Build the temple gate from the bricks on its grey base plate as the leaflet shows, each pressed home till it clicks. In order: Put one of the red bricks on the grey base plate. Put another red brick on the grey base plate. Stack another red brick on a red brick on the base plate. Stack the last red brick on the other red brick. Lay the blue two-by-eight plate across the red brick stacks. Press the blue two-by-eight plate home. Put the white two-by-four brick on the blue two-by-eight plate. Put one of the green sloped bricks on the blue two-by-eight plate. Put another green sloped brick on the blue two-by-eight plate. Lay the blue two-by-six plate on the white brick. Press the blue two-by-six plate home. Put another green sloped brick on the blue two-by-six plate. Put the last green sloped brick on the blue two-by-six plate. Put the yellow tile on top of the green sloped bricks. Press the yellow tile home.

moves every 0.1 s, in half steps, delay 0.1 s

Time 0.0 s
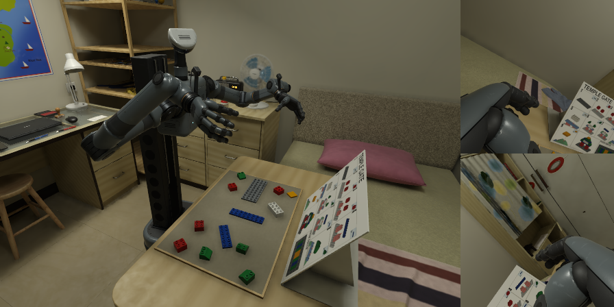C527 R502559415595529486484505401096t517487622i529606624m506607625r482607621e386594442 L570586522471538412405477521096t517513622i529394624m506393625r482393621e522602640

hold
R500496500 L500496500
R500484500e500484500 L500484500e500484500
R500468500e500468500 L500468500e500468500
R500456502e500458500 L500456502e500458500
R498448502e504454496 L498448502e502454500
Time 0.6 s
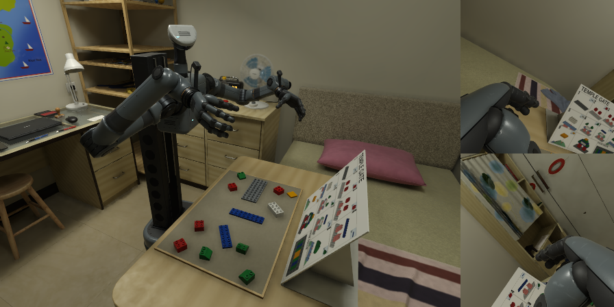C527 R502554415595529486484505401096t517487622i529606624m506607625r482607621e387591442 L571581522471538412405477521096t517513622i529394624m506393625r482393621e522599639

R500454500e502456498 L500454500e502456500
R500458498e500458498 L500458500e502458500
R500462500e500464500 L500462500e500464500
R500462500e500464500 L500460500e500462500
R500462500e500462502 L500462500e500462500
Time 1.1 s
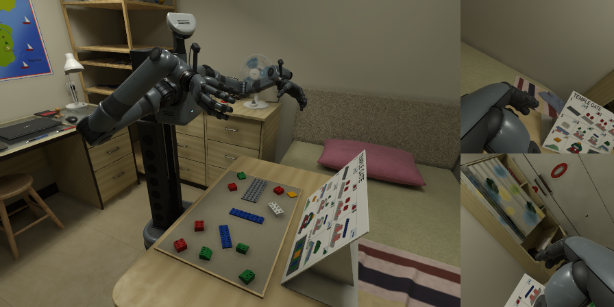C527 R502542415595529487484505401096t517487622i529606624m506607625r482607621e387579442 L570569522471538412405477521096t517513622i529394624m506393625r482393621e522587639

R500460500e500460502 L500462500e500460500
R500460500e500458502 L500460500e500458500
R500464500e496460504 L500464500e498460500
R500476500e494470506 L500476500e496470502
hold
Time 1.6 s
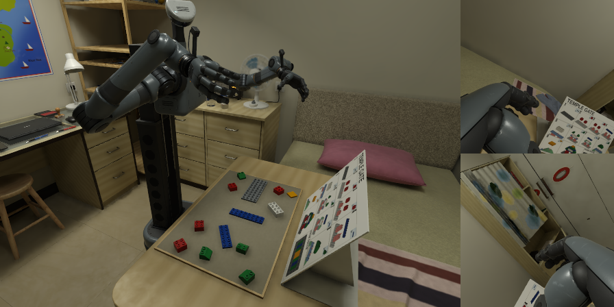C527 R502531415595529486484505401096t517487622i529606624m506607625r482607621e387568442 L571558522471538412405477521096t517513622i529394624m506393625r482393621e522576639

hold
R500500500 L500500500
hold
hold
B499500500
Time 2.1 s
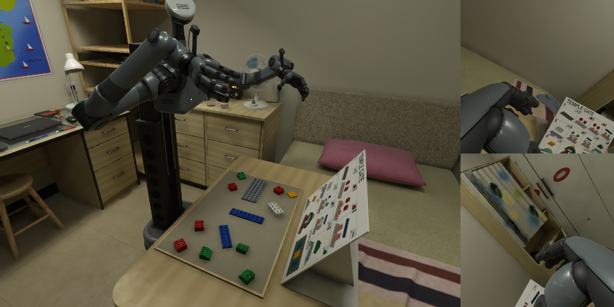C527 R502531415595529486484505401096t517487622i529606624m506607625r482607621e386566442 L570558522471538412405477521096t517513622i529394624m506393625r482393621e522574640

B490500500
B474500500
B460500500
B452500500
B451500500
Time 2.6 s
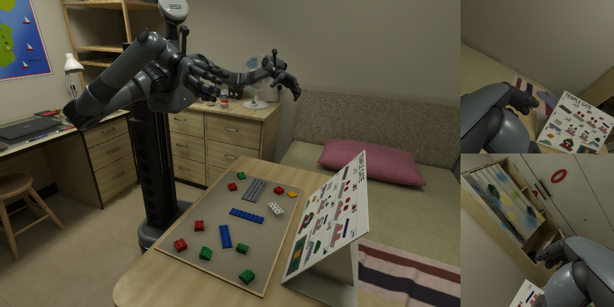C527 R490531418595529487484505401096t517487622i529606624m506607625r482607621e377566445 L559558525471538412405476521096t517513622i529394623m506393625r482393621e512574642

B456500500
B468500500
B484500500
B496500498
B501500492
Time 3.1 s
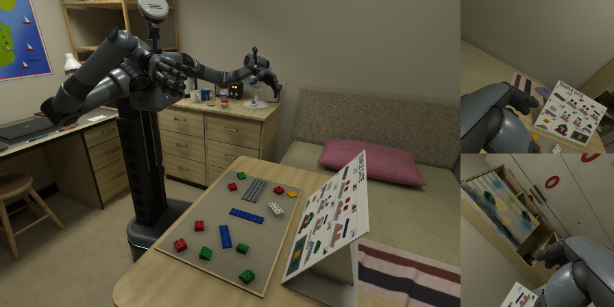C527 R472531423595528486484505401096t517487622i529606624m506607625r482607621e357566451 L540557530471538412405477521096t517513622i529394623m506393625r482393621e493574648

B501500482
B500500473
R490498500 L492496498 B500500465
B500500458
R500500498 B500500452
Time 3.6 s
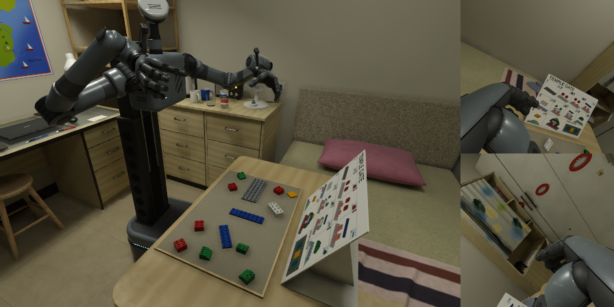C527 R459531417593529478476505403096t517487622i529606624m506607625r482607621e349566454 L538558517464538415407477529096t517513622i529394623m506393625r482393621e499574641

B500500446
L500500498 B500500440
B500500434
R496500500 B500500430
B500500426
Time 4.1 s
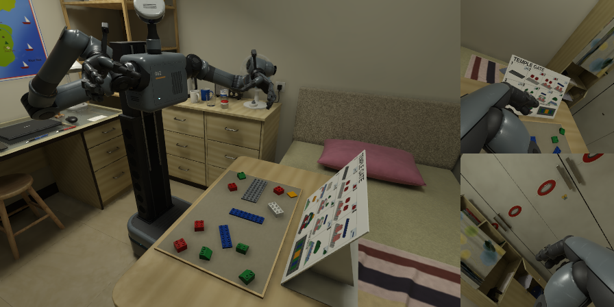C527 R425531407586529458455505411096t517487622i529606624m506607625r482607621e327566468 L524558488445538425416477549096t517513622i529394623m506393625r482393621e513574618

B500500422
B500500420
L498498500 B500500419
B500500417
R498498500 B500500417
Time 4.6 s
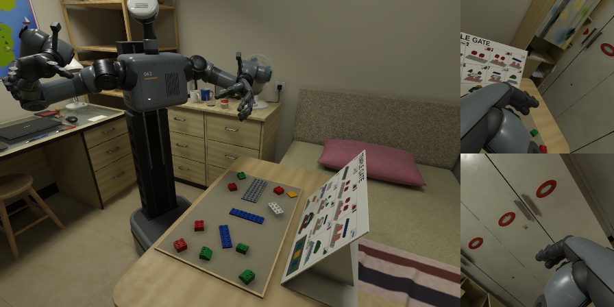C527 R378531407570529434430505429096t517487622i529606624m506607625r482607621e302566494 L496558454426538445435477572096t517513622i529394623m506393625r482393621e524574582

B500500418
B500500420
R500500502 B500500423
B500500426
B500500430
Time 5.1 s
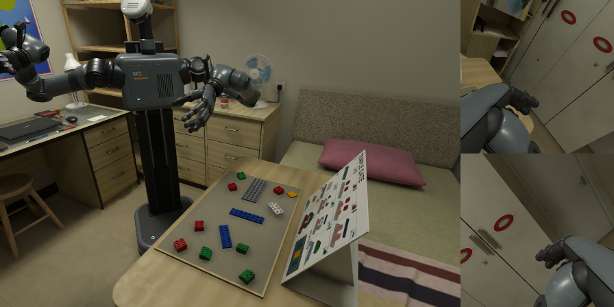C527 R331531421547529416412505453096t517487622i529606623m506607625r482607621e286566527 L458558431413538470459477588096t517513622i529394623m506393625r482393621e524574544

B500500435
R502500500 L502500500 B500500441
B500500447
B500500453
R502498500 B500500460
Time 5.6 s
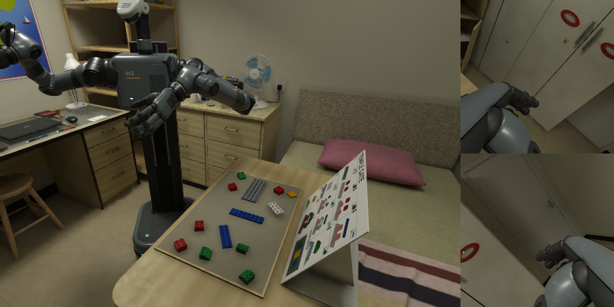C527 R298531443524529407403505476096t517487622i529606623m506607625r482607621e280566560 L424558421408538492482477596096t517513622i529394623m506393625r482393621e514574511

L502500502 B500500467
B500500476
R502500498 B500500484
R504500498 L504500500 B500500491
B504500497
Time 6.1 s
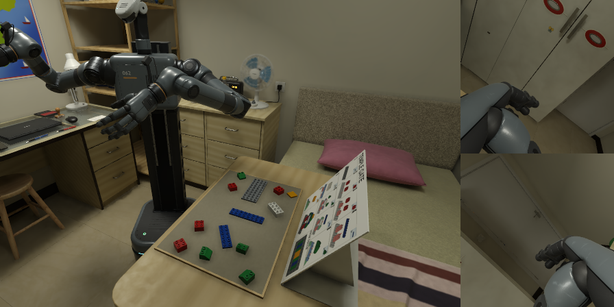C527 R289531452517529406401505484096t517487622i529606623m506607625r482607621e280566570 L412558420408538500491477597096t517513622i529394623m506393625r482393621e509574502

B516500500
B532500501
B544500500
B549500500
B545500500
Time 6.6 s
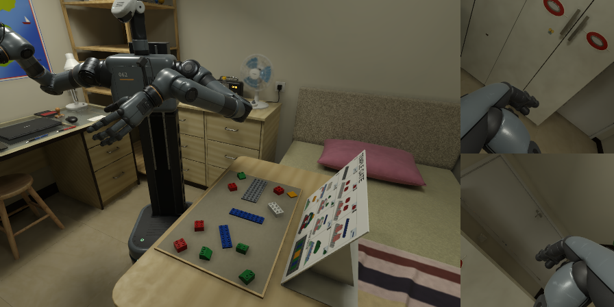C527 R289531437516529406401505485096t517487622i529606623m506607625r482607621e280566558 L412558405408538500491477597096t517513622i529394623m506393625r482393621e510574490

B534500500
B518500500
B505500502
B500500508
B501500518
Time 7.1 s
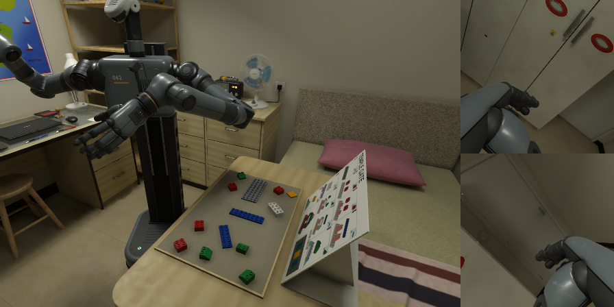C527 R290531424516529406401505484096t517487622i529606623m506607625r482607621e281566543 L413558392408538500491477597096t517513622i529394623m506393625r482393621e510574474

B504500529
R504502490 L506504492 B506500538
B507500545
R504498500 B508500552
B509500558
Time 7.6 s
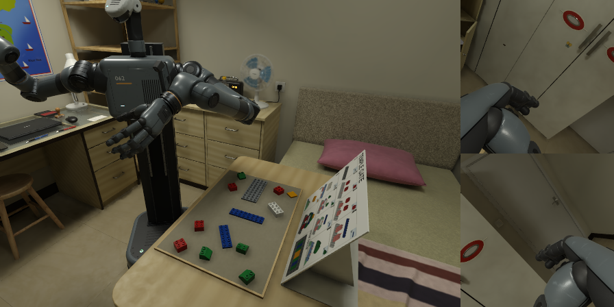C527 R306531407529529409404505471096t517487622i529606623m506607625r482607621e281566527 L433558392408538488478477595096t517513622i529394623m506393625r482393621e517574485

B510500563
L502500500 B511501569
B512501574
B512501578
L502500502 B512501579
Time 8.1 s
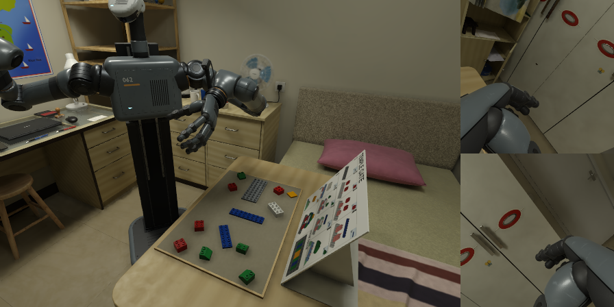C527 R343531381551529419415505448096t517487622i529606623m506607625r482607621e288566491 L470558399414538465454477586096t517513622i529394623m506393625r482393621e527574509

R502498502 B513501581
B513501582
B513501581
B512501579
B512501577
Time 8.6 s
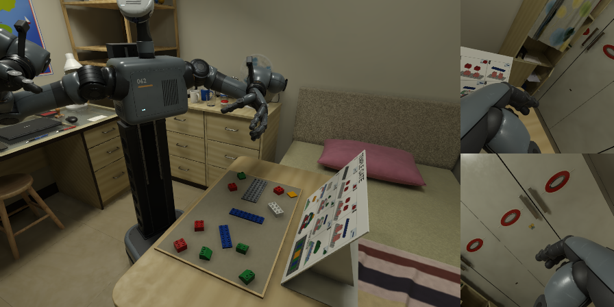C527 R395531364573529438435505425096t517487622i529606623m506607625r482607621e309566452 L510558419429538441431477568096t517513622i529394623m506393625r482393621e531574542

B512501574
B511501569
B510501562
R498500500 B509501556
R496500500 B508501549
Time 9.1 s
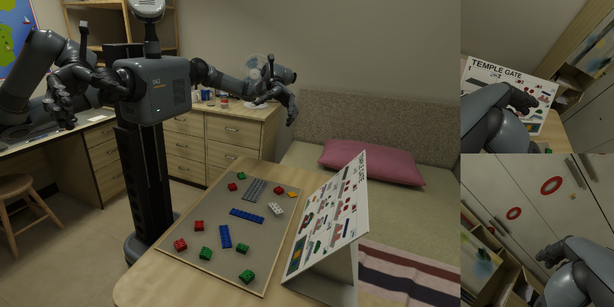C527 R442531362587529460457505410096t517487622i529606623m506607625r482607621e336566424 L538558446447538424415477547096t517513622i529394623m506393625r482393621e526574570

B506501542
L498498498 B505500533
B504500525
R496500498 L498500498 B503500517
R496500498 L498500498 B501500509
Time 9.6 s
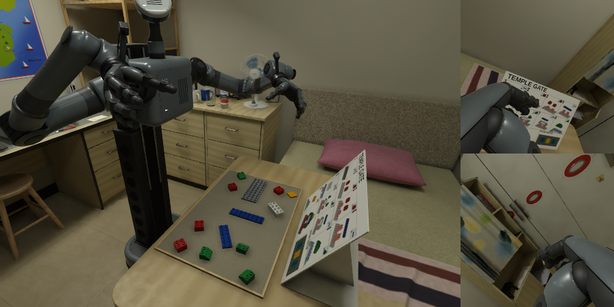C527 R465531366591529472469505405096t517487622i529606623m506607625r482607621e354566412 L549558462458538418410477536096t517513622i529394623m506393625r482393621e520574585

L498500498
hold
hold
R500500500
hold
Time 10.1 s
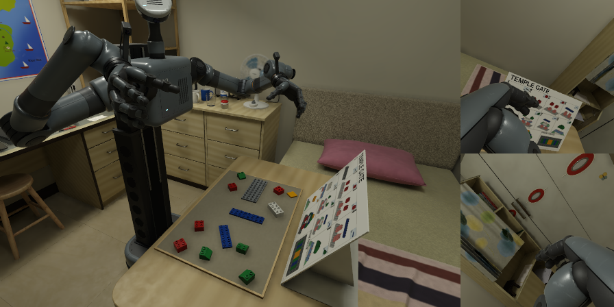C527 R466531366592529473470505405096t517487622i529606623m506607625r482607621e356566411 L549558462459538417409477535096t517513622i529394623m506393625r482393621e519574586

hold
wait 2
Lr500504501
Lr502523500
Lr505557482
Lr504560457
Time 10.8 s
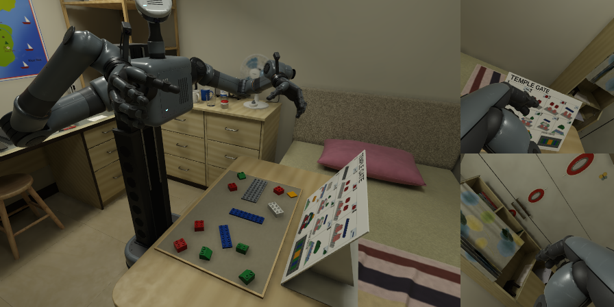C527 R466531366592529473470505405096t517487622i529606623m506607625r482607621e356566411 L550558462459538417409477535096t517513622i529394623m506393625r483400622e519574586

Lr503539451
hold
Lr500502487
Lr500501494
Lr500499495
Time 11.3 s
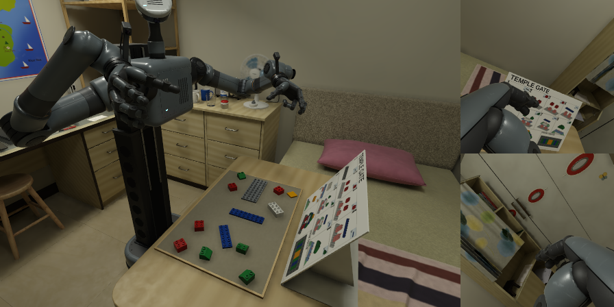C527 R466531366592529473470505405096t517487622i529606623m506607625r482607621e356566411 L550558462459538417409477535096t517513622i529394623m506393625r487460571e519574586

L496496496496500504500
L486490490490500510500e498506498
L476480482482500520500e498508498
L466470474472502530500e496514496
L458460472464502542500e494518492
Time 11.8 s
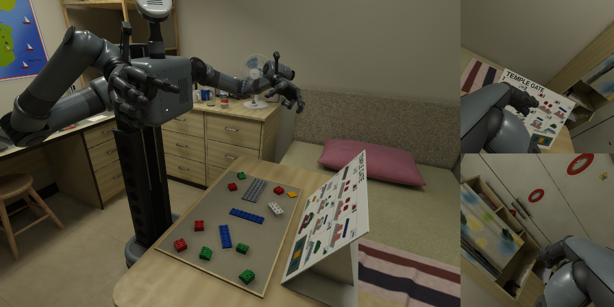C527 R466531367592529473470505405096t517487622i529606623m506607625r482607621e356566411 L546554459455524414412470538096t517513622i529394623m506393625r487459567e518576585

L456450472458500554500e492522492
L458440476452500566500e490528492
L464436484449502578500e488530488
L478434492445502590500e486532486
L494438500443502604500e484536484
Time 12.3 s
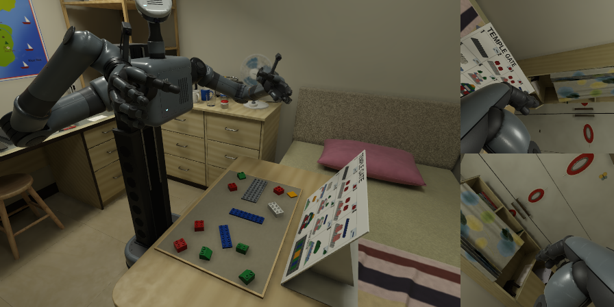C527 R466531366592529473470505405096t517487622i529606623m506607625r482607621e356566411 L536538454457467416436446555096t517513622i529394623m506393625r487459567e517581583

L514452510445504616500e482540482
L534476516447506624500e478542482
L548504518447504634500e474542482
L554540516451502638500e472542480
L552576512453502642500e472542480
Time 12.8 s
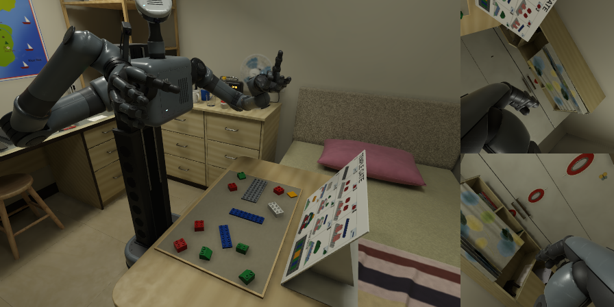C527 R466531366592529473470505405096t517487622i529606623m506607625r482607621e356566411 L544527457530419450506449586096t517513622i529394623m506393625r487459567e512591579

L538608504457498642500e472538480
L518634498465496642500e470536480
L492654494471492640500e468534482
L462662492479488634500e470532482
L434658494487486626500e470528484
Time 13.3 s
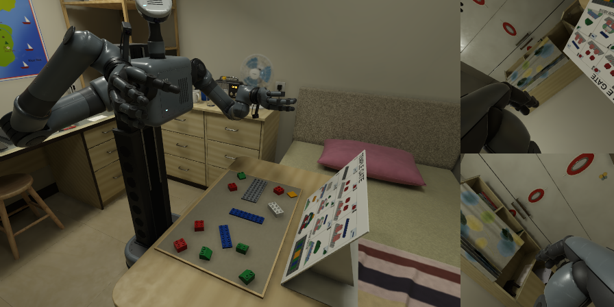C527 R466531366592529473470505405096t517487622i529606623m506607625r482607621e356566411 L554562458596503471528517594096t517513622i529394623m506393625r487459567e503601574

L412644499495484614500e472526484
L398628503501482604500e474522484
L390610507509482592500e476520484
L390588513513484580500e478516486
L398568517514486568500e480514488
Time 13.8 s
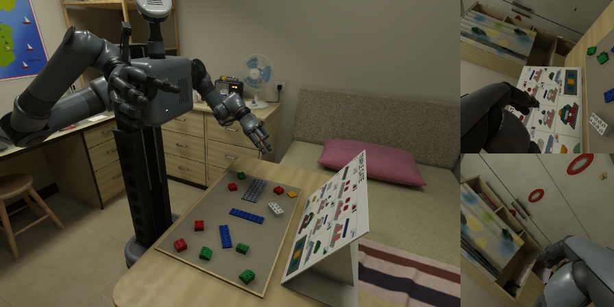C527 R466531366592529473470505405096t517487622i529606623m506607625r482607621e356566411 L528604459549586483483529594096t517513622i529394623m506393625r487459567e495608570

L410552519516488556500e482512488
L426536516514492542500e486508490
L444526514512494530500e490506492
L464514508508496520500e494504494
L484504504504498510500
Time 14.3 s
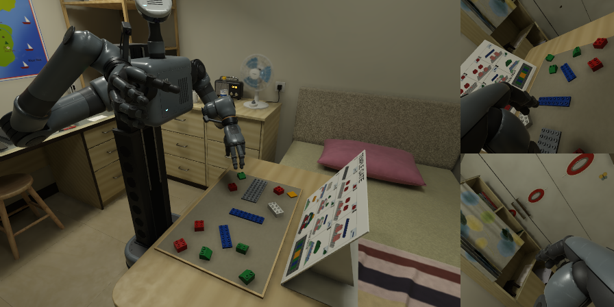C527 R466531366592529473470505405096t517487622i529606623m506607625r482607621e356566411 L503618464504600498465503594096t517513622i529394623m506393625r487459567e490612568

hold
L500500500
hold
hold
L502496500t500495501i500504501m500505500
L502492500t500490502i499510501m500511500
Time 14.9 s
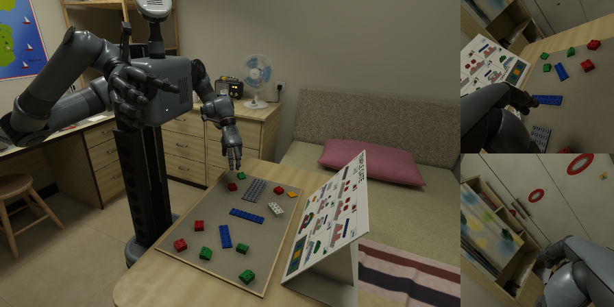C527 R466531366592529473470505405096t517487622i529606623m506607625r482607621e356566411 L501618464500600500464500593096t517513622i529394624m506393625r487459567e490612567

Lt500487502i499511501m500512500
L500502502t500488501i499512500m500512500
L502514502i499511500m500512500
L506524502i499511500m500512500
L510532500t500497498i500505500m500510500
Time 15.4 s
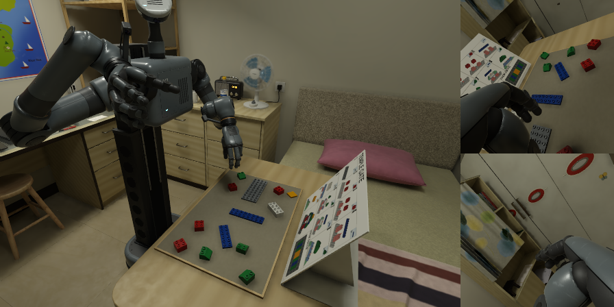C527 R466531366592529473470505405096t517487622i529606623m506607625r482607621e356566411 L501620465500600500464500593068t517497625i527412625m506412625r487459567e490612567

L510540500500502500500t500492499i500505500m500505500
L510548502t500497500i500501500m500501500
L510550502t500490500i499507499m500506499r500500499
L508548502t500498500i500502500m500501500r500501500
L506544500t500496500
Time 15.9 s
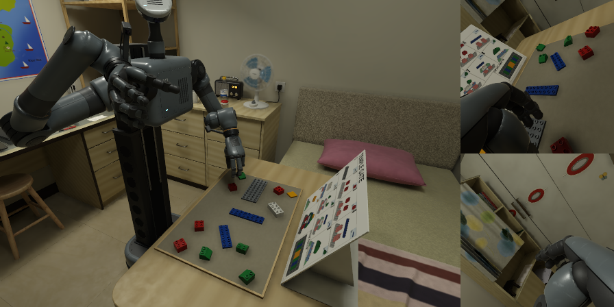C527 R466531366592529473470505405096t517487622i529606623m506607625r482607621e356566411 L504632465500600500465500594052t517489624i527420624m506421624r487459566e487612572

L504536500r500500501
L502530500
L500520500
L500510500
L500504500
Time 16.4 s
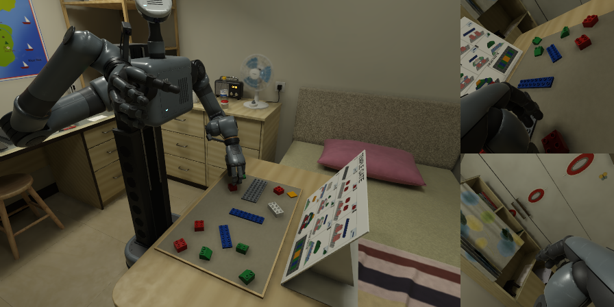C527 R466531366592529473470505405096t517487622i529606623m506607625r482607621e356566411 L505640465500600500465500594051t517487624i527420625m506420625r487460567e485613574

hold
hold
hold
L498508500500502500500t500497500i500501500m500501500
L498520500t500488499i500506500m500505499r500500498
L500528500t500499500i500501500m500501500r500500499
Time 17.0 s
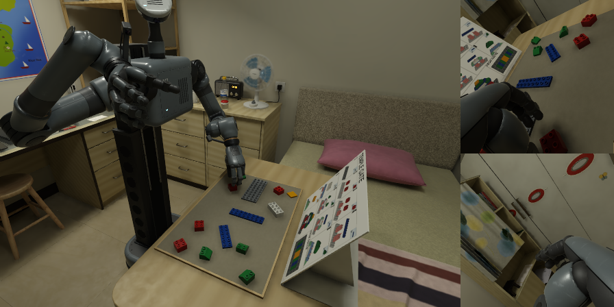C527 R466531366592529473470505405096t517487622i529606623m506607625r482607621e356566411 L505641465500600500466500594049t517486624i527420625m506420625r487460567e485613574

L500530500t500488498i499507499m500507499r500500498
L500526502t499500500i500503500m500501500r500500501
L500520502t500497500i500505500m500504500
L500512500t500499501i500504501m500504501
L500506500i500505500
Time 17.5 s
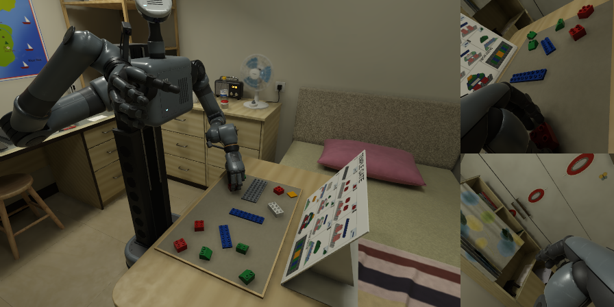C527 R466531366592529473470505405096t517487622i529606623m506607625r482607621e356566411 L505648465500600500466500594035t517478623i526427625m506426624r487460567e483614575

Lt500497500i499506500m500505500
Lt500496500i499507500m500505500
L500500500t500501500i500501500m500505500
L500498500t501492499i500505499m500504499
L500490500t502475493i499513496m500510496r500500497
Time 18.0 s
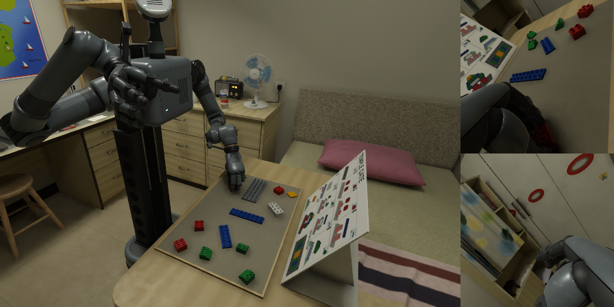C527 R466531366592529473470505405096t517487622i529606623m506607625r482607621e356566411 L505649465500600500466500594029t517478624i525432625m506432625r487460567e483614575

L500478500t504461484i498520493m500516492
L508468502500494500500t505459481i498522492m500518491r500500497
L518464504502486500500t506459481i498523491m500520491r500500497
L532476504500474500500t506460482r500500497
L544492506500464500500r500500497
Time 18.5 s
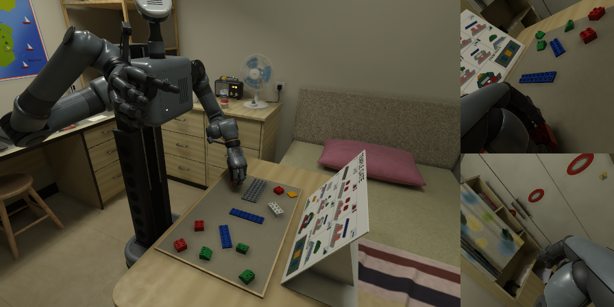C527 R466531367592529473470505405096t517487622i529606623m506607625r482607621e356566411 L508642465500600500459500591025t516474623i525433625m506432624r487459562e484613574

L554500510500454500500r500500497
L562500512500450500500
L566500512500448500500i498523492r500499497
L564500510500448498500
L554500508500454498500
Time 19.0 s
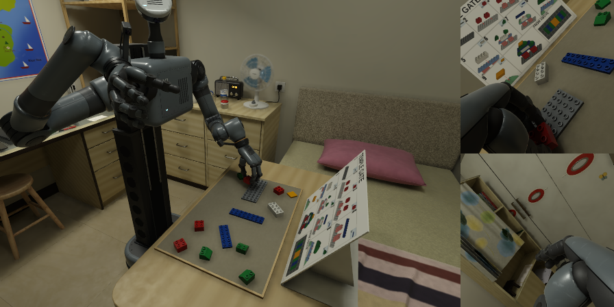C527 R466531367592529473470505405096t517487622i529606623m506607625r482607621e356566411 L524641468499600500423500564025t516474623i525433625m506432624r487459558e480616568

L542500508500464498500r500499499
L528500506500478500500
L516500504502488500500
L506506500
L500510498500500498500e504498504
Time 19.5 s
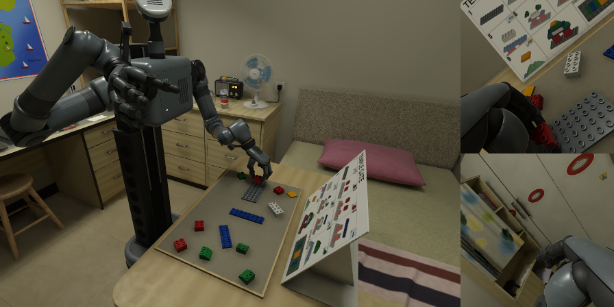C527 R466531367592529473470505405096t517487622i529606623m506607625r482607621e356566411 L532642469499600500410499543025t516474623i525433625m506432624r486458557e479617562

hold
L500502502
hold
hold
L500504500498498502500t507459481
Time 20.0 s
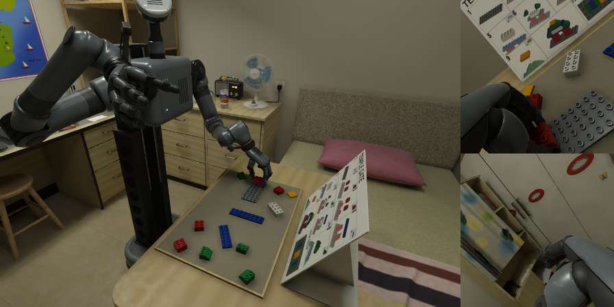C527 R466531367592529473470505405096t517487622i529606623m506607625r482607621e356566411 L532643469500600500410500543025t516474623i525433625m506432624r486458557e480617562

L500508500496496502500
L500510500496496502500
L500512500
L500512500
L500510500
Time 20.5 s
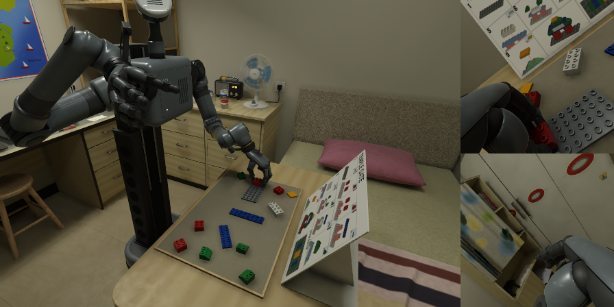C527 R466531367592529473470505405096t517487622i529606623m506607625r482607621e356566411 L532645469499600498409500541025t516474623i525433625m506432624r486458557e478617563

L500510500
L500510500
L500512500
L500516500
L500520500
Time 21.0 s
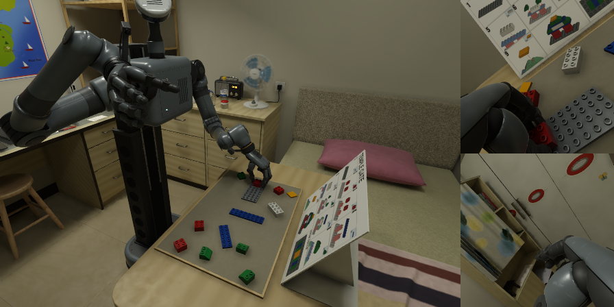C527 R465531367592529473470505405096t517487622i529606623m506607625r482607621e356566411 L532647469499600497409501541025t516474623i525433625m506432624r486458557e478617563

L500522500
L500522500
L500526500
Lt506460482
hold
hold
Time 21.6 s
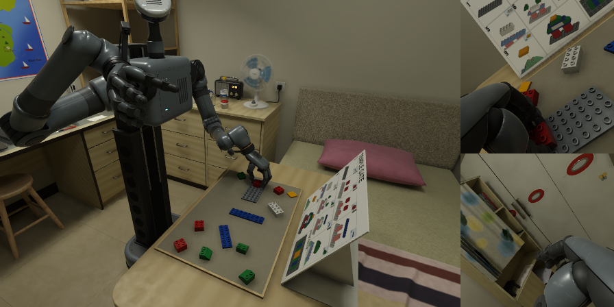C527 R465531367592529473470505405096t517487622i529606623m506607625r482607621e356566411 L533647469500600497409501541025t516474623i525433625m506433624r486458557e478617563

hold
Rr501492501
Rr503463497
Rr505438472
Rr504446451
Rr502472455
Rr500494475
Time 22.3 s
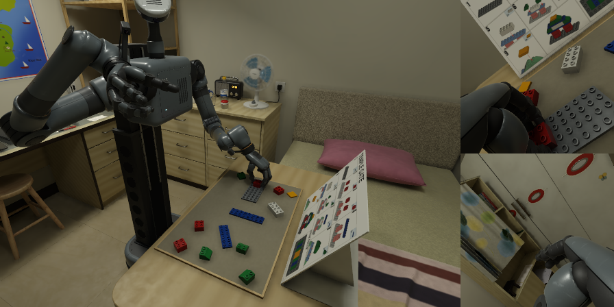C527 R465531367592529473470505405096t517487622i529606623m506607625r487546595e356566411 L533647469500600497409501541025t516474623i525433625m506433624r486458557e478617563

Rr500499492
Rr500500495
Rr500500496 L500520500
L500510500
L500504500t503478494i499512497m500510497
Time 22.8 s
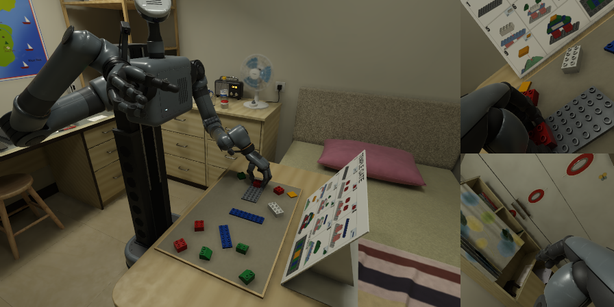C527 R465531367592529473470505405096t517487622i529606623m506607625r487540568e356566411 L533647469500600497409501541025t516474623i525433625m506433624r486458557e478617563

L500502500t499500500i500501500m500501500
Lt500501500i500499500m500499500
Lt500501500i500498500m500499500
L500496502t500501500i500498500m500498500
L500484502t500502500i500498500m500498500
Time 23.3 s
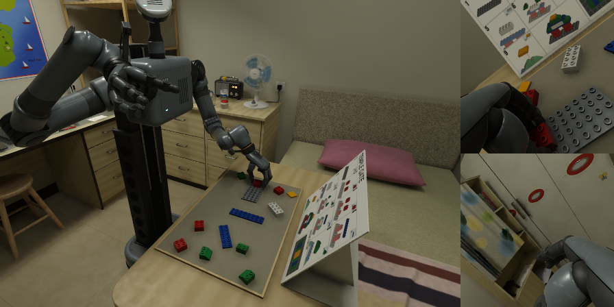C527 R465531366592529473470505405096t517487622i529606623m506607625r487540567e356566411 L533647469499600498409500541030t515477624i526431625m506431624r486458557e478617563

L504462510498500496500t501508500i501493500m500491500r500501504
L512438524496502490500t501510500i501490500m500489500r500501505
L522424548494506484500t501508500m500492500r500501505e510492548
L532416570490508476500m500497500r500501505e506488574
L541412584490508468500t500501500r500501505e497484592
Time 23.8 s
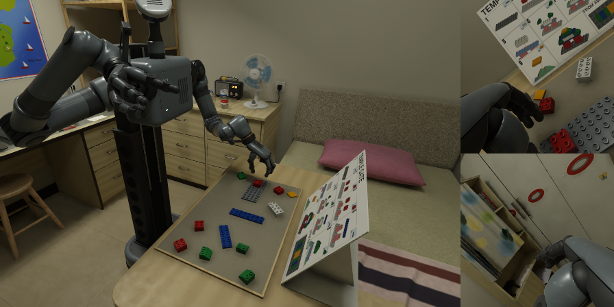C527 R465531366592529473470505405096t517487622i529606623m506607625r487540567e356566411 L535634474506600495410508543049t516486624i526421625m506420625r487459561e479616568

L545412594490508464500
L547418598490510464500
L547428598490510464500r500500501
L545446592490510464500
L539470582492508468500
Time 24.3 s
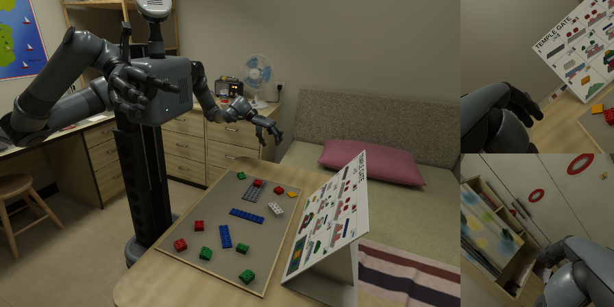C527 R466531366592529473470505405096t517487622i529606623m506607625r487540567e356566411 L548611499536592483422540548051t516487624i527420625m506420625r487460566e474609595

L530494564494506474500
L520516542496502482500
L512526524498500490500
L506524510
L502516502
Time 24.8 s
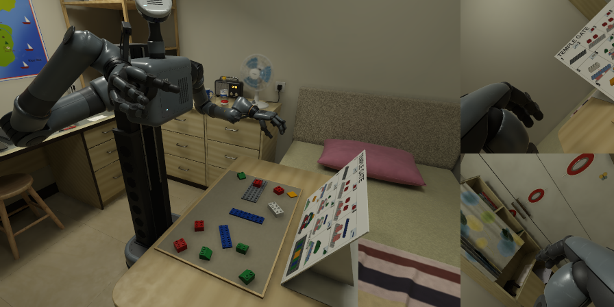C527 R466531367592529473470505405096t517487622i529606623m506607625r487540567e356566411 L556610514554581475435558549051t516487624i527420625m506420625r487460567e460604607

L500510500
hold
hold
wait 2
R502504502500498502500
R506508506498494506500
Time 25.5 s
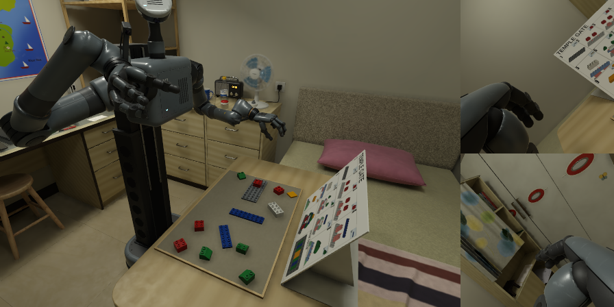C527 R466531366592529473470505405096t517487622i529606623m506607625r487540567e356566411 L556611514554581476435558549051t516487624i527420625m506420625r487460567e460605606

R512514510496490510500
R516522514494488514500
R520528520494484518500
R522534524492480522500
R524540530490476524500
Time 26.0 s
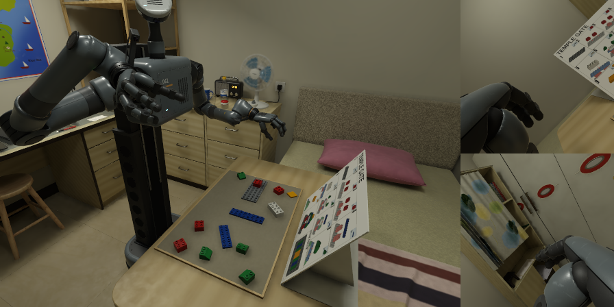C527 R469536370590538480479499402096t517487622i529606623m506607625r487540567e355565411 L556611514554581476435558549051t516487624i527420625m506420625r487460567e460605606

R526546536490470524500e490484508
R526550542490466526500e488480508
R526552550490462526500e486482508
R526554562494456520500e490482510
R529544578502454510500e488486510
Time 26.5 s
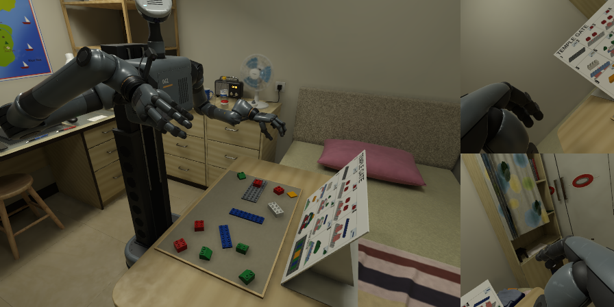C527 R476550382582558501510488401096t517487622i529606623m506607625r487540567e352561413 L556611514554581476435558549051t516487624i527420625m506420625r487460567e460604606

R527518586516458494500e490492510
R521484582532466480500e492498510
R514454572544474470500e492504510
R510432562554480464500e494510508
R504418550560486460500e498514508
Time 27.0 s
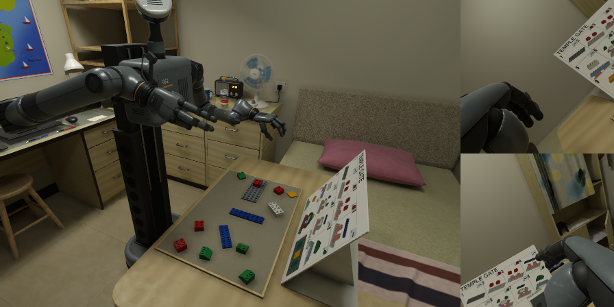C527 R482550404580546540544502410096t517487622i529606623m506607625r487540567e349559416 L556611514554581476435558549051t516487624i527420625m506420625r487460567e460605606

R498408536566488458500e498514508
R490402520568490458500e494514510
R482398498572492458500e498518508
R478400478576494456500e502522506
R478410456582498455500e506526502
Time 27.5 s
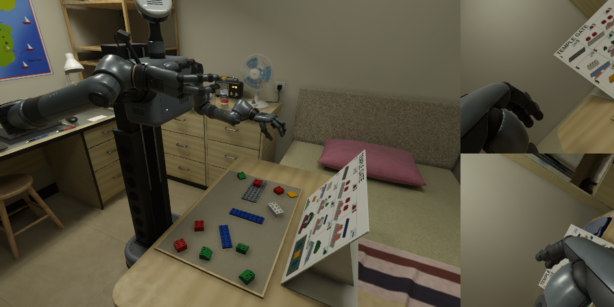C527 R481523413580483557560534427096t517487622i529606623m506607625r487540567e349561418 L556611514554581475435558549051t516487624i527420625m506420625r487460567e460605606

R480426432588500455500e514532496
R485448408594502457500e522540488
R495480392600502463500e530542484
R509518384602504471500
R523558386604504481500e538540480
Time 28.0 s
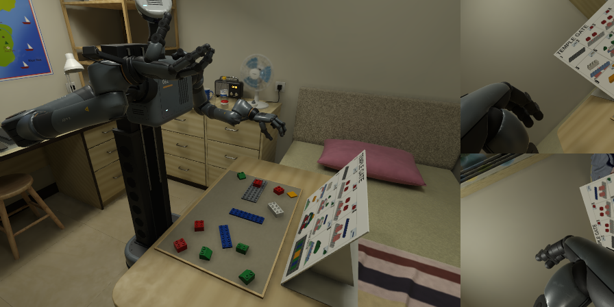C527 R476504391561422514577554465096t517487622i529606623m506607625r487540567e353570416 L556611514554581475435558549051t516487624i527420625m506420625r487460567e460605606

R539592398606502491500e540538480
R553624422604500501500e542534480
R566648454600496511500e540532482 L500500500
R572662486596492521500e542526480
R570672518592488529500e540518480
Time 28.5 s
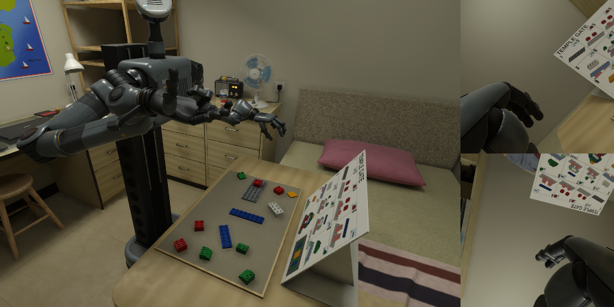C527 R488533364558443441579558521096t517487622i529606623m506607625r487540567e364580411 L556611514554581476435558549051t516487624i527420625m506420625r487460567e460605606

R556672540588488535500e532510482
R532662544584492537500e522498484
R502652536582500539500e508486486
R472636522580510539500e496478488
R450620512576518538500e486470492
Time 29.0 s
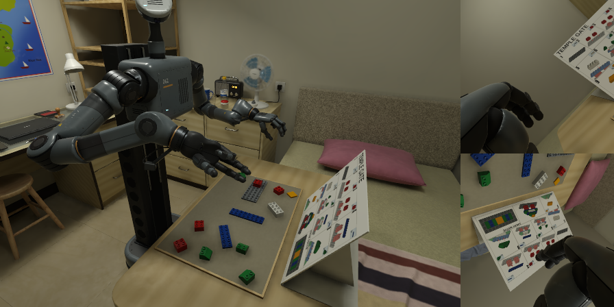C527 R499581372567521429559542569096t517487622i529606623m506607625r487540567e371583407 L556611514554581476435558549051t516487624i527420625m506420625r487460567e460605606

R438600506572524536500e482464492
R432582506568526534500e482466494
R432564510562526532500e484468496
R436548514556526530500e486468496
R444536516550524528500e488470494
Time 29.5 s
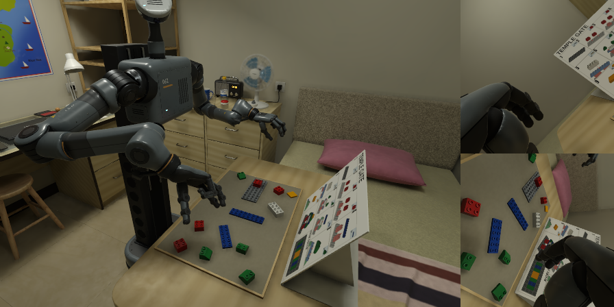C527 R482610376537580453566513574096t517487622i529606623m506607625r487540567e366575406 L556611514554581475435558549051t516487624i527420625m506420625r487460567e460604606

R450526518544522526500e490472494
R456518518538520522500e494476496
R464512518534518518500e494480498
R470506516528514516500e494482498
R476502514522512514500e496484498
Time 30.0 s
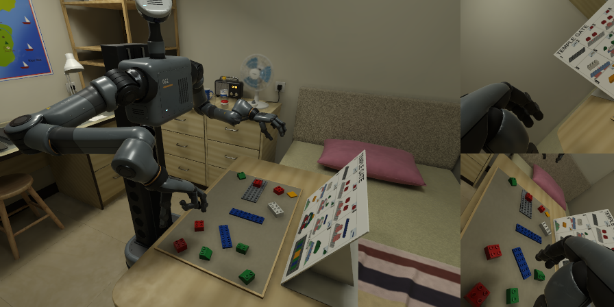C527 R467617382510598485579502561096t517487622i529606623m506607625r487540567e363568405 L556611514554581475435558549051t516487624i527420625m506420625r487460567e460605606

R480502512518510512500e498488498
R488500508512506508500e498492498
R492500504508502504500e500496498
hold
hold
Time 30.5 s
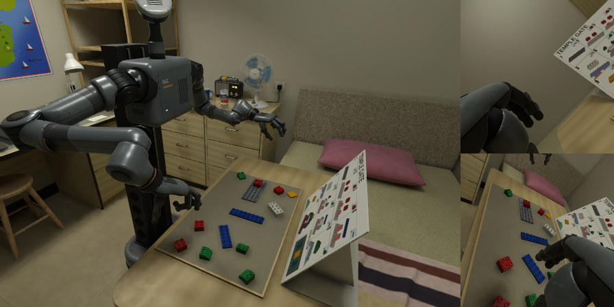C527 R462617385500600500583500555096t517487622i529606623m506607625r487540567e363565404 L556612514554581475435558549051t516487624i527420625m506420625r487460567e460605606

R500496500t500502501i500499501m500498500
R500492500t500507502i499493501m500493500
Rt500511502i499489501m500488500
R502502500t500510501i499486501m500488500
R502512500t500512500i499488500m500488500
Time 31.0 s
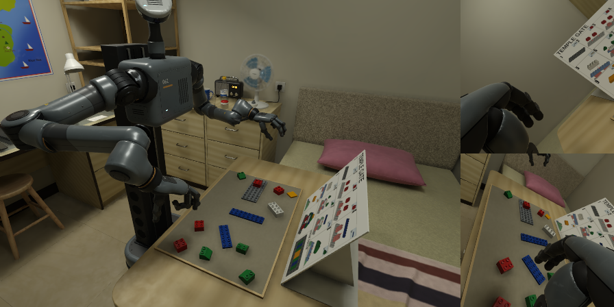C527 R462617385500600500583500555090t517493624i528599625m506600625r487540567e362565404 L556611514554581475435558549051t516487624i527420625m506420625r487460567e460605606

R502520500t500510500i499489500m500488500
R502530500t500510500i499490500m500488500
R504538500t500505500i500495500m500495500
R506544502t500503500i500496500m500495500
R504546502t500503500
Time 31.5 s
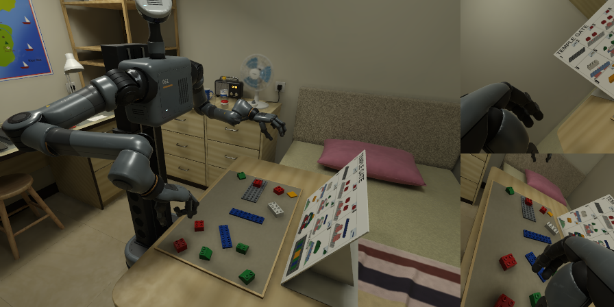C527 R463623385500600500583500555057t517509624i527582625m506583625r487540567e364566404 L556611514554581476435558549051t516487624i527420625m506420625r487460567e460605606

R502546500500498500500t500503500
R502540500t500503500
R502534500i500498500m500498500e506504498
R502526500t500509499i500495499m500495499r500501498
R500518502t500502500i500499500m500499500r500501500
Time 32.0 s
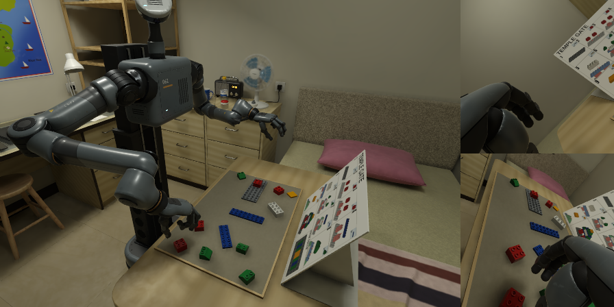C527 R464635385500600500583500556051t517512624i527580625m506580625r487540567e366569404 L556611514554581476435558549051t516487624i527420625m506420625r487460567e460605606

R500510500i500502500m500502500
R500504500r500500501
hold
hold
Rt500499500
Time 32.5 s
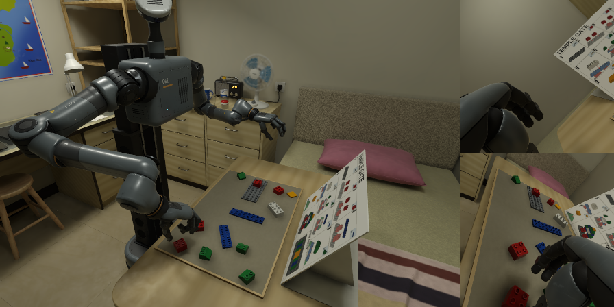C527 R464638385500600500583500556049t517514624i527580625m506580624r487541567e366570404 L556611514554581476435558549051t516487624i527420625m506420625r487460567e460604606

R500502500t500501500i500498500m500498500
R498512500t500505499r500500499
R496524502t500503500r500499500
R496534502t500505500i500498500m500498500
R496538502t500513498i499493499m500493499r500500498
R498534502t500503500i500495500m500496500r500501500
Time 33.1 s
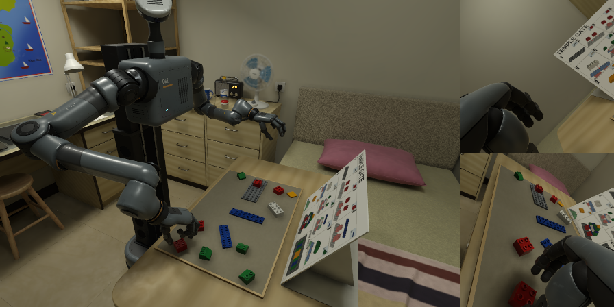C527 R463643386500600500583500556042t517519624i526577625m506577624r487540567e367572404 L556611514554581476435558549051t516487624i527420625m506420625r487460567e460604606

R500526500t500503500i500496500m500496500
R500516500t500500501i500497501m500496501r500500501
R500508500t500502500i500496500
Rt500503500i500495500m500495500
Rt500499500i499494500m500500499
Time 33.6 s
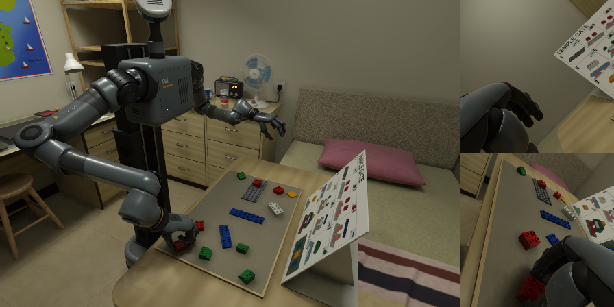C527 R463649386500600500583500556029t517524624i526570625m506570625r487540567e368575405 L556611514554581476435558549051t516487624i527420625m506420625r487460567e460604606

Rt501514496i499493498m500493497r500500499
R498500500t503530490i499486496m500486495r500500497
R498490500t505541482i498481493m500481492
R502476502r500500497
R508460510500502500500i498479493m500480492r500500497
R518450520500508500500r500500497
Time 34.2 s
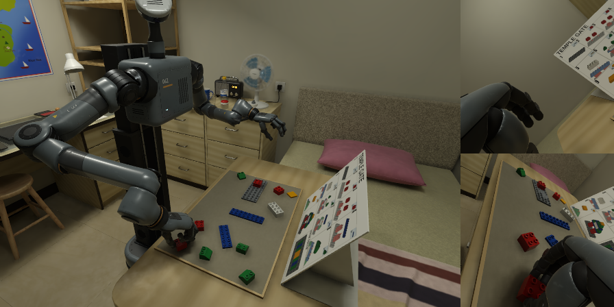C527 R463646386500600500583500556025t517527623i525568625m506569624r487540564e367574405 L556611514554581476435558549051t516487624i527420625m506420625r487460567e460604606

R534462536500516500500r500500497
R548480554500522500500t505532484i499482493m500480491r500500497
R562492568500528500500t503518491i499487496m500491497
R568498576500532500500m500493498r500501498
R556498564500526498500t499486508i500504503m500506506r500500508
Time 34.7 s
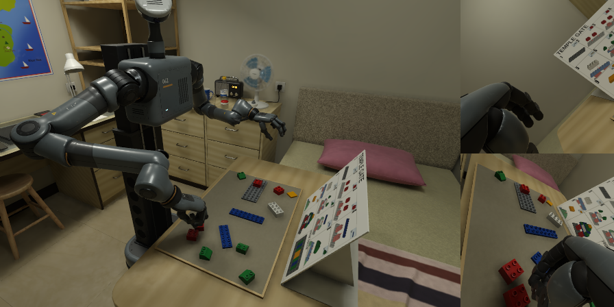C527 R473638397499600500591501541000t518550616i524557622m506552619r487540559e368571403 L556611514554581476435558549051t516487624i527420625m506420625r487460567e460604606

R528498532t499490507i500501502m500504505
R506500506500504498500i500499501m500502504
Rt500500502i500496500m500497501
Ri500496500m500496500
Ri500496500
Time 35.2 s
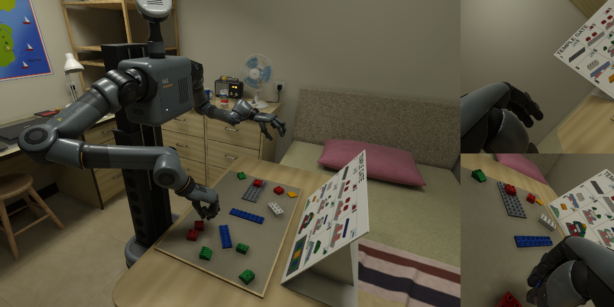C527 R481638405500600500596500530000t517540624i524557624m506554624r487540567e370576403 L556611514554581476435558549051t516487624i527420625m506420625r487460567e460604606

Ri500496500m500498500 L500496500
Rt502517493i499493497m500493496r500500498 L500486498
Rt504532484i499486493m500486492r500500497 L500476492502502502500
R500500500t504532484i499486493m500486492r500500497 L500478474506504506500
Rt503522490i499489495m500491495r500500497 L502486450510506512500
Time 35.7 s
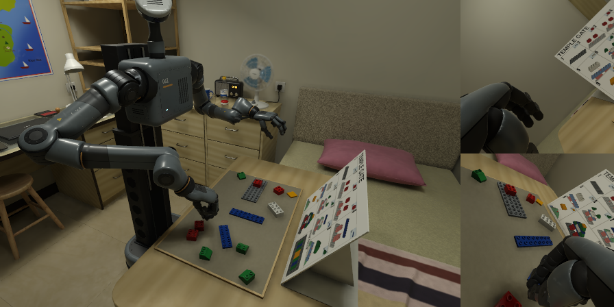C527 R481638405500600500596500530000t517545623i524553624m506550623r487541565e370576403 L556609513553581476435557549051t516487624i527420625m506420625r487460567e462604607

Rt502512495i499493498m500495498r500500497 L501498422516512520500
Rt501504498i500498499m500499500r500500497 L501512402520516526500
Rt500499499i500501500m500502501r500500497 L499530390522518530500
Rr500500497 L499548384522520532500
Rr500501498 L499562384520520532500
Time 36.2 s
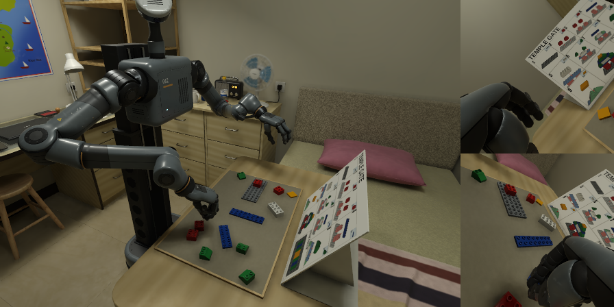C527 R481638405500600500596500530000t517544623i524555624m506550624r487541561e370576403 L556611491533593485432535565051t516487624i527420625m506420625r487460567e490602594

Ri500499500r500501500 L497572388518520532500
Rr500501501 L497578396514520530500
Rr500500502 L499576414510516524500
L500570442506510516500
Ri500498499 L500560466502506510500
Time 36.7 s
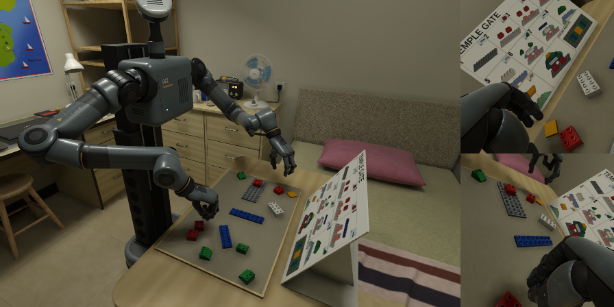C527 R481638405500600500596500530000t517543622i524555625m506551624r487542560e370576403 L554631463505600498440504580051t516487624i527420625m506420625r487460567e506601566

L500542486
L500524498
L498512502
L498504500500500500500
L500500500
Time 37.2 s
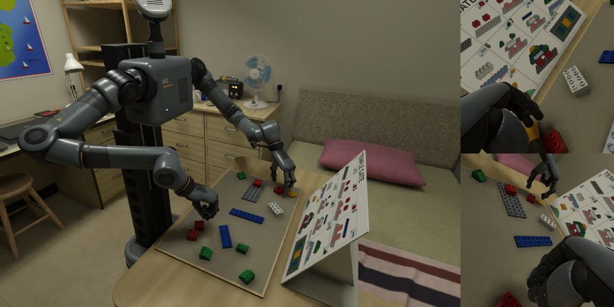C527 R481638405500600500595500530000t517543622i524555624m506551624r487541561e370576403 L554641459500600500442500581051t516487624i527420625m506420625r487460567e505602562

hold
R500498500t500501500i500499500r500500501 L500502500t500499500i500501500
R500492500t499491501i501507501m500510501r500499502 L500510500t501492499i500504499m500504499r500500499
R498490502500502500500t499477502i502518501m500520502r500499504 L498518500t500497500m500503500r500500501
R494494502500506500500t499471501i502522500m500523501r500499505 L498524502t501491499i500505499m500505499r500500499
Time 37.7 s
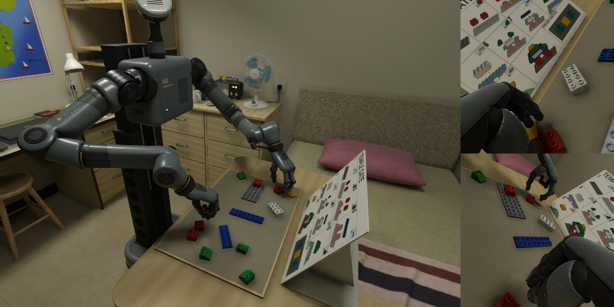C527 R481637405500600500596500530002t516539623i524558625m506556625r487541562e370575403 L554642459500600500442500581045t517483623i526422625m506422624r487460566e505602561

R488498502500510500500t500478500i502518500m500521500 L500524502t500501500i500500501m500500501r500499500
R480498504500518500500m500512499 L500520500t500497500i500504500m500504500r500499500
R476502506500524500500 L500514500t499498500i500504500m500504500r500500501
R480510506500520500500t501499500 L500510500i499506500m500505500
R488516504500512500500 Lt500497500i500504500m500505500
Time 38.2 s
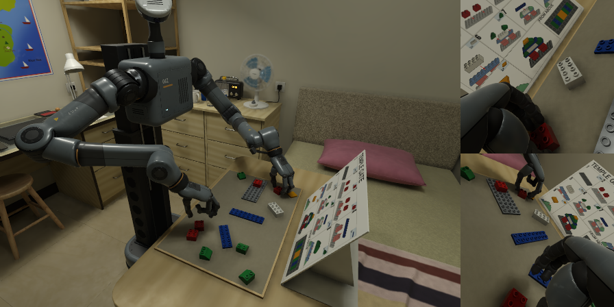C527 R476637407500600500599500515050t516513623i526579625m506580625r487540566e365576408 L554648459500600500442500581035t517479623i526428624m506427624r487459567e503603561

R496518502 Lt500497500i500505500m500504500
R500516500 Li500505500m500505500
Lt500502500i500502500m500505500
R500502500 L500496502t500498500i500502500m500501500
L500486502t502481495i499509497m500507497r500500498
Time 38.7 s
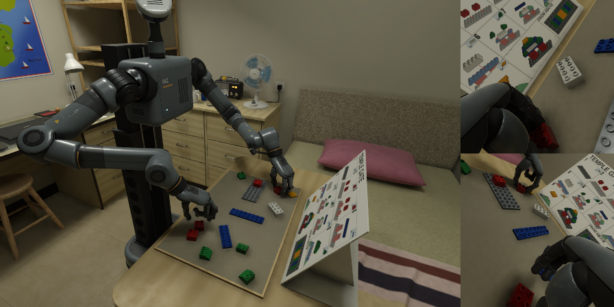C527 R475641407500600500599500511050t517513623i527579625m506580625r487540566e363579410 L554648459500600500442500581030t516479623i525433625m506433625r487460567e503603561

L496472500500498500500t504465488i499516495m500513494r500500497
L484460496500490500500t505459483i498521493m500518492e504496502
L464460494500480500500t505461484i498521493r500500497
L436474490500468500500t505461484i498522492m500519492r500500497
L416490487500458500500r500500497
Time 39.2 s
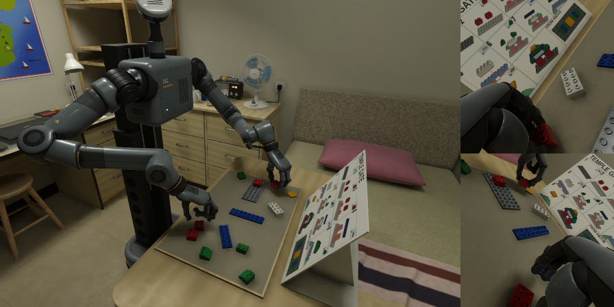C527 R475641407500600500599500512050t517513623i527579625m506580625r487540566e363579410 L549640458500600500433500574025t516475623i525433625m506433624r487459563e503603561

L408496485500454500500t506461483r500500497
L412500485500456500500
L434510488500466500500r500500497
L458518492502478500500
L480522496502490500500
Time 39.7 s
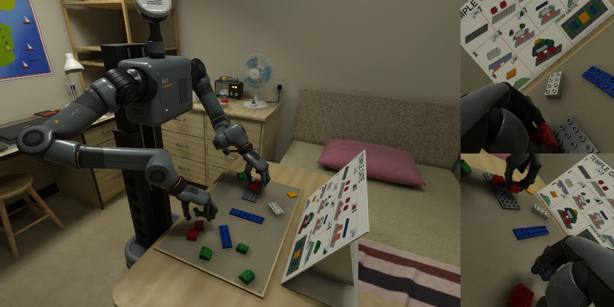C527 R475641407500600500599500512050t517513623i527579625m506580625r487540566e363579410 L527641455500600499411500545025t516475623i525433625m506433624r487459559e490612554

L494518498m500520491r500499498
L500510500
hold
Lr500498499
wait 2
L502504502498498500500
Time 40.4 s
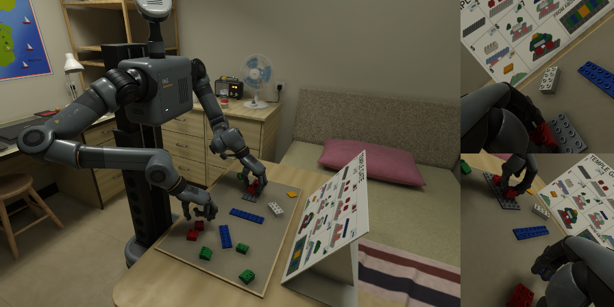C527 R475641407500600500599500512050t517513623i527579625m506580625r487540566e363579410 L526644454500600500410500543025t516475623i525433625m506433624r486457556e487613553

L502506504496496500500
L502508504
L500508502
L500508500
L500508500
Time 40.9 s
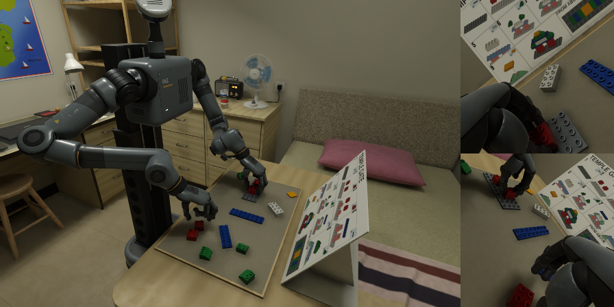C527 R475641407500600500599500512050t517513623i527579625m506580625r487540566e363579410 L526646455500600498409501541025t516475623i525433625m506433624r486457556e487613554

L500508500
L500512500500500502500
L500516500
L500520500
L498524500t508461483
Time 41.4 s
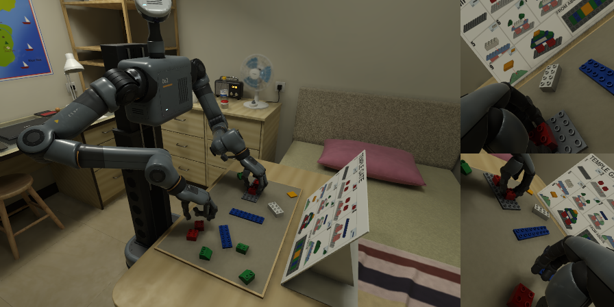C527 R475641407500600500599500512050t517513623i527579625m506580625r487540566e363579410 L526646455500600498409501541025t516475623i525434625m506433624r486457556e486613554

L498528500
L500530500t506461483m500519492
L500534500
Le502500504
hold
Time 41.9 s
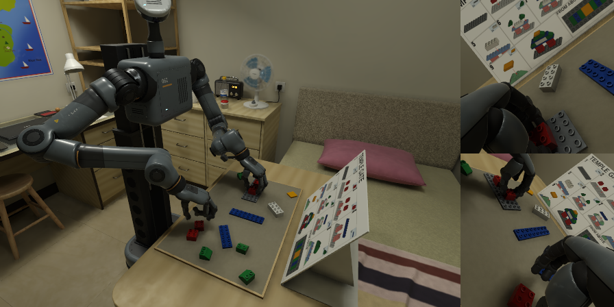C527 R475640407500600500599500512050t517513623i527579625m506580625r487540566e364579410 L526647455501600497409502541025t515475623i525434624m506434624r486457556e487613554

hold
L498522500
L498512500
L498504500
L498498500
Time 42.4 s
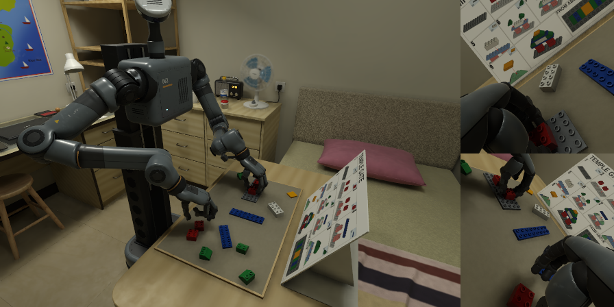C527 R475641407500600500599500512050t517513623i527579625m506580625r487540566e363579410 L526646455500600498409501541025t515475623i525434624m506433624r486457556e487613554

L498498500
hold
hold
L500504500500500498500
L500508500
L500510502498498498500
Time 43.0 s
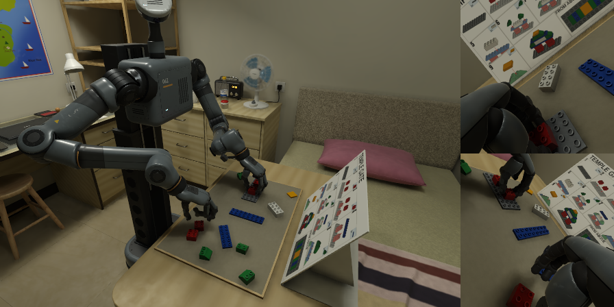C527 R475641407500600500599500511050t517513623i527579625m506580625r487540566e363579410 L526646455500600498409501541025t515475623i525434624m506433624r486457556e487613554

L500514502
L500518500
L500522500
L500522500
L500524502
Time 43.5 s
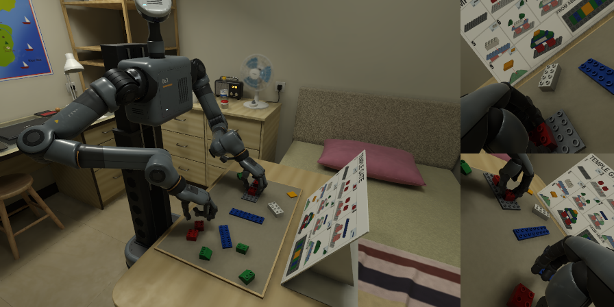C527 R475641407500600500599500512050t517513623i527579625m506580625r487540566e363579410 L526647455501600497408503540025t515475623i525434624m506434624r486457556e486614554

hold
hold
R504512498t500503500i500498500m500499500 L500514502
R502522498500502502500t500509499i500495499m500496499r500500499 L500504502t504469489i499516495m500514494
R502528498t500501500i500499500m500499500r500500501 L502502502t501489498i500506499m500505499
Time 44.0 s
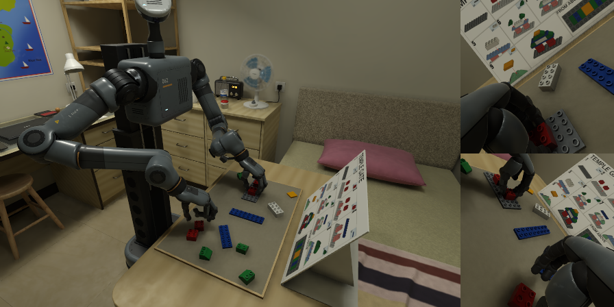C527 R475642407500600500599500511048t517515623i526579625m506580625r487540566e364579410 L526647455501600497408502540025t515475623i525434624m506433624r486457556e486614554

R500528498t501511499i500494499m500494499r500500499 L500502502t500501500i500499500m500499500
R500524500t500500501i500498500m500498500r500500501 L500500502t500501500i500499500
R502518500t500503500i500495500m500495500 Lt500501500i500498500m500499500
R500512500t499502500i500496500m500496500 L502488502t500502500i500498500m500498500
R500506500i500495500m500496500 L502472504t500505500i501495500m500495500r500501502
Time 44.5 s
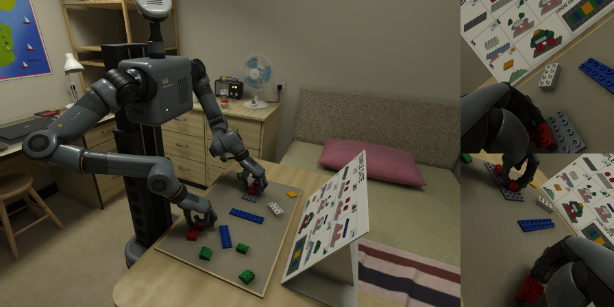C527 R475649407499600500599501511036t517521623i526573625m506574624r487540567e365582411 L526647455501600497408502540030t515478623i525431625m506431624r486457556e486614554

Rt500503500i500495500m500496500 L508446518498502494500t501510500i501490500m500488500r500502506e514494516
Rt500503500i500496500m500496500 L518426538496504490500t501508500i501490500m500491500r500503506e520492536
Rt500498500i500501500m500496500 L530416564494504484500m500494500r500502507
Ri500501500m500496500 L539412582492506478500t501501500r500501505
R498488502t501515497i499492498m500495498r500500498 L545410594492508474500r500500504
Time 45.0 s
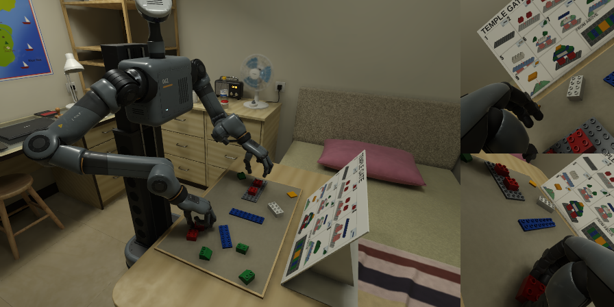C527 R475649406499600500599501511030t516522623i526569625m506569624r487540567e365583412 L531629465511599493410513543050t516487623i527420625m506420624r487460564e489612562

R500474502t503532490i499484495m500489495r500500497 L547412600492508472500
R510456510500502500500t505542482i498479493m500483492 L547422602492508472500e495466612
R522444520500506500500t505539483r500500497 L549434602492508472500e483458618
R540454538500512500500t506539483i498478493m500481492r500500497 L551458602492506472500e461454618
R554474554500518500500r500500497 L549482600492506470500
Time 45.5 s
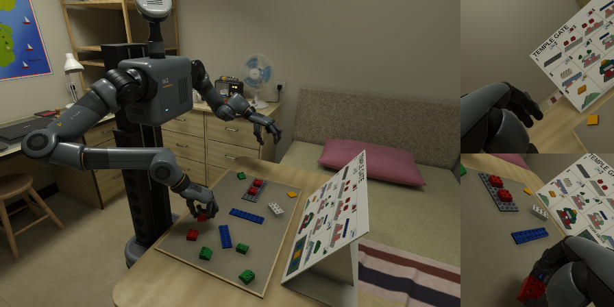C527 R479639410500600500600500507025t516526623i525568624m506568624r487540563e365581410 L545607492535592483421539547051t517487623i527420625m506420624r487460566e488605592

R568488566500520500500r500500497 L543496592494508472500
R574496572500522500500 L537506580496506476500
R576500574500524500500r500500497 L528518558496502484500
R578500575500524500500 L518526536498502490500
R579500577500524498500 L508526516
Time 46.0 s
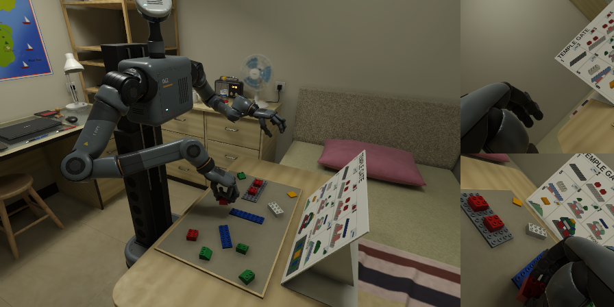C527 R498637429499600500599501486025t516526623i525567625m506568624r487540559e384600414 L555607513552582476434557549051t517487623i527420625m506420624r487460566e471595614

R579500577500524498500i498478492r500501499 L502522504
R576500576500522500500 L500512500
R574500574500522500500 L500504500
R564500566500520498500r500501499 L500502500
R552498552500516498500
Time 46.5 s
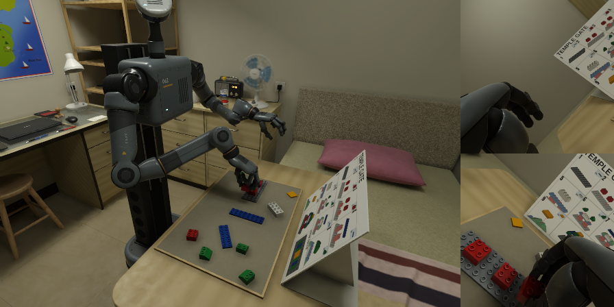C527 R519637449499600500593501465025t516526623i525567625m506568624r487541557e412613427 L556611514553581476435558549051t517487623i527420625m506420624r487460566e468596614

R534500534500510500500
R518502518
R506506506500502498500
R500508500
R498508498
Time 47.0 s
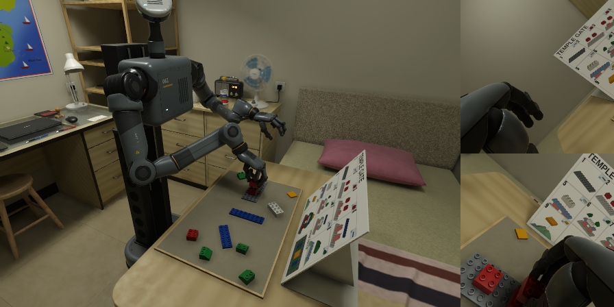C527 R526637456500600500591500458025t516526623i525567625m506568624r487542557e423615434 L556611514553581476434558549051t517487623i527420625m506420624r487460566e467596614

hold
Rt507539482r500501500
R500500500
R500500500502500500500
R498504498504500498500
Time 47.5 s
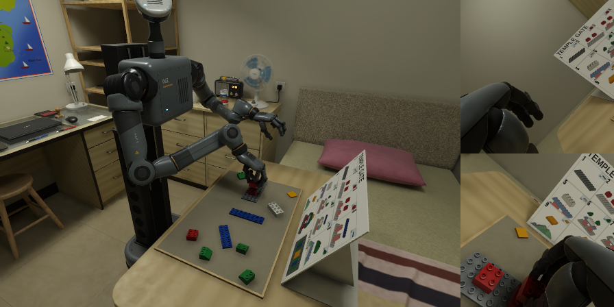C527 R526638455500600500591500458025t516526623i525568625m506568624r486543557e422615434 L556611514553581476434558549051t517487623i527420625m506420624r487460566e468596614

R496508496508502496500
R496512494
R498514496504502498500
R500514500
R500512500
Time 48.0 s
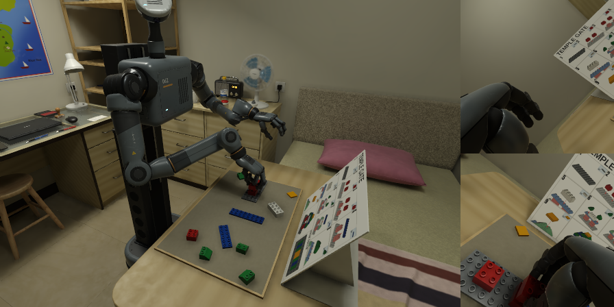C527 R525641455503600505590500457025t516526623i525568625m506568624r486543557e419616434 L556611514553581476435558549051t517487623i527420625m506420624r487460566e468596614

hold
hold
hold
R498500500500498500500
R498500500498498498500
R498500500498498498500
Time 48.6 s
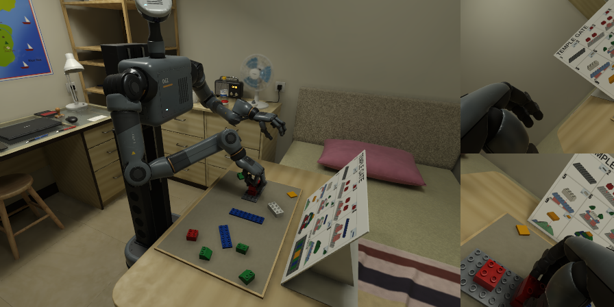C527 R525642455503600505590500457025t516526623i525568625m506568624r486543557e419616434 L556611514553581476435558549051t517487623i527420625m506420624r487460566e468596614

R498502500
R500506502
R500510500
R500514500
R500516500
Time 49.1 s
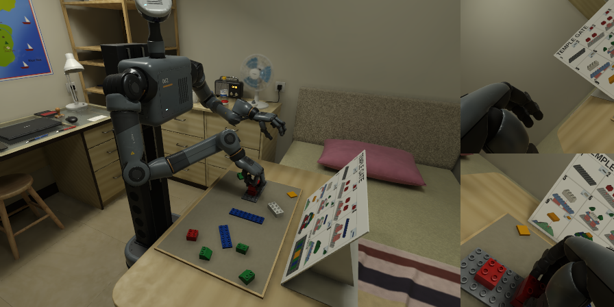C527 R525642455504600504591498458025t516526623i525568625m506568624r486543557e418616434 L556611514553581476435558549051t517487623i527420625m506420624r487460566e468596614

R500518500
R500518500t507539483
R500522500
R500526500e498500494
Rt505539483
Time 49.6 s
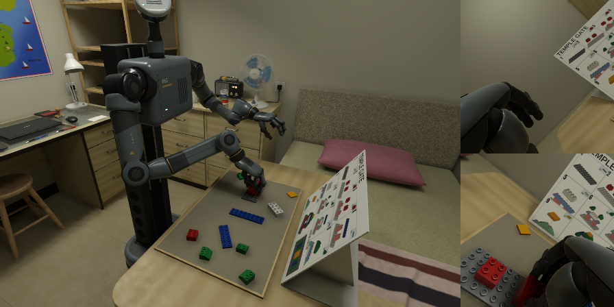C527 R525643455505600504591497458025t516526623i525567625m506568624r486543557e418616434 L556611514553581476435558549051t517487623i527420625m506420624r487460566e467596614

R500526500 L504502498500500500500
hold
hold
R500516500
R500506500t504530489i499484495m500486495
R500504500t501511498i500494499m500495499
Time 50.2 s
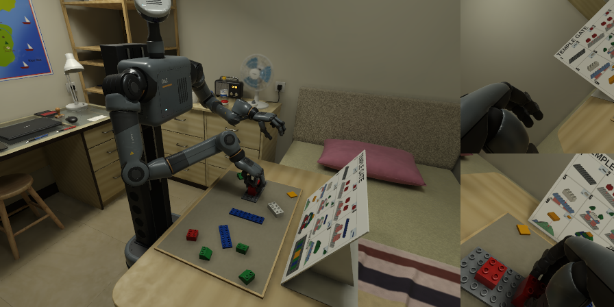C527 R525643455504600504591498458025t516526623i525568625m506568624r486543557e418616433 L556611514554581475435558549051t517487623i527420625m506420624r487460566e467596613

Rt500499500i500501500m500501500
R498504500t500499500
R498500500t500499500i500502500m500502500
R500490500t500498500i500502500m500502500
R500478500t500494500i500505500m500505500r500499501
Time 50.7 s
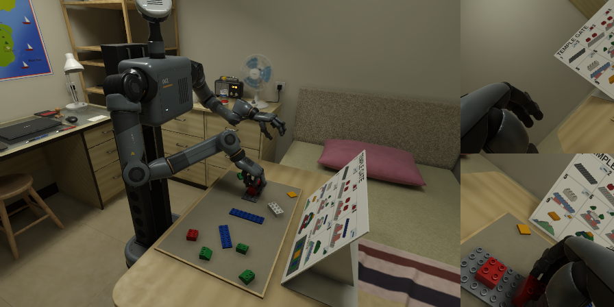C527 R525643455504600504591498458030t516524623i526570625m506570624r486543557e418616433 L556611514553581476435558549051t517487623i527420625m506420624r487460566e467596614

R496468496500502500500t501489500i501510500m500511500r500499505
R488468488500508500500t501491500i501508500m500509500r500497506
R476480472500518502500m500504500r500498507 L500500500
R460492456500528502500r500499505
R444498438500538502500
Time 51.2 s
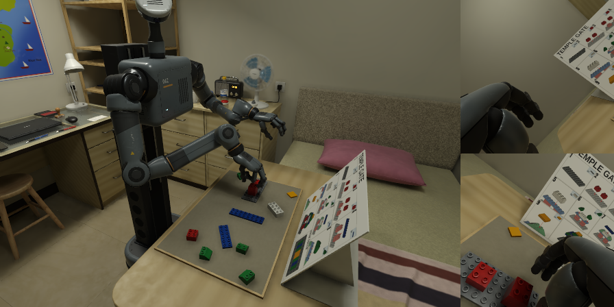C527 R522636452503600504587499452050t517514623i527579625m506580624r487540563e418616433 L556611514553581476435558549051t517487623i527420625m506420624r487460566e467596614

R434500426500544504500r500500502e450502502
R429502422500548504500r500500501e450500502
R427502420498550504500
R427500420498550504500
R427500420498550504500
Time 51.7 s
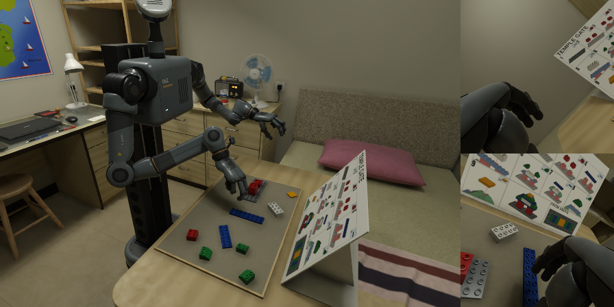C527 R504636432502600503560501420050t516513623i527580625m506580624r487540566e404617435 L556611514553581475435558549051t517487623i527420625m506420624r487460566e467596614

R427502420498550504500
R427502420498550504500e468498508
R427500420498550502500e472498506
R429500422498548502500e478498510
R436502430498544504500e486498510
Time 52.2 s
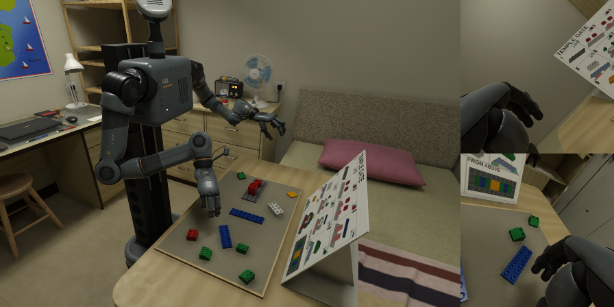C527 R482636408501600501513501401050t516513623i527580625m506580624r487540566e392616439 L556611514553581475435558549051t517487623i527420625m506420624r487460566e467596614

R446504440498538504500e490500506
R462512458498528502500
R478520474498516500500
R490522488
R496520496500502502500
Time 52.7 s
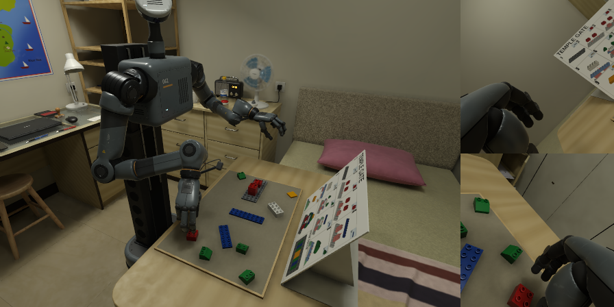C527 R471639396500600500486500401050t516513623i527580625m506580624r487540566e390616441 L556611514553581476435558549051t517487623i527420625m506420624r487460566e467596614

hold
R502504500500500500500
hold
hold
R498508500t500503500i500498499m500498500
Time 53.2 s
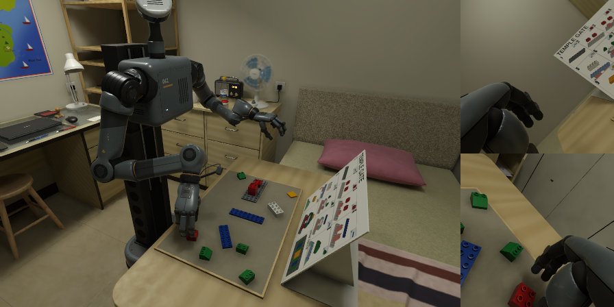C527 R471641396500600500486500401050t516513623i527580625m506580624r487540566e390616441 L556611514553581476435558549051t517487623i527420625m506420624r487460566e467596614

R498518500t501507500i500497500m500497500
R498524500t500502500i500498500m500498500
R498526500t500506500i500497500m500498500
R500522500t501518497i499490499m500491498r500501498
R500516500t500504500i500495500m500496500r500500501
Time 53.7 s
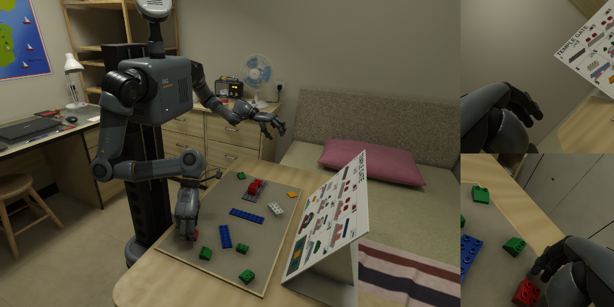C527 R471646396500600500486500401043t517517623i526577625m506577624r487540566e388616442 L556611514553581476435558549051t517487623i527420625m506420624r487460566e467596614

R500512500t500502501i500496501m500496501r500500501
Rt500494501i500502500m500497501
R500504500i500501500
Rm500495500
Rm500495500
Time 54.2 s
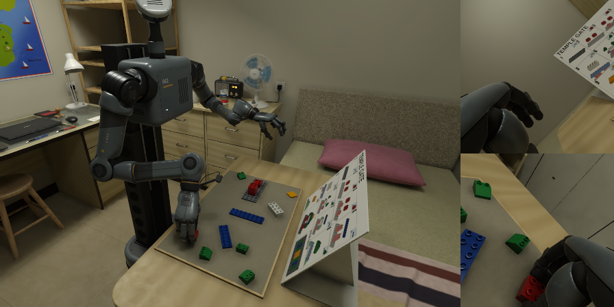C527 R471649396500600500486500401032t517522623i526572625m506570624r487540567e388616443 L556611514553581476435558549051t517487623i527420625m506420624r487460566e467596614

R500498502m500495500
R500488500t500510498i500495499m500496498r500500499
R502474502t502526493i499487497m500490495r500500497
R508452510500494500500t504539485i498481494m500484492e508498486
R518436522500488500500t504538485i499482495m500481491r500500497e514498482
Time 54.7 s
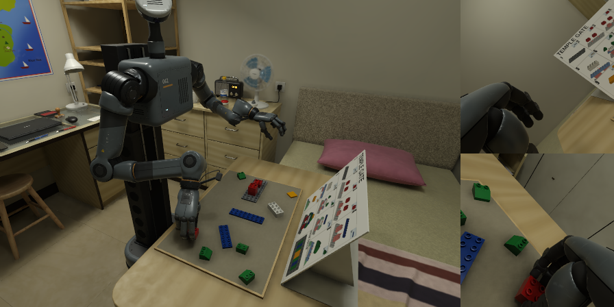C527 R471646396500600500486500401027t517524623i526569624m506567624r487540566e389616443 L556611514553581476435558549051t517487623i527420625m506420624r487460566e467596614

R534438540500480500500t504538484i498481494m500479490r500500497e524502484
R548452556500472500500r500500497e530504486
R560472570500464500500m500479491r500500497e532504490
R567488578500460500500r500500497e532504492
R567498582500460500500e534504494
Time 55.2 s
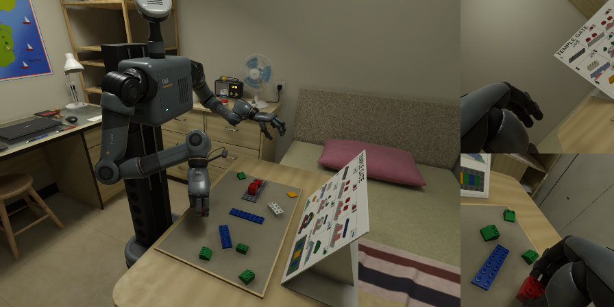C527 R481632409500600500508500400025t517526623i525568624m506567624r487540561e395617439 L556611514553581476435558549051t517487623i527420625m506420624r487460566e467596613

R567500582502460500500r500501497e538504494
R569500582502460500500
R571500582502458498500
R569500582502458498500m500479490r500501499
R569500582502458500500
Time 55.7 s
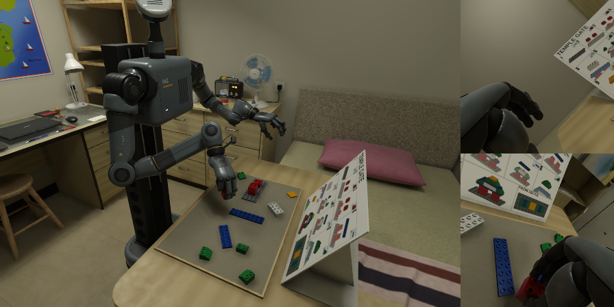C527 R500632431500600499545500411025t517526623i525568624m506567624r487541557e407618437 L556611514553581476435558549051t517487623i527420625m506420624r487460566e467596613

R569500582500458500500e554496498
R569500582500458498500e556494498
R569500582502460498500e556494504
R567500582502460500500e558492508
R562504576502462500500e552490508
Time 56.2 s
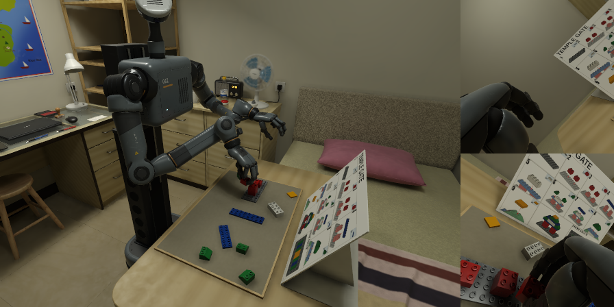C527 R519632453499600499576500435025t517526623i525568624m506567624r487542557e422617438 L556611514553581476435558549051t517487623i527420625m506420624r487460566e467596613

R554510564502468498500e542490508
R538522546502476498500e526494506
R524532530502484498500e510498504
R512530514e500500502
R504522504
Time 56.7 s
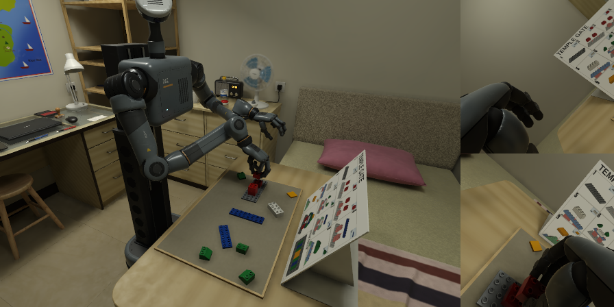C527 R532638469500600499591500459025t517526623i525568624m506567624r487542557e432614440 L556611514553581476435558549051t517487623i527420625m506420624r487460566e467596613

R500512498
hold
hold
hold
R498502500500494500500
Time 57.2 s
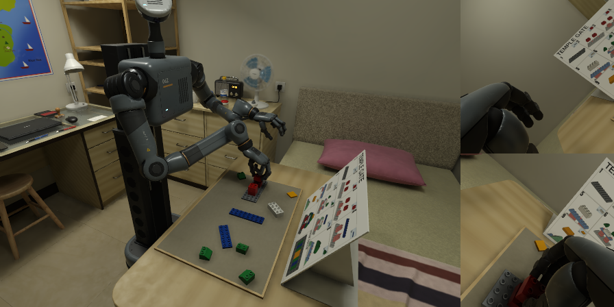C527 R532640469500600500591500458025t517526623i525568624m506567624r487542557e432615440 L556611514553581476435558549051t517487623i527420625m506420624r487460566e467596613

R498506500498488498500
R498508498498490498500
R498508498500494498500
R498508500
R500508500
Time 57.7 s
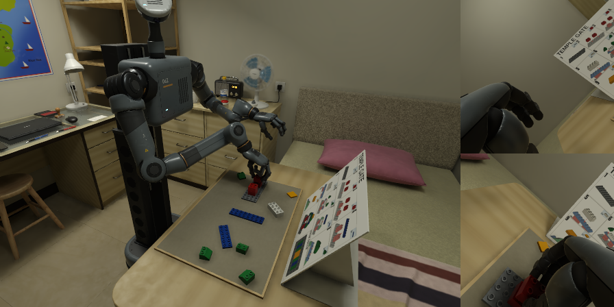C527 R532641469501600499594498465025t517526623i525568624m506567624r487542557e430615438 L556611514553581476435558549051t517487623i527420625m506420624r487460566e467596613

R500508500
R500510500
R500514500
R500516500
R500520500
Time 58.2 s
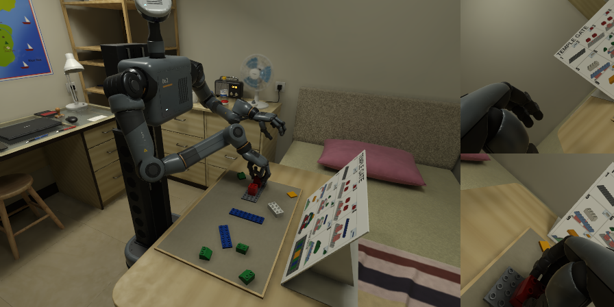C527 R532642469502600499594498465025t517526623i525568624m506566624r487542557e429615438 L556611514554581475435558549051t517487623i527420625m506420624r487460566e467596613

R500520500
R500522500
R500526500
Rm500480491r500501500
hold
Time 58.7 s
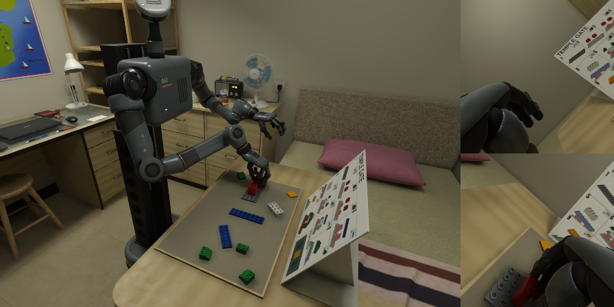C527 R532643469503600499594497465025t517526623i525568624m506566624r487542557e429615438 L555610514554581475435558549051t517487623i527420625m506420624r487460566e467596613

hold
R500514500
R500506500t503530489i499486496m500485494
R500504500t501510498i500495499m500494498
R500502500t500499500i500501500m500501500
Rt500499500i500501500
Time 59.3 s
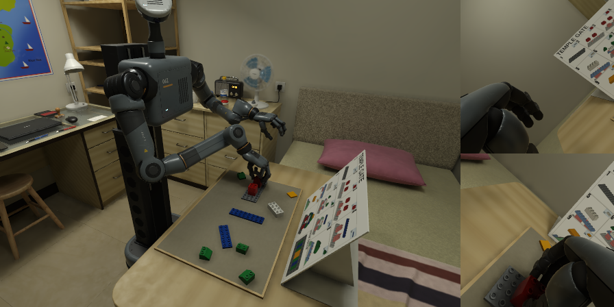C527 R532643469502600499594498465027t517525623i525568624m506567624r486543557e429615438 L556611514553581476435558549051t517487623i527420625m506420624r487460566e467596613

R500500500t500499500i500502500m500501500
R500486500t500498500i500502500m500502500
R500472500t500494500i501506500m500506500r500499501
R500466500t500489500i501511500m500512500r500499505
R500468500t500492500i501508500m500510500
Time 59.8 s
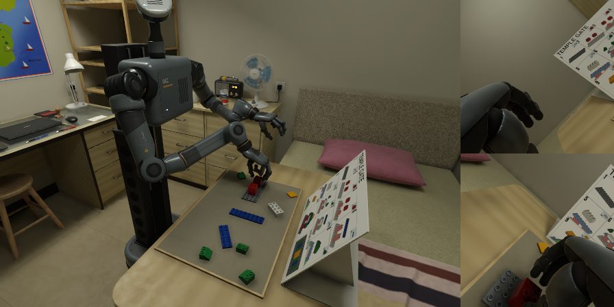C527 R532639469502600499594498465037t517520623i526574624m506572624r486542557e430615438 L556611514553581476435558549051t517487623i527420625m506420624r487460566e467596614

R500480500r500499505
Rm500501500r500499505
Rr500499504
Rr500499503
hold
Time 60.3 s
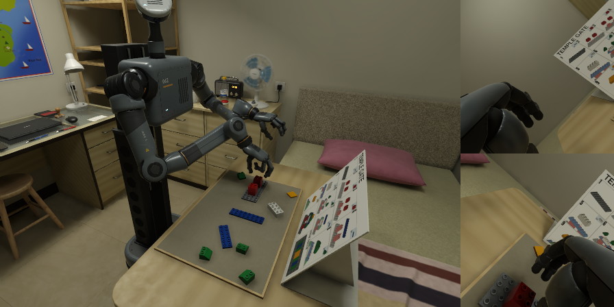C527 R532636469502600499594498465050t517513623i527580624m506580624r487541565e431614438 L556611514553581476435558549051t517487623i527420625m506420624r487460566e467596613

Rt500497501i500504501m500496498
Rt500490502i501512502m500483489r500500501
Rt500481500i502519501m500470472
Rt501479498i502517499m500470459
Rt500484497i501513497m500484466
Rt500491498m500494479
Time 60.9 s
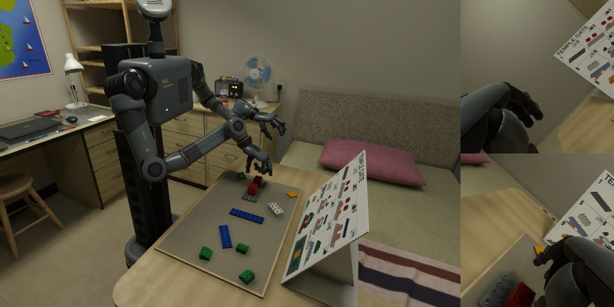C527 R532636469502600499594498465062t517496624i528599626m506550597r487540567e431614438 L556611514553581476435558549051t517487623i527420625m506420624r487460566e467596613

hold
Ri500501500m500499496
hold
hold
hold
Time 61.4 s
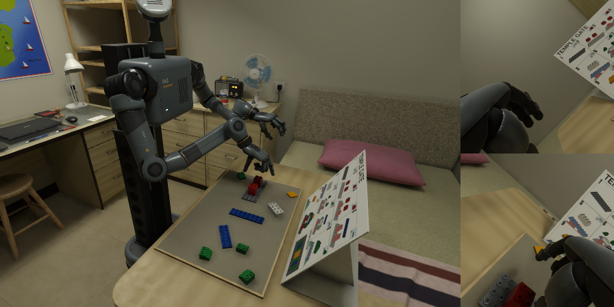C527 R532636469502600499594498465072t517487622i529606623m506544575r487540567e431614438 L556611514553581476435558549051t517487623i527420625m506420624r487460566e467596613

R500488500t500512502i499490501
R498476496500498500500t500517500i498485501
R496476488500490500500t501516497i499486499e502494478
R494486474500480500500t500512491i499488492
R490492456500466500500t500512486i499487485
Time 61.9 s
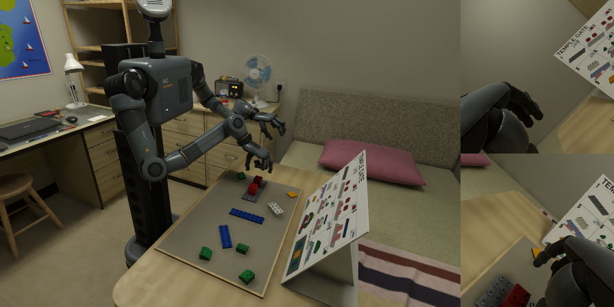C527 R531632468502600499595498468048t517503622i528591625m506544575r487540567e432614436 L556611514553581475435558549051t517487623i527420625m506420624r487460566e467596614

R484498444500456502500t500511492i499490492
R482500436500450500500t500513498i499489499m500500498r500500498
R482500432500446500500t500501497i500500496m500499500r500499500
R482500430500444500500t500503499i500497497m500499500r500500499
R482500432500444500500t501511496i499489494m500500498r500501498
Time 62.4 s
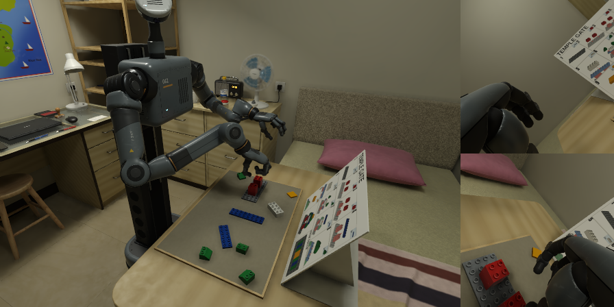C527 R527631451501600499599499515025t517518610i526575612m506544574r487540566e420606415 L556611514553581475435558549051t517487623i527420625m506420624r487460566e467596614

R482500432500444502500t500498498i500502498m500500501r500500501
R482500430500444502500
R482506432500444500500m500500502r500500502
R482512434500446500500
R484526440500450502500
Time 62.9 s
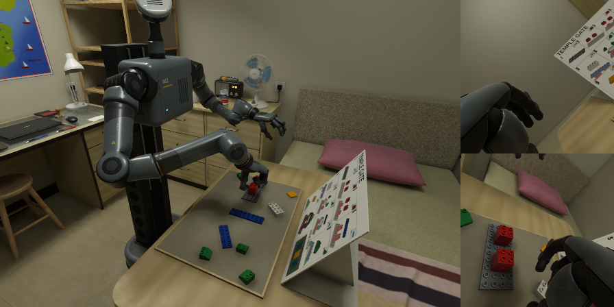C527 R522632434501600499581499559027t517517608i527577609m506543575r487540567e417595403 L556611514553581475435558549051t517487623i527420625m506420624r487460566e467596614

R486542448500458502500
R490556466500470500500
R494556480500482500500
R496542492
R498526498
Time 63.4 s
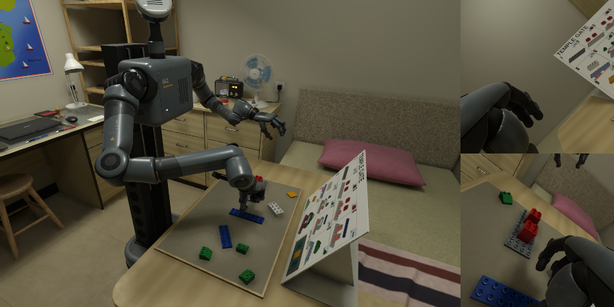C527 R519643422501600500556499583028t517516608i527577609m506544575r487540567e419592401 L556611514553581476435558549051t517487623i527420625m506420624r487460566e467596614

hold
hold
R500500500500498500500
hold
hold
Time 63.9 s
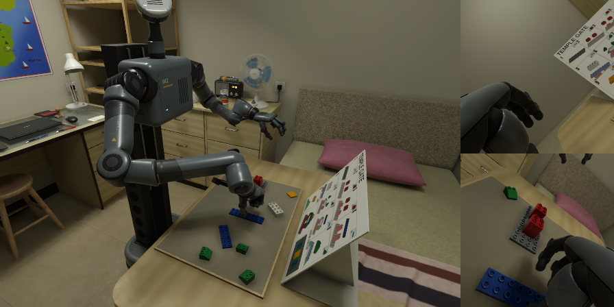C527 R519647422501600500556500583028t517516608i527577609m506544575r487540567e419593401 L556611514553581476435558549051t517487623i527420625m506420624r487460566e467596614

R498508500500502500500
R496516498
R496522498500502502500
R496524498
R498522500
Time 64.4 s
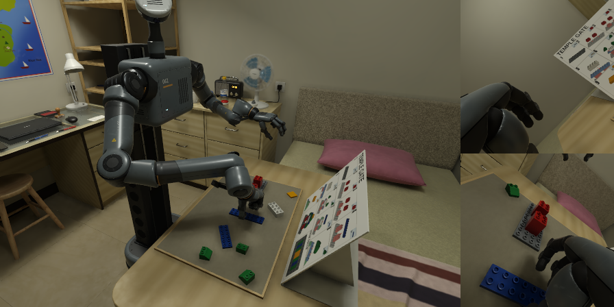C527 R518650421500600500556500583028t517516608i527577609m506544575r487540567e419593402 L556611514553581476435558549051t517487623i527420625m506420624r487460566e467596614

R500518500
R500512500
R500508500t500503500i500497500
Rt500505500i499495500
hold
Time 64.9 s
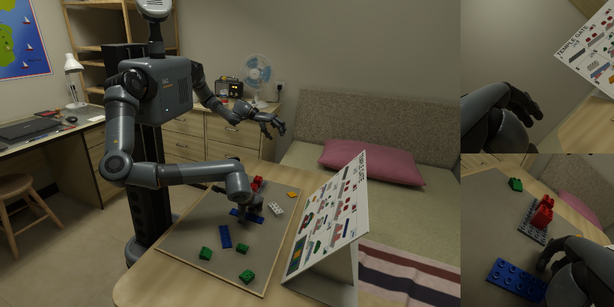C527 R518654421500600500556500583027t517516608i527577609m506544575r487540567e419595403 L556611514553581476435558549051t517487623i527420625m506420624r487460566e467596614

Rt500504500i499495500
Ri499495500
Ri499495500
Rt500502500i499495500
Rt500503500i499495500
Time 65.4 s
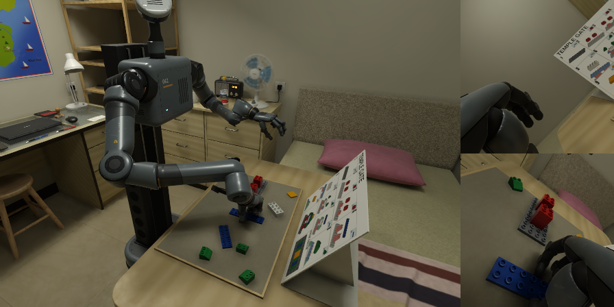C527 R518654421500600500556500583018t517522608i526569609m506544575r487540567e419595403 L556611514553581476435558549051t517487623i527420625m506420624r487460566e467596614

Rt500503500i499495500
Rt500500499i500499499m500500499
Rt501502498i500497498m500500497r500500497
hold
Rt501504499i500496499m500500497r500500497
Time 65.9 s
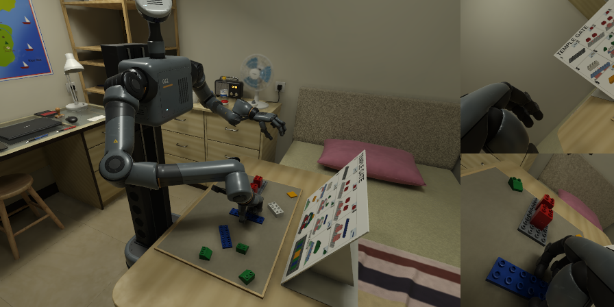C527 R518654421500600500556500583015t517523607i526565609m506544573r487541565e419595403 L556611514553581476435558549051t517487623i527420625m506420624r487460566e467596614

Rm500500497r500500497
Rt500503499m500500497r500500497
Rm500500497r500500497
hold
Rm500500497r500501497
hold
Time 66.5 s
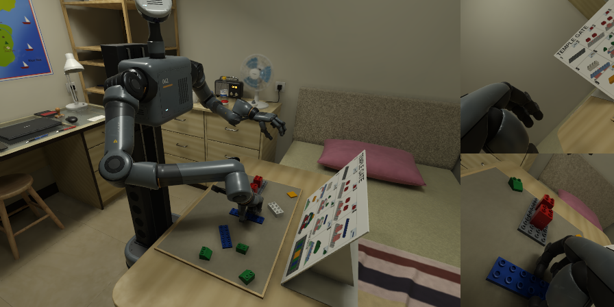C527 R518654421500600500556500583014t517524608i526566609m506544569r487541561e419595403 L556611514553581476435558549051t517487623i527420625m506420624r487460566e467596614

R500498500
R500492500m500501498r500501499
R500482500
R500468502500502500500
R502446506500508500500
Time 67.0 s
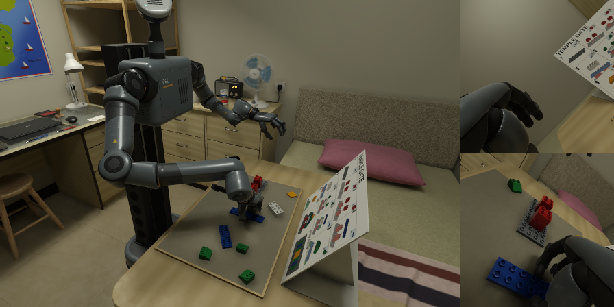C527 R518652421500600500556500583014t517525608i526566610m506545565r487542558e419594403 L556611514553581476435558549051t517487623i527420625m506420624r487460566e467596614

R504428512500516500500
R506428524500528500500
R508444536500540500500
R512468544500548500500
R514486548500554500500e488532526
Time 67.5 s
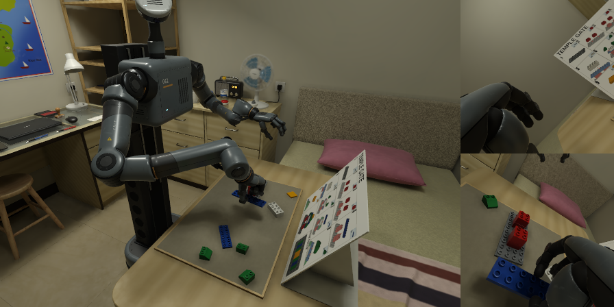C527 R519636426500600500573500569014t517525608i526566610m506545565r487542558e415592400 L556611514553581476435558549051t517487623i527420625m506420624r487460566e467596614

R514496550502556500500e492542538
R512500550502556500500e500546544
R512500550500556500500
R512500550498556500500
R514500550498556500500
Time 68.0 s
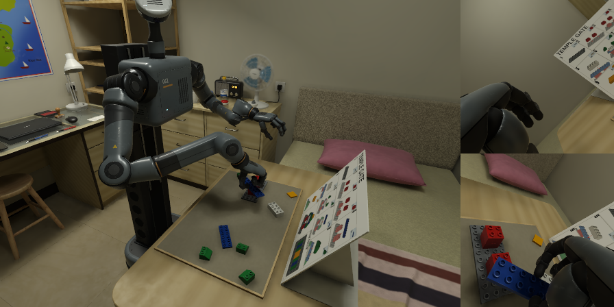C527 R523634440499600500597501523014t517525608i526566610m506545565r487542558e415603410 L556611514553581476435558549051t517487623i527420625m506420624r487460566e467596614

R514500550500558500500
R514500548500558500500
R512500548500556500500
R512500546498552500500
R512502542498546500500
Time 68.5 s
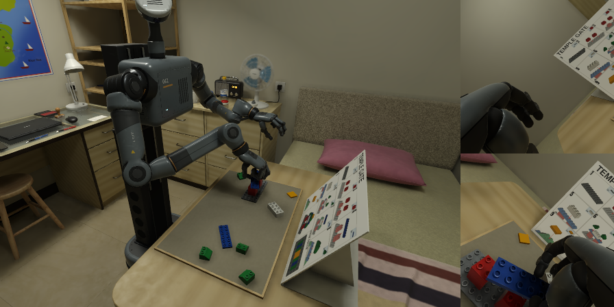C527 R526634453500600501595501470014t517525608i526566610m506545565r487542558e423613428 L556611514553581476435558549051t517487623i527420625m506420624r487460566e467596614

R508508532500534500500
R504516520500522500500
R502520508500512500500
R500520502
R500512500
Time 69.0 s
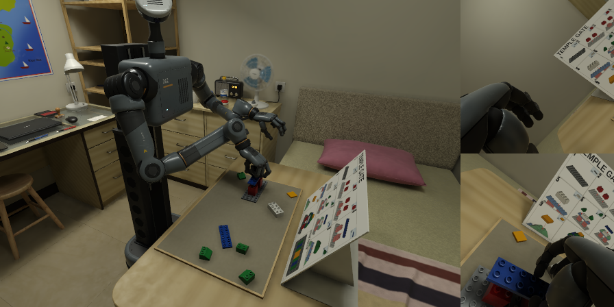C527 R529637461500600500583500444014t517525608i526566610m506545565r487542558e429615439 L556611514553581476435558549051t517487623i527420625m506420624r487460566e467596614

hold
hold
R498504500498498498500
R498510502498498496500t501502499i500494497
R498512502
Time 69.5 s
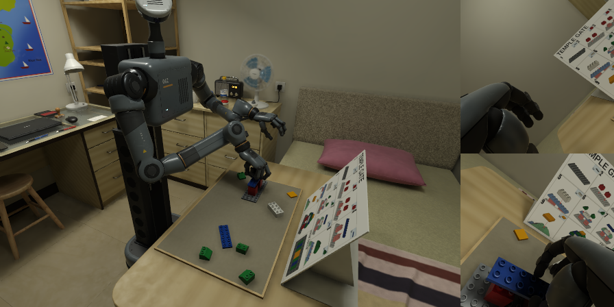C527 R528639461501600499583499444014t517525608i526566610m506545565r487542558e428615439 L556611514553581476435558549051t517487623i527420625m506420624r487460566e467596614

R498512502500500498500
R500510502
R500510500
hold
hold
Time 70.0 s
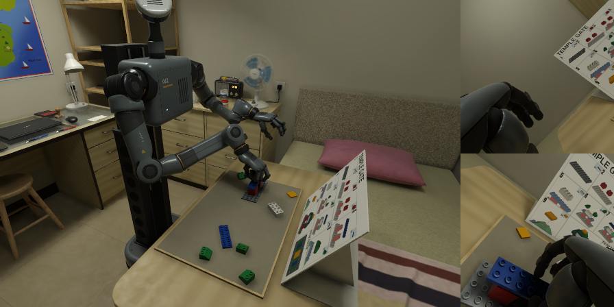C527 R528642461502600499583498444014t517525608i526566609m506545565r487542558e427616438 L556611514553581475435558549051t517487623i527420625m506420624r487460566e467596614

hold
R500504500t501508498i499489495m500500501r500500501
R500506500500500502500t501509497
R500504500t501503499i500496498
R500502500t500499500i500501500m500500499r500500499
Rt500498500i500502500m500500499r500500499
Rt500497500i500503500
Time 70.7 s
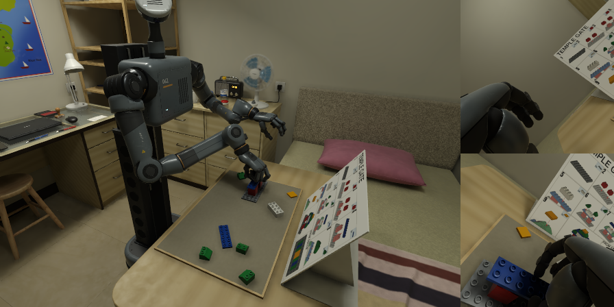C527 R528642461502600499583498444015t517524608i526566609m506545565r487542558e427616439 L556611514553581476435558549051t517487623i527420625m506420624r487460566e467596614

Rt500497500i500503500
Rt500495500i500506500m500500502r500499501
Rt500490503i501511502m500499505r500499505
Rt500487509i501514508m500499507r500499505
Rt500491506i501510507m500499507r500499506
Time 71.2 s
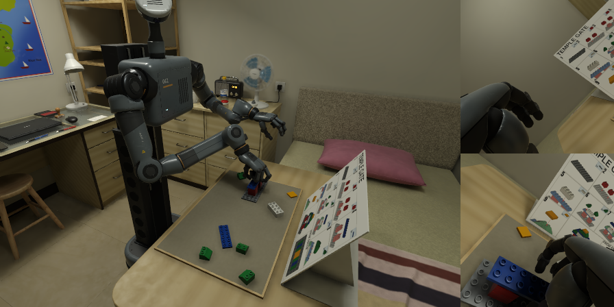C527 R528642461502600499583498444028t517515610i527576610m506544568r487541561e427616439 L556611514553581476435558549051t517487623i527420625m506420624r487460566e467596614

Rt500496504r500499504
Rt500499501i500501501m500500503r500499503
R500498500r500500502
R500490500
R498482500
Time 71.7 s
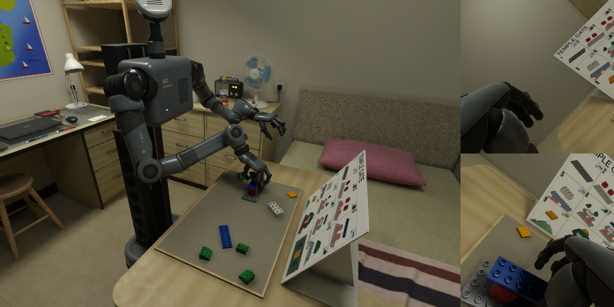C527 R528642461501600499583498444039t517509616i527584617m506543575r487540566e427616439 L556611514553581476435558549051t517487623i527420625m506420624r487460566e467596614

R494478502
R490478504
R478482510500502502500e496500498
R468488514502502504500
R466500514
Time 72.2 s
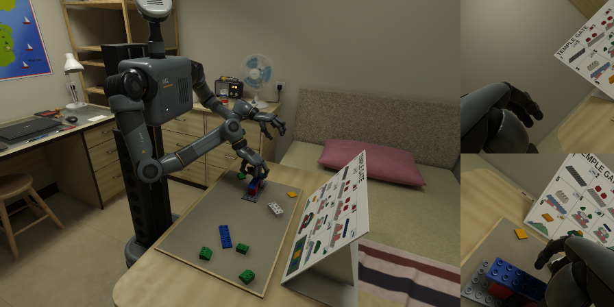C527 R525637463501600500583499444039t517509616i527584617m506543575r487540567e427616439 L556611514553581476435558549051t517487623i527420625m506420624r487460566e467596614

R472508514
R484512508
R494514502
R498520500
R498526502
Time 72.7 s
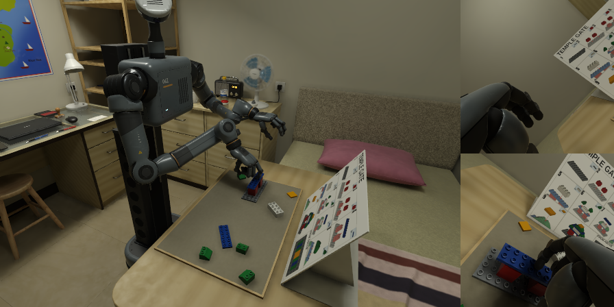C527 R520639465500600500583500444038t517509616i527584617m506543575r487540567e422617439 L556611514553581476435558549051t517487623i527420625m506420624r487460566e467596614

R494534502
R494540502
R492536502
R490534502502500510500i500500503
R490532502i500498504
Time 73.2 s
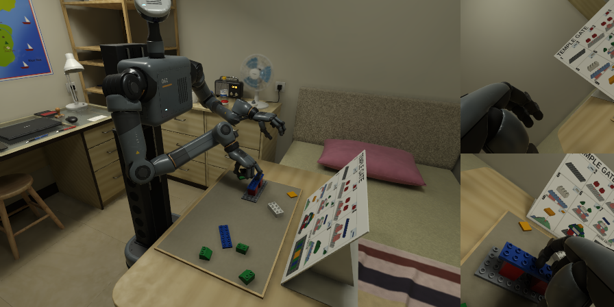C527 R519641466504600499582496443040t517509616i527586615m506543575r487540567e420617439 L556611514554581475435558549051t517487623i527420625m506420624r487460566e467596613

R494532500
R500532498i499496504
R504534496i499495504
R502534496
hold
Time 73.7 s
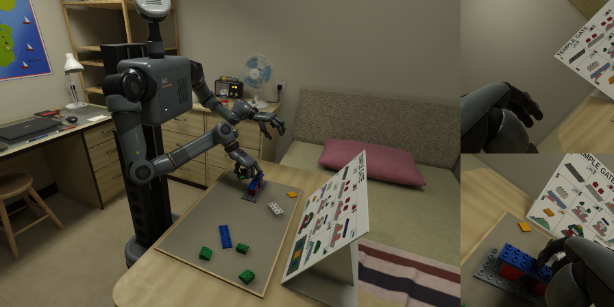C527 R520641465505600499582495443038t517509616i527583616m506543575r487540567e420617439 L555610514554581475435558549051t517487623i527420625m506420624r487460566e467596613

hold
hold
R496522500
R498510500i500500504
R498498498i500500503
R498488498t500502496i500498497
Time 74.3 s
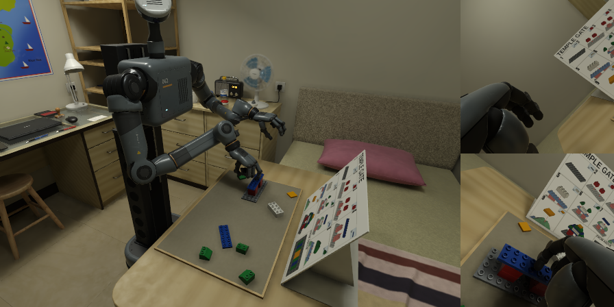C527 R519639465502600500582498443038t517509616i527583619m506543575r487540567e421617440 L556611514553581476435558549051t517487623i527420625m506420624r487460566e467596614

R498478498t500505494i500497494
R498466496500500502500t500505493i500498493e514494494 L500498500
R494446482498500498500t500505495i500498493 L500494500
R488426460494500494500t500501500i500501500 L500490498
R478414434490500492500t501506499i500494498m500500499r500500499 L498492486498496504500
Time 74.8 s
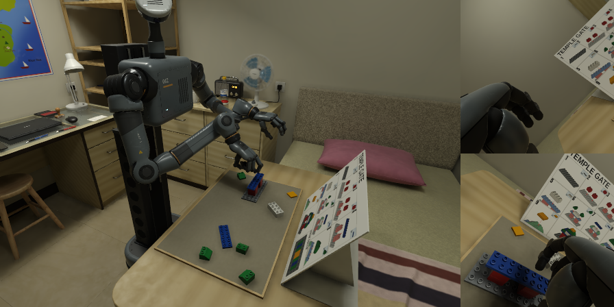C527 R518629462501600499582498443030t517515608i527579611m506543575r487540567e423617438 L556610514553581476435558549051t517487623i527420625m506420624r487460566e468596614

R469410414488500488500t500501499i500498498m500501500r500499500 L496496472496492508500
R463420404486500486500t501505499i500494498m500500499r500500499e462484444 L496498446496486514500e542536450
R461432396484500484500t500498500i500501499m500500501r500500501e448480440 L493498422494478520500e557550416
R463456394484500484500t500498500 L489498402494472524500e563560382
R463480396484500484500 L487498392494470528500
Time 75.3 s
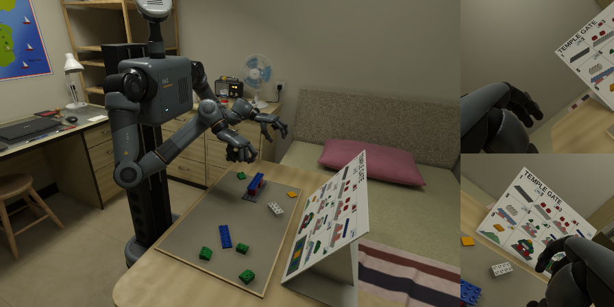C527 R510608437515598486581480445025t518518608i527575609m506544574r487540566e415613426 L555609500546586479422550536051t517487623i527420625m506420624r487460566e476603602

R461494396484500484500 L485496388496468528500
R461500396484500484500 L485498388496468526500
R461502396484500484500 L485500390498468526500e533502342
R461502396484500484500 L485506390500466526500e539478356
R463504396482500484500 L485520388500466526500e551456374
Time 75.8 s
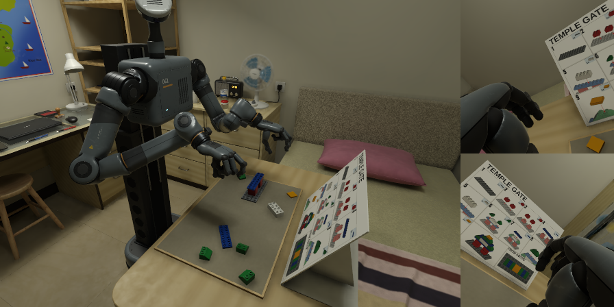C527 R500606408529592473577461450028t517516608i527577609m506544575r487540567e387605419 L550610470527595487404528508051t517487623i527420625m506420624r487460566e489612560

R463504400484502484500 L487538390502466524500e533450382
R465504408486502484500 L491556392504466524500e503452376
R469504418486500486500 L487570390504466524500e499438380
R478512440490500490500 L487576402504470520500e509424396
R488520464494500494500 L491576416504474516500e505416408
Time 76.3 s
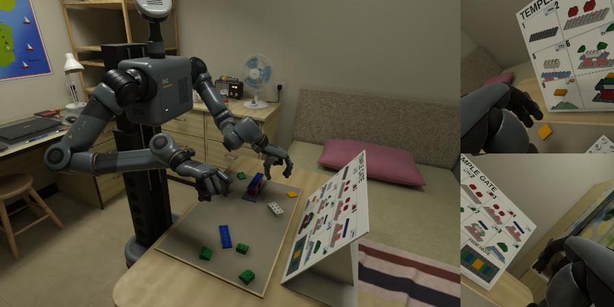C527 R491607383541583461571445456028t517516608i527577609m506544575r487540567e368597423 L546623440507600497403506476051t517487623i527420625m506420624r487460566e496598524

R496522484 L498572442502480512500e494430424
R498520496 L500562466500488508500e484448446
R500512502 L500544486e490474472
L502526498e498494492
L502514502e502502498
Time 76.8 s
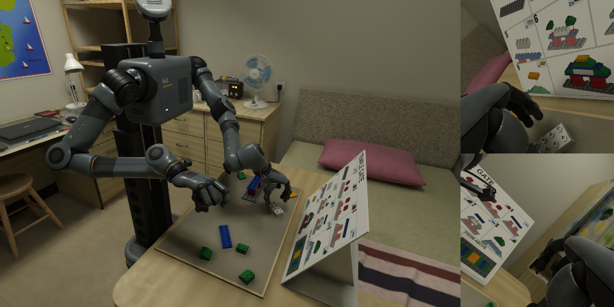C527 R490611379542581460570443457028t517516608i527577609m506544575r487540567e366598427 L545639428500600500407500463051t517487623i527420625m506420624r487460566e493581506

L502506500500500500500e502498500
R500500500 Le502498500
hold
L500500502t500498500i500502500m500502500
L502508504t500494500i500503500
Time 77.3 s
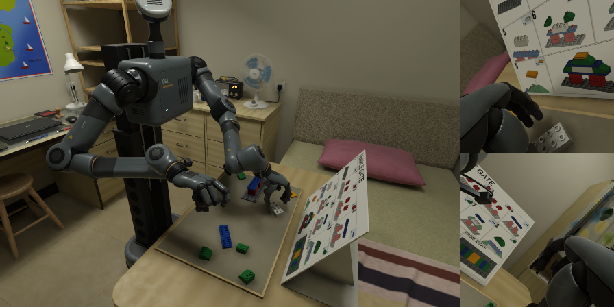C527 R490611379542581460570443457028t517516608i527577609m506544575r487540567e366599427 L545640428500600499407500463051t517487623i527420625m506420624r487460566e494581505

L502518504t500498500i500502500m500501500
L502526502t500495500i500502500m500502500e496496494
L502528502t501486498i499507499m500507499r500500498e498494492
L500524502t500497500i500504500m500504500r500500501e498494492
L498520500t500498500i500505500m500504500r500500501e498496492
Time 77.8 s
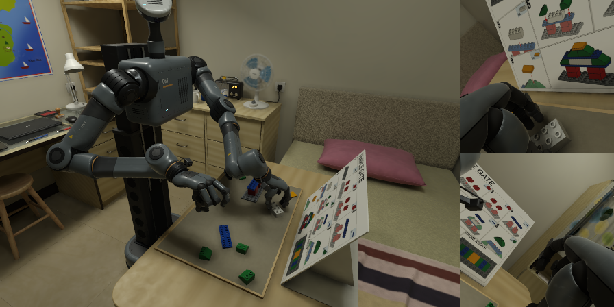C527 R490611379542581460570443457028t517516608i527577609m506544575r487540567e366598427 L546646429500600500407500463034t517476623i526426624m506425624r487460566e493581505

L500512500t499505501i500504500m500504500r500500501
L500506500i500505500m500504500
Li500505500m500504500
Li500504500m500504500
L500500500i500505500m500504500
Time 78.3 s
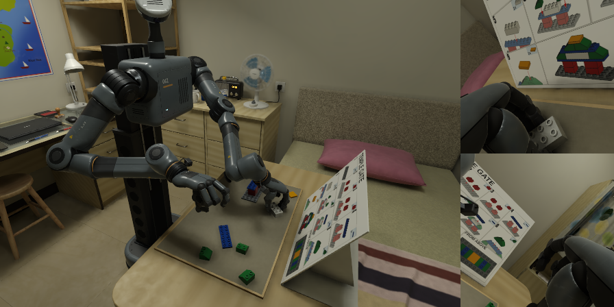C527 R490611379542581460570443457028t517516608i527577609m506544575r487540567e366599427 L545649429500600499407500463032t517480623i525432625m506431624r487460567e492580504

L500498500i500505500m500504500
L500488500i500499500m500504500e516494504
L500476502i500499500m500504500e532488514
L498456508500506500500t501493499i500503499m500501499e558486536
L492438518500514502500t502477495i499512497m500508497r500500498e576488558
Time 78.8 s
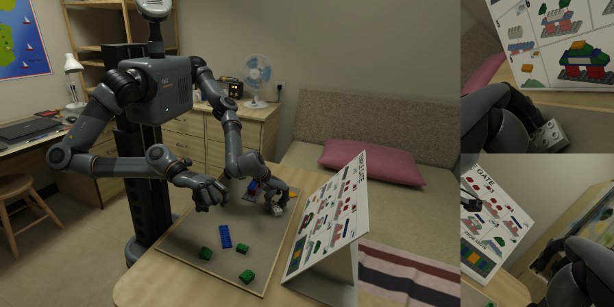C527 R490611379542581460570443457028t517516608i527577609m506544575r487540567e366598427 L545643429500600499407500465030t517481624i525435625m506435625r487460567e499578508

L486438536500524502500t504463488i498519494m500515493r500500497e581498579
L478448552500534500500t505458484i498522492m500519491r500500497
L470466566500544500500t505460484r500500497
L466484574500552500500t505459483i498523491m500520490r500500497
L465496578502554500500r500500497
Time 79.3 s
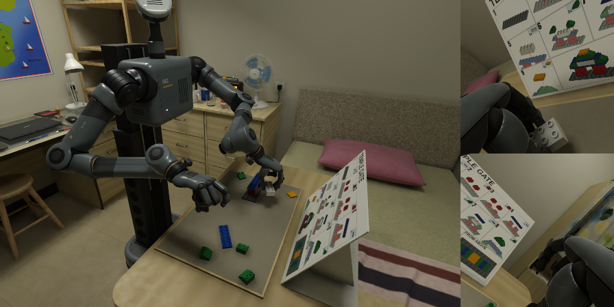C527 R490611379542581460570443457028t517516608i527577609m506544575r487540567e366599427 L539632442500600499400500494025t516477623i525436625m506436624r487460563e515579529

L462500576502554502500r500500497
L466502568500550502500
L472500558500542500500r500499497
L480500542500530500500
L488500524500518502500
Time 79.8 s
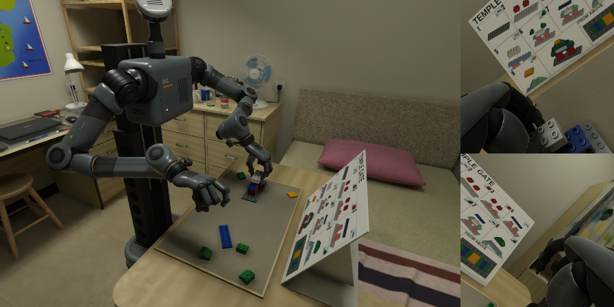C527 R490611379542581460570443457028t517516608i527577609m506544575r487540567e366598427 L530632460501600499407501538025t516477623i525436625m506436624r487459558e522579558

L494504510r500499499
L498510502
L500508500502500500500
L500504500
hold
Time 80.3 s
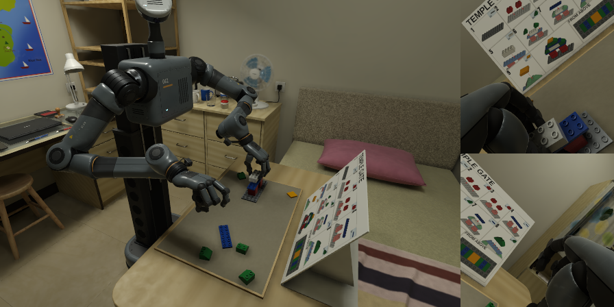C527 R490611379542581460570443457028t517516608i527577609m506544575r487540567e366599427 L529633462500600500410500543025t516477623i525436625m506436624r487458557e522579563

hold
L504502500494496500500
L506504500490494502500
L506506502492494502500
L504506502496496502500
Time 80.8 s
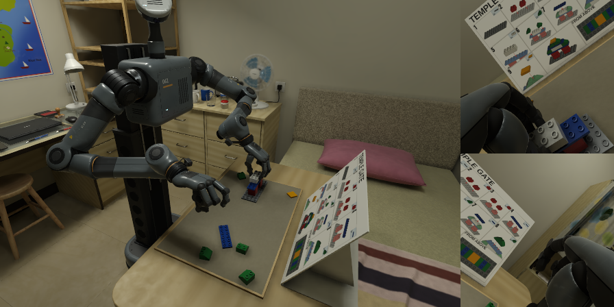C527 R490611379542581460570443457028t517516608i527577609m506544575r487540567e366599427 L530634462499600496408501540025t516477623i525436625m506436624r487458557e522580564

L500506500498498500500
L500504500
L500504500
L500502500
hold
hold
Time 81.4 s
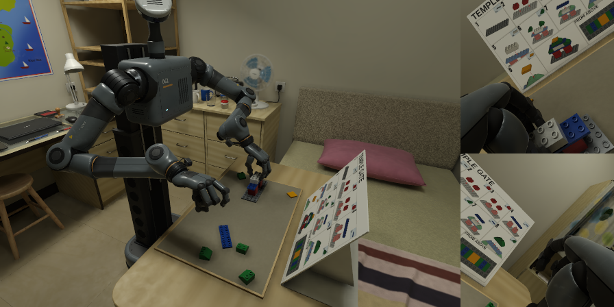C527 R490611379542581460570443457028t517516608i527577609m506544575r487540567e366599427 L530635462499600494408501539025t516477623i525436625m506436624r487458557e521581565

L500506500
L500512500
L500516500
L500520500500500502500t507459483m500520491r500499499
L500526500
L500530500
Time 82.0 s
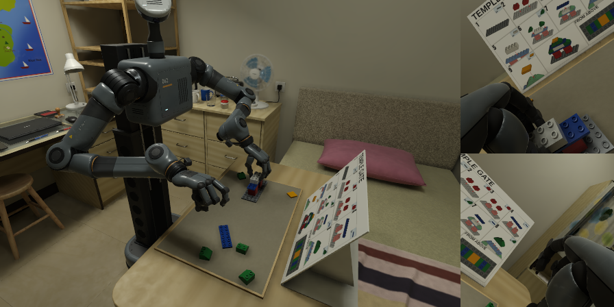C527 R490611380542581460570442457028t517516608i527577609m506544575r487540567e366598427 L530635462499600493408502539025t516478623i525437625m506436624r486458557e521581565

L500534500
L500534502
hold
R504504496500500500500
hold
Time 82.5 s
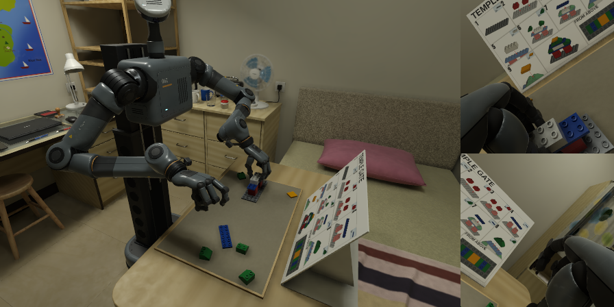C527 R490611380542581459570442457028t517516608i527577609m506544575r487540567e366599427 L530636462499600493408502539025t516478623i525437624m506436624r486457556e521582565

hold
hold
Rt500498503i500503505m500500504 L500532500
Rt499491511i501512513m500506522
Rt499481515i502523514m500529543
Rt500475510i502524508m500552543
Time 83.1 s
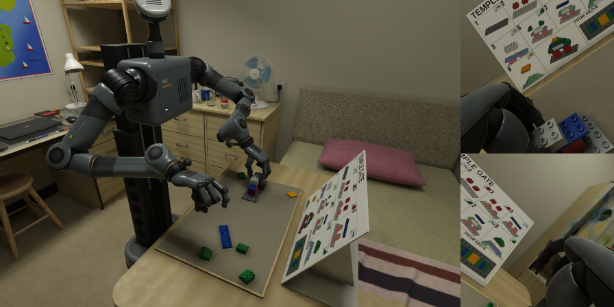C527 R490611380542581459569442457039t517510615i527586619m506545589r487540567e366599427 L530636462499600493408502539025t516478623i525437624m506436623r486457556e521582565

Rm500555525
Rm500538506
Rt500496499i500501500m500517500
Rm500506500
hold
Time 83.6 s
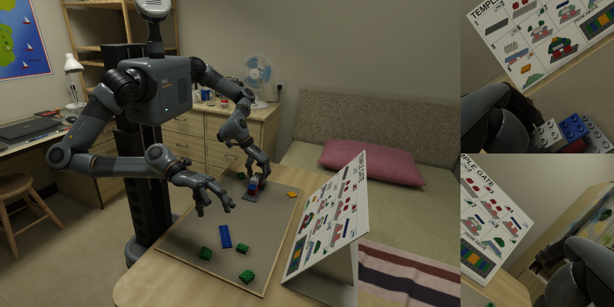C527 R490611380542581459569442457096t517488622i529606624m506606625r487540567e366599427 L530636462499600493408502539025t516478623i525437624m506437623r486457556e521582565

R504502498t500502501i500498501m500497500 L498530500
R504498496t500508502i499492501m500491500 L498518500
R506492496t500511502i499489501m500488500 L500506500t504467489i499516494m500514494
R508494494500496504500t500511501i499489500m500488500 L500502500t501488498i500506498m500505498
R508496492498490510500t500512500i499493499m500488500 L498502500t500501500i500499500m500500499
R514498486498480518500t500510500i499493499m500488500 L498502500t500501500i500499500m500499500
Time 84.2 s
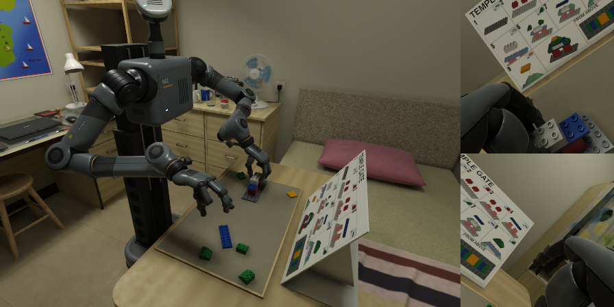C527 R491610379542581460571443458080t517498624i528594626m506595625r487540567e366597425 L531636462498600494408501539026t516479623i525437624m506436624r486457556e521582565

R522498480498472524500t500511500i499489500m500489500 L498500500t500501500i500499500m500499500
R528500476498464528500t500505500i499490500m500495500 L500490500t500502500i500498500m500498500
R532500474500458530500t500503500i500496500m500496500 L502474504500500498500t500504500i501493500m500494500r500501502
R534498476502454532500t500503500i500498500 L508448516498502494500t501508500i501487500m500488501r500501505e510474520
R534498478502454530500e572322428 L514432532496502490500t501506500i501487500m500488501r500501505e512464536
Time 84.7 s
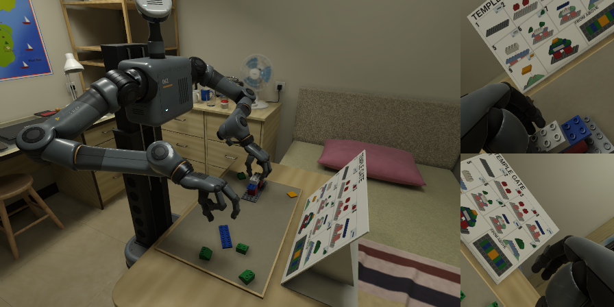C527 R496610374532589469591461482055t517510624i527581625m506582625r487540567e370571401 L530633462499600494408502539034t515482624i525433625m506432624r486457556e521581565

R528498482502462524500t500499500e572366460 L520436542496504488500t501503500r500501505
R520500482504472518500t500506499i500496499m500496499r500500499e562416478 L520448544496504486500t501500500r500501505
R514504476504478516500t500501500i500499500m500500499e546456486 L520452546496504486500r500501505
R514512476502476516500t500501500m500501500e538510486 L522454550496506484500t500499500
R520528480506466518500e544564482 L530458566494506478500t500499500
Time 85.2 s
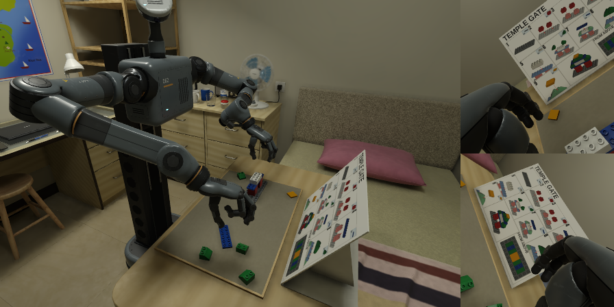C527 R503611368520596479598482513048t517514623i526579624m506578624r487540566e387540390 L536617473510599490410514542051t517487624i527420625m506420625r487459565e523572579

R528540482508458520500r500500501 L537462582492508472500
R532556482510452522500 L543478592494508470500
R532570478510452522500 L545494596494508468500
R530578478510456518500 L545502596492508466500e435446590
R524580480510462516500 L543506594494508468500
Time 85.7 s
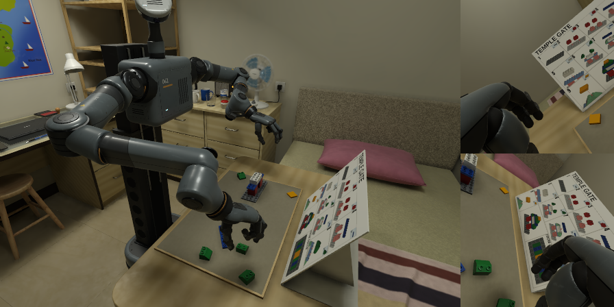C527 R510623362507599493587497549050t517513624i527580625m506580625r487540567e407562387 L547608495535592482420539546050t517487624i527420625m506420625r487459566e512560605

R514570486508472510500 L535508578496508474500
R506560492504484506500 L524506560498506480500
R500544494500494504500 L514504538498504488500
R498526496 L506506518
R498512496 L504508506500500498500
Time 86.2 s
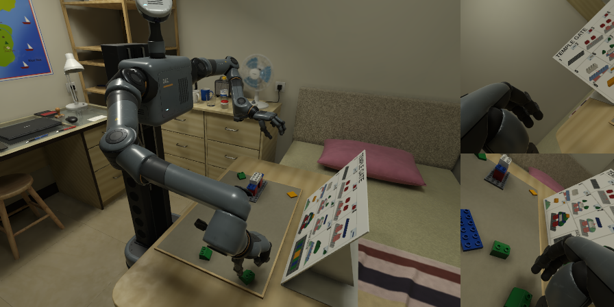C527 R514640359500600501574500568050t517513624i527580625m506580625r487540567e431572392 L556609513553581476434557549050t517487624i527420625m506420625r487459566e499549618

L502512500
hold
hold
hold
hold
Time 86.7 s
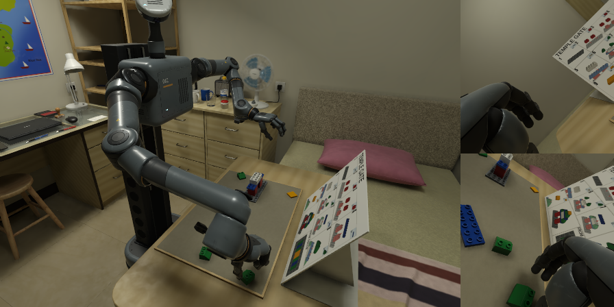C527 R513642359500600500574500567050t517513624i527580625m506580625r487540567e431573393 L556611514554581476435558549050t517487624i527420625m506420625r487459566e499550618

R498508500t500503500i500499500m500499500r500500499 L500488500
R498518500t500511499i500495499m500495499r500500498 L498474500500502500500
R498524500t500501500i500499500m500499500r500500499 L494466496506508500500
R498526498t501512498i499493499m500493499r500500499 L488466492514516500500
R498522498500498500500t499500500i500498500m500499500r500500501 L480478486520528502500
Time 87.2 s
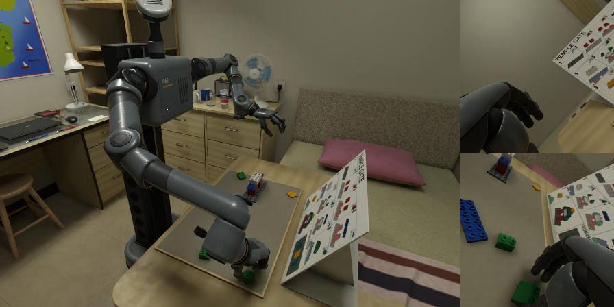C527 R513646359500600500574500567042t517519623i526577625m506577624r487540566e432574393 L555605513552582476437556553050t517487624i527420625m506420625r487459566e499546618

R500516500t500503500i500495500m500496500 L474490482526536502500
R500510500t499501501i500496501m500496501 L470498480530542502500
R500506502 L468500478530546504500
R500502500t500503500i500495500m500496500 L466498476528546504500
Rt500505500i499493500m500495500 L466498476528548504500
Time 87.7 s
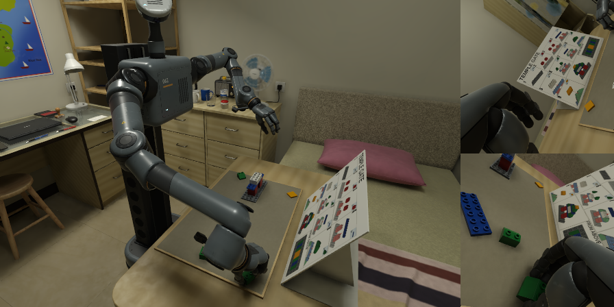C527 R513649359500600500573500568031t517523624i526570625m506571625r487540567e435575395 L547604508542589480462537585050t517487624i527420625m506420625r487459566e497538619

Rt501500500i500498500m500495500 L470498480526546504500
Rt500502500i500497500m500499500 L474498480524542504500
R500496500t502519495i499490497m500493497r500500498 L476500482520538504500
R500490500t503534488i499482494m500486494r500500497 L478500486516532504500e520466476
R500484500t505542481i498478491m500481491 L480500490514528504500e518462476
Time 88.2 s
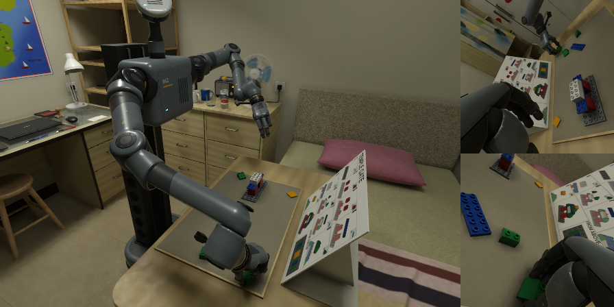C527 R513649358500600500574500568027t516525624i525567625m506568624r487540566e435575395 L539603502532594485499516599050t517487624i527420625m506420625r487459566e502532614

R500480502i498478492r500500497 L484498490514528504500e520466472
R500460508500496500500t506541482i498477492m500480492r500500497 L480500486516534506500
R502440516500490500500 L476502482518540506500
R504434534500478500500t507540482r500500497e480472484 L470510480518546508500
R506440554500466500500 L468524478518550510500
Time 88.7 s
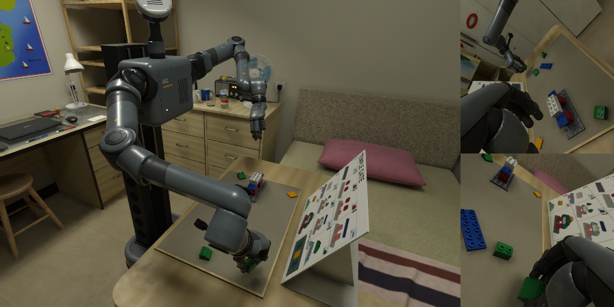C527 R513638361500600500569500572025t515526623i525567625m506568625r487540561e430572392 L533604499524597490531503595050t517487624i527420625m506420625r487459566e508523606

R508454572500456500500 L468542476516552512500
R511476586502448500500m500480491r500501498 L466560476514552512500
R513492590502444500500 L466570476512552512500
R513498590502444500500 L466576478512554512500
R511498590500444500500r500501498 L468576478510550512500
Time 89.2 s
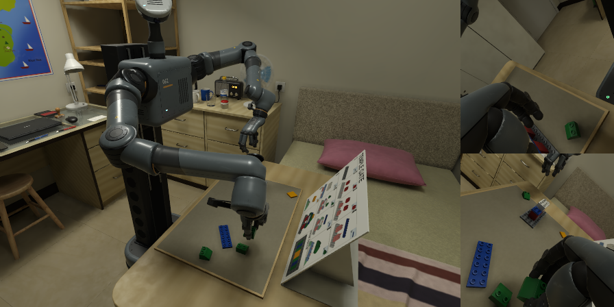C527 R516630383500600500530500595025t515526623i525567625m506568625r487541558e431570391 L523619492509599495573496568050t517487624i527420625m506420625r487459566e522528588

R511500590500444500500 L472576480508544510500e532556424
R511500590500444502500 L478572486506534508500e522554436
R511498592500444502500 L486566490502524506500e512546454
R511500592502446500500 L492550496500512502500
R511500590502446500500 L496532500500504500500
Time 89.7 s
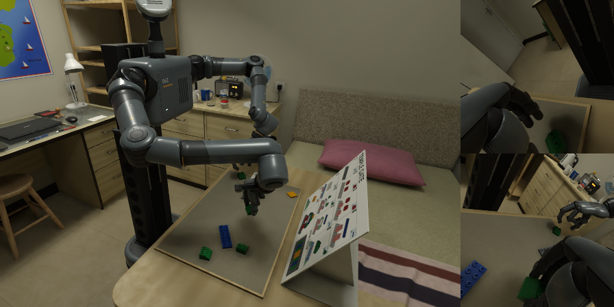C527 R519630407500600500477500597025t515526623i525567625m506568625r487542556e441572396 L517638488500600499591500540050t517487624i527420625m506420625r487459566e530543569

R509498590500444500500 L498516500
R509498592500444500500 L500506500
R511500590500446500500e554488530
R511500590500446500500e558474530
R511498586500448500500e558468534
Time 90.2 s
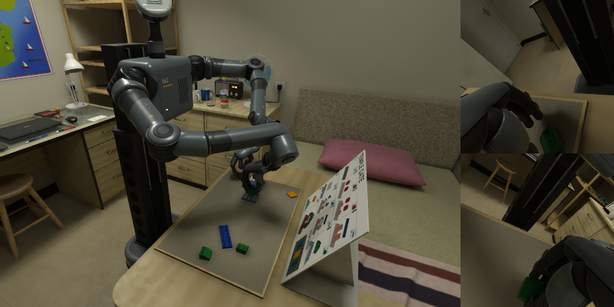C527 R522630432500600500431500572025t515526623i525567625m506568625r487542556e454572404 L516642488500600499592500540050t517487624i527420625m506420625r487459566e530546567

R509498580500450500500e556466538
R506504562500460500500t508540482r500501500e544476536
R504514542500474500500e528494530
R502520524500486500500
R500520508
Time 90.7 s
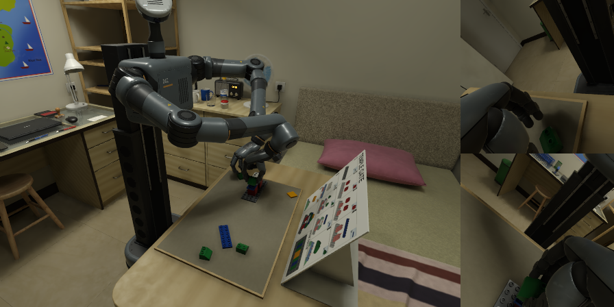C527 R524632450500600499409500541025t517526623i525567625m506568624r486543556e468567415 L516642488500600499592500540050t517487624i527420625m506420625r487459566e530546568

R500514502
hold
hold
R498500500
R498502504500500502500
R498506506498500504500
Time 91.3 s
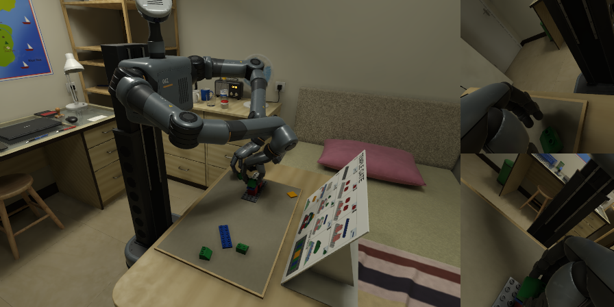C527 R523634450500600500409500542025t517526623i525567625m506567624r486543556e468567415 L516642488500600499592500540050t517487624i527420625m506420625r487459566e530546568

R500506506
R500506506
R498506504
R498506500
hold
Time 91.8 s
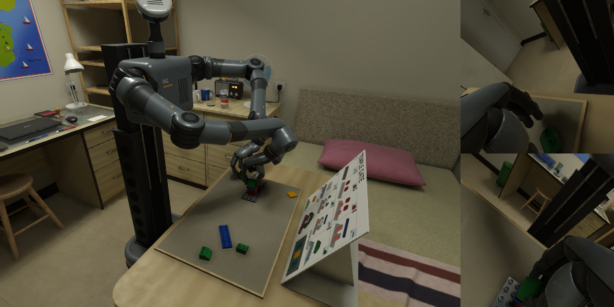C527 R523636451498600499409499542025t517526623i525567625m506567624r486543556e469568417 L516642488500600499592500540050t517487624i527420625m506420625r487459566e530546568

R500502500
hold
hold
R500506500498500500500
R500510500
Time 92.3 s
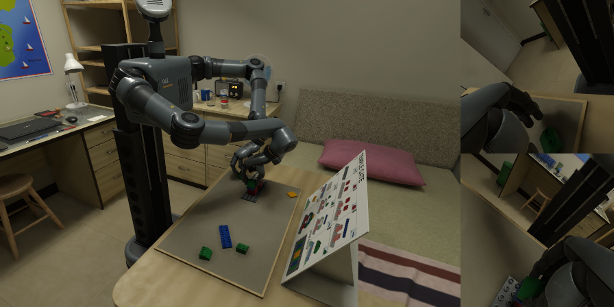C527 R523636451498600499409499542025t517526623i525567625m506567624r486543556e469568417 L516642488500600499592500540050t517487624i527420625m506420625r487459566e530546568

R500512500
R500516500
R500520498500500502500 L502500500
R500520500
R500522500
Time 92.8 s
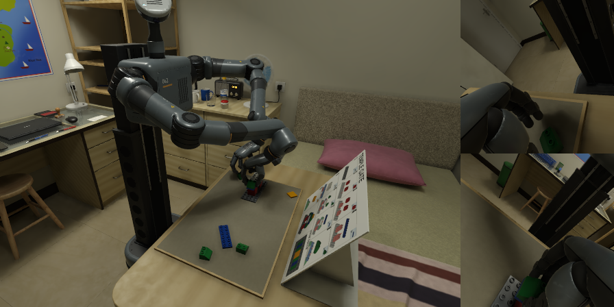C527 R523637451498600498409499541025t517526623i525567625m506567624r486543556e469569418 L516641488500600499592500540050t517487624i527420625m506420625r487459566e530546568

R500526498t505541482
hold
hold
R500516500 L502510496t500497500i500501500m500501500
R500506498t503532488i499482494m500485494 L500520494502498502500t501490499i500505500m500505499r500500499
R500504498t501511497i500494498m500495498 L500526494t500499500i500501500m500501500r500501500
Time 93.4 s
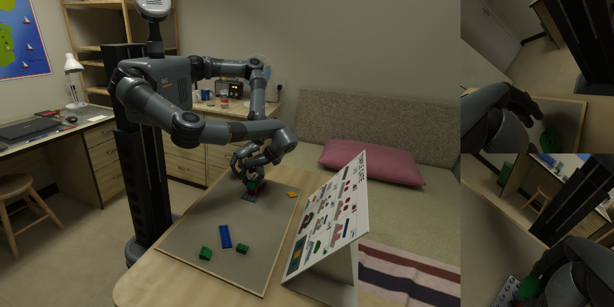C527 R523637451498600497409499542025t517526623i525567625m506567624r486543556e469569418 L516642488500600499592500540050t517486624i527420625m506420625r487459566e530547567

R500504500t500499500i500501500m500501500 L498526496t501487498i499507499m500507498r500500499
Ri500501500 L498516498t499502500i500501500m500500501r500500501e496530508
R500502500t500499500i500501500m500501500 Le492546522
Rt500499500i500502500m500502500 Lm500498501e486558534
Rt500495500i500505500m500505500r500499502 Lm500499500e482564534
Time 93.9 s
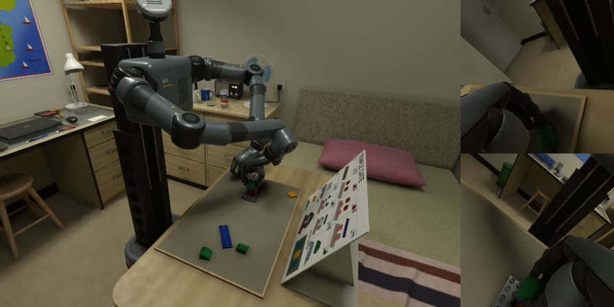C527 R523637451497600498409499542030t517523624i526570625m506569624r486543556e469569418 L516647487499600500591500541039t517480623i526424625m506424625r487460566e529554568

Rt500489500i501510500m500512500r500499505 Le480562526
Rm500510500r500499505 Le478560520
Rt500494500m500505500r500499505 L500500498e472566518
Rr500499505 Le468568516
Rr500499504 Lt500497501i500503500m500503500e468564510
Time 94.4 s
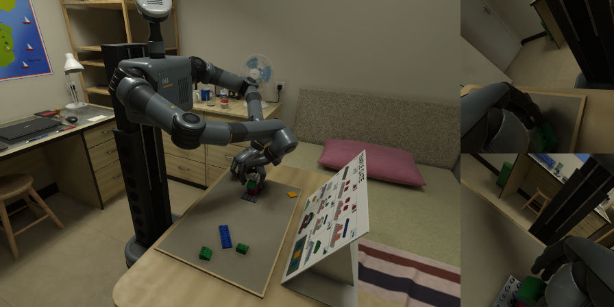C527 R523637451497600498409499542050t517513624i527580625m506580624r487542562e469569418 L516647487499600500591500540043t516483623i526424625m506423625r487460567e523572575

Rr500499503 L500506500t500495501i500505500m500505500e476546504
R500496500 L500512500t500495500m500505500e484528500
R500486498t500501500r500500501 L498512498t500495500i500505500m500505500
R500474498498502498500 L498508500t500495500i500505500m500505500
R498452494498510498500e496462474 Lt500496500i500505500m500505500
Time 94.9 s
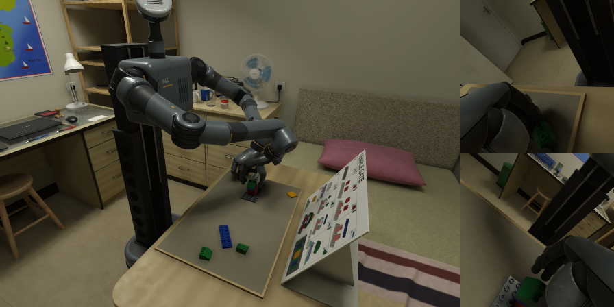C527 R523636451497600498409499541051t517513624i527580625m506580624r487540566e469569418 L516649487499600500592500540032t517478624i526429625m506429625r487460567e518583577

R494430488498520496500e488444458 Lt500499500i500501500m500501500
R492416480498532494500e470448446 Lt502484496i499508498m500507497r500500498
R490412474498542492500e458456442 L500500500t504469488i499515495m500514493r500500497
R488418470496548490500 L500490500t505459482i498521493m500520491
R488428466496552488500 L500474500500498500500m500519492r500500497
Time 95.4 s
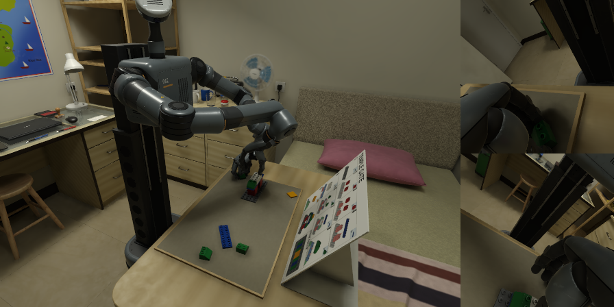C527 R522617447502600495421505561050t517513624i527580625m506580624r487540566e463557406 L516649487500600500592500540026t517474623i525432625m506432624r487459565e518583577

R486454466500552488500 L502450500500494500500i498522492m500520491r500500497
R486476468500552488500 L504430498500486500500
R486490468500552488500 L508422494500474500500r500500497
R488498468502552486500 L510426492500464500500
R488500468502552484500 L512446492500456500500
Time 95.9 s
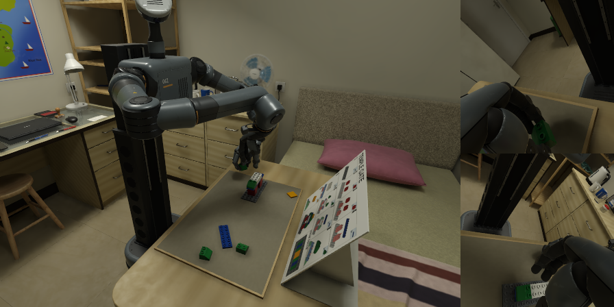C527 R518606438510599490462514591050t517513624i527580625m506580624r487540566e444551392 L517635487500600500586500550025t516473623i525432624m506432624r487459561e519578581

R486500468502552484500 L516468492500450500500t506461482r500499497
R486500466504550484500 L516486490500446500500e490490532
R488500468504550484500 L516496490500446500500e490492528
R488500468506552482500 L516500490498446500500
R488500466506550482500 L516500490498448500500r500499499
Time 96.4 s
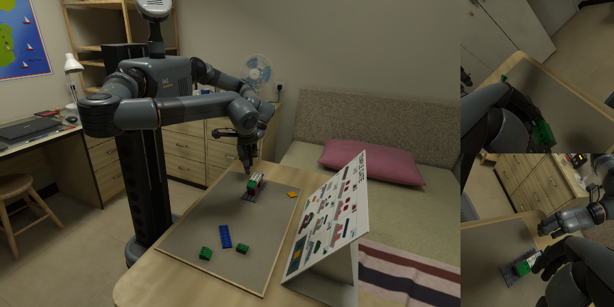C527 R515606428520597484518513598050t517513624i527580625m506580624r487540566e419546385 L521626484500600501549500587025t516473623i525432624m506432624r487458557e517574591

R486502466506550482500 L514498490500448500500
R486502468508550480500 L514500490500446500500
R486500468508550480500 L516500490500446500500
R488500468510548480500 L514500490500446500500
R488500468510546480500 L514500492500448498500
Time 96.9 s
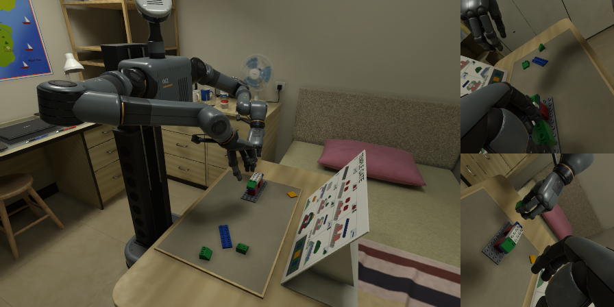C527 R512606419527594479559501581050t517513624i527580625m506580624r487540566e403540386 L525626481499600500506500600025t516473623i525432624m506432624r486458556e514577593

R488500470510546480500 L514500492498450498500
R488500472512544480500 L514500490498452500500
R488502472512542480500e460522510 L514500490500452500500
R490502472512542480500 L514500490500450498500
R490502468514546478500 L514500490500448498500
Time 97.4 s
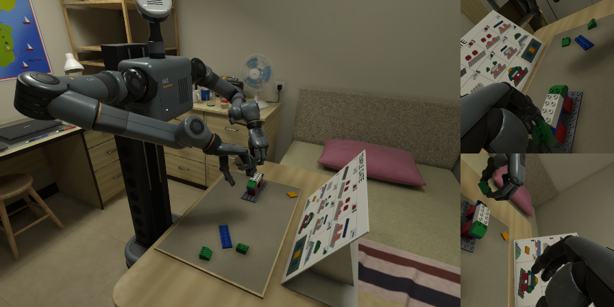C527 R509606412535591475585481549050t517513624i527580625m506580624r487540566e390539389 L529626479499600500459500591025t516473623i525432624m506432624r486458556e509586591

R488502464514548474500 L516500490500448500500
R488500460516548474500 L516500490500448500500
R488500458516548474500 L514502490500450500500
R488500460516548474500 L512506490500454500500e496520456
R486502464516546476500e464618552 L510516492502462500500
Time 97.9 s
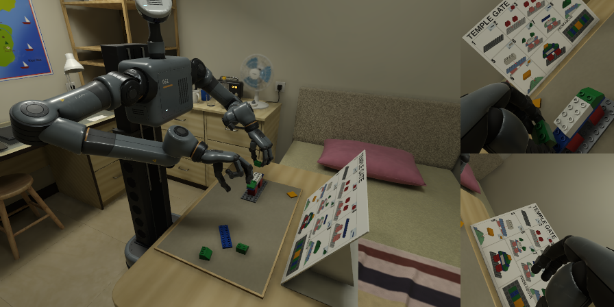C527 R506606403543586472590457506050t517513624i527580625m506580624r487540566e378558394 L533626476500600499421500561025t516473623i525432624m506432624r486458556e506596581

R488502470516540478500 L508530496502474500500
R490508476512530484500 L504532498500486498500
R494516486508520490500 L502526500500494498500
R498522494504510494500 L500516500
R500522498 L500508500
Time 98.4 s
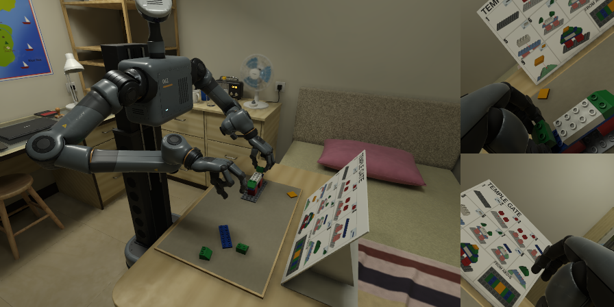C527 R503608396548581468577443472050t517513624i527580625m506580624r487540566e372582406 L535633475500600500409500542025t516473623i525432624m506432624r486458556e504600575

R500516500
R500508500500500500500
hold
hold
hold
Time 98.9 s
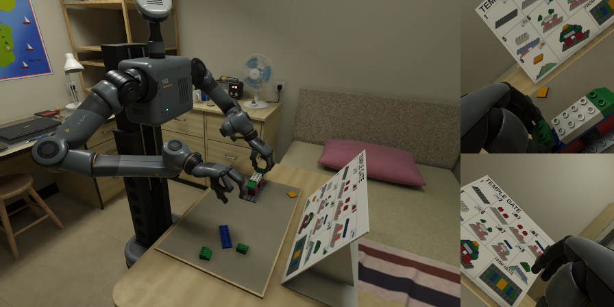C527 R503611395549581467576442471050t517513624i527580625m506580624r487540566e372586408 L535634475500600500409500542025t516473623i525432624m506432624r486458556e504600575

L496502496498500500500
L494504494
L494506494
L496508496
L498508498
L500508500
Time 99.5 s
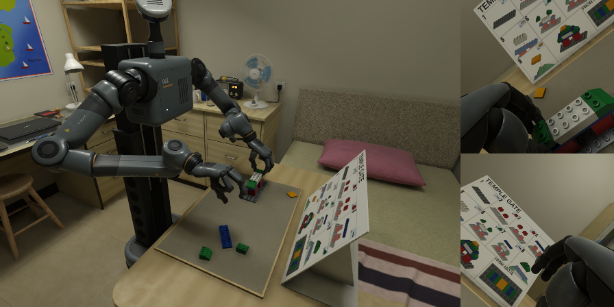C527 R503611395549581467576442471050t517513624i527580625m506580624r487540566e372586408 L534635473500600499409501542025t516473623i525432624m506432624r486458556e503601574

hold
hold
L500504500
L498508500500500498500
L498512500
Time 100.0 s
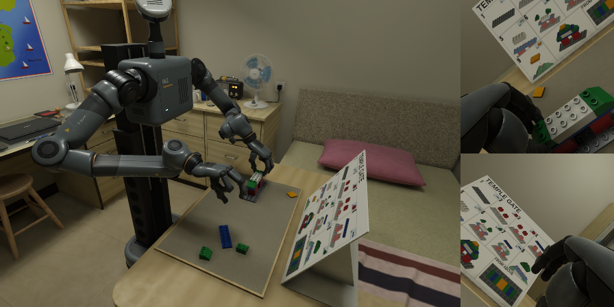C527 R503611395549581467576442471050t517513624i527580625m506580624r487540566e372586408 L534636473500600499409501542025t516473623i525432624m506432624r486458556e503601574

L500516500502502500500
L500518500
L500518500t507461482m500520492
L500520500
L500524500
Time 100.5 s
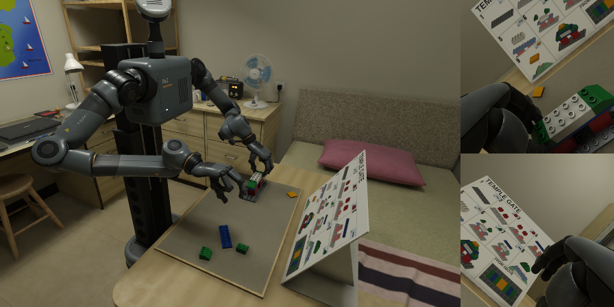C527 R503611396549581467576442471050t517513624i527580625m506580624r487540566e372586408 L534637473502600499410502543025t516473623i525432624m506432624r486458556e503601574

Lt506461482i498521493
R504502498
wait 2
Rt500499500i500501500
Rt500494501i501507501m500490497
Rt500484501i502516501m500472480
Rt500478499i502519500m500466461
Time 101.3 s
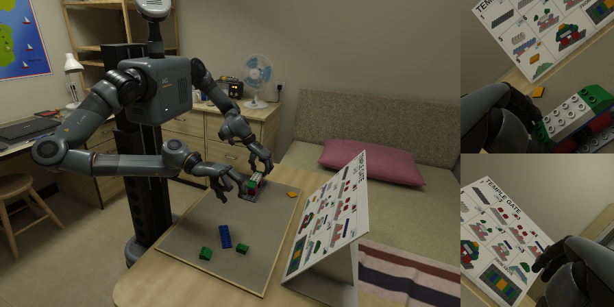C527 R503611396549581467576442471053t517510624i527585626m506574622r487540566e372586408 L534637473502600499410502543025t516473623i525432624m506432624r486458556e503601574

Rt501480497i502517497m500478462
Rt500488497m500491475
Rm500499488
Ri500502500m500499493
hold
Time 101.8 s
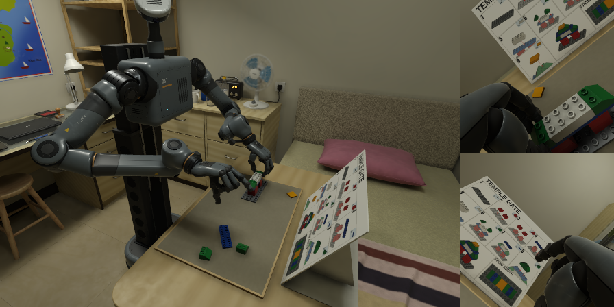C527 R503611396549581467576442471071t517487622i529605623m506544577r487540566e372586408 L534637473502600499410502543025t516473623i525432624m506432624r486458556e503601574

hold
hold
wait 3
R504496498t500506501i500499500 L500514500
R504492498t500513502i499494501 L500504500t504469488i499516495m500515494
R502494498502500502500t500516500i499489501 L500502500t501489498i500506499m500506499
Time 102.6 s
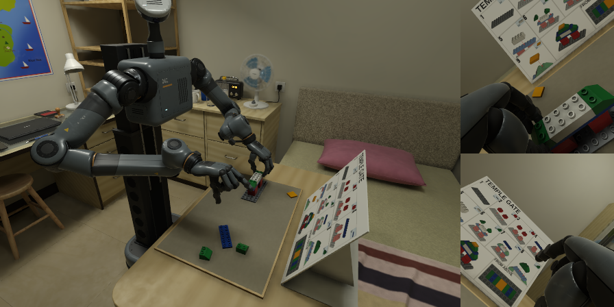C527 R503610396549581467576442471067t517490623i529604624m506544575r487540566e372585408 L534637473502600499410502543025t516473623i525432624m506432624r486458556e503601574

R500500500502498506500t500514494i499485498 L500502500t500501500i500499500m500499500
R498510500502492514500t500513489i499487495 L498500500t500501500
R496520498504488520500t500512486i499488489 L498498500t500501500i500498500m500498500
R496534498510484528500t500504493i499489486 L500488500t500502500i500498500m500498500
R494548500512480534500t500503494i500496493e530408448 L502474504498500498500t500506500i501495500m500495500r500501502e510490506
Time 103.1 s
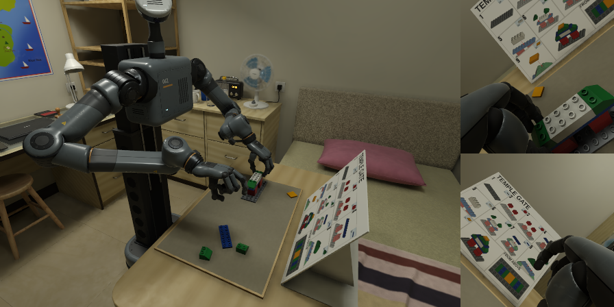C527 R502613395540587473584453474033t517513611i527582617m506544575r487540566e373578403 L534637473501600500410501543031t516476623i526430625m506429624r486458556e503601574

R492556498512476536500t500502497i500497495e542402450 L508450516496502494500t501512500i501489500m500489500r500501505
R492560498514476536500t501506498i500496500m500500499r500500499e548416460 L516430534496504488500t501510500i501492500m500492500r500501505
R494564498516476536500t500501500i500499498r500500501e552438468 L528416556492506478500t501505500r500501506
R494564498518478532500i500500499e554462476 L538416576488508470500t500501500r500501505
R494562498516482526500t500498500r500500501e542486484 L545428592486508466500r500501504
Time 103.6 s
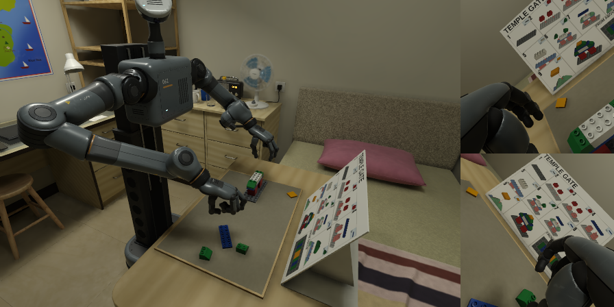C527 R499630395512599491599487491027t517517608i527576610m506544574r487540567e384556391 L539619482514599494412515546051t517487623i527420625m506420625r487459563e505596583

R494560500512486520500m500500501e532512492 L547444598486508462500r500500503
R496554502508490512500e524522496 L547468598486510460500
R498544500e514524500 L545488594488510462500
R498532500500498502500e506524502 L537502578490508468500
R498518500500500502500 L528506560494506474500
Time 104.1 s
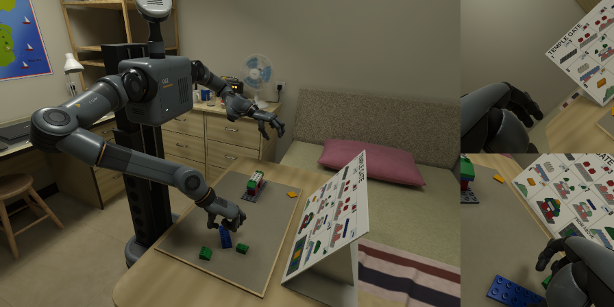C527 R498644395500600500600500500028t517516608i527577609m506544575r487540567e392558388 L553608507545587479428549548051t517487623i527420625m506420625r487460567e491580615

R500508500 L516508538496504484500
L508508520
L504510508500500498500
L502514500
hold
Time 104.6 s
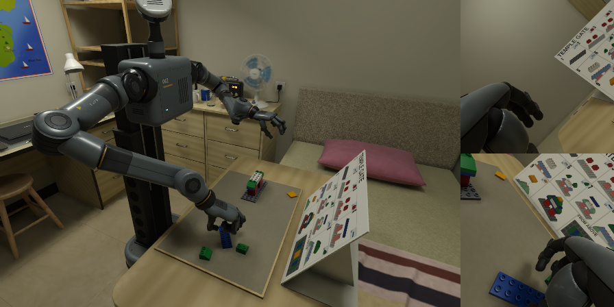C527 R498646395500600500600500500028t517516608i527577609m506544575r487540567e393560389 L556610514553581476435558549051t517487623i527420625m506420625r487459567e482577621

hold
hold
R500510500
R500520500
R500524502
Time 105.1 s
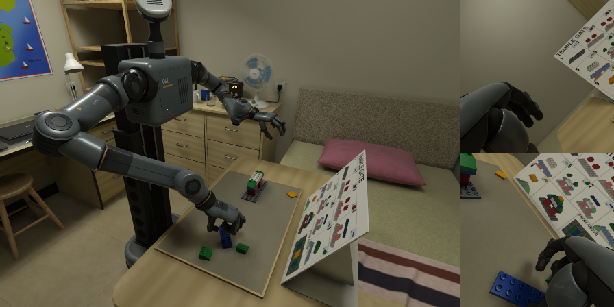C527 R498647395499600500600501499028t517516608i527577609m506544575r487540567e393561389 L556610514553581476435558549051t517487623i527420625m506420625r487459567e482578621

R498526500
R498524500500500498500
R500520500
R500514500
R500510500t500503500i500497500
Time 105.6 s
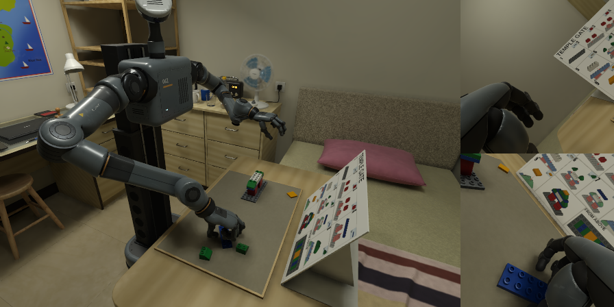C527 R498654395500600500600500500028t517516608i527577609m506544575r487540567e393566390 L556610514553581476435558549051t517487623i527420625m506420625r487459567e482578621

Rt500505500i500495500
hold
Rt500504500i500495500
Ri500495500
Rt500502500i500495500
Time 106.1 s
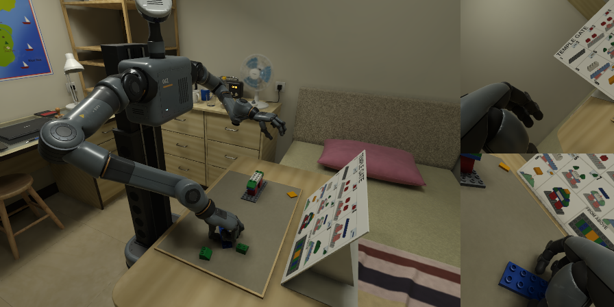C527 R498654395500600500600500500020t518521608i526571609m506544575r487540567e393567390 L556610514553581476435558549051t517487623i527420625m506420625r487459567e482578621

Rt500502500i500495500
Rt500503500i500495500
Rt500503500i500499500
Rt500500499i500498499m500500499r500500499
Rt500502498i500497498m500500497r500500497
Ri500496498
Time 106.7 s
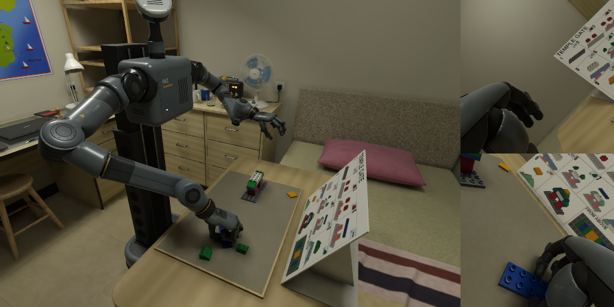C527 R498654395500600500600500500016t517523608i526566609m506544575r487540567e393567390 L556610514553581476435558549051t517487623i527420625m506420625r487459567e482578621

Rt500504499i500496499m500500497r500500497
Rm500500497r500500497
Rm500500497r500500497
Rm500500497r500500497
hold
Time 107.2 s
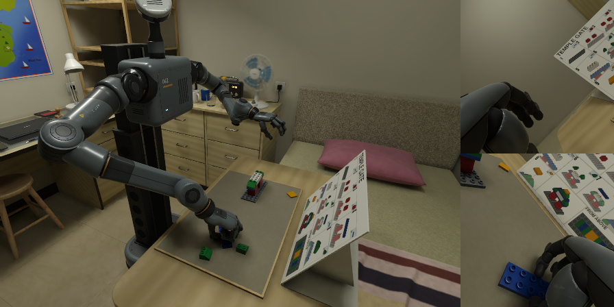C527 R497654395500600500600500500014t517524608i526566609m506544570r487540562e393567390 L556610514553581476435558549051t517487623i527420625m506420625r487459567e482578621

Rt500502499m500500497r500501497
hold
R502498500
R502492500m500500498r500501499
R502482500
R500468502
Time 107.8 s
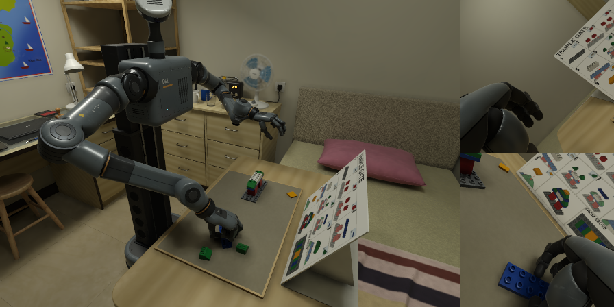C527 R498654395500600500600500500014t517525608i526566609m506544566r487542558e393566390 L556610514553581476435558549051t517487623i527420625m506420625r487459567e482578621

R504446514500504500500
R512428526500508500500
R522424550500512502500
R534428572500518502500
R541450586500524500500
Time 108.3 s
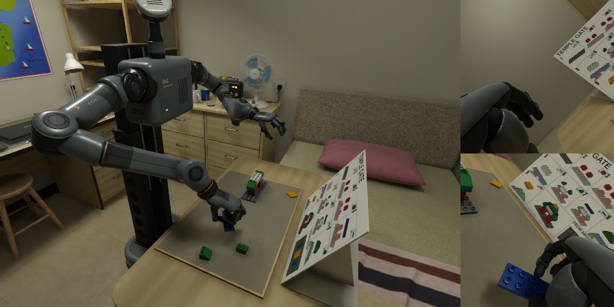C527 R500638401500600500600500494014t517525608i526566609m506544565r487542558e392560389 L556610514553581476435558549051t517487623i527420625m506420625r487459567e482578621

R545470594500526500500e552574510
R545488600500526500500e570586520
R547496600500526500500e582588529
R547500602500526500500
R547500602500526500500
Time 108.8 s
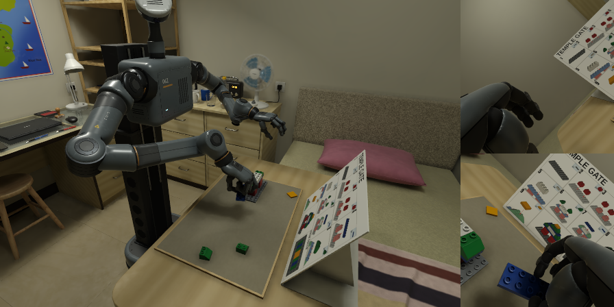C527 R512631427500600500595500470014t517525608i526566609m506544565r487542558e408580393 L556610514553581476435558549051t517487623i527420625m506420625r487459567e482578621

R545500600500526500500
R543500598500526502500
R539500586500524502500e588534561
R532500570500518500500
R520502546500510500500
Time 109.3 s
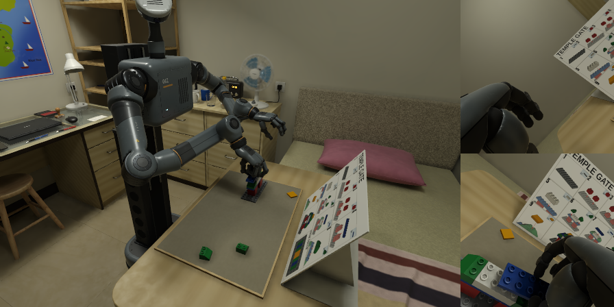C527 R525630454499600500585501447014t517525608i526566609m506544565r487542558e434596409 L556610514553581476435558549051t517487623i527420625m506420625r487459567e482578621

R510502526500506500500 L498500500
R502506510
R500510502t501502499i500495498
hold
hold
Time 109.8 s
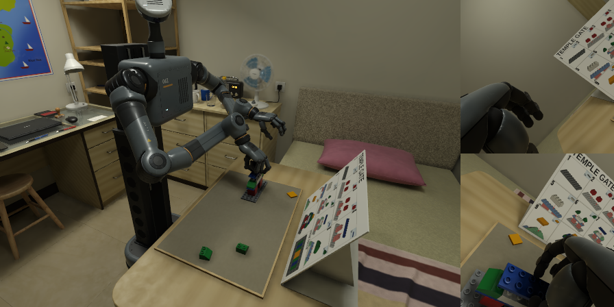C527 R528632461499600500582500443014t517525608i526566609m506544565r487542558e440599415 L556611514553581476435558549051t517487623i527420625m506420625r487459567e482578621

hold
R500504500502500498500
R500508498506498496500
R498512498506498496500
R498512498
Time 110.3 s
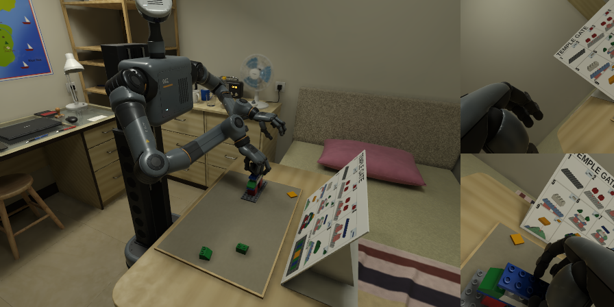C527 R528633460501600503582501443014t517524608i526566609m506544565r487542558e439599415 L556611514553581476435558549051t517487623i527420625m506420625r487459567e482578621

R500512500
R500510502
R500506502
hold
hold
R500504498t501504498i500493496m500500501
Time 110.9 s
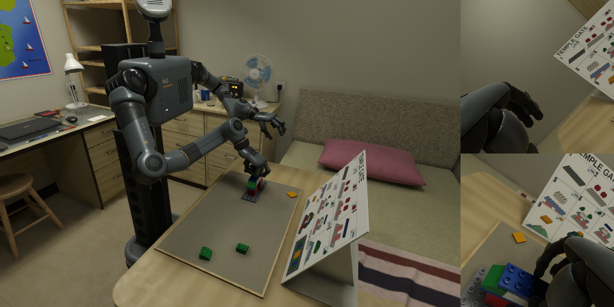C527 R528636461502600503582500443014t518525608i526566609m506544565r487542558e437600415 L556611514553581476435558549051t517487623i527420625m506420625r487459567e482578621

Rt501506498i499492496r500500501
Rt500502499i500497499
R500500498t500499500i500501500m500500499r500500499
Rt500498500i500502500m500500499r500500499
Rt500497500i500503500
Rt500497500i500503500
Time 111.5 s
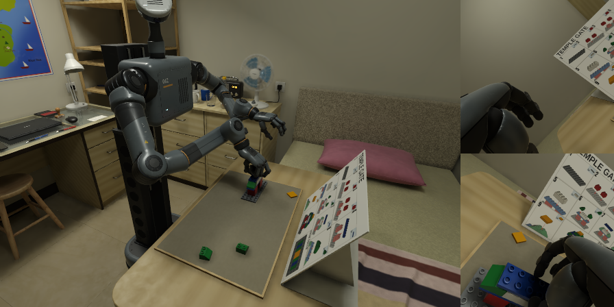C527 R528636460502600503582500443016t517523608i526567609m506544565r487542558e437600415 L556611514553581476435558549051t517487623i527420625m506420625r487459567e482578621

Rt500494500i501507500m500500503r500499503
Rt500490503i501511502m500500506r500499505
Rt500487509i501514508m500499507r500499505
Rt500492506m500500506r500499505
Rt500496504m500500504r500499504
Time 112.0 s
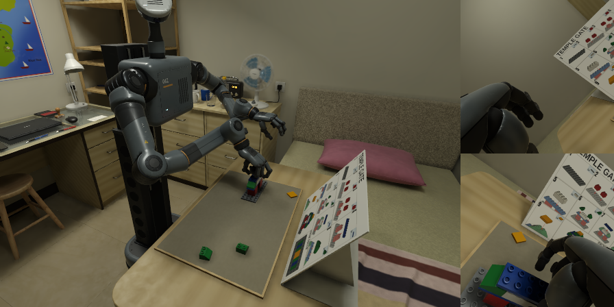C527 R528636460502600503582500443036t517511614i527582615m506543571r487541563e437600415 L556611514553581476435558549051t517487623i527420625m506420625r487459567e482578621

hold
Rr500500502
R500492500m500500501
R498484502
R496478508
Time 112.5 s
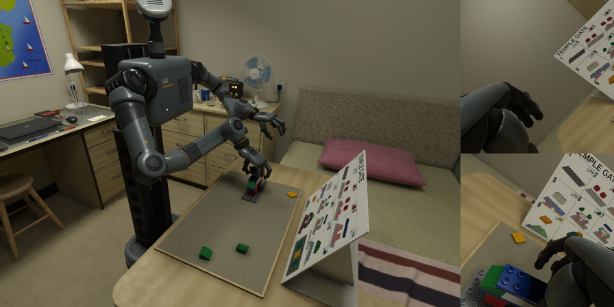C527 R528634460502600503582500443039t517509616i527584617m506543575r487540567e437600415 L556611514553581476435558549051t517487623i527420625m506420625r487459567e482578621

R494476516
R488482530498500502500e516498508
R482490540496502502500
R480498544496502502500
R482506540498500504500
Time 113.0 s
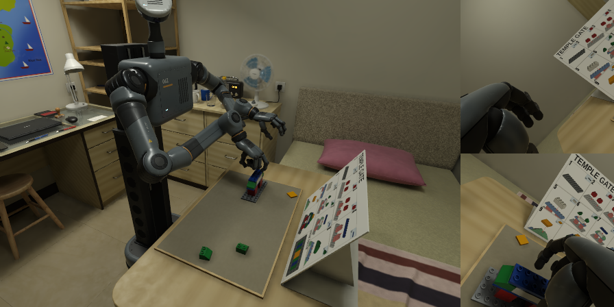C527 R524630469501600501582500443039t517509616i527584617m506544575r487540567e441600418 L556611514553581476435558549051t517487623i527420625m506420625r487459567e482578621

R488512524498500502500
R496514506
R498522500
R498528500
R494534500
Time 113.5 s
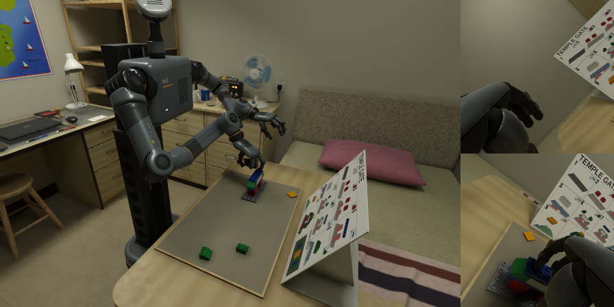C527 R523633472501600500582499443038t517509616i527583616m506544575r487540567e441602420 L556610514553581476435558549051t517487623i527420625m506420625r487459567e482578621

R494540500
hold
R496534498i500500503
R500518496
R502502494504500512500i500499504
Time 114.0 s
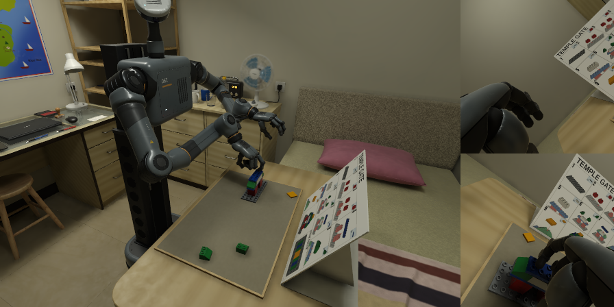C527 R522634472505600499582496443039t517509616i527585615m506544575r487540567e440602420 L555610514554581476435558549051t517487623i527420625m506420625r487459567e481578621

R502490494e512492498
R498480492i500501503
R488480470i500501501
R476486446i500500499
R470498434
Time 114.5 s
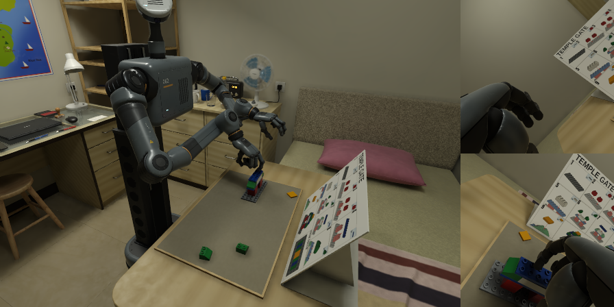C527 R521631468500600501582500443039t517509616i527584619m506544575r487540567e440601418 L556611514553581476435558549051t517487623i527420625m506420625r487459567e482578621

R472506436i500500498
R482512462e468490472
R494516488e488494488
R498522502
R496530504
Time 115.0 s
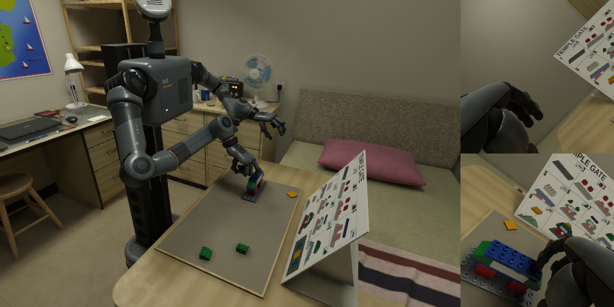C527 R516632457500600501582500443038t517509616i527583616m506544575r487540567e430599410 L556610514553581476435558549051t517487623i527420625m506420625r487459567e482578621

R496536502i500502501
R496540500i500502502
R496538502
Ri500503504
hold
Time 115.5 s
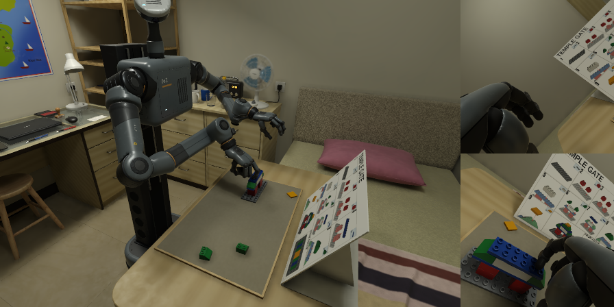C527 R516635458505600500582496442038t517509616i527583614m506544575r487540567e428600410 L555610514554581476435558549051t517487623i527420625m506420625r487459567e482578621

R496534500
R496532500i500504505
R500518500
R504504498
R504492498
R506482504500500508500i501505502
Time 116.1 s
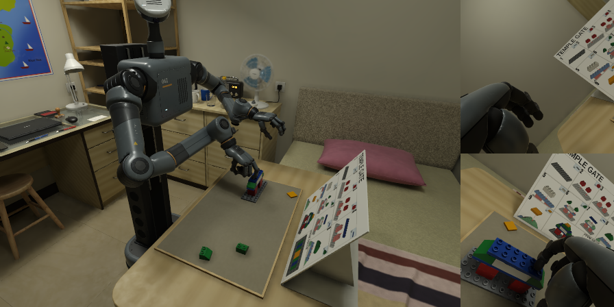C527 R516633458503600500582498442038t517509616i527582618m506544575r487540567e428600410 L556610514554581476435558549051t517487623i527420625m506420625r487459567e482578621

R514480528
R524486554i500502500e554504534
R530496568i500498498e560504542
R530506564i500497497
R516512538
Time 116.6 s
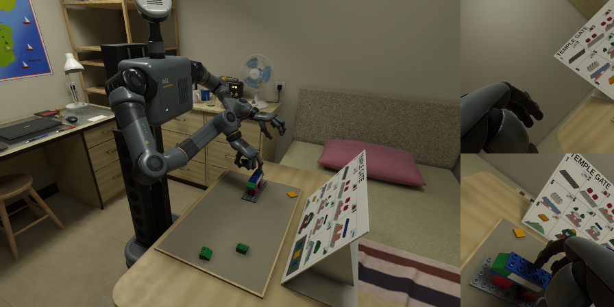C527 R520630467500600500582500442040t517509616i527587619m506544575r487540567e439600417 L556610514553581476435558549051t517487623i527420625m506420625r487459567e482578621

R504516512
R498522500
R496528500
R494532500
R494538500
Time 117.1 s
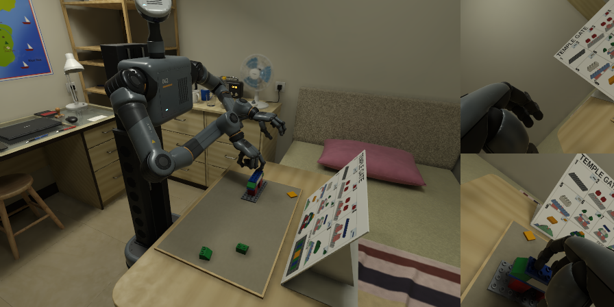C527 R523634472501600500582499442038t517509616i527584616m506544575r487540567e442602421 L556610514554581476435558549051t517487623i527420625m506420625r487459567e482578621

R494536500i500500502
Ri500500503
Ri500499504
hold
Ri500499504
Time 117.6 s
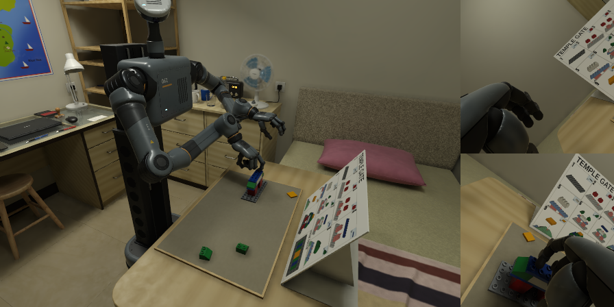C527 R522635472505600499581496442039t517509616i527585615m506544575r487540567e440602421 L555610514554581476435558549051t517487623i527420625m506420625r487459567e482578621

R496522498i500499504
R496508498i500499505
R498496498i500498504
R498486498e510492498
R498476498
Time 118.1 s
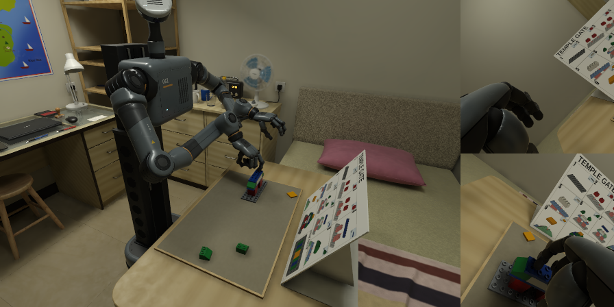C527 R522633473501600500582499442039t517509616i527585620m506544575r487540567e441602421 L556611514553581476435558549051t517487623i527420625m506420625r487459567e482578621

R498466498i500499499
R500464500i500500497
R500468500
R500480500i500501498
hold
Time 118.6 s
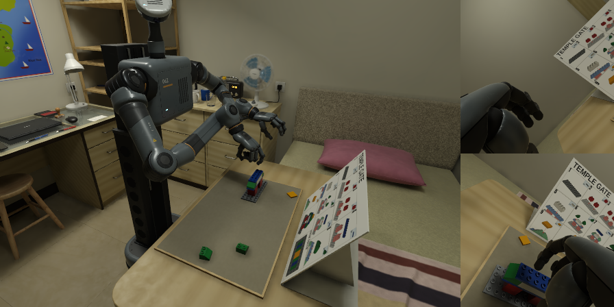C527 R522625472500600500582500442038t517509616i527583617m506544575r487540567e444601421 L556610514553581476435558549051t517487623i527420625m506420625r487459567e482578621

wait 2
Rt500499500i500501501
Rt500495504i500506505m500501511
Rt500488507i501514507m500515534
Rt500483506i501517506m500538546
Rt500485503i501514502m500558536
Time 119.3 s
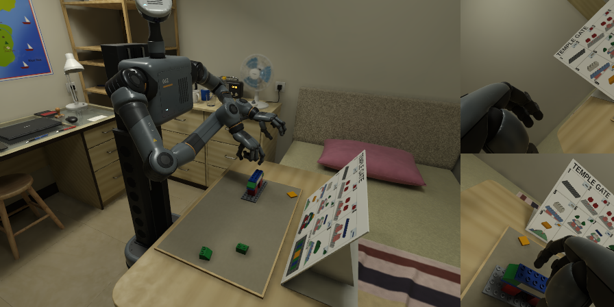C527 R522624472499600500582501442048t517503620i528591622m506545589r487540567e444600421 L556611514553581476435558549051t517487623i527420625m506420625r487459567e482578621

Rm500544516
Rt500496499i500503499m500527502
Rm500512499
hold
Rt500499500
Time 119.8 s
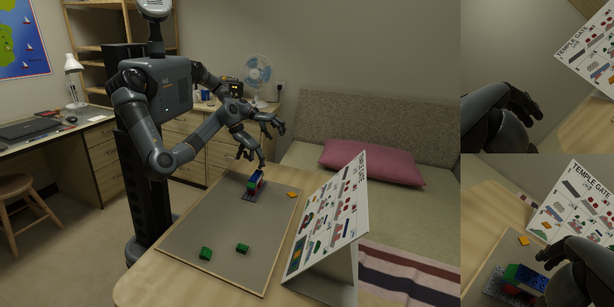C527 R522624472499600500582501442096t517488622i529606624m506604625r487540567e444600421 L556611514553581476435558549051t517487623i527420625m506420625r487459567e482578621

hold
R500498500t500507502i500498501m500498500
R500490500t500511502i499493501m500492500
R500480498i499488501m500488500
R498478482500498500500t500511500i499488500m500488500
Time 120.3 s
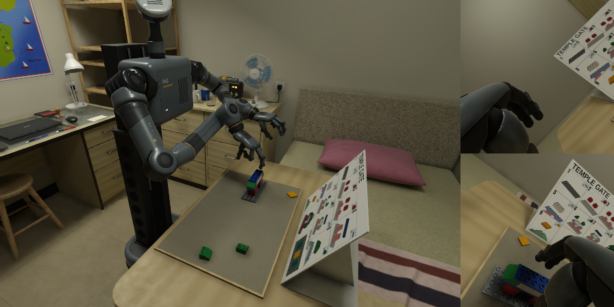C527 R522623472499600500582500442094t517493623i529603625m506604624r487540567e444600421 L556611514553581476435558549051t517487623i527420625m506420625r487459567e482578621

R496482464t500510500i499489500m500488500
R492492438500496500500t500510500i499488500m500488500e466486454
R489498412500496500500i499489500m500488500e446480440
R487500398500494500500t500505500i500496500m500495500e432478438
R487500392500494500500i500497500m500496500e426474442
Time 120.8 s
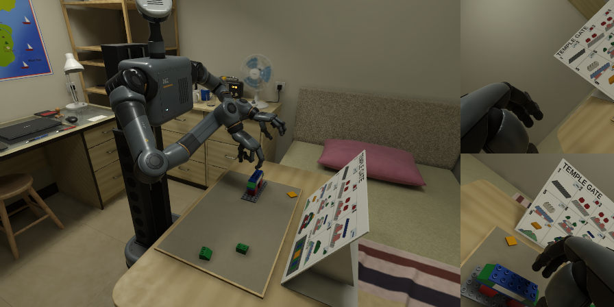C527 R520620459499600500583500445059t517508624i527583625m506584624r487540567e437597412 L556611514553581476435558549051t517487623i527420625m506420625r487459567e482578621

R487500390500494500500t500503500e424468446
R485500390500494500500t500503500e424462452
R485500390500494500500t500505500i500497500m500497500e426460458
R487500390498494500500t500500499i500499500m500499500e432458464
R487502388498494498500t500501500
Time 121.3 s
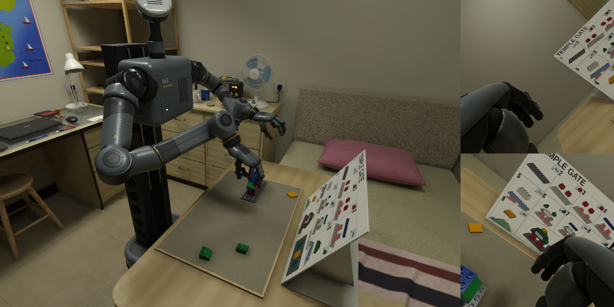C527 R517620429499600501587501450051t517513624i527580625m506580625r487540567e417588398 L556611514553581476435558549051t517487623i527420625m506420625r487459567e482578621

R487506390500494498500i500501500m500501500
R485518390500494500500
R487532390500496500500
R487552398500496500500
R487568410498496500500
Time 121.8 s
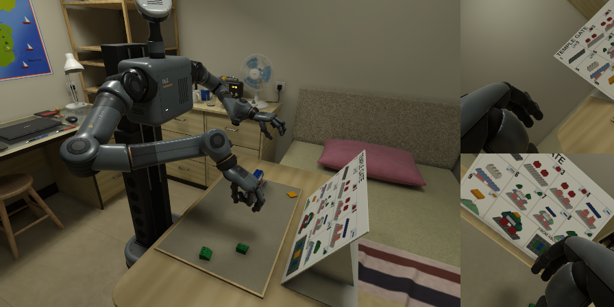C527 R513624399500600501589501455050t517514624i527580625m506580625r487540567e402578393 L556611514553581476435558549051t517487623i527420625m506420625r487459567e482578621

R492570434498496500500
R496564462
R498548484
R498530496
R500512500
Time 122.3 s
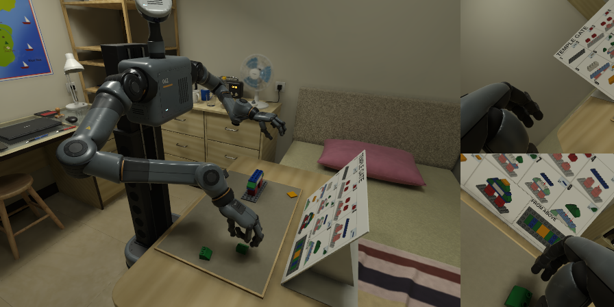C527 R511641383499600500591501458050t517514624i527580625m506580625r487540567e399580394 L556611514553581476435558549051t517487623i527420625m506420625r487459567e482578621

hold
R500500500
hold
Rt500502500i500498500m500498500
R498506500t500504500
R498516502t500501500i500499500m500499500
R498524502502500498500t500504500i500497500m500498500
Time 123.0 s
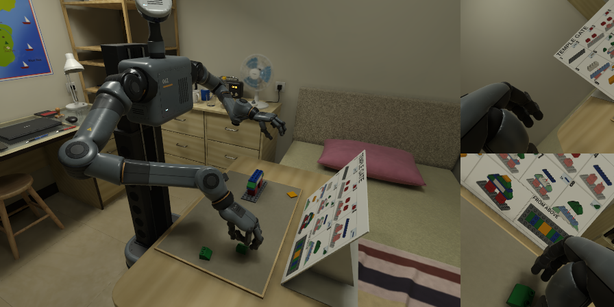C527 R511643383500600500591500458047t517515624i526578625m506579625r487540567e399581395 L556611514553581476435558549051t517487623i527420625m506420625r487459567e482578621

R500526500t500512498i499493499m500494499r500500498
R500524500t500503500i500496500m500496500r500499500
R500520500t500504500i500495500m500495500r500500501e502504502
R498514500t500502500i500496500m500496500r500500501
R500506500t500503500i500495500m500496500
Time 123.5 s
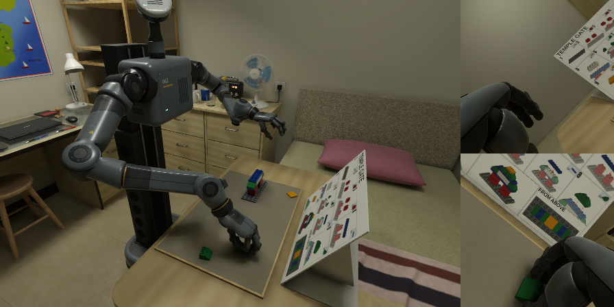C527 R511649383500600501591500458035t517522623i526573625m506574624r487540566e400584396 L556611514553581476435558549051t517487623i527420625m506420625r487459567e482578621

Rt500503500i500495500m500496500
Rt500498500i500501500m500496500
Rt500501500i500499500m500499500
Rt501516496i499491498m500494498r500500498
R498490500t503532489i499483495m500487495r500500497
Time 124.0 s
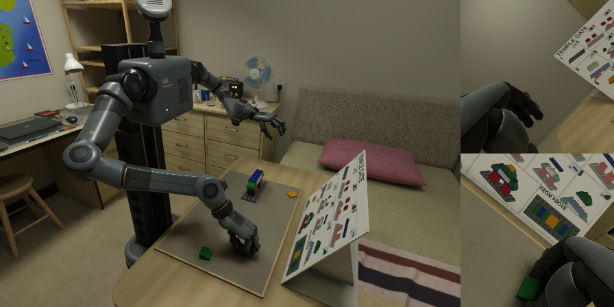C527 R511650383500600501591500458030t517523624i526570625m506569625r487540567e400584396 L556611514553581476435558549051t517487623i527420625m506420625r487459567e482578621

R500476502t505541482i498479493m500482492r500500497
R502452510t505539483r500500497
R506430522i498478493m500480492r500500497
R512420546r500500497
R516420570r500500497
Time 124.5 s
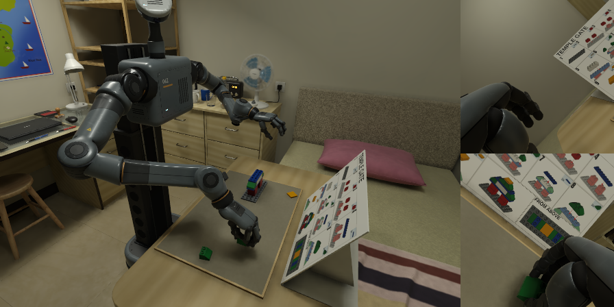C527 R511640386501600501591500458025t516527623i525568625m506569624r487540562e399581394 L556611514553581476435558549051t517487623i527420625m506420625r487459567e482578621

R523440590
R525464604i498478492r500501497e540520506
R525484606e548528512
R525494608
R527500608t507539482r500501499
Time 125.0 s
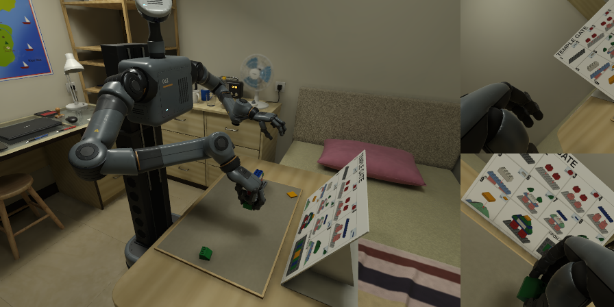C527 R517627410500600500591500457025t516526623i525568625m506568624r487541558e407583395 L556611514553581476435558549051t517487623i527420625m506420625r487459567e482578621

R527500608
R525500608
R525500608
R525500608e572526542
R525500606e574518544
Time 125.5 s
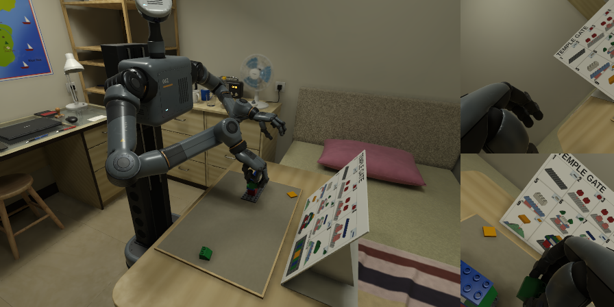C527 R524627440500600500590500457025t517527623i525568625m506568624r487542557e424595404 L556611514553581476435558549051t517487623i527420625m506420625r487459567e482578621

R523500594
R519498580
R512498554
R506500530
R502506512
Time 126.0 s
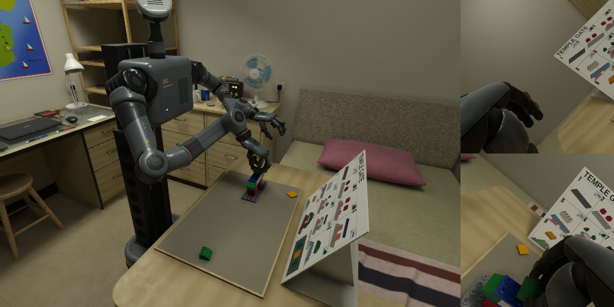C527 R530626463500600500591500458025t517527623i525568625m506568624r487542557e440599415 L556611514553581476435558549051t517487623i527420625m506420625r487459567e482578621

R500512502
R498510500500500502500
hold
hold
R500502500500500498500
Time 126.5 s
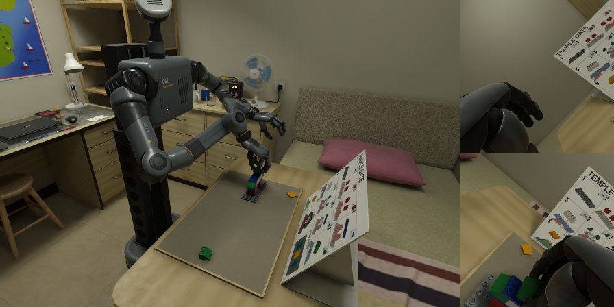C527 R530628465500600500591500457025t517527623i525568625m506568624r487542557e441600417 L556611514553581476435558549051t517487623i527420625m506420625r487459567e482578621

R498504500500500496500
R498506500500500496500
R500506500500500496500
R500508500
R500506500
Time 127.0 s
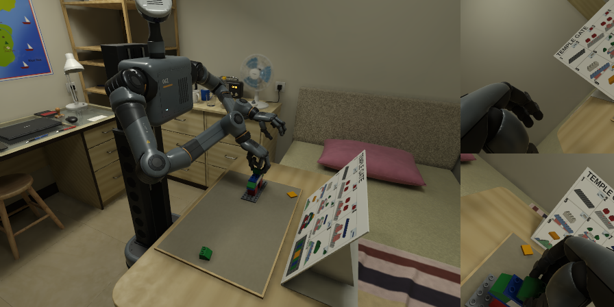C527 R530629465502600500591498458025t517527623i525568625m506568624r487542557e439600417 L556611514553581476435558549051t517487623i527420625m506420625r487459567e482578621

hold
hold
R498500500502500500500
R498498500
hold
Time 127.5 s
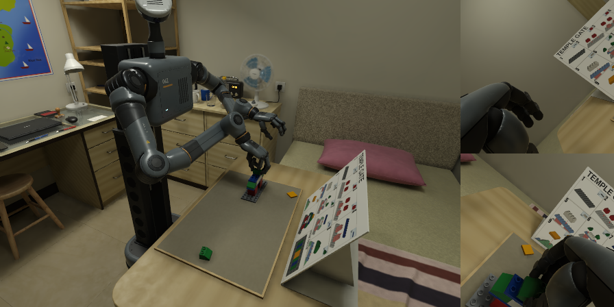C527 R530630465503600501591498458025t517527623i525568625m506568624r487542557e439600416 L556611514553581476435558549051t517487623i527420625m506420625r487459567e482578621

R500502500
R500506500
R498510500
R500514500
R500518500
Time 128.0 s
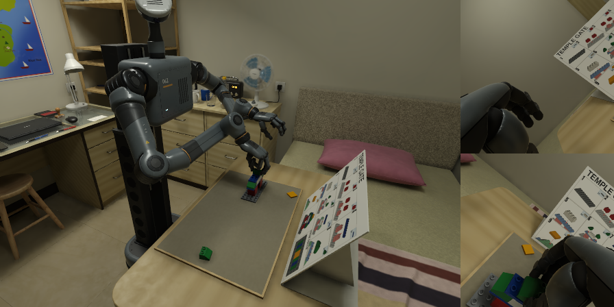C527 R530630465503600501590498457025t517527623i525568625m506568624r487542557e438601416 L556610514553581476435558549051t517487623i527420625m506420625r487459567e482578621

R500520500
R500520500
R500524500
R500528498
hold
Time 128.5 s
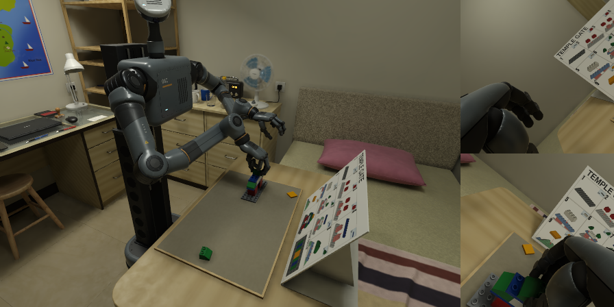C527 R530631465504600501590497457025t517527623i525568625m506568624r487542557e438601417 L555610514554581476435558549051t517487623i527420625m506420625r487459567e482578621

hold
R500516498
R498506498t504530489i499484495m500486495r500501499
R500502500t501511498i500494499m500495499r500501500
R500502500t500499500i500501500m500500499r500499500
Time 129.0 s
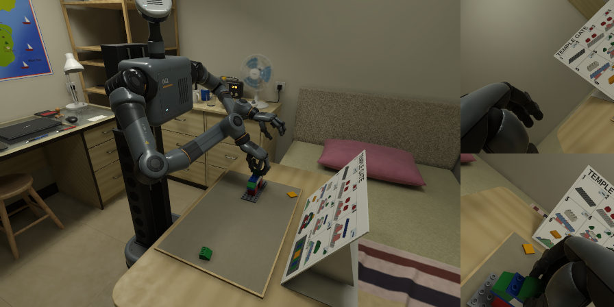C527 R530631465503600501591498458025t517526623i525568625m506568624r486543557e438601417 L556611514553581476435558549051t517487623i527420625m506420625r487459567e482578621

R498502500t500499500m500501500r500499501
R498500500t500499500i500502500m500502500
R500488498t500498500i500502500m500502500e502492492
R498474494500498500500t500494500i500505500m500505500r500500501
R490458482500490500500t500489500i501510500m500511500r500499505
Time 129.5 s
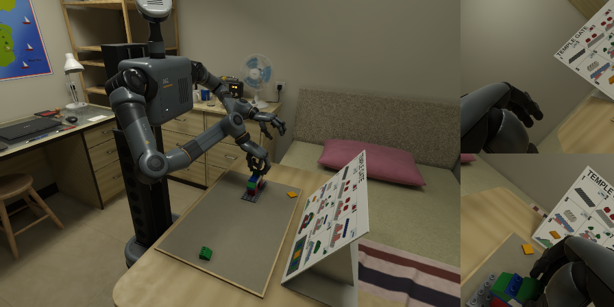C527 R530629465503600501591498458032t517523623i526571625m506571624r487542557e438600416 L556610514553581476435558549051t517487623i527420625m506420625r487459567e482578621

R480450466500480500500t500491500i501508500m500508500r500498506
R470464440500466500500r500499506
R459484420498454500500r500500504
R453494410498448500500r500500503e397436421
R449498404498446500500e394416427
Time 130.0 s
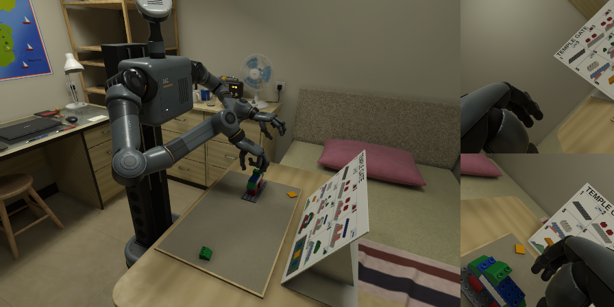C527 R522621450502600501599498487050t516513623i527580625m506580624r487540565e426593403 L556611514553581476435558549051t517487623i527420625m506420625r487459567e482578621

R449500404500446500500
R449500406500444500500
R449500404498444502500
R449502402498446502500
R451502402498446502500
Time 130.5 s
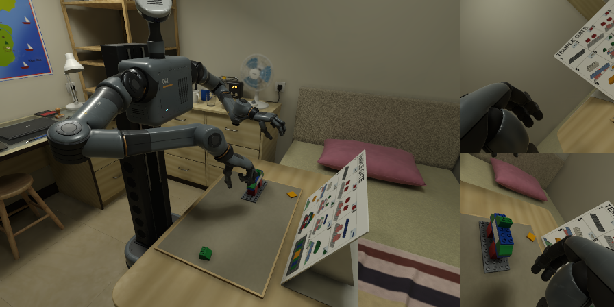C527 R507621424501600500592499539051t516513623i527580625m506580624r487540566e401566388 L556610514553581476435558549051t517487623i527420625m506420625r487459567e482578621

R451500400498446502500
R451500402500444502500
R449506404500442502500
R447522404500442502500
R449538406500444504500
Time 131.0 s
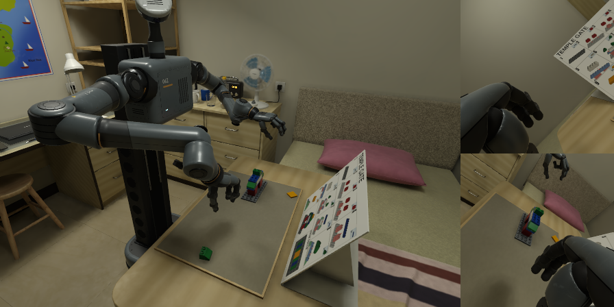C527 R494621397502600499560499580051t516513623i527580625m506580624r487540566e396553387 L556611514553581476435558549051t517487623i527420625m506420625r487459567e482578621

R453556414500450504500
R460570428500456504500
R470572450500468504500
R480564470500480504500
R490548486
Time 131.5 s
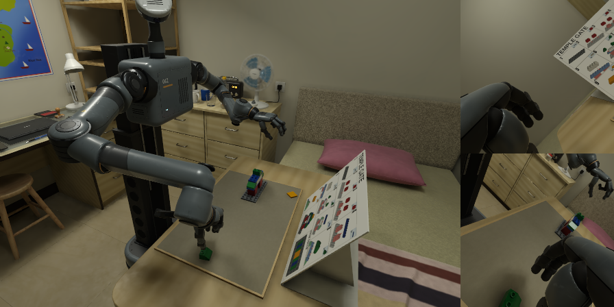C527 R483637378501600501526499597051t516513623i527580625m506580624r487540566e403565388 L556611514553581476435558549051t517487623i527420625m506420625r487459567e482578621

R496530498498496502500
hold
hold
hold
R498510502t500503500i500499499m500499500
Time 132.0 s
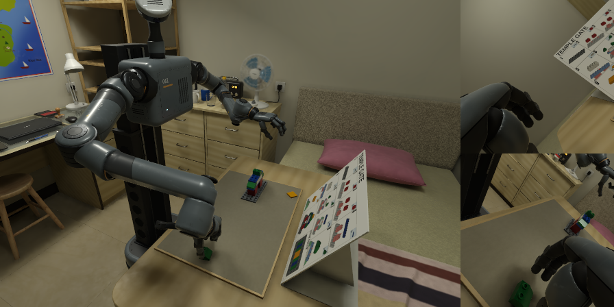C527 R483642377500600500523500597051t516513623i527580625m506580624r487540566e406568389 L556611514553581476435558549051t517487623i527420625m506420625r487459567e482578621

R498520502t501511499i500495499m500495499r500500499
R498524502t500502500i500499500m500499500r500500501
R498526502t501512499i500494500m500494499r500500499
R500524504t500499501i500499501m500499501r500500501
R500518502t500502501i500495500m500496501
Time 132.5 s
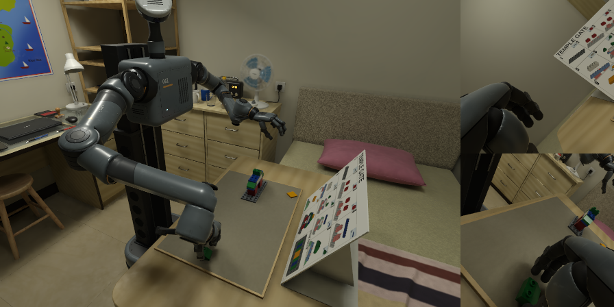C527 R482648378500600500523500597037t517522623i526575624m506575624r487540566e406571389 L556611514553581476435558549051t517487623i527420625m506420625r487459567e482578621

R500510500t500501501i500495500m500496501
R500506500500502500500t500504500m500495500
Rt500505500i500495500m500495500
Rt500505500i500495500m500495500
Rt500501500i500499500m500499500
R500498500t501517495i499492498m500492497r500500498
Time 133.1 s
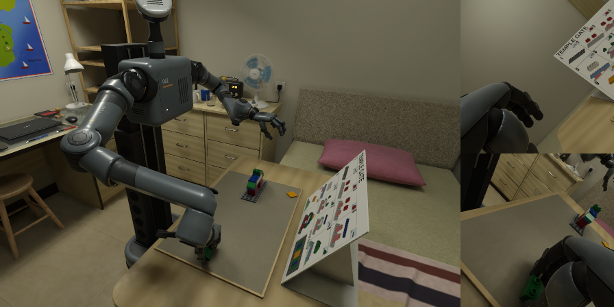C527 R482650378500600500523500597029t517524624i526569625m506570625r487540567e407572390 L556611514553581476435558549051t517487623i527420625m506420625r487459567e482578621

R500488500t503532488i499485495m500486494r500500497
R502472502t505540482i498480493m500481491
R506446510500506500500r500500497
R512424522500516500500t505539482i498478493m500479491r500500497e474454488
R524414544500528500500r500500497
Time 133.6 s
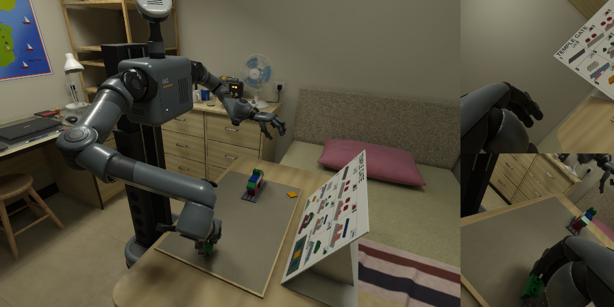C527 R483643379500600500525500597025t517527623i525569624m506569624r487540564e405569389 L556611514553581476435558549051t517487623i527420625m506420625r487459567e482578621

R534418564500540500500r500500497
R540436576502548500500
R547456582502554500500t506539482r500501497
R549478586500556500500
R547494586500556498500
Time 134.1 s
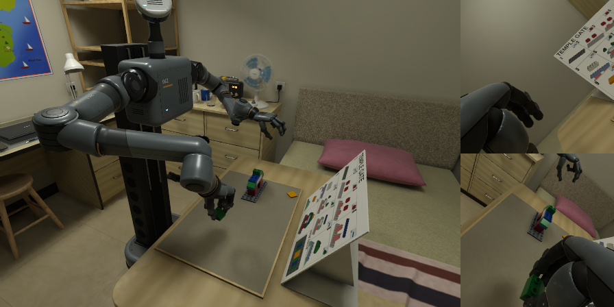C527 R493624396499600499560501580025t516527623i525569625m506569624r487540559e396556387 L556611514553581476435558549051t517487623i527420625m506420625r487459567e482578621

R549500586500556498500r500501499
R549500588502556498500
R551500590502556498500
R551500590500556498500r500501499
R551500588500556498500
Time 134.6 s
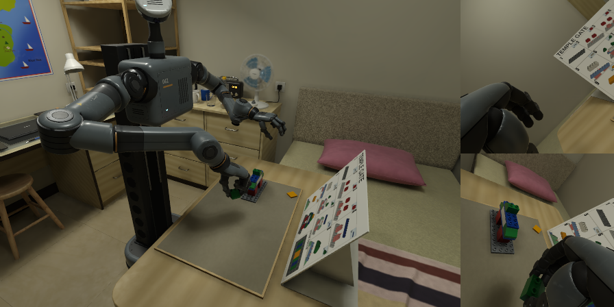C527 R505624420498600500592502538025t516527623i525568625m506569624r487542557e399560387 L556611514553581476435558549051t517487623i527420625m506420625r487459567e482578621

R551500588500558498500
R551500588498558498500
R551500588498556498500
R547500582500552500500
R540502574500548500500
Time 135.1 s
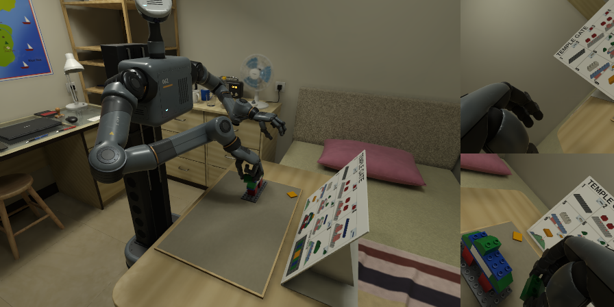C527 R519624443500600500599501486025t516527623i525568625m506569624r486543556e419587398 L556611514553581476435558549051t517487623i527420625m506420625r487459567e482578621

R528508556498536500500
R518516536498522500500
R508520516500510500500
R502520504
R500514500
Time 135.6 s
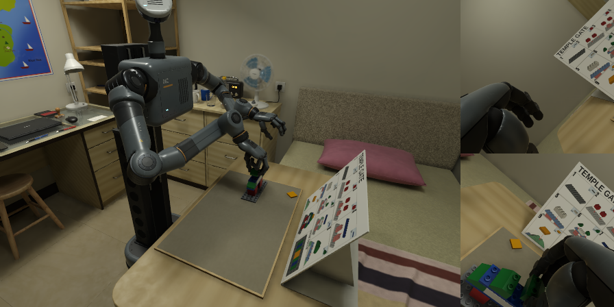C527 R526626456499600500591500458025t516527623i525568625m506569624r486543556e435597410 L556611514553581476435558549051t517487623i527420625m506420625r487459567e482578621

hold
hold
hold
R500502508500502498500
R500504514502504496500
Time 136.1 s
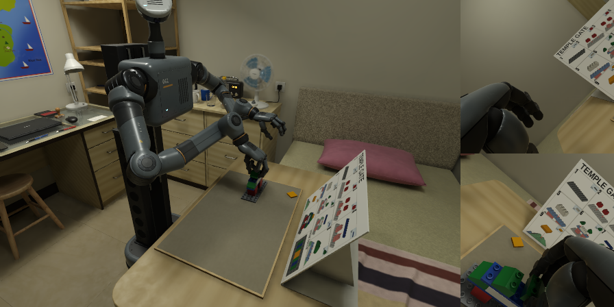C527 R526628457499600500591501458025t516527623i525568625m506569624r486543556e434597410 L556611514553581476435558549051t517487623i527420625m506420625r487459567e482578621

R500506512502502496500t507539482i498478492
R502508506
R500508502
R500506500
R500504500
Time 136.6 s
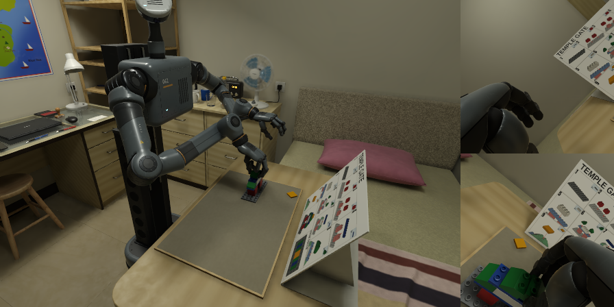C527 R526630459502600501590499457025t517527623i525568625m506569624r486543556e434599412 L556611514553581476435558549051t517487623i527420625m506420625r487459567e482578621

hold
hold
R500506500502502500500
R500510500
R500514500502500500500
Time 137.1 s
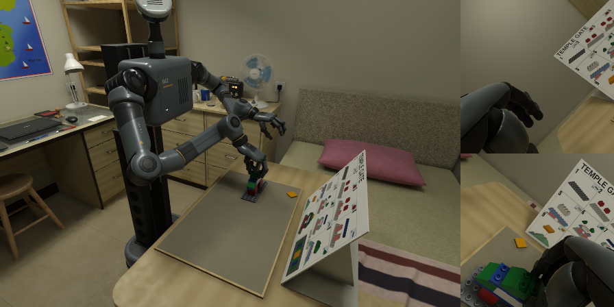C527 R527630459502600502590499456025t517527623i525568625m506569624r486543556e434599412 L556610514553581476435558549051t517487623i527420625m506420625r487459567e482578621

R500518500
R500522500e496498496
R500522500
R500526500
R500528500t505539482i498479493m500480492
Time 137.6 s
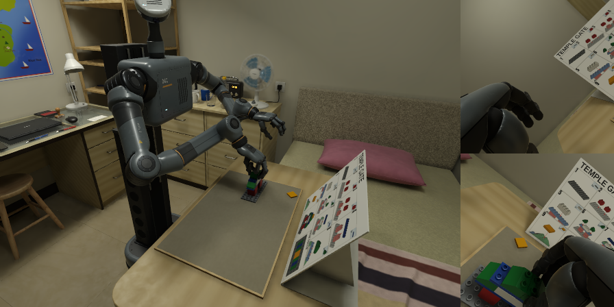C527 R527631459503600502590498456025t517527623i525568624m506568624r486543556e434599412 L556610514554581476435558549051t517487623i527420625m506420625r487459567e482578621

R500528500
hold
hold
R500516500
R500506500t504531488i499484495m500485494
R500502500t501511498i500494499m500494499
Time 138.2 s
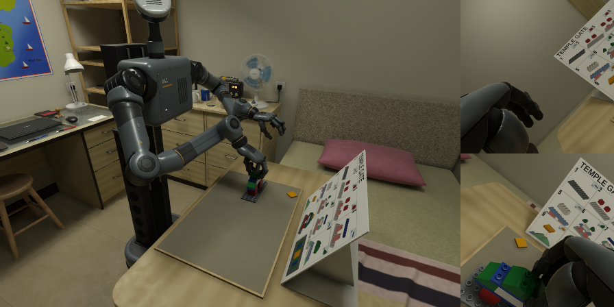C527 R527631459503600502590499456025t516527623i525568624m506568624r486543556e434599412 L556611514553581476435558549051t517487623i527420625m506420625r487459567e482578621

R500502500t500499500i500501500m500501500
Rt500499500
R500500500t500499500i500502500m500502500
R500486500t500499500i500502500m500502500
R500472500t500494500i501505500m500505500r500499502
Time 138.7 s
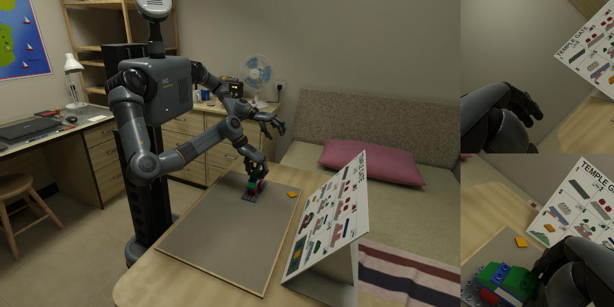C527 R527631459502600502590499456031t516524623i526571625m506571624r486543556e434599412 L556610514553581476435558549051t517487623i527420625m506420625r487459567e482578621

R500466500t500487500i501511500m500511500r500499505
R500468500t500490500i501508500m500508500r500498506 L500500500
R500480500r500498506
R500494500t501499500r500499505
Rr500500504
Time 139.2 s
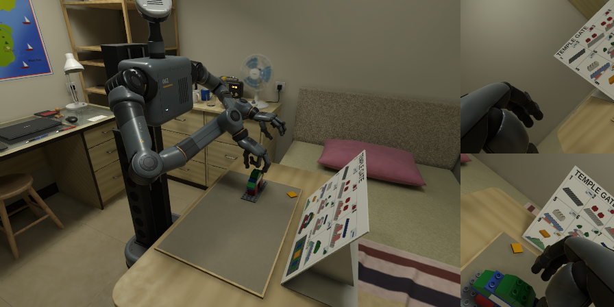C527 R527624459502600502590499456051t516513623i527580625m506580624r487540563e436598411 L556611514553581476435558549051t517487623i527420625m506420625r487459567e482578621

hold
hold
Rt500498501i501504501m500495498
Rt500490501i501512501m500483489
Rt500481500i502518501m500470472
Rt500478498i502518499m500470459
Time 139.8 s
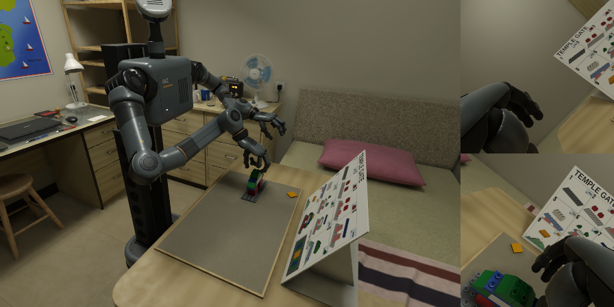C527 R527624459502600502590499456053t517510624i527585626m506573621r487540566e436598411 L556611514553581476435558549051t517487623i527420625m506420625r487459567e482578621

Rt500484497i501513497m500484466
Rm500494480
Rm500499492
Rm500499496
hold
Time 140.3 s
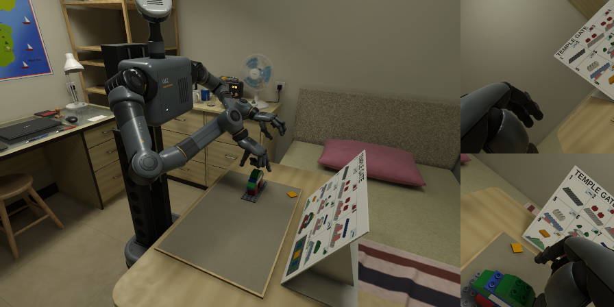C527 R527624459502600502590499456069t517488622i529601625m506544577r487540566e436598411 L556611514553581476435558549051t517487623i527420625m506420625r487459567e482578621

hold
hold
R500494500t500512502i500497500
R500490500t500516500i499491500
R506492500500498500500t500517496i499491499
R514496500500494500500t500513490i499494498
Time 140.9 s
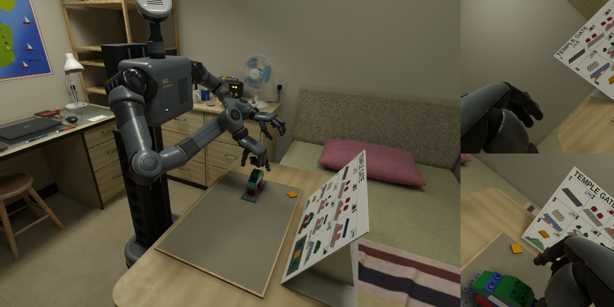C527 R527623459502600502590499456057t517497623i528596626m506544575r487540566e436597411 L556611514553581476435558549051t517487623i527420625m506420625r487459567e482578621

R528498496500486500500t500513486i499494493
R544500494500478500500t500505492i499489486
R564502492498470500500t500504494i499489486e532472492
R578508491498464500500t500502499i500496499e540468494
R586520491498460500500t501513496i499491502m500500498r500500498e542470500
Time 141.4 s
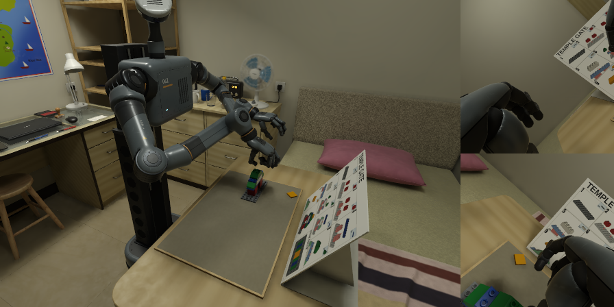C527 R537623458501600502596499472032t517514610i527579613m506544575r487540566e441593410 L556610514553581476435558549051t517487623i527420625m506420625r487459567e482578621

R588530491498458498500t500501500i500500499m500499500r500499500
R586544491500460498500t500508499i499490493m500500498r500500499
R580554491500462500500t500495500i501506498m500500501r500500501
R566560494500468500500t500497499i500504500
R550560494500478498500t500494500i501505499r500500501
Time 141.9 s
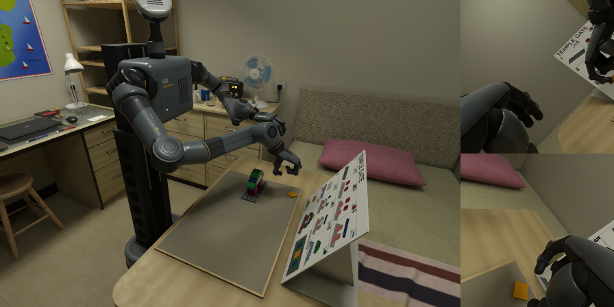C527 R560632455499600501600501509021t517521608i526572611m506544574r487540566e454586414 L556611514553581476435558549051t517487623i527420625m506420625r487459567e482578621

R530554496500486498500t500497500i500500497
R512544500
R504530500500498498500
R500518500
R500510500
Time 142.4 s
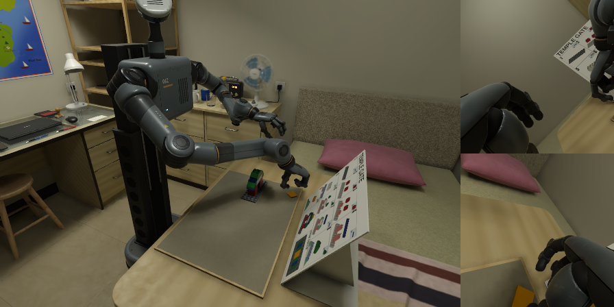C527 R568645454500600501598500521028t517516608i527577609m506544575r487540567e460587420 L556611514553581476435558549051t517487623i527420625m506420625r487459567e482578621

hold
hold
hold
R498508496
R496518494498498500500
R496524494
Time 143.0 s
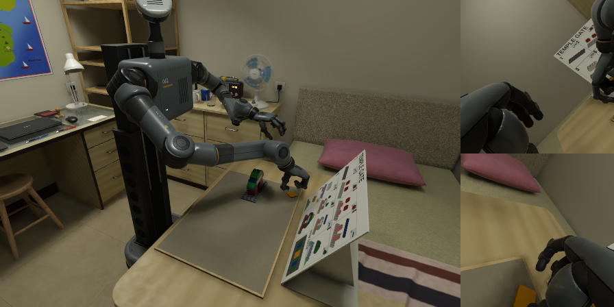C527 R568647454500600501598500521028t517516608i527577609m506544575r487540567e459587420 L556611514553581476435558549051t517487623i527420625m506420625r487459567e482578621

R498524496
R500522498
R500520500
R500514500
R500508500t500503500i500497500
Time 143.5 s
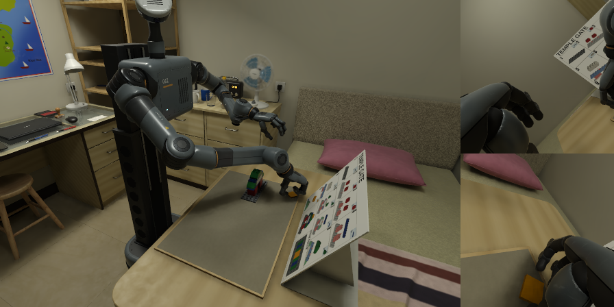C527 R567653453500600500598500522028t517516608i527577609m506544575r487540567e459589422 L556611514553581476435558549051t517487623i527420625m506420625r487459567e482578621

R500504500t500505500i500495500
hold
Rt500504500i500495500
Ri500495500
Rt500502500i500495500
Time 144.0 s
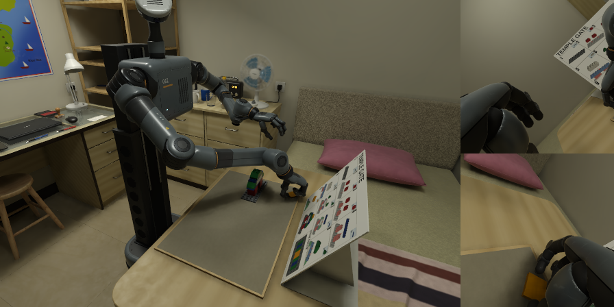C527 R567655453500600500598500522020t517521608i526571609m506544575r487540567e459590423 L556611514553581476435558549051t517487623i527420625m506420625r487459567e482578621

Rt500502500i500495500
Rt500503500i500495500
Rt500501500i500499500
Rt500501499i500498499m500500499r500500499
Rt500502498i500497498m500500497r500500497
hold
Rt500504499i499496499m500500497r500500497
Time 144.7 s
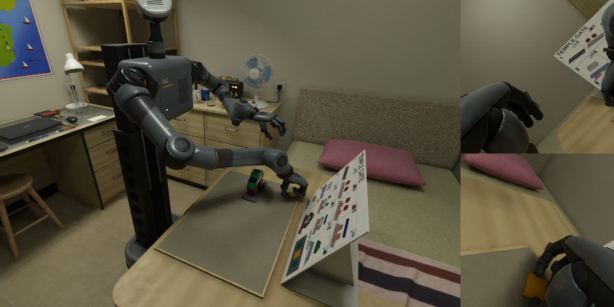C527 R567654453500600500598500522015t517524607i526566609m506544573r487540565e459590422 L556611514553581476435558549051t517487623i527420625m506420625r487459567e482578621

Rm500500497r500500497
Rm500500497r500500497
Rm500500497r500500497
Rt500502499m500500497
R500498498
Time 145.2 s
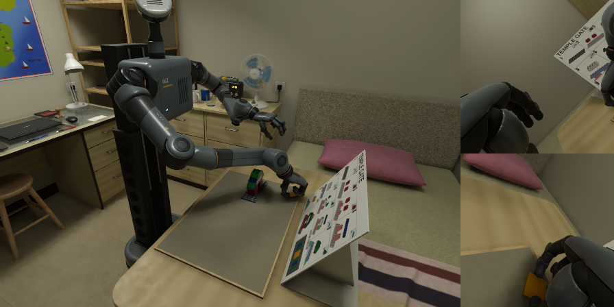C527 R567654453500600500598500522014t517525608i526566609m506544568r487540560e459590422 L556611514553581476435558549051t517487623i527420625m506420625r487459567e482578621

R500492498m500500497r500501498
R500482500
R498468502500502500500
R488446502500508500500e492486474
R476426504500516500500
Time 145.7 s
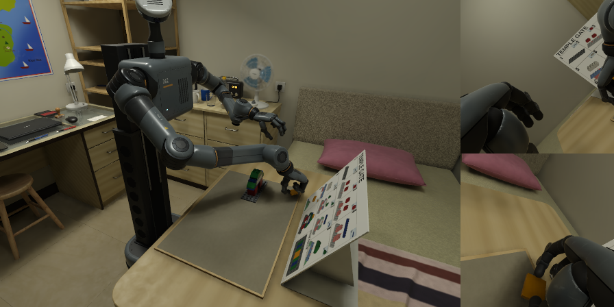C527 R567649453500600500598500520014t517525608i526566609m506544565r487541558e459589421 L556611514553581476435558549051t517487623i527420625m506420625r487459567e482578621

R454416508500528502500
R434414512500538502500
R422424515500548500500
R414440517500554500500
R410466519500556502500
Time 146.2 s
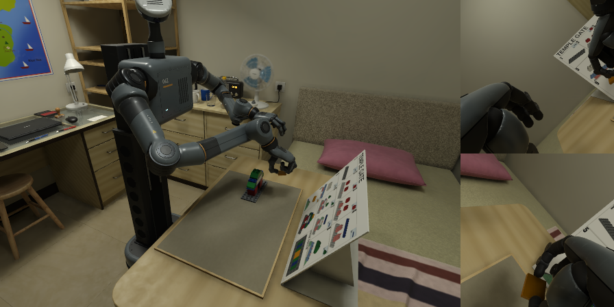C527 R551628456501600500599499486014t517525608i526566609m506544565r487541558e450589413 L556611514553581476435558549051t517487623i527420625m506420625r487459567e482578621

R412486517500554502500
R422496517500548502500e478528514
R436500512500540502500
R458502508500526502500
R478504506500514502500
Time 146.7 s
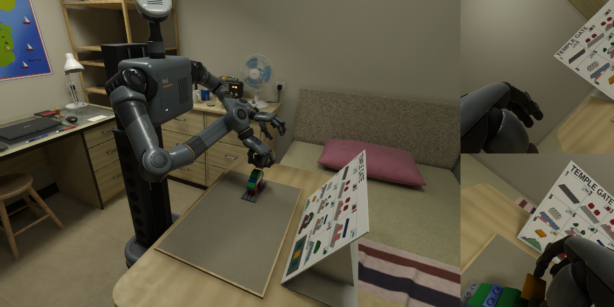C527 R530624460501600500584499446014t517525608i526566609m506544565r487541558e442597415 L556611514553581476435558549051t517487623i527420625m506420625r487459567e482578621

R490508504
R496512502t501502499i500495497r500501500
R500508500
R500502500500500502500
R500500500
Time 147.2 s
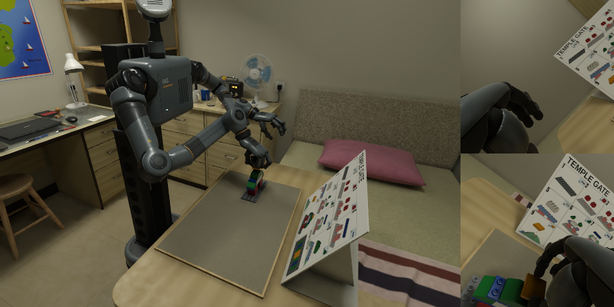C527 R528626460500600500582500443014t517525608i526566609m506544565r487542558e441599417 L556611514553581476435558549051t517487623i527420625m506420625r487459567e482578621

hold
hold
R498504500508500498500
R498508500514498498500
R498510500514498500500
R498510500510498500500
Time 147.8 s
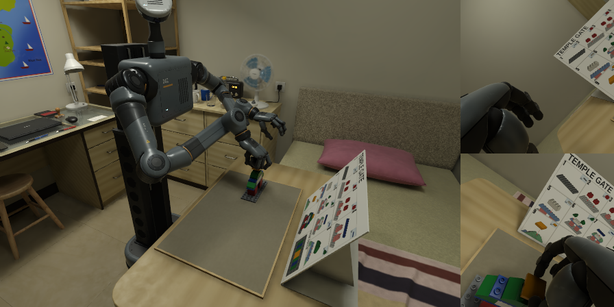C527 R528627461500600505582503443014t517525608i526566609m506544565r487542558e439600416 L556611514553581476435558549051t517487623i527420625m506420625r487459567e482578621

R500512500
R500510500
R500506500
hold
hold
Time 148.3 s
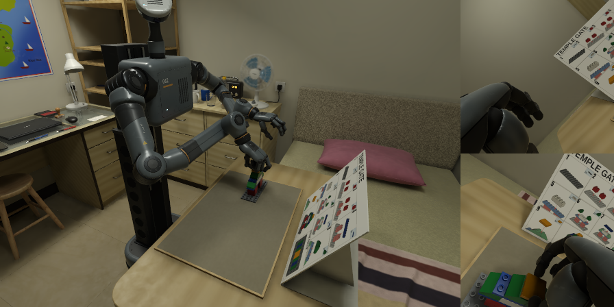C527 R528629461500600510583505444014t517525608i526566608m506544565r487542558e437601416 L556611514553581476435558549051t517487623i527420625m506420625r487459567e482578621

R500504500500500498500t501508497i499490496m500500501r500500501
Rt501509497
Rt501503499i500496499
R500500500t500499500i500501500m500500499r500500499
Rt500498500i500502500m500500499r500500499
Rt500497500i500503500
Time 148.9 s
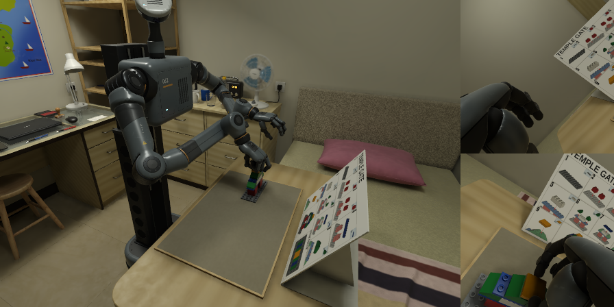C527 R528629461501600510583505444015t517524608i526566609m506544565r487542558e436601416 L556611514553581476435558549051t517487623i527420625m506420625r487459567e482578621

Rt500497500i500503500
Rt500493500i501508500m500500504r500499504
Rt500489505i501512505m500500506r500498506
Rt500488507i501513508m500499507r500498506
Rm500500506r500499505
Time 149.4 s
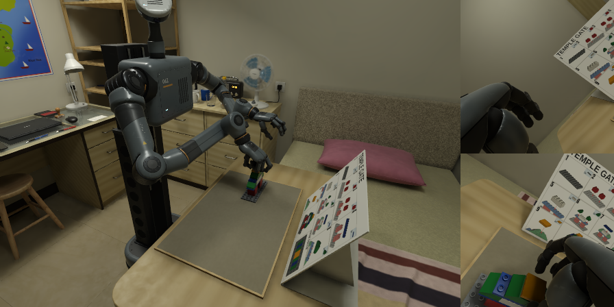C527 R528629461501600510583505444027t517516609i527575610m506544568r487541561e436601416 L556611514553581476435558549051t517487623i527420625m506420625r487459567e482578621

Rt500496503r500500503
Ri500501501
Rm500500501
R500494500
R498486500
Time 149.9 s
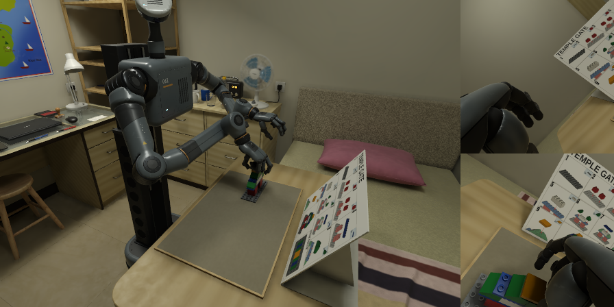C527 R528629461501600510583505444039t517508615i527584617m506544575r487540566e437601416 L556611514553581476435558549051t517487623i527420625m506420625r487459567e482578621

R494480502
R490480504496502500500
R478486510492502502500
R468492516490502502500e504498500
R466500518488502502500
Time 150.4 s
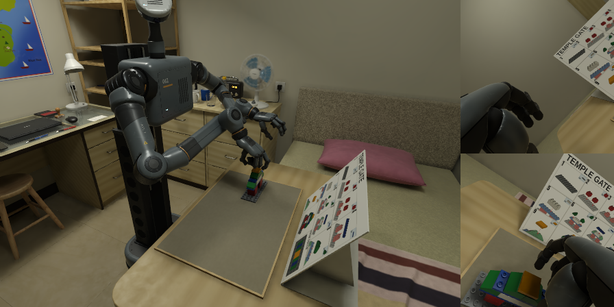C527 R524625462500600506582503443039t517508615i527584617m506544575r487540566e437601416 L556611514553581476435558549051t517487623i527420625m506420625r487459567e482578621

R472504514490502502500
R484508508494500502500
R494510504
R498514500
R498520500
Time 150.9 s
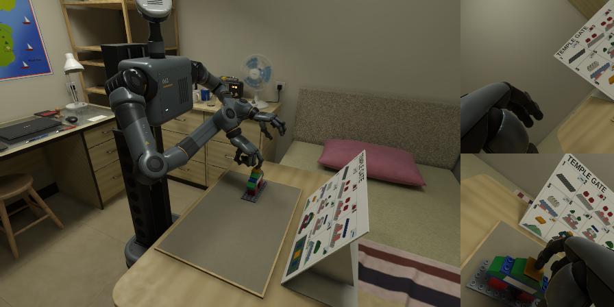C527 R519627465500600500582500442039t517508615i527584616m506544575r487540566e437601417 L556610514553581476435558549051t517487623i527420625m506420625r487459567e482578621

R496528502
R496530502
R496528502
Ri500499502
Ri500499503
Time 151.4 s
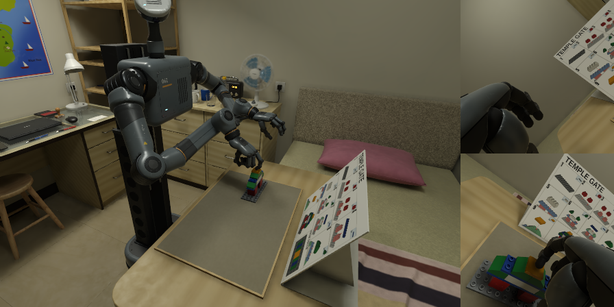C527 R519628465503600499581497442040t517508615i527585615m506544575r487540566e436602417 L556610514554581476435558549051t517487623i527420625m506420625r487459567e482578621

hold
R496524500
R498516500i500499503
R498506500i500498503
R498496500i500498503
R498488500
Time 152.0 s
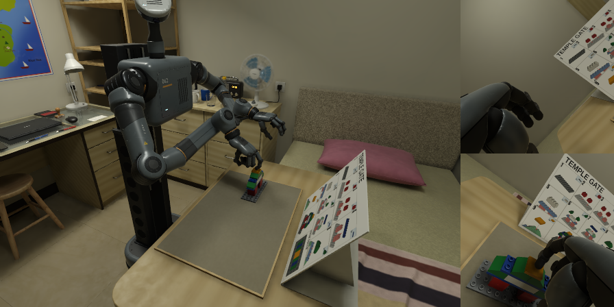C527 R519627465502600499582498442040t517508615i527585617m506544575r487540566e436602417 L556611514553581476435558549051t517487623i527420625m506420625r487459567e482578621

R498478498i500498501
R498466496500498500500i500500499
R494448482498496492500i500501498e498482478
R486436462494492486500t500498504i500504503e480474458
R476442436488484478500t500495507i501506506e442468436
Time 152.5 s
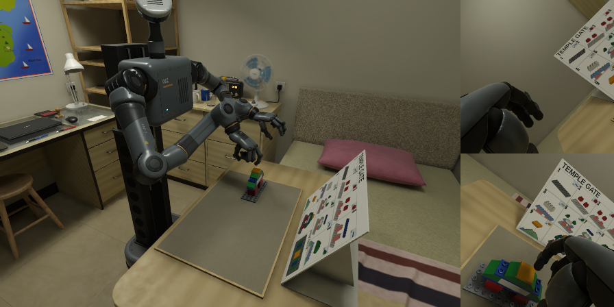C527 R518619464503600499583497444039t517508615i527583618m506544575r487540566e437600415 L556610514553581476435558549051t517487623i527420625m506420625r487459567e482578621

R467458416484480470500t500498504i500502503e395458421
R461478404480478464500t500494504i500505503e357440421
R459494398478476462500t500498502i500502502e334418431
R459500400476476462500t500494502i500507502e336398451
R461502404474476464500t500492501i501507501e358388473
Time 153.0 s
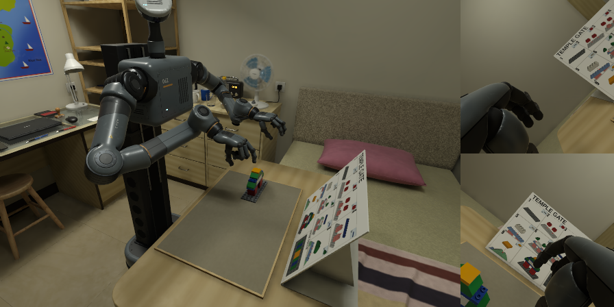C527 R511609440532594487586466463049t517502623i528592624m506544575r487540566e407585396 L556610514553581476435558549051t517487623i527420625m506420625r487459567e482578621

R467506420476480470500e396404491
R474508438480486478500
R484508462488490488500
R494508482494496494500
R500510492
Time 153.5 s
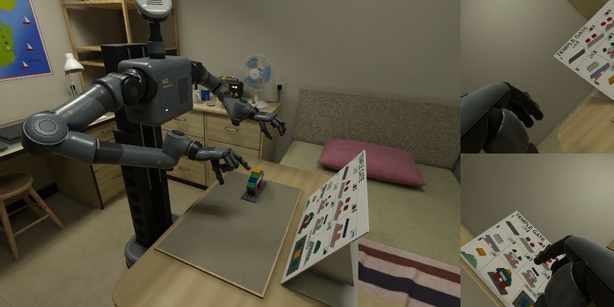C527 R503610421556580477579441486061t517494624i528599625m506544575r487540566e382563393 L556610514553581476435558549051t517487623i527420625m506420625r487459567e482578621

R500514496500500500500
hold
hold
R500500500
hold
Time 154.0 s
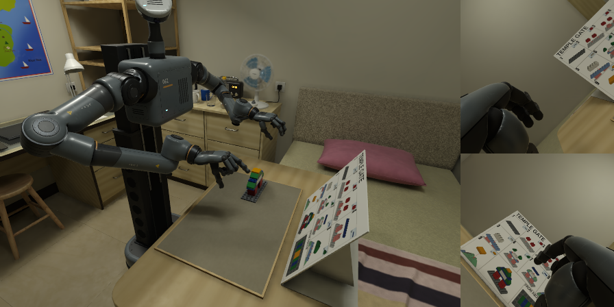C527 R503612420557579477579440487061t517494624i528599625m506544575r487540566e381564393 L556611514553581476435558549051t517487623i527420625m506420625r487459567e482578621

hold
hold
hold
hold
hold
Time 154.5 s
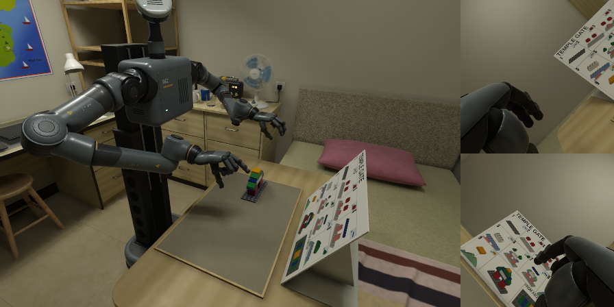C527 R503612420557579477579440487061t517494624i528599625m506544575r487540566e381564393 L556611514553581476435558549051t517487623i527420625m506420625r487459567e482578621

hold
hold
hold
hold
hold
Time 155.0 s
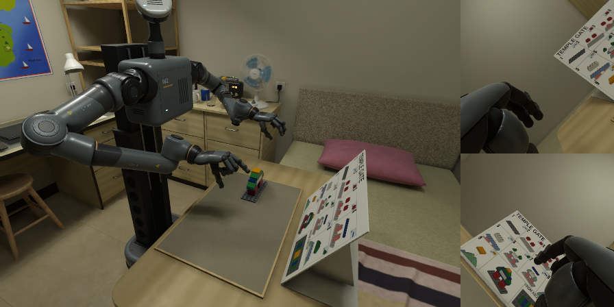C527 R503612420557579477579440487061t517494624i528599625m506544575r487540566e381564393 L556611514553581476435558549051t517487623i527420625m506420625r487459567e482578621

done
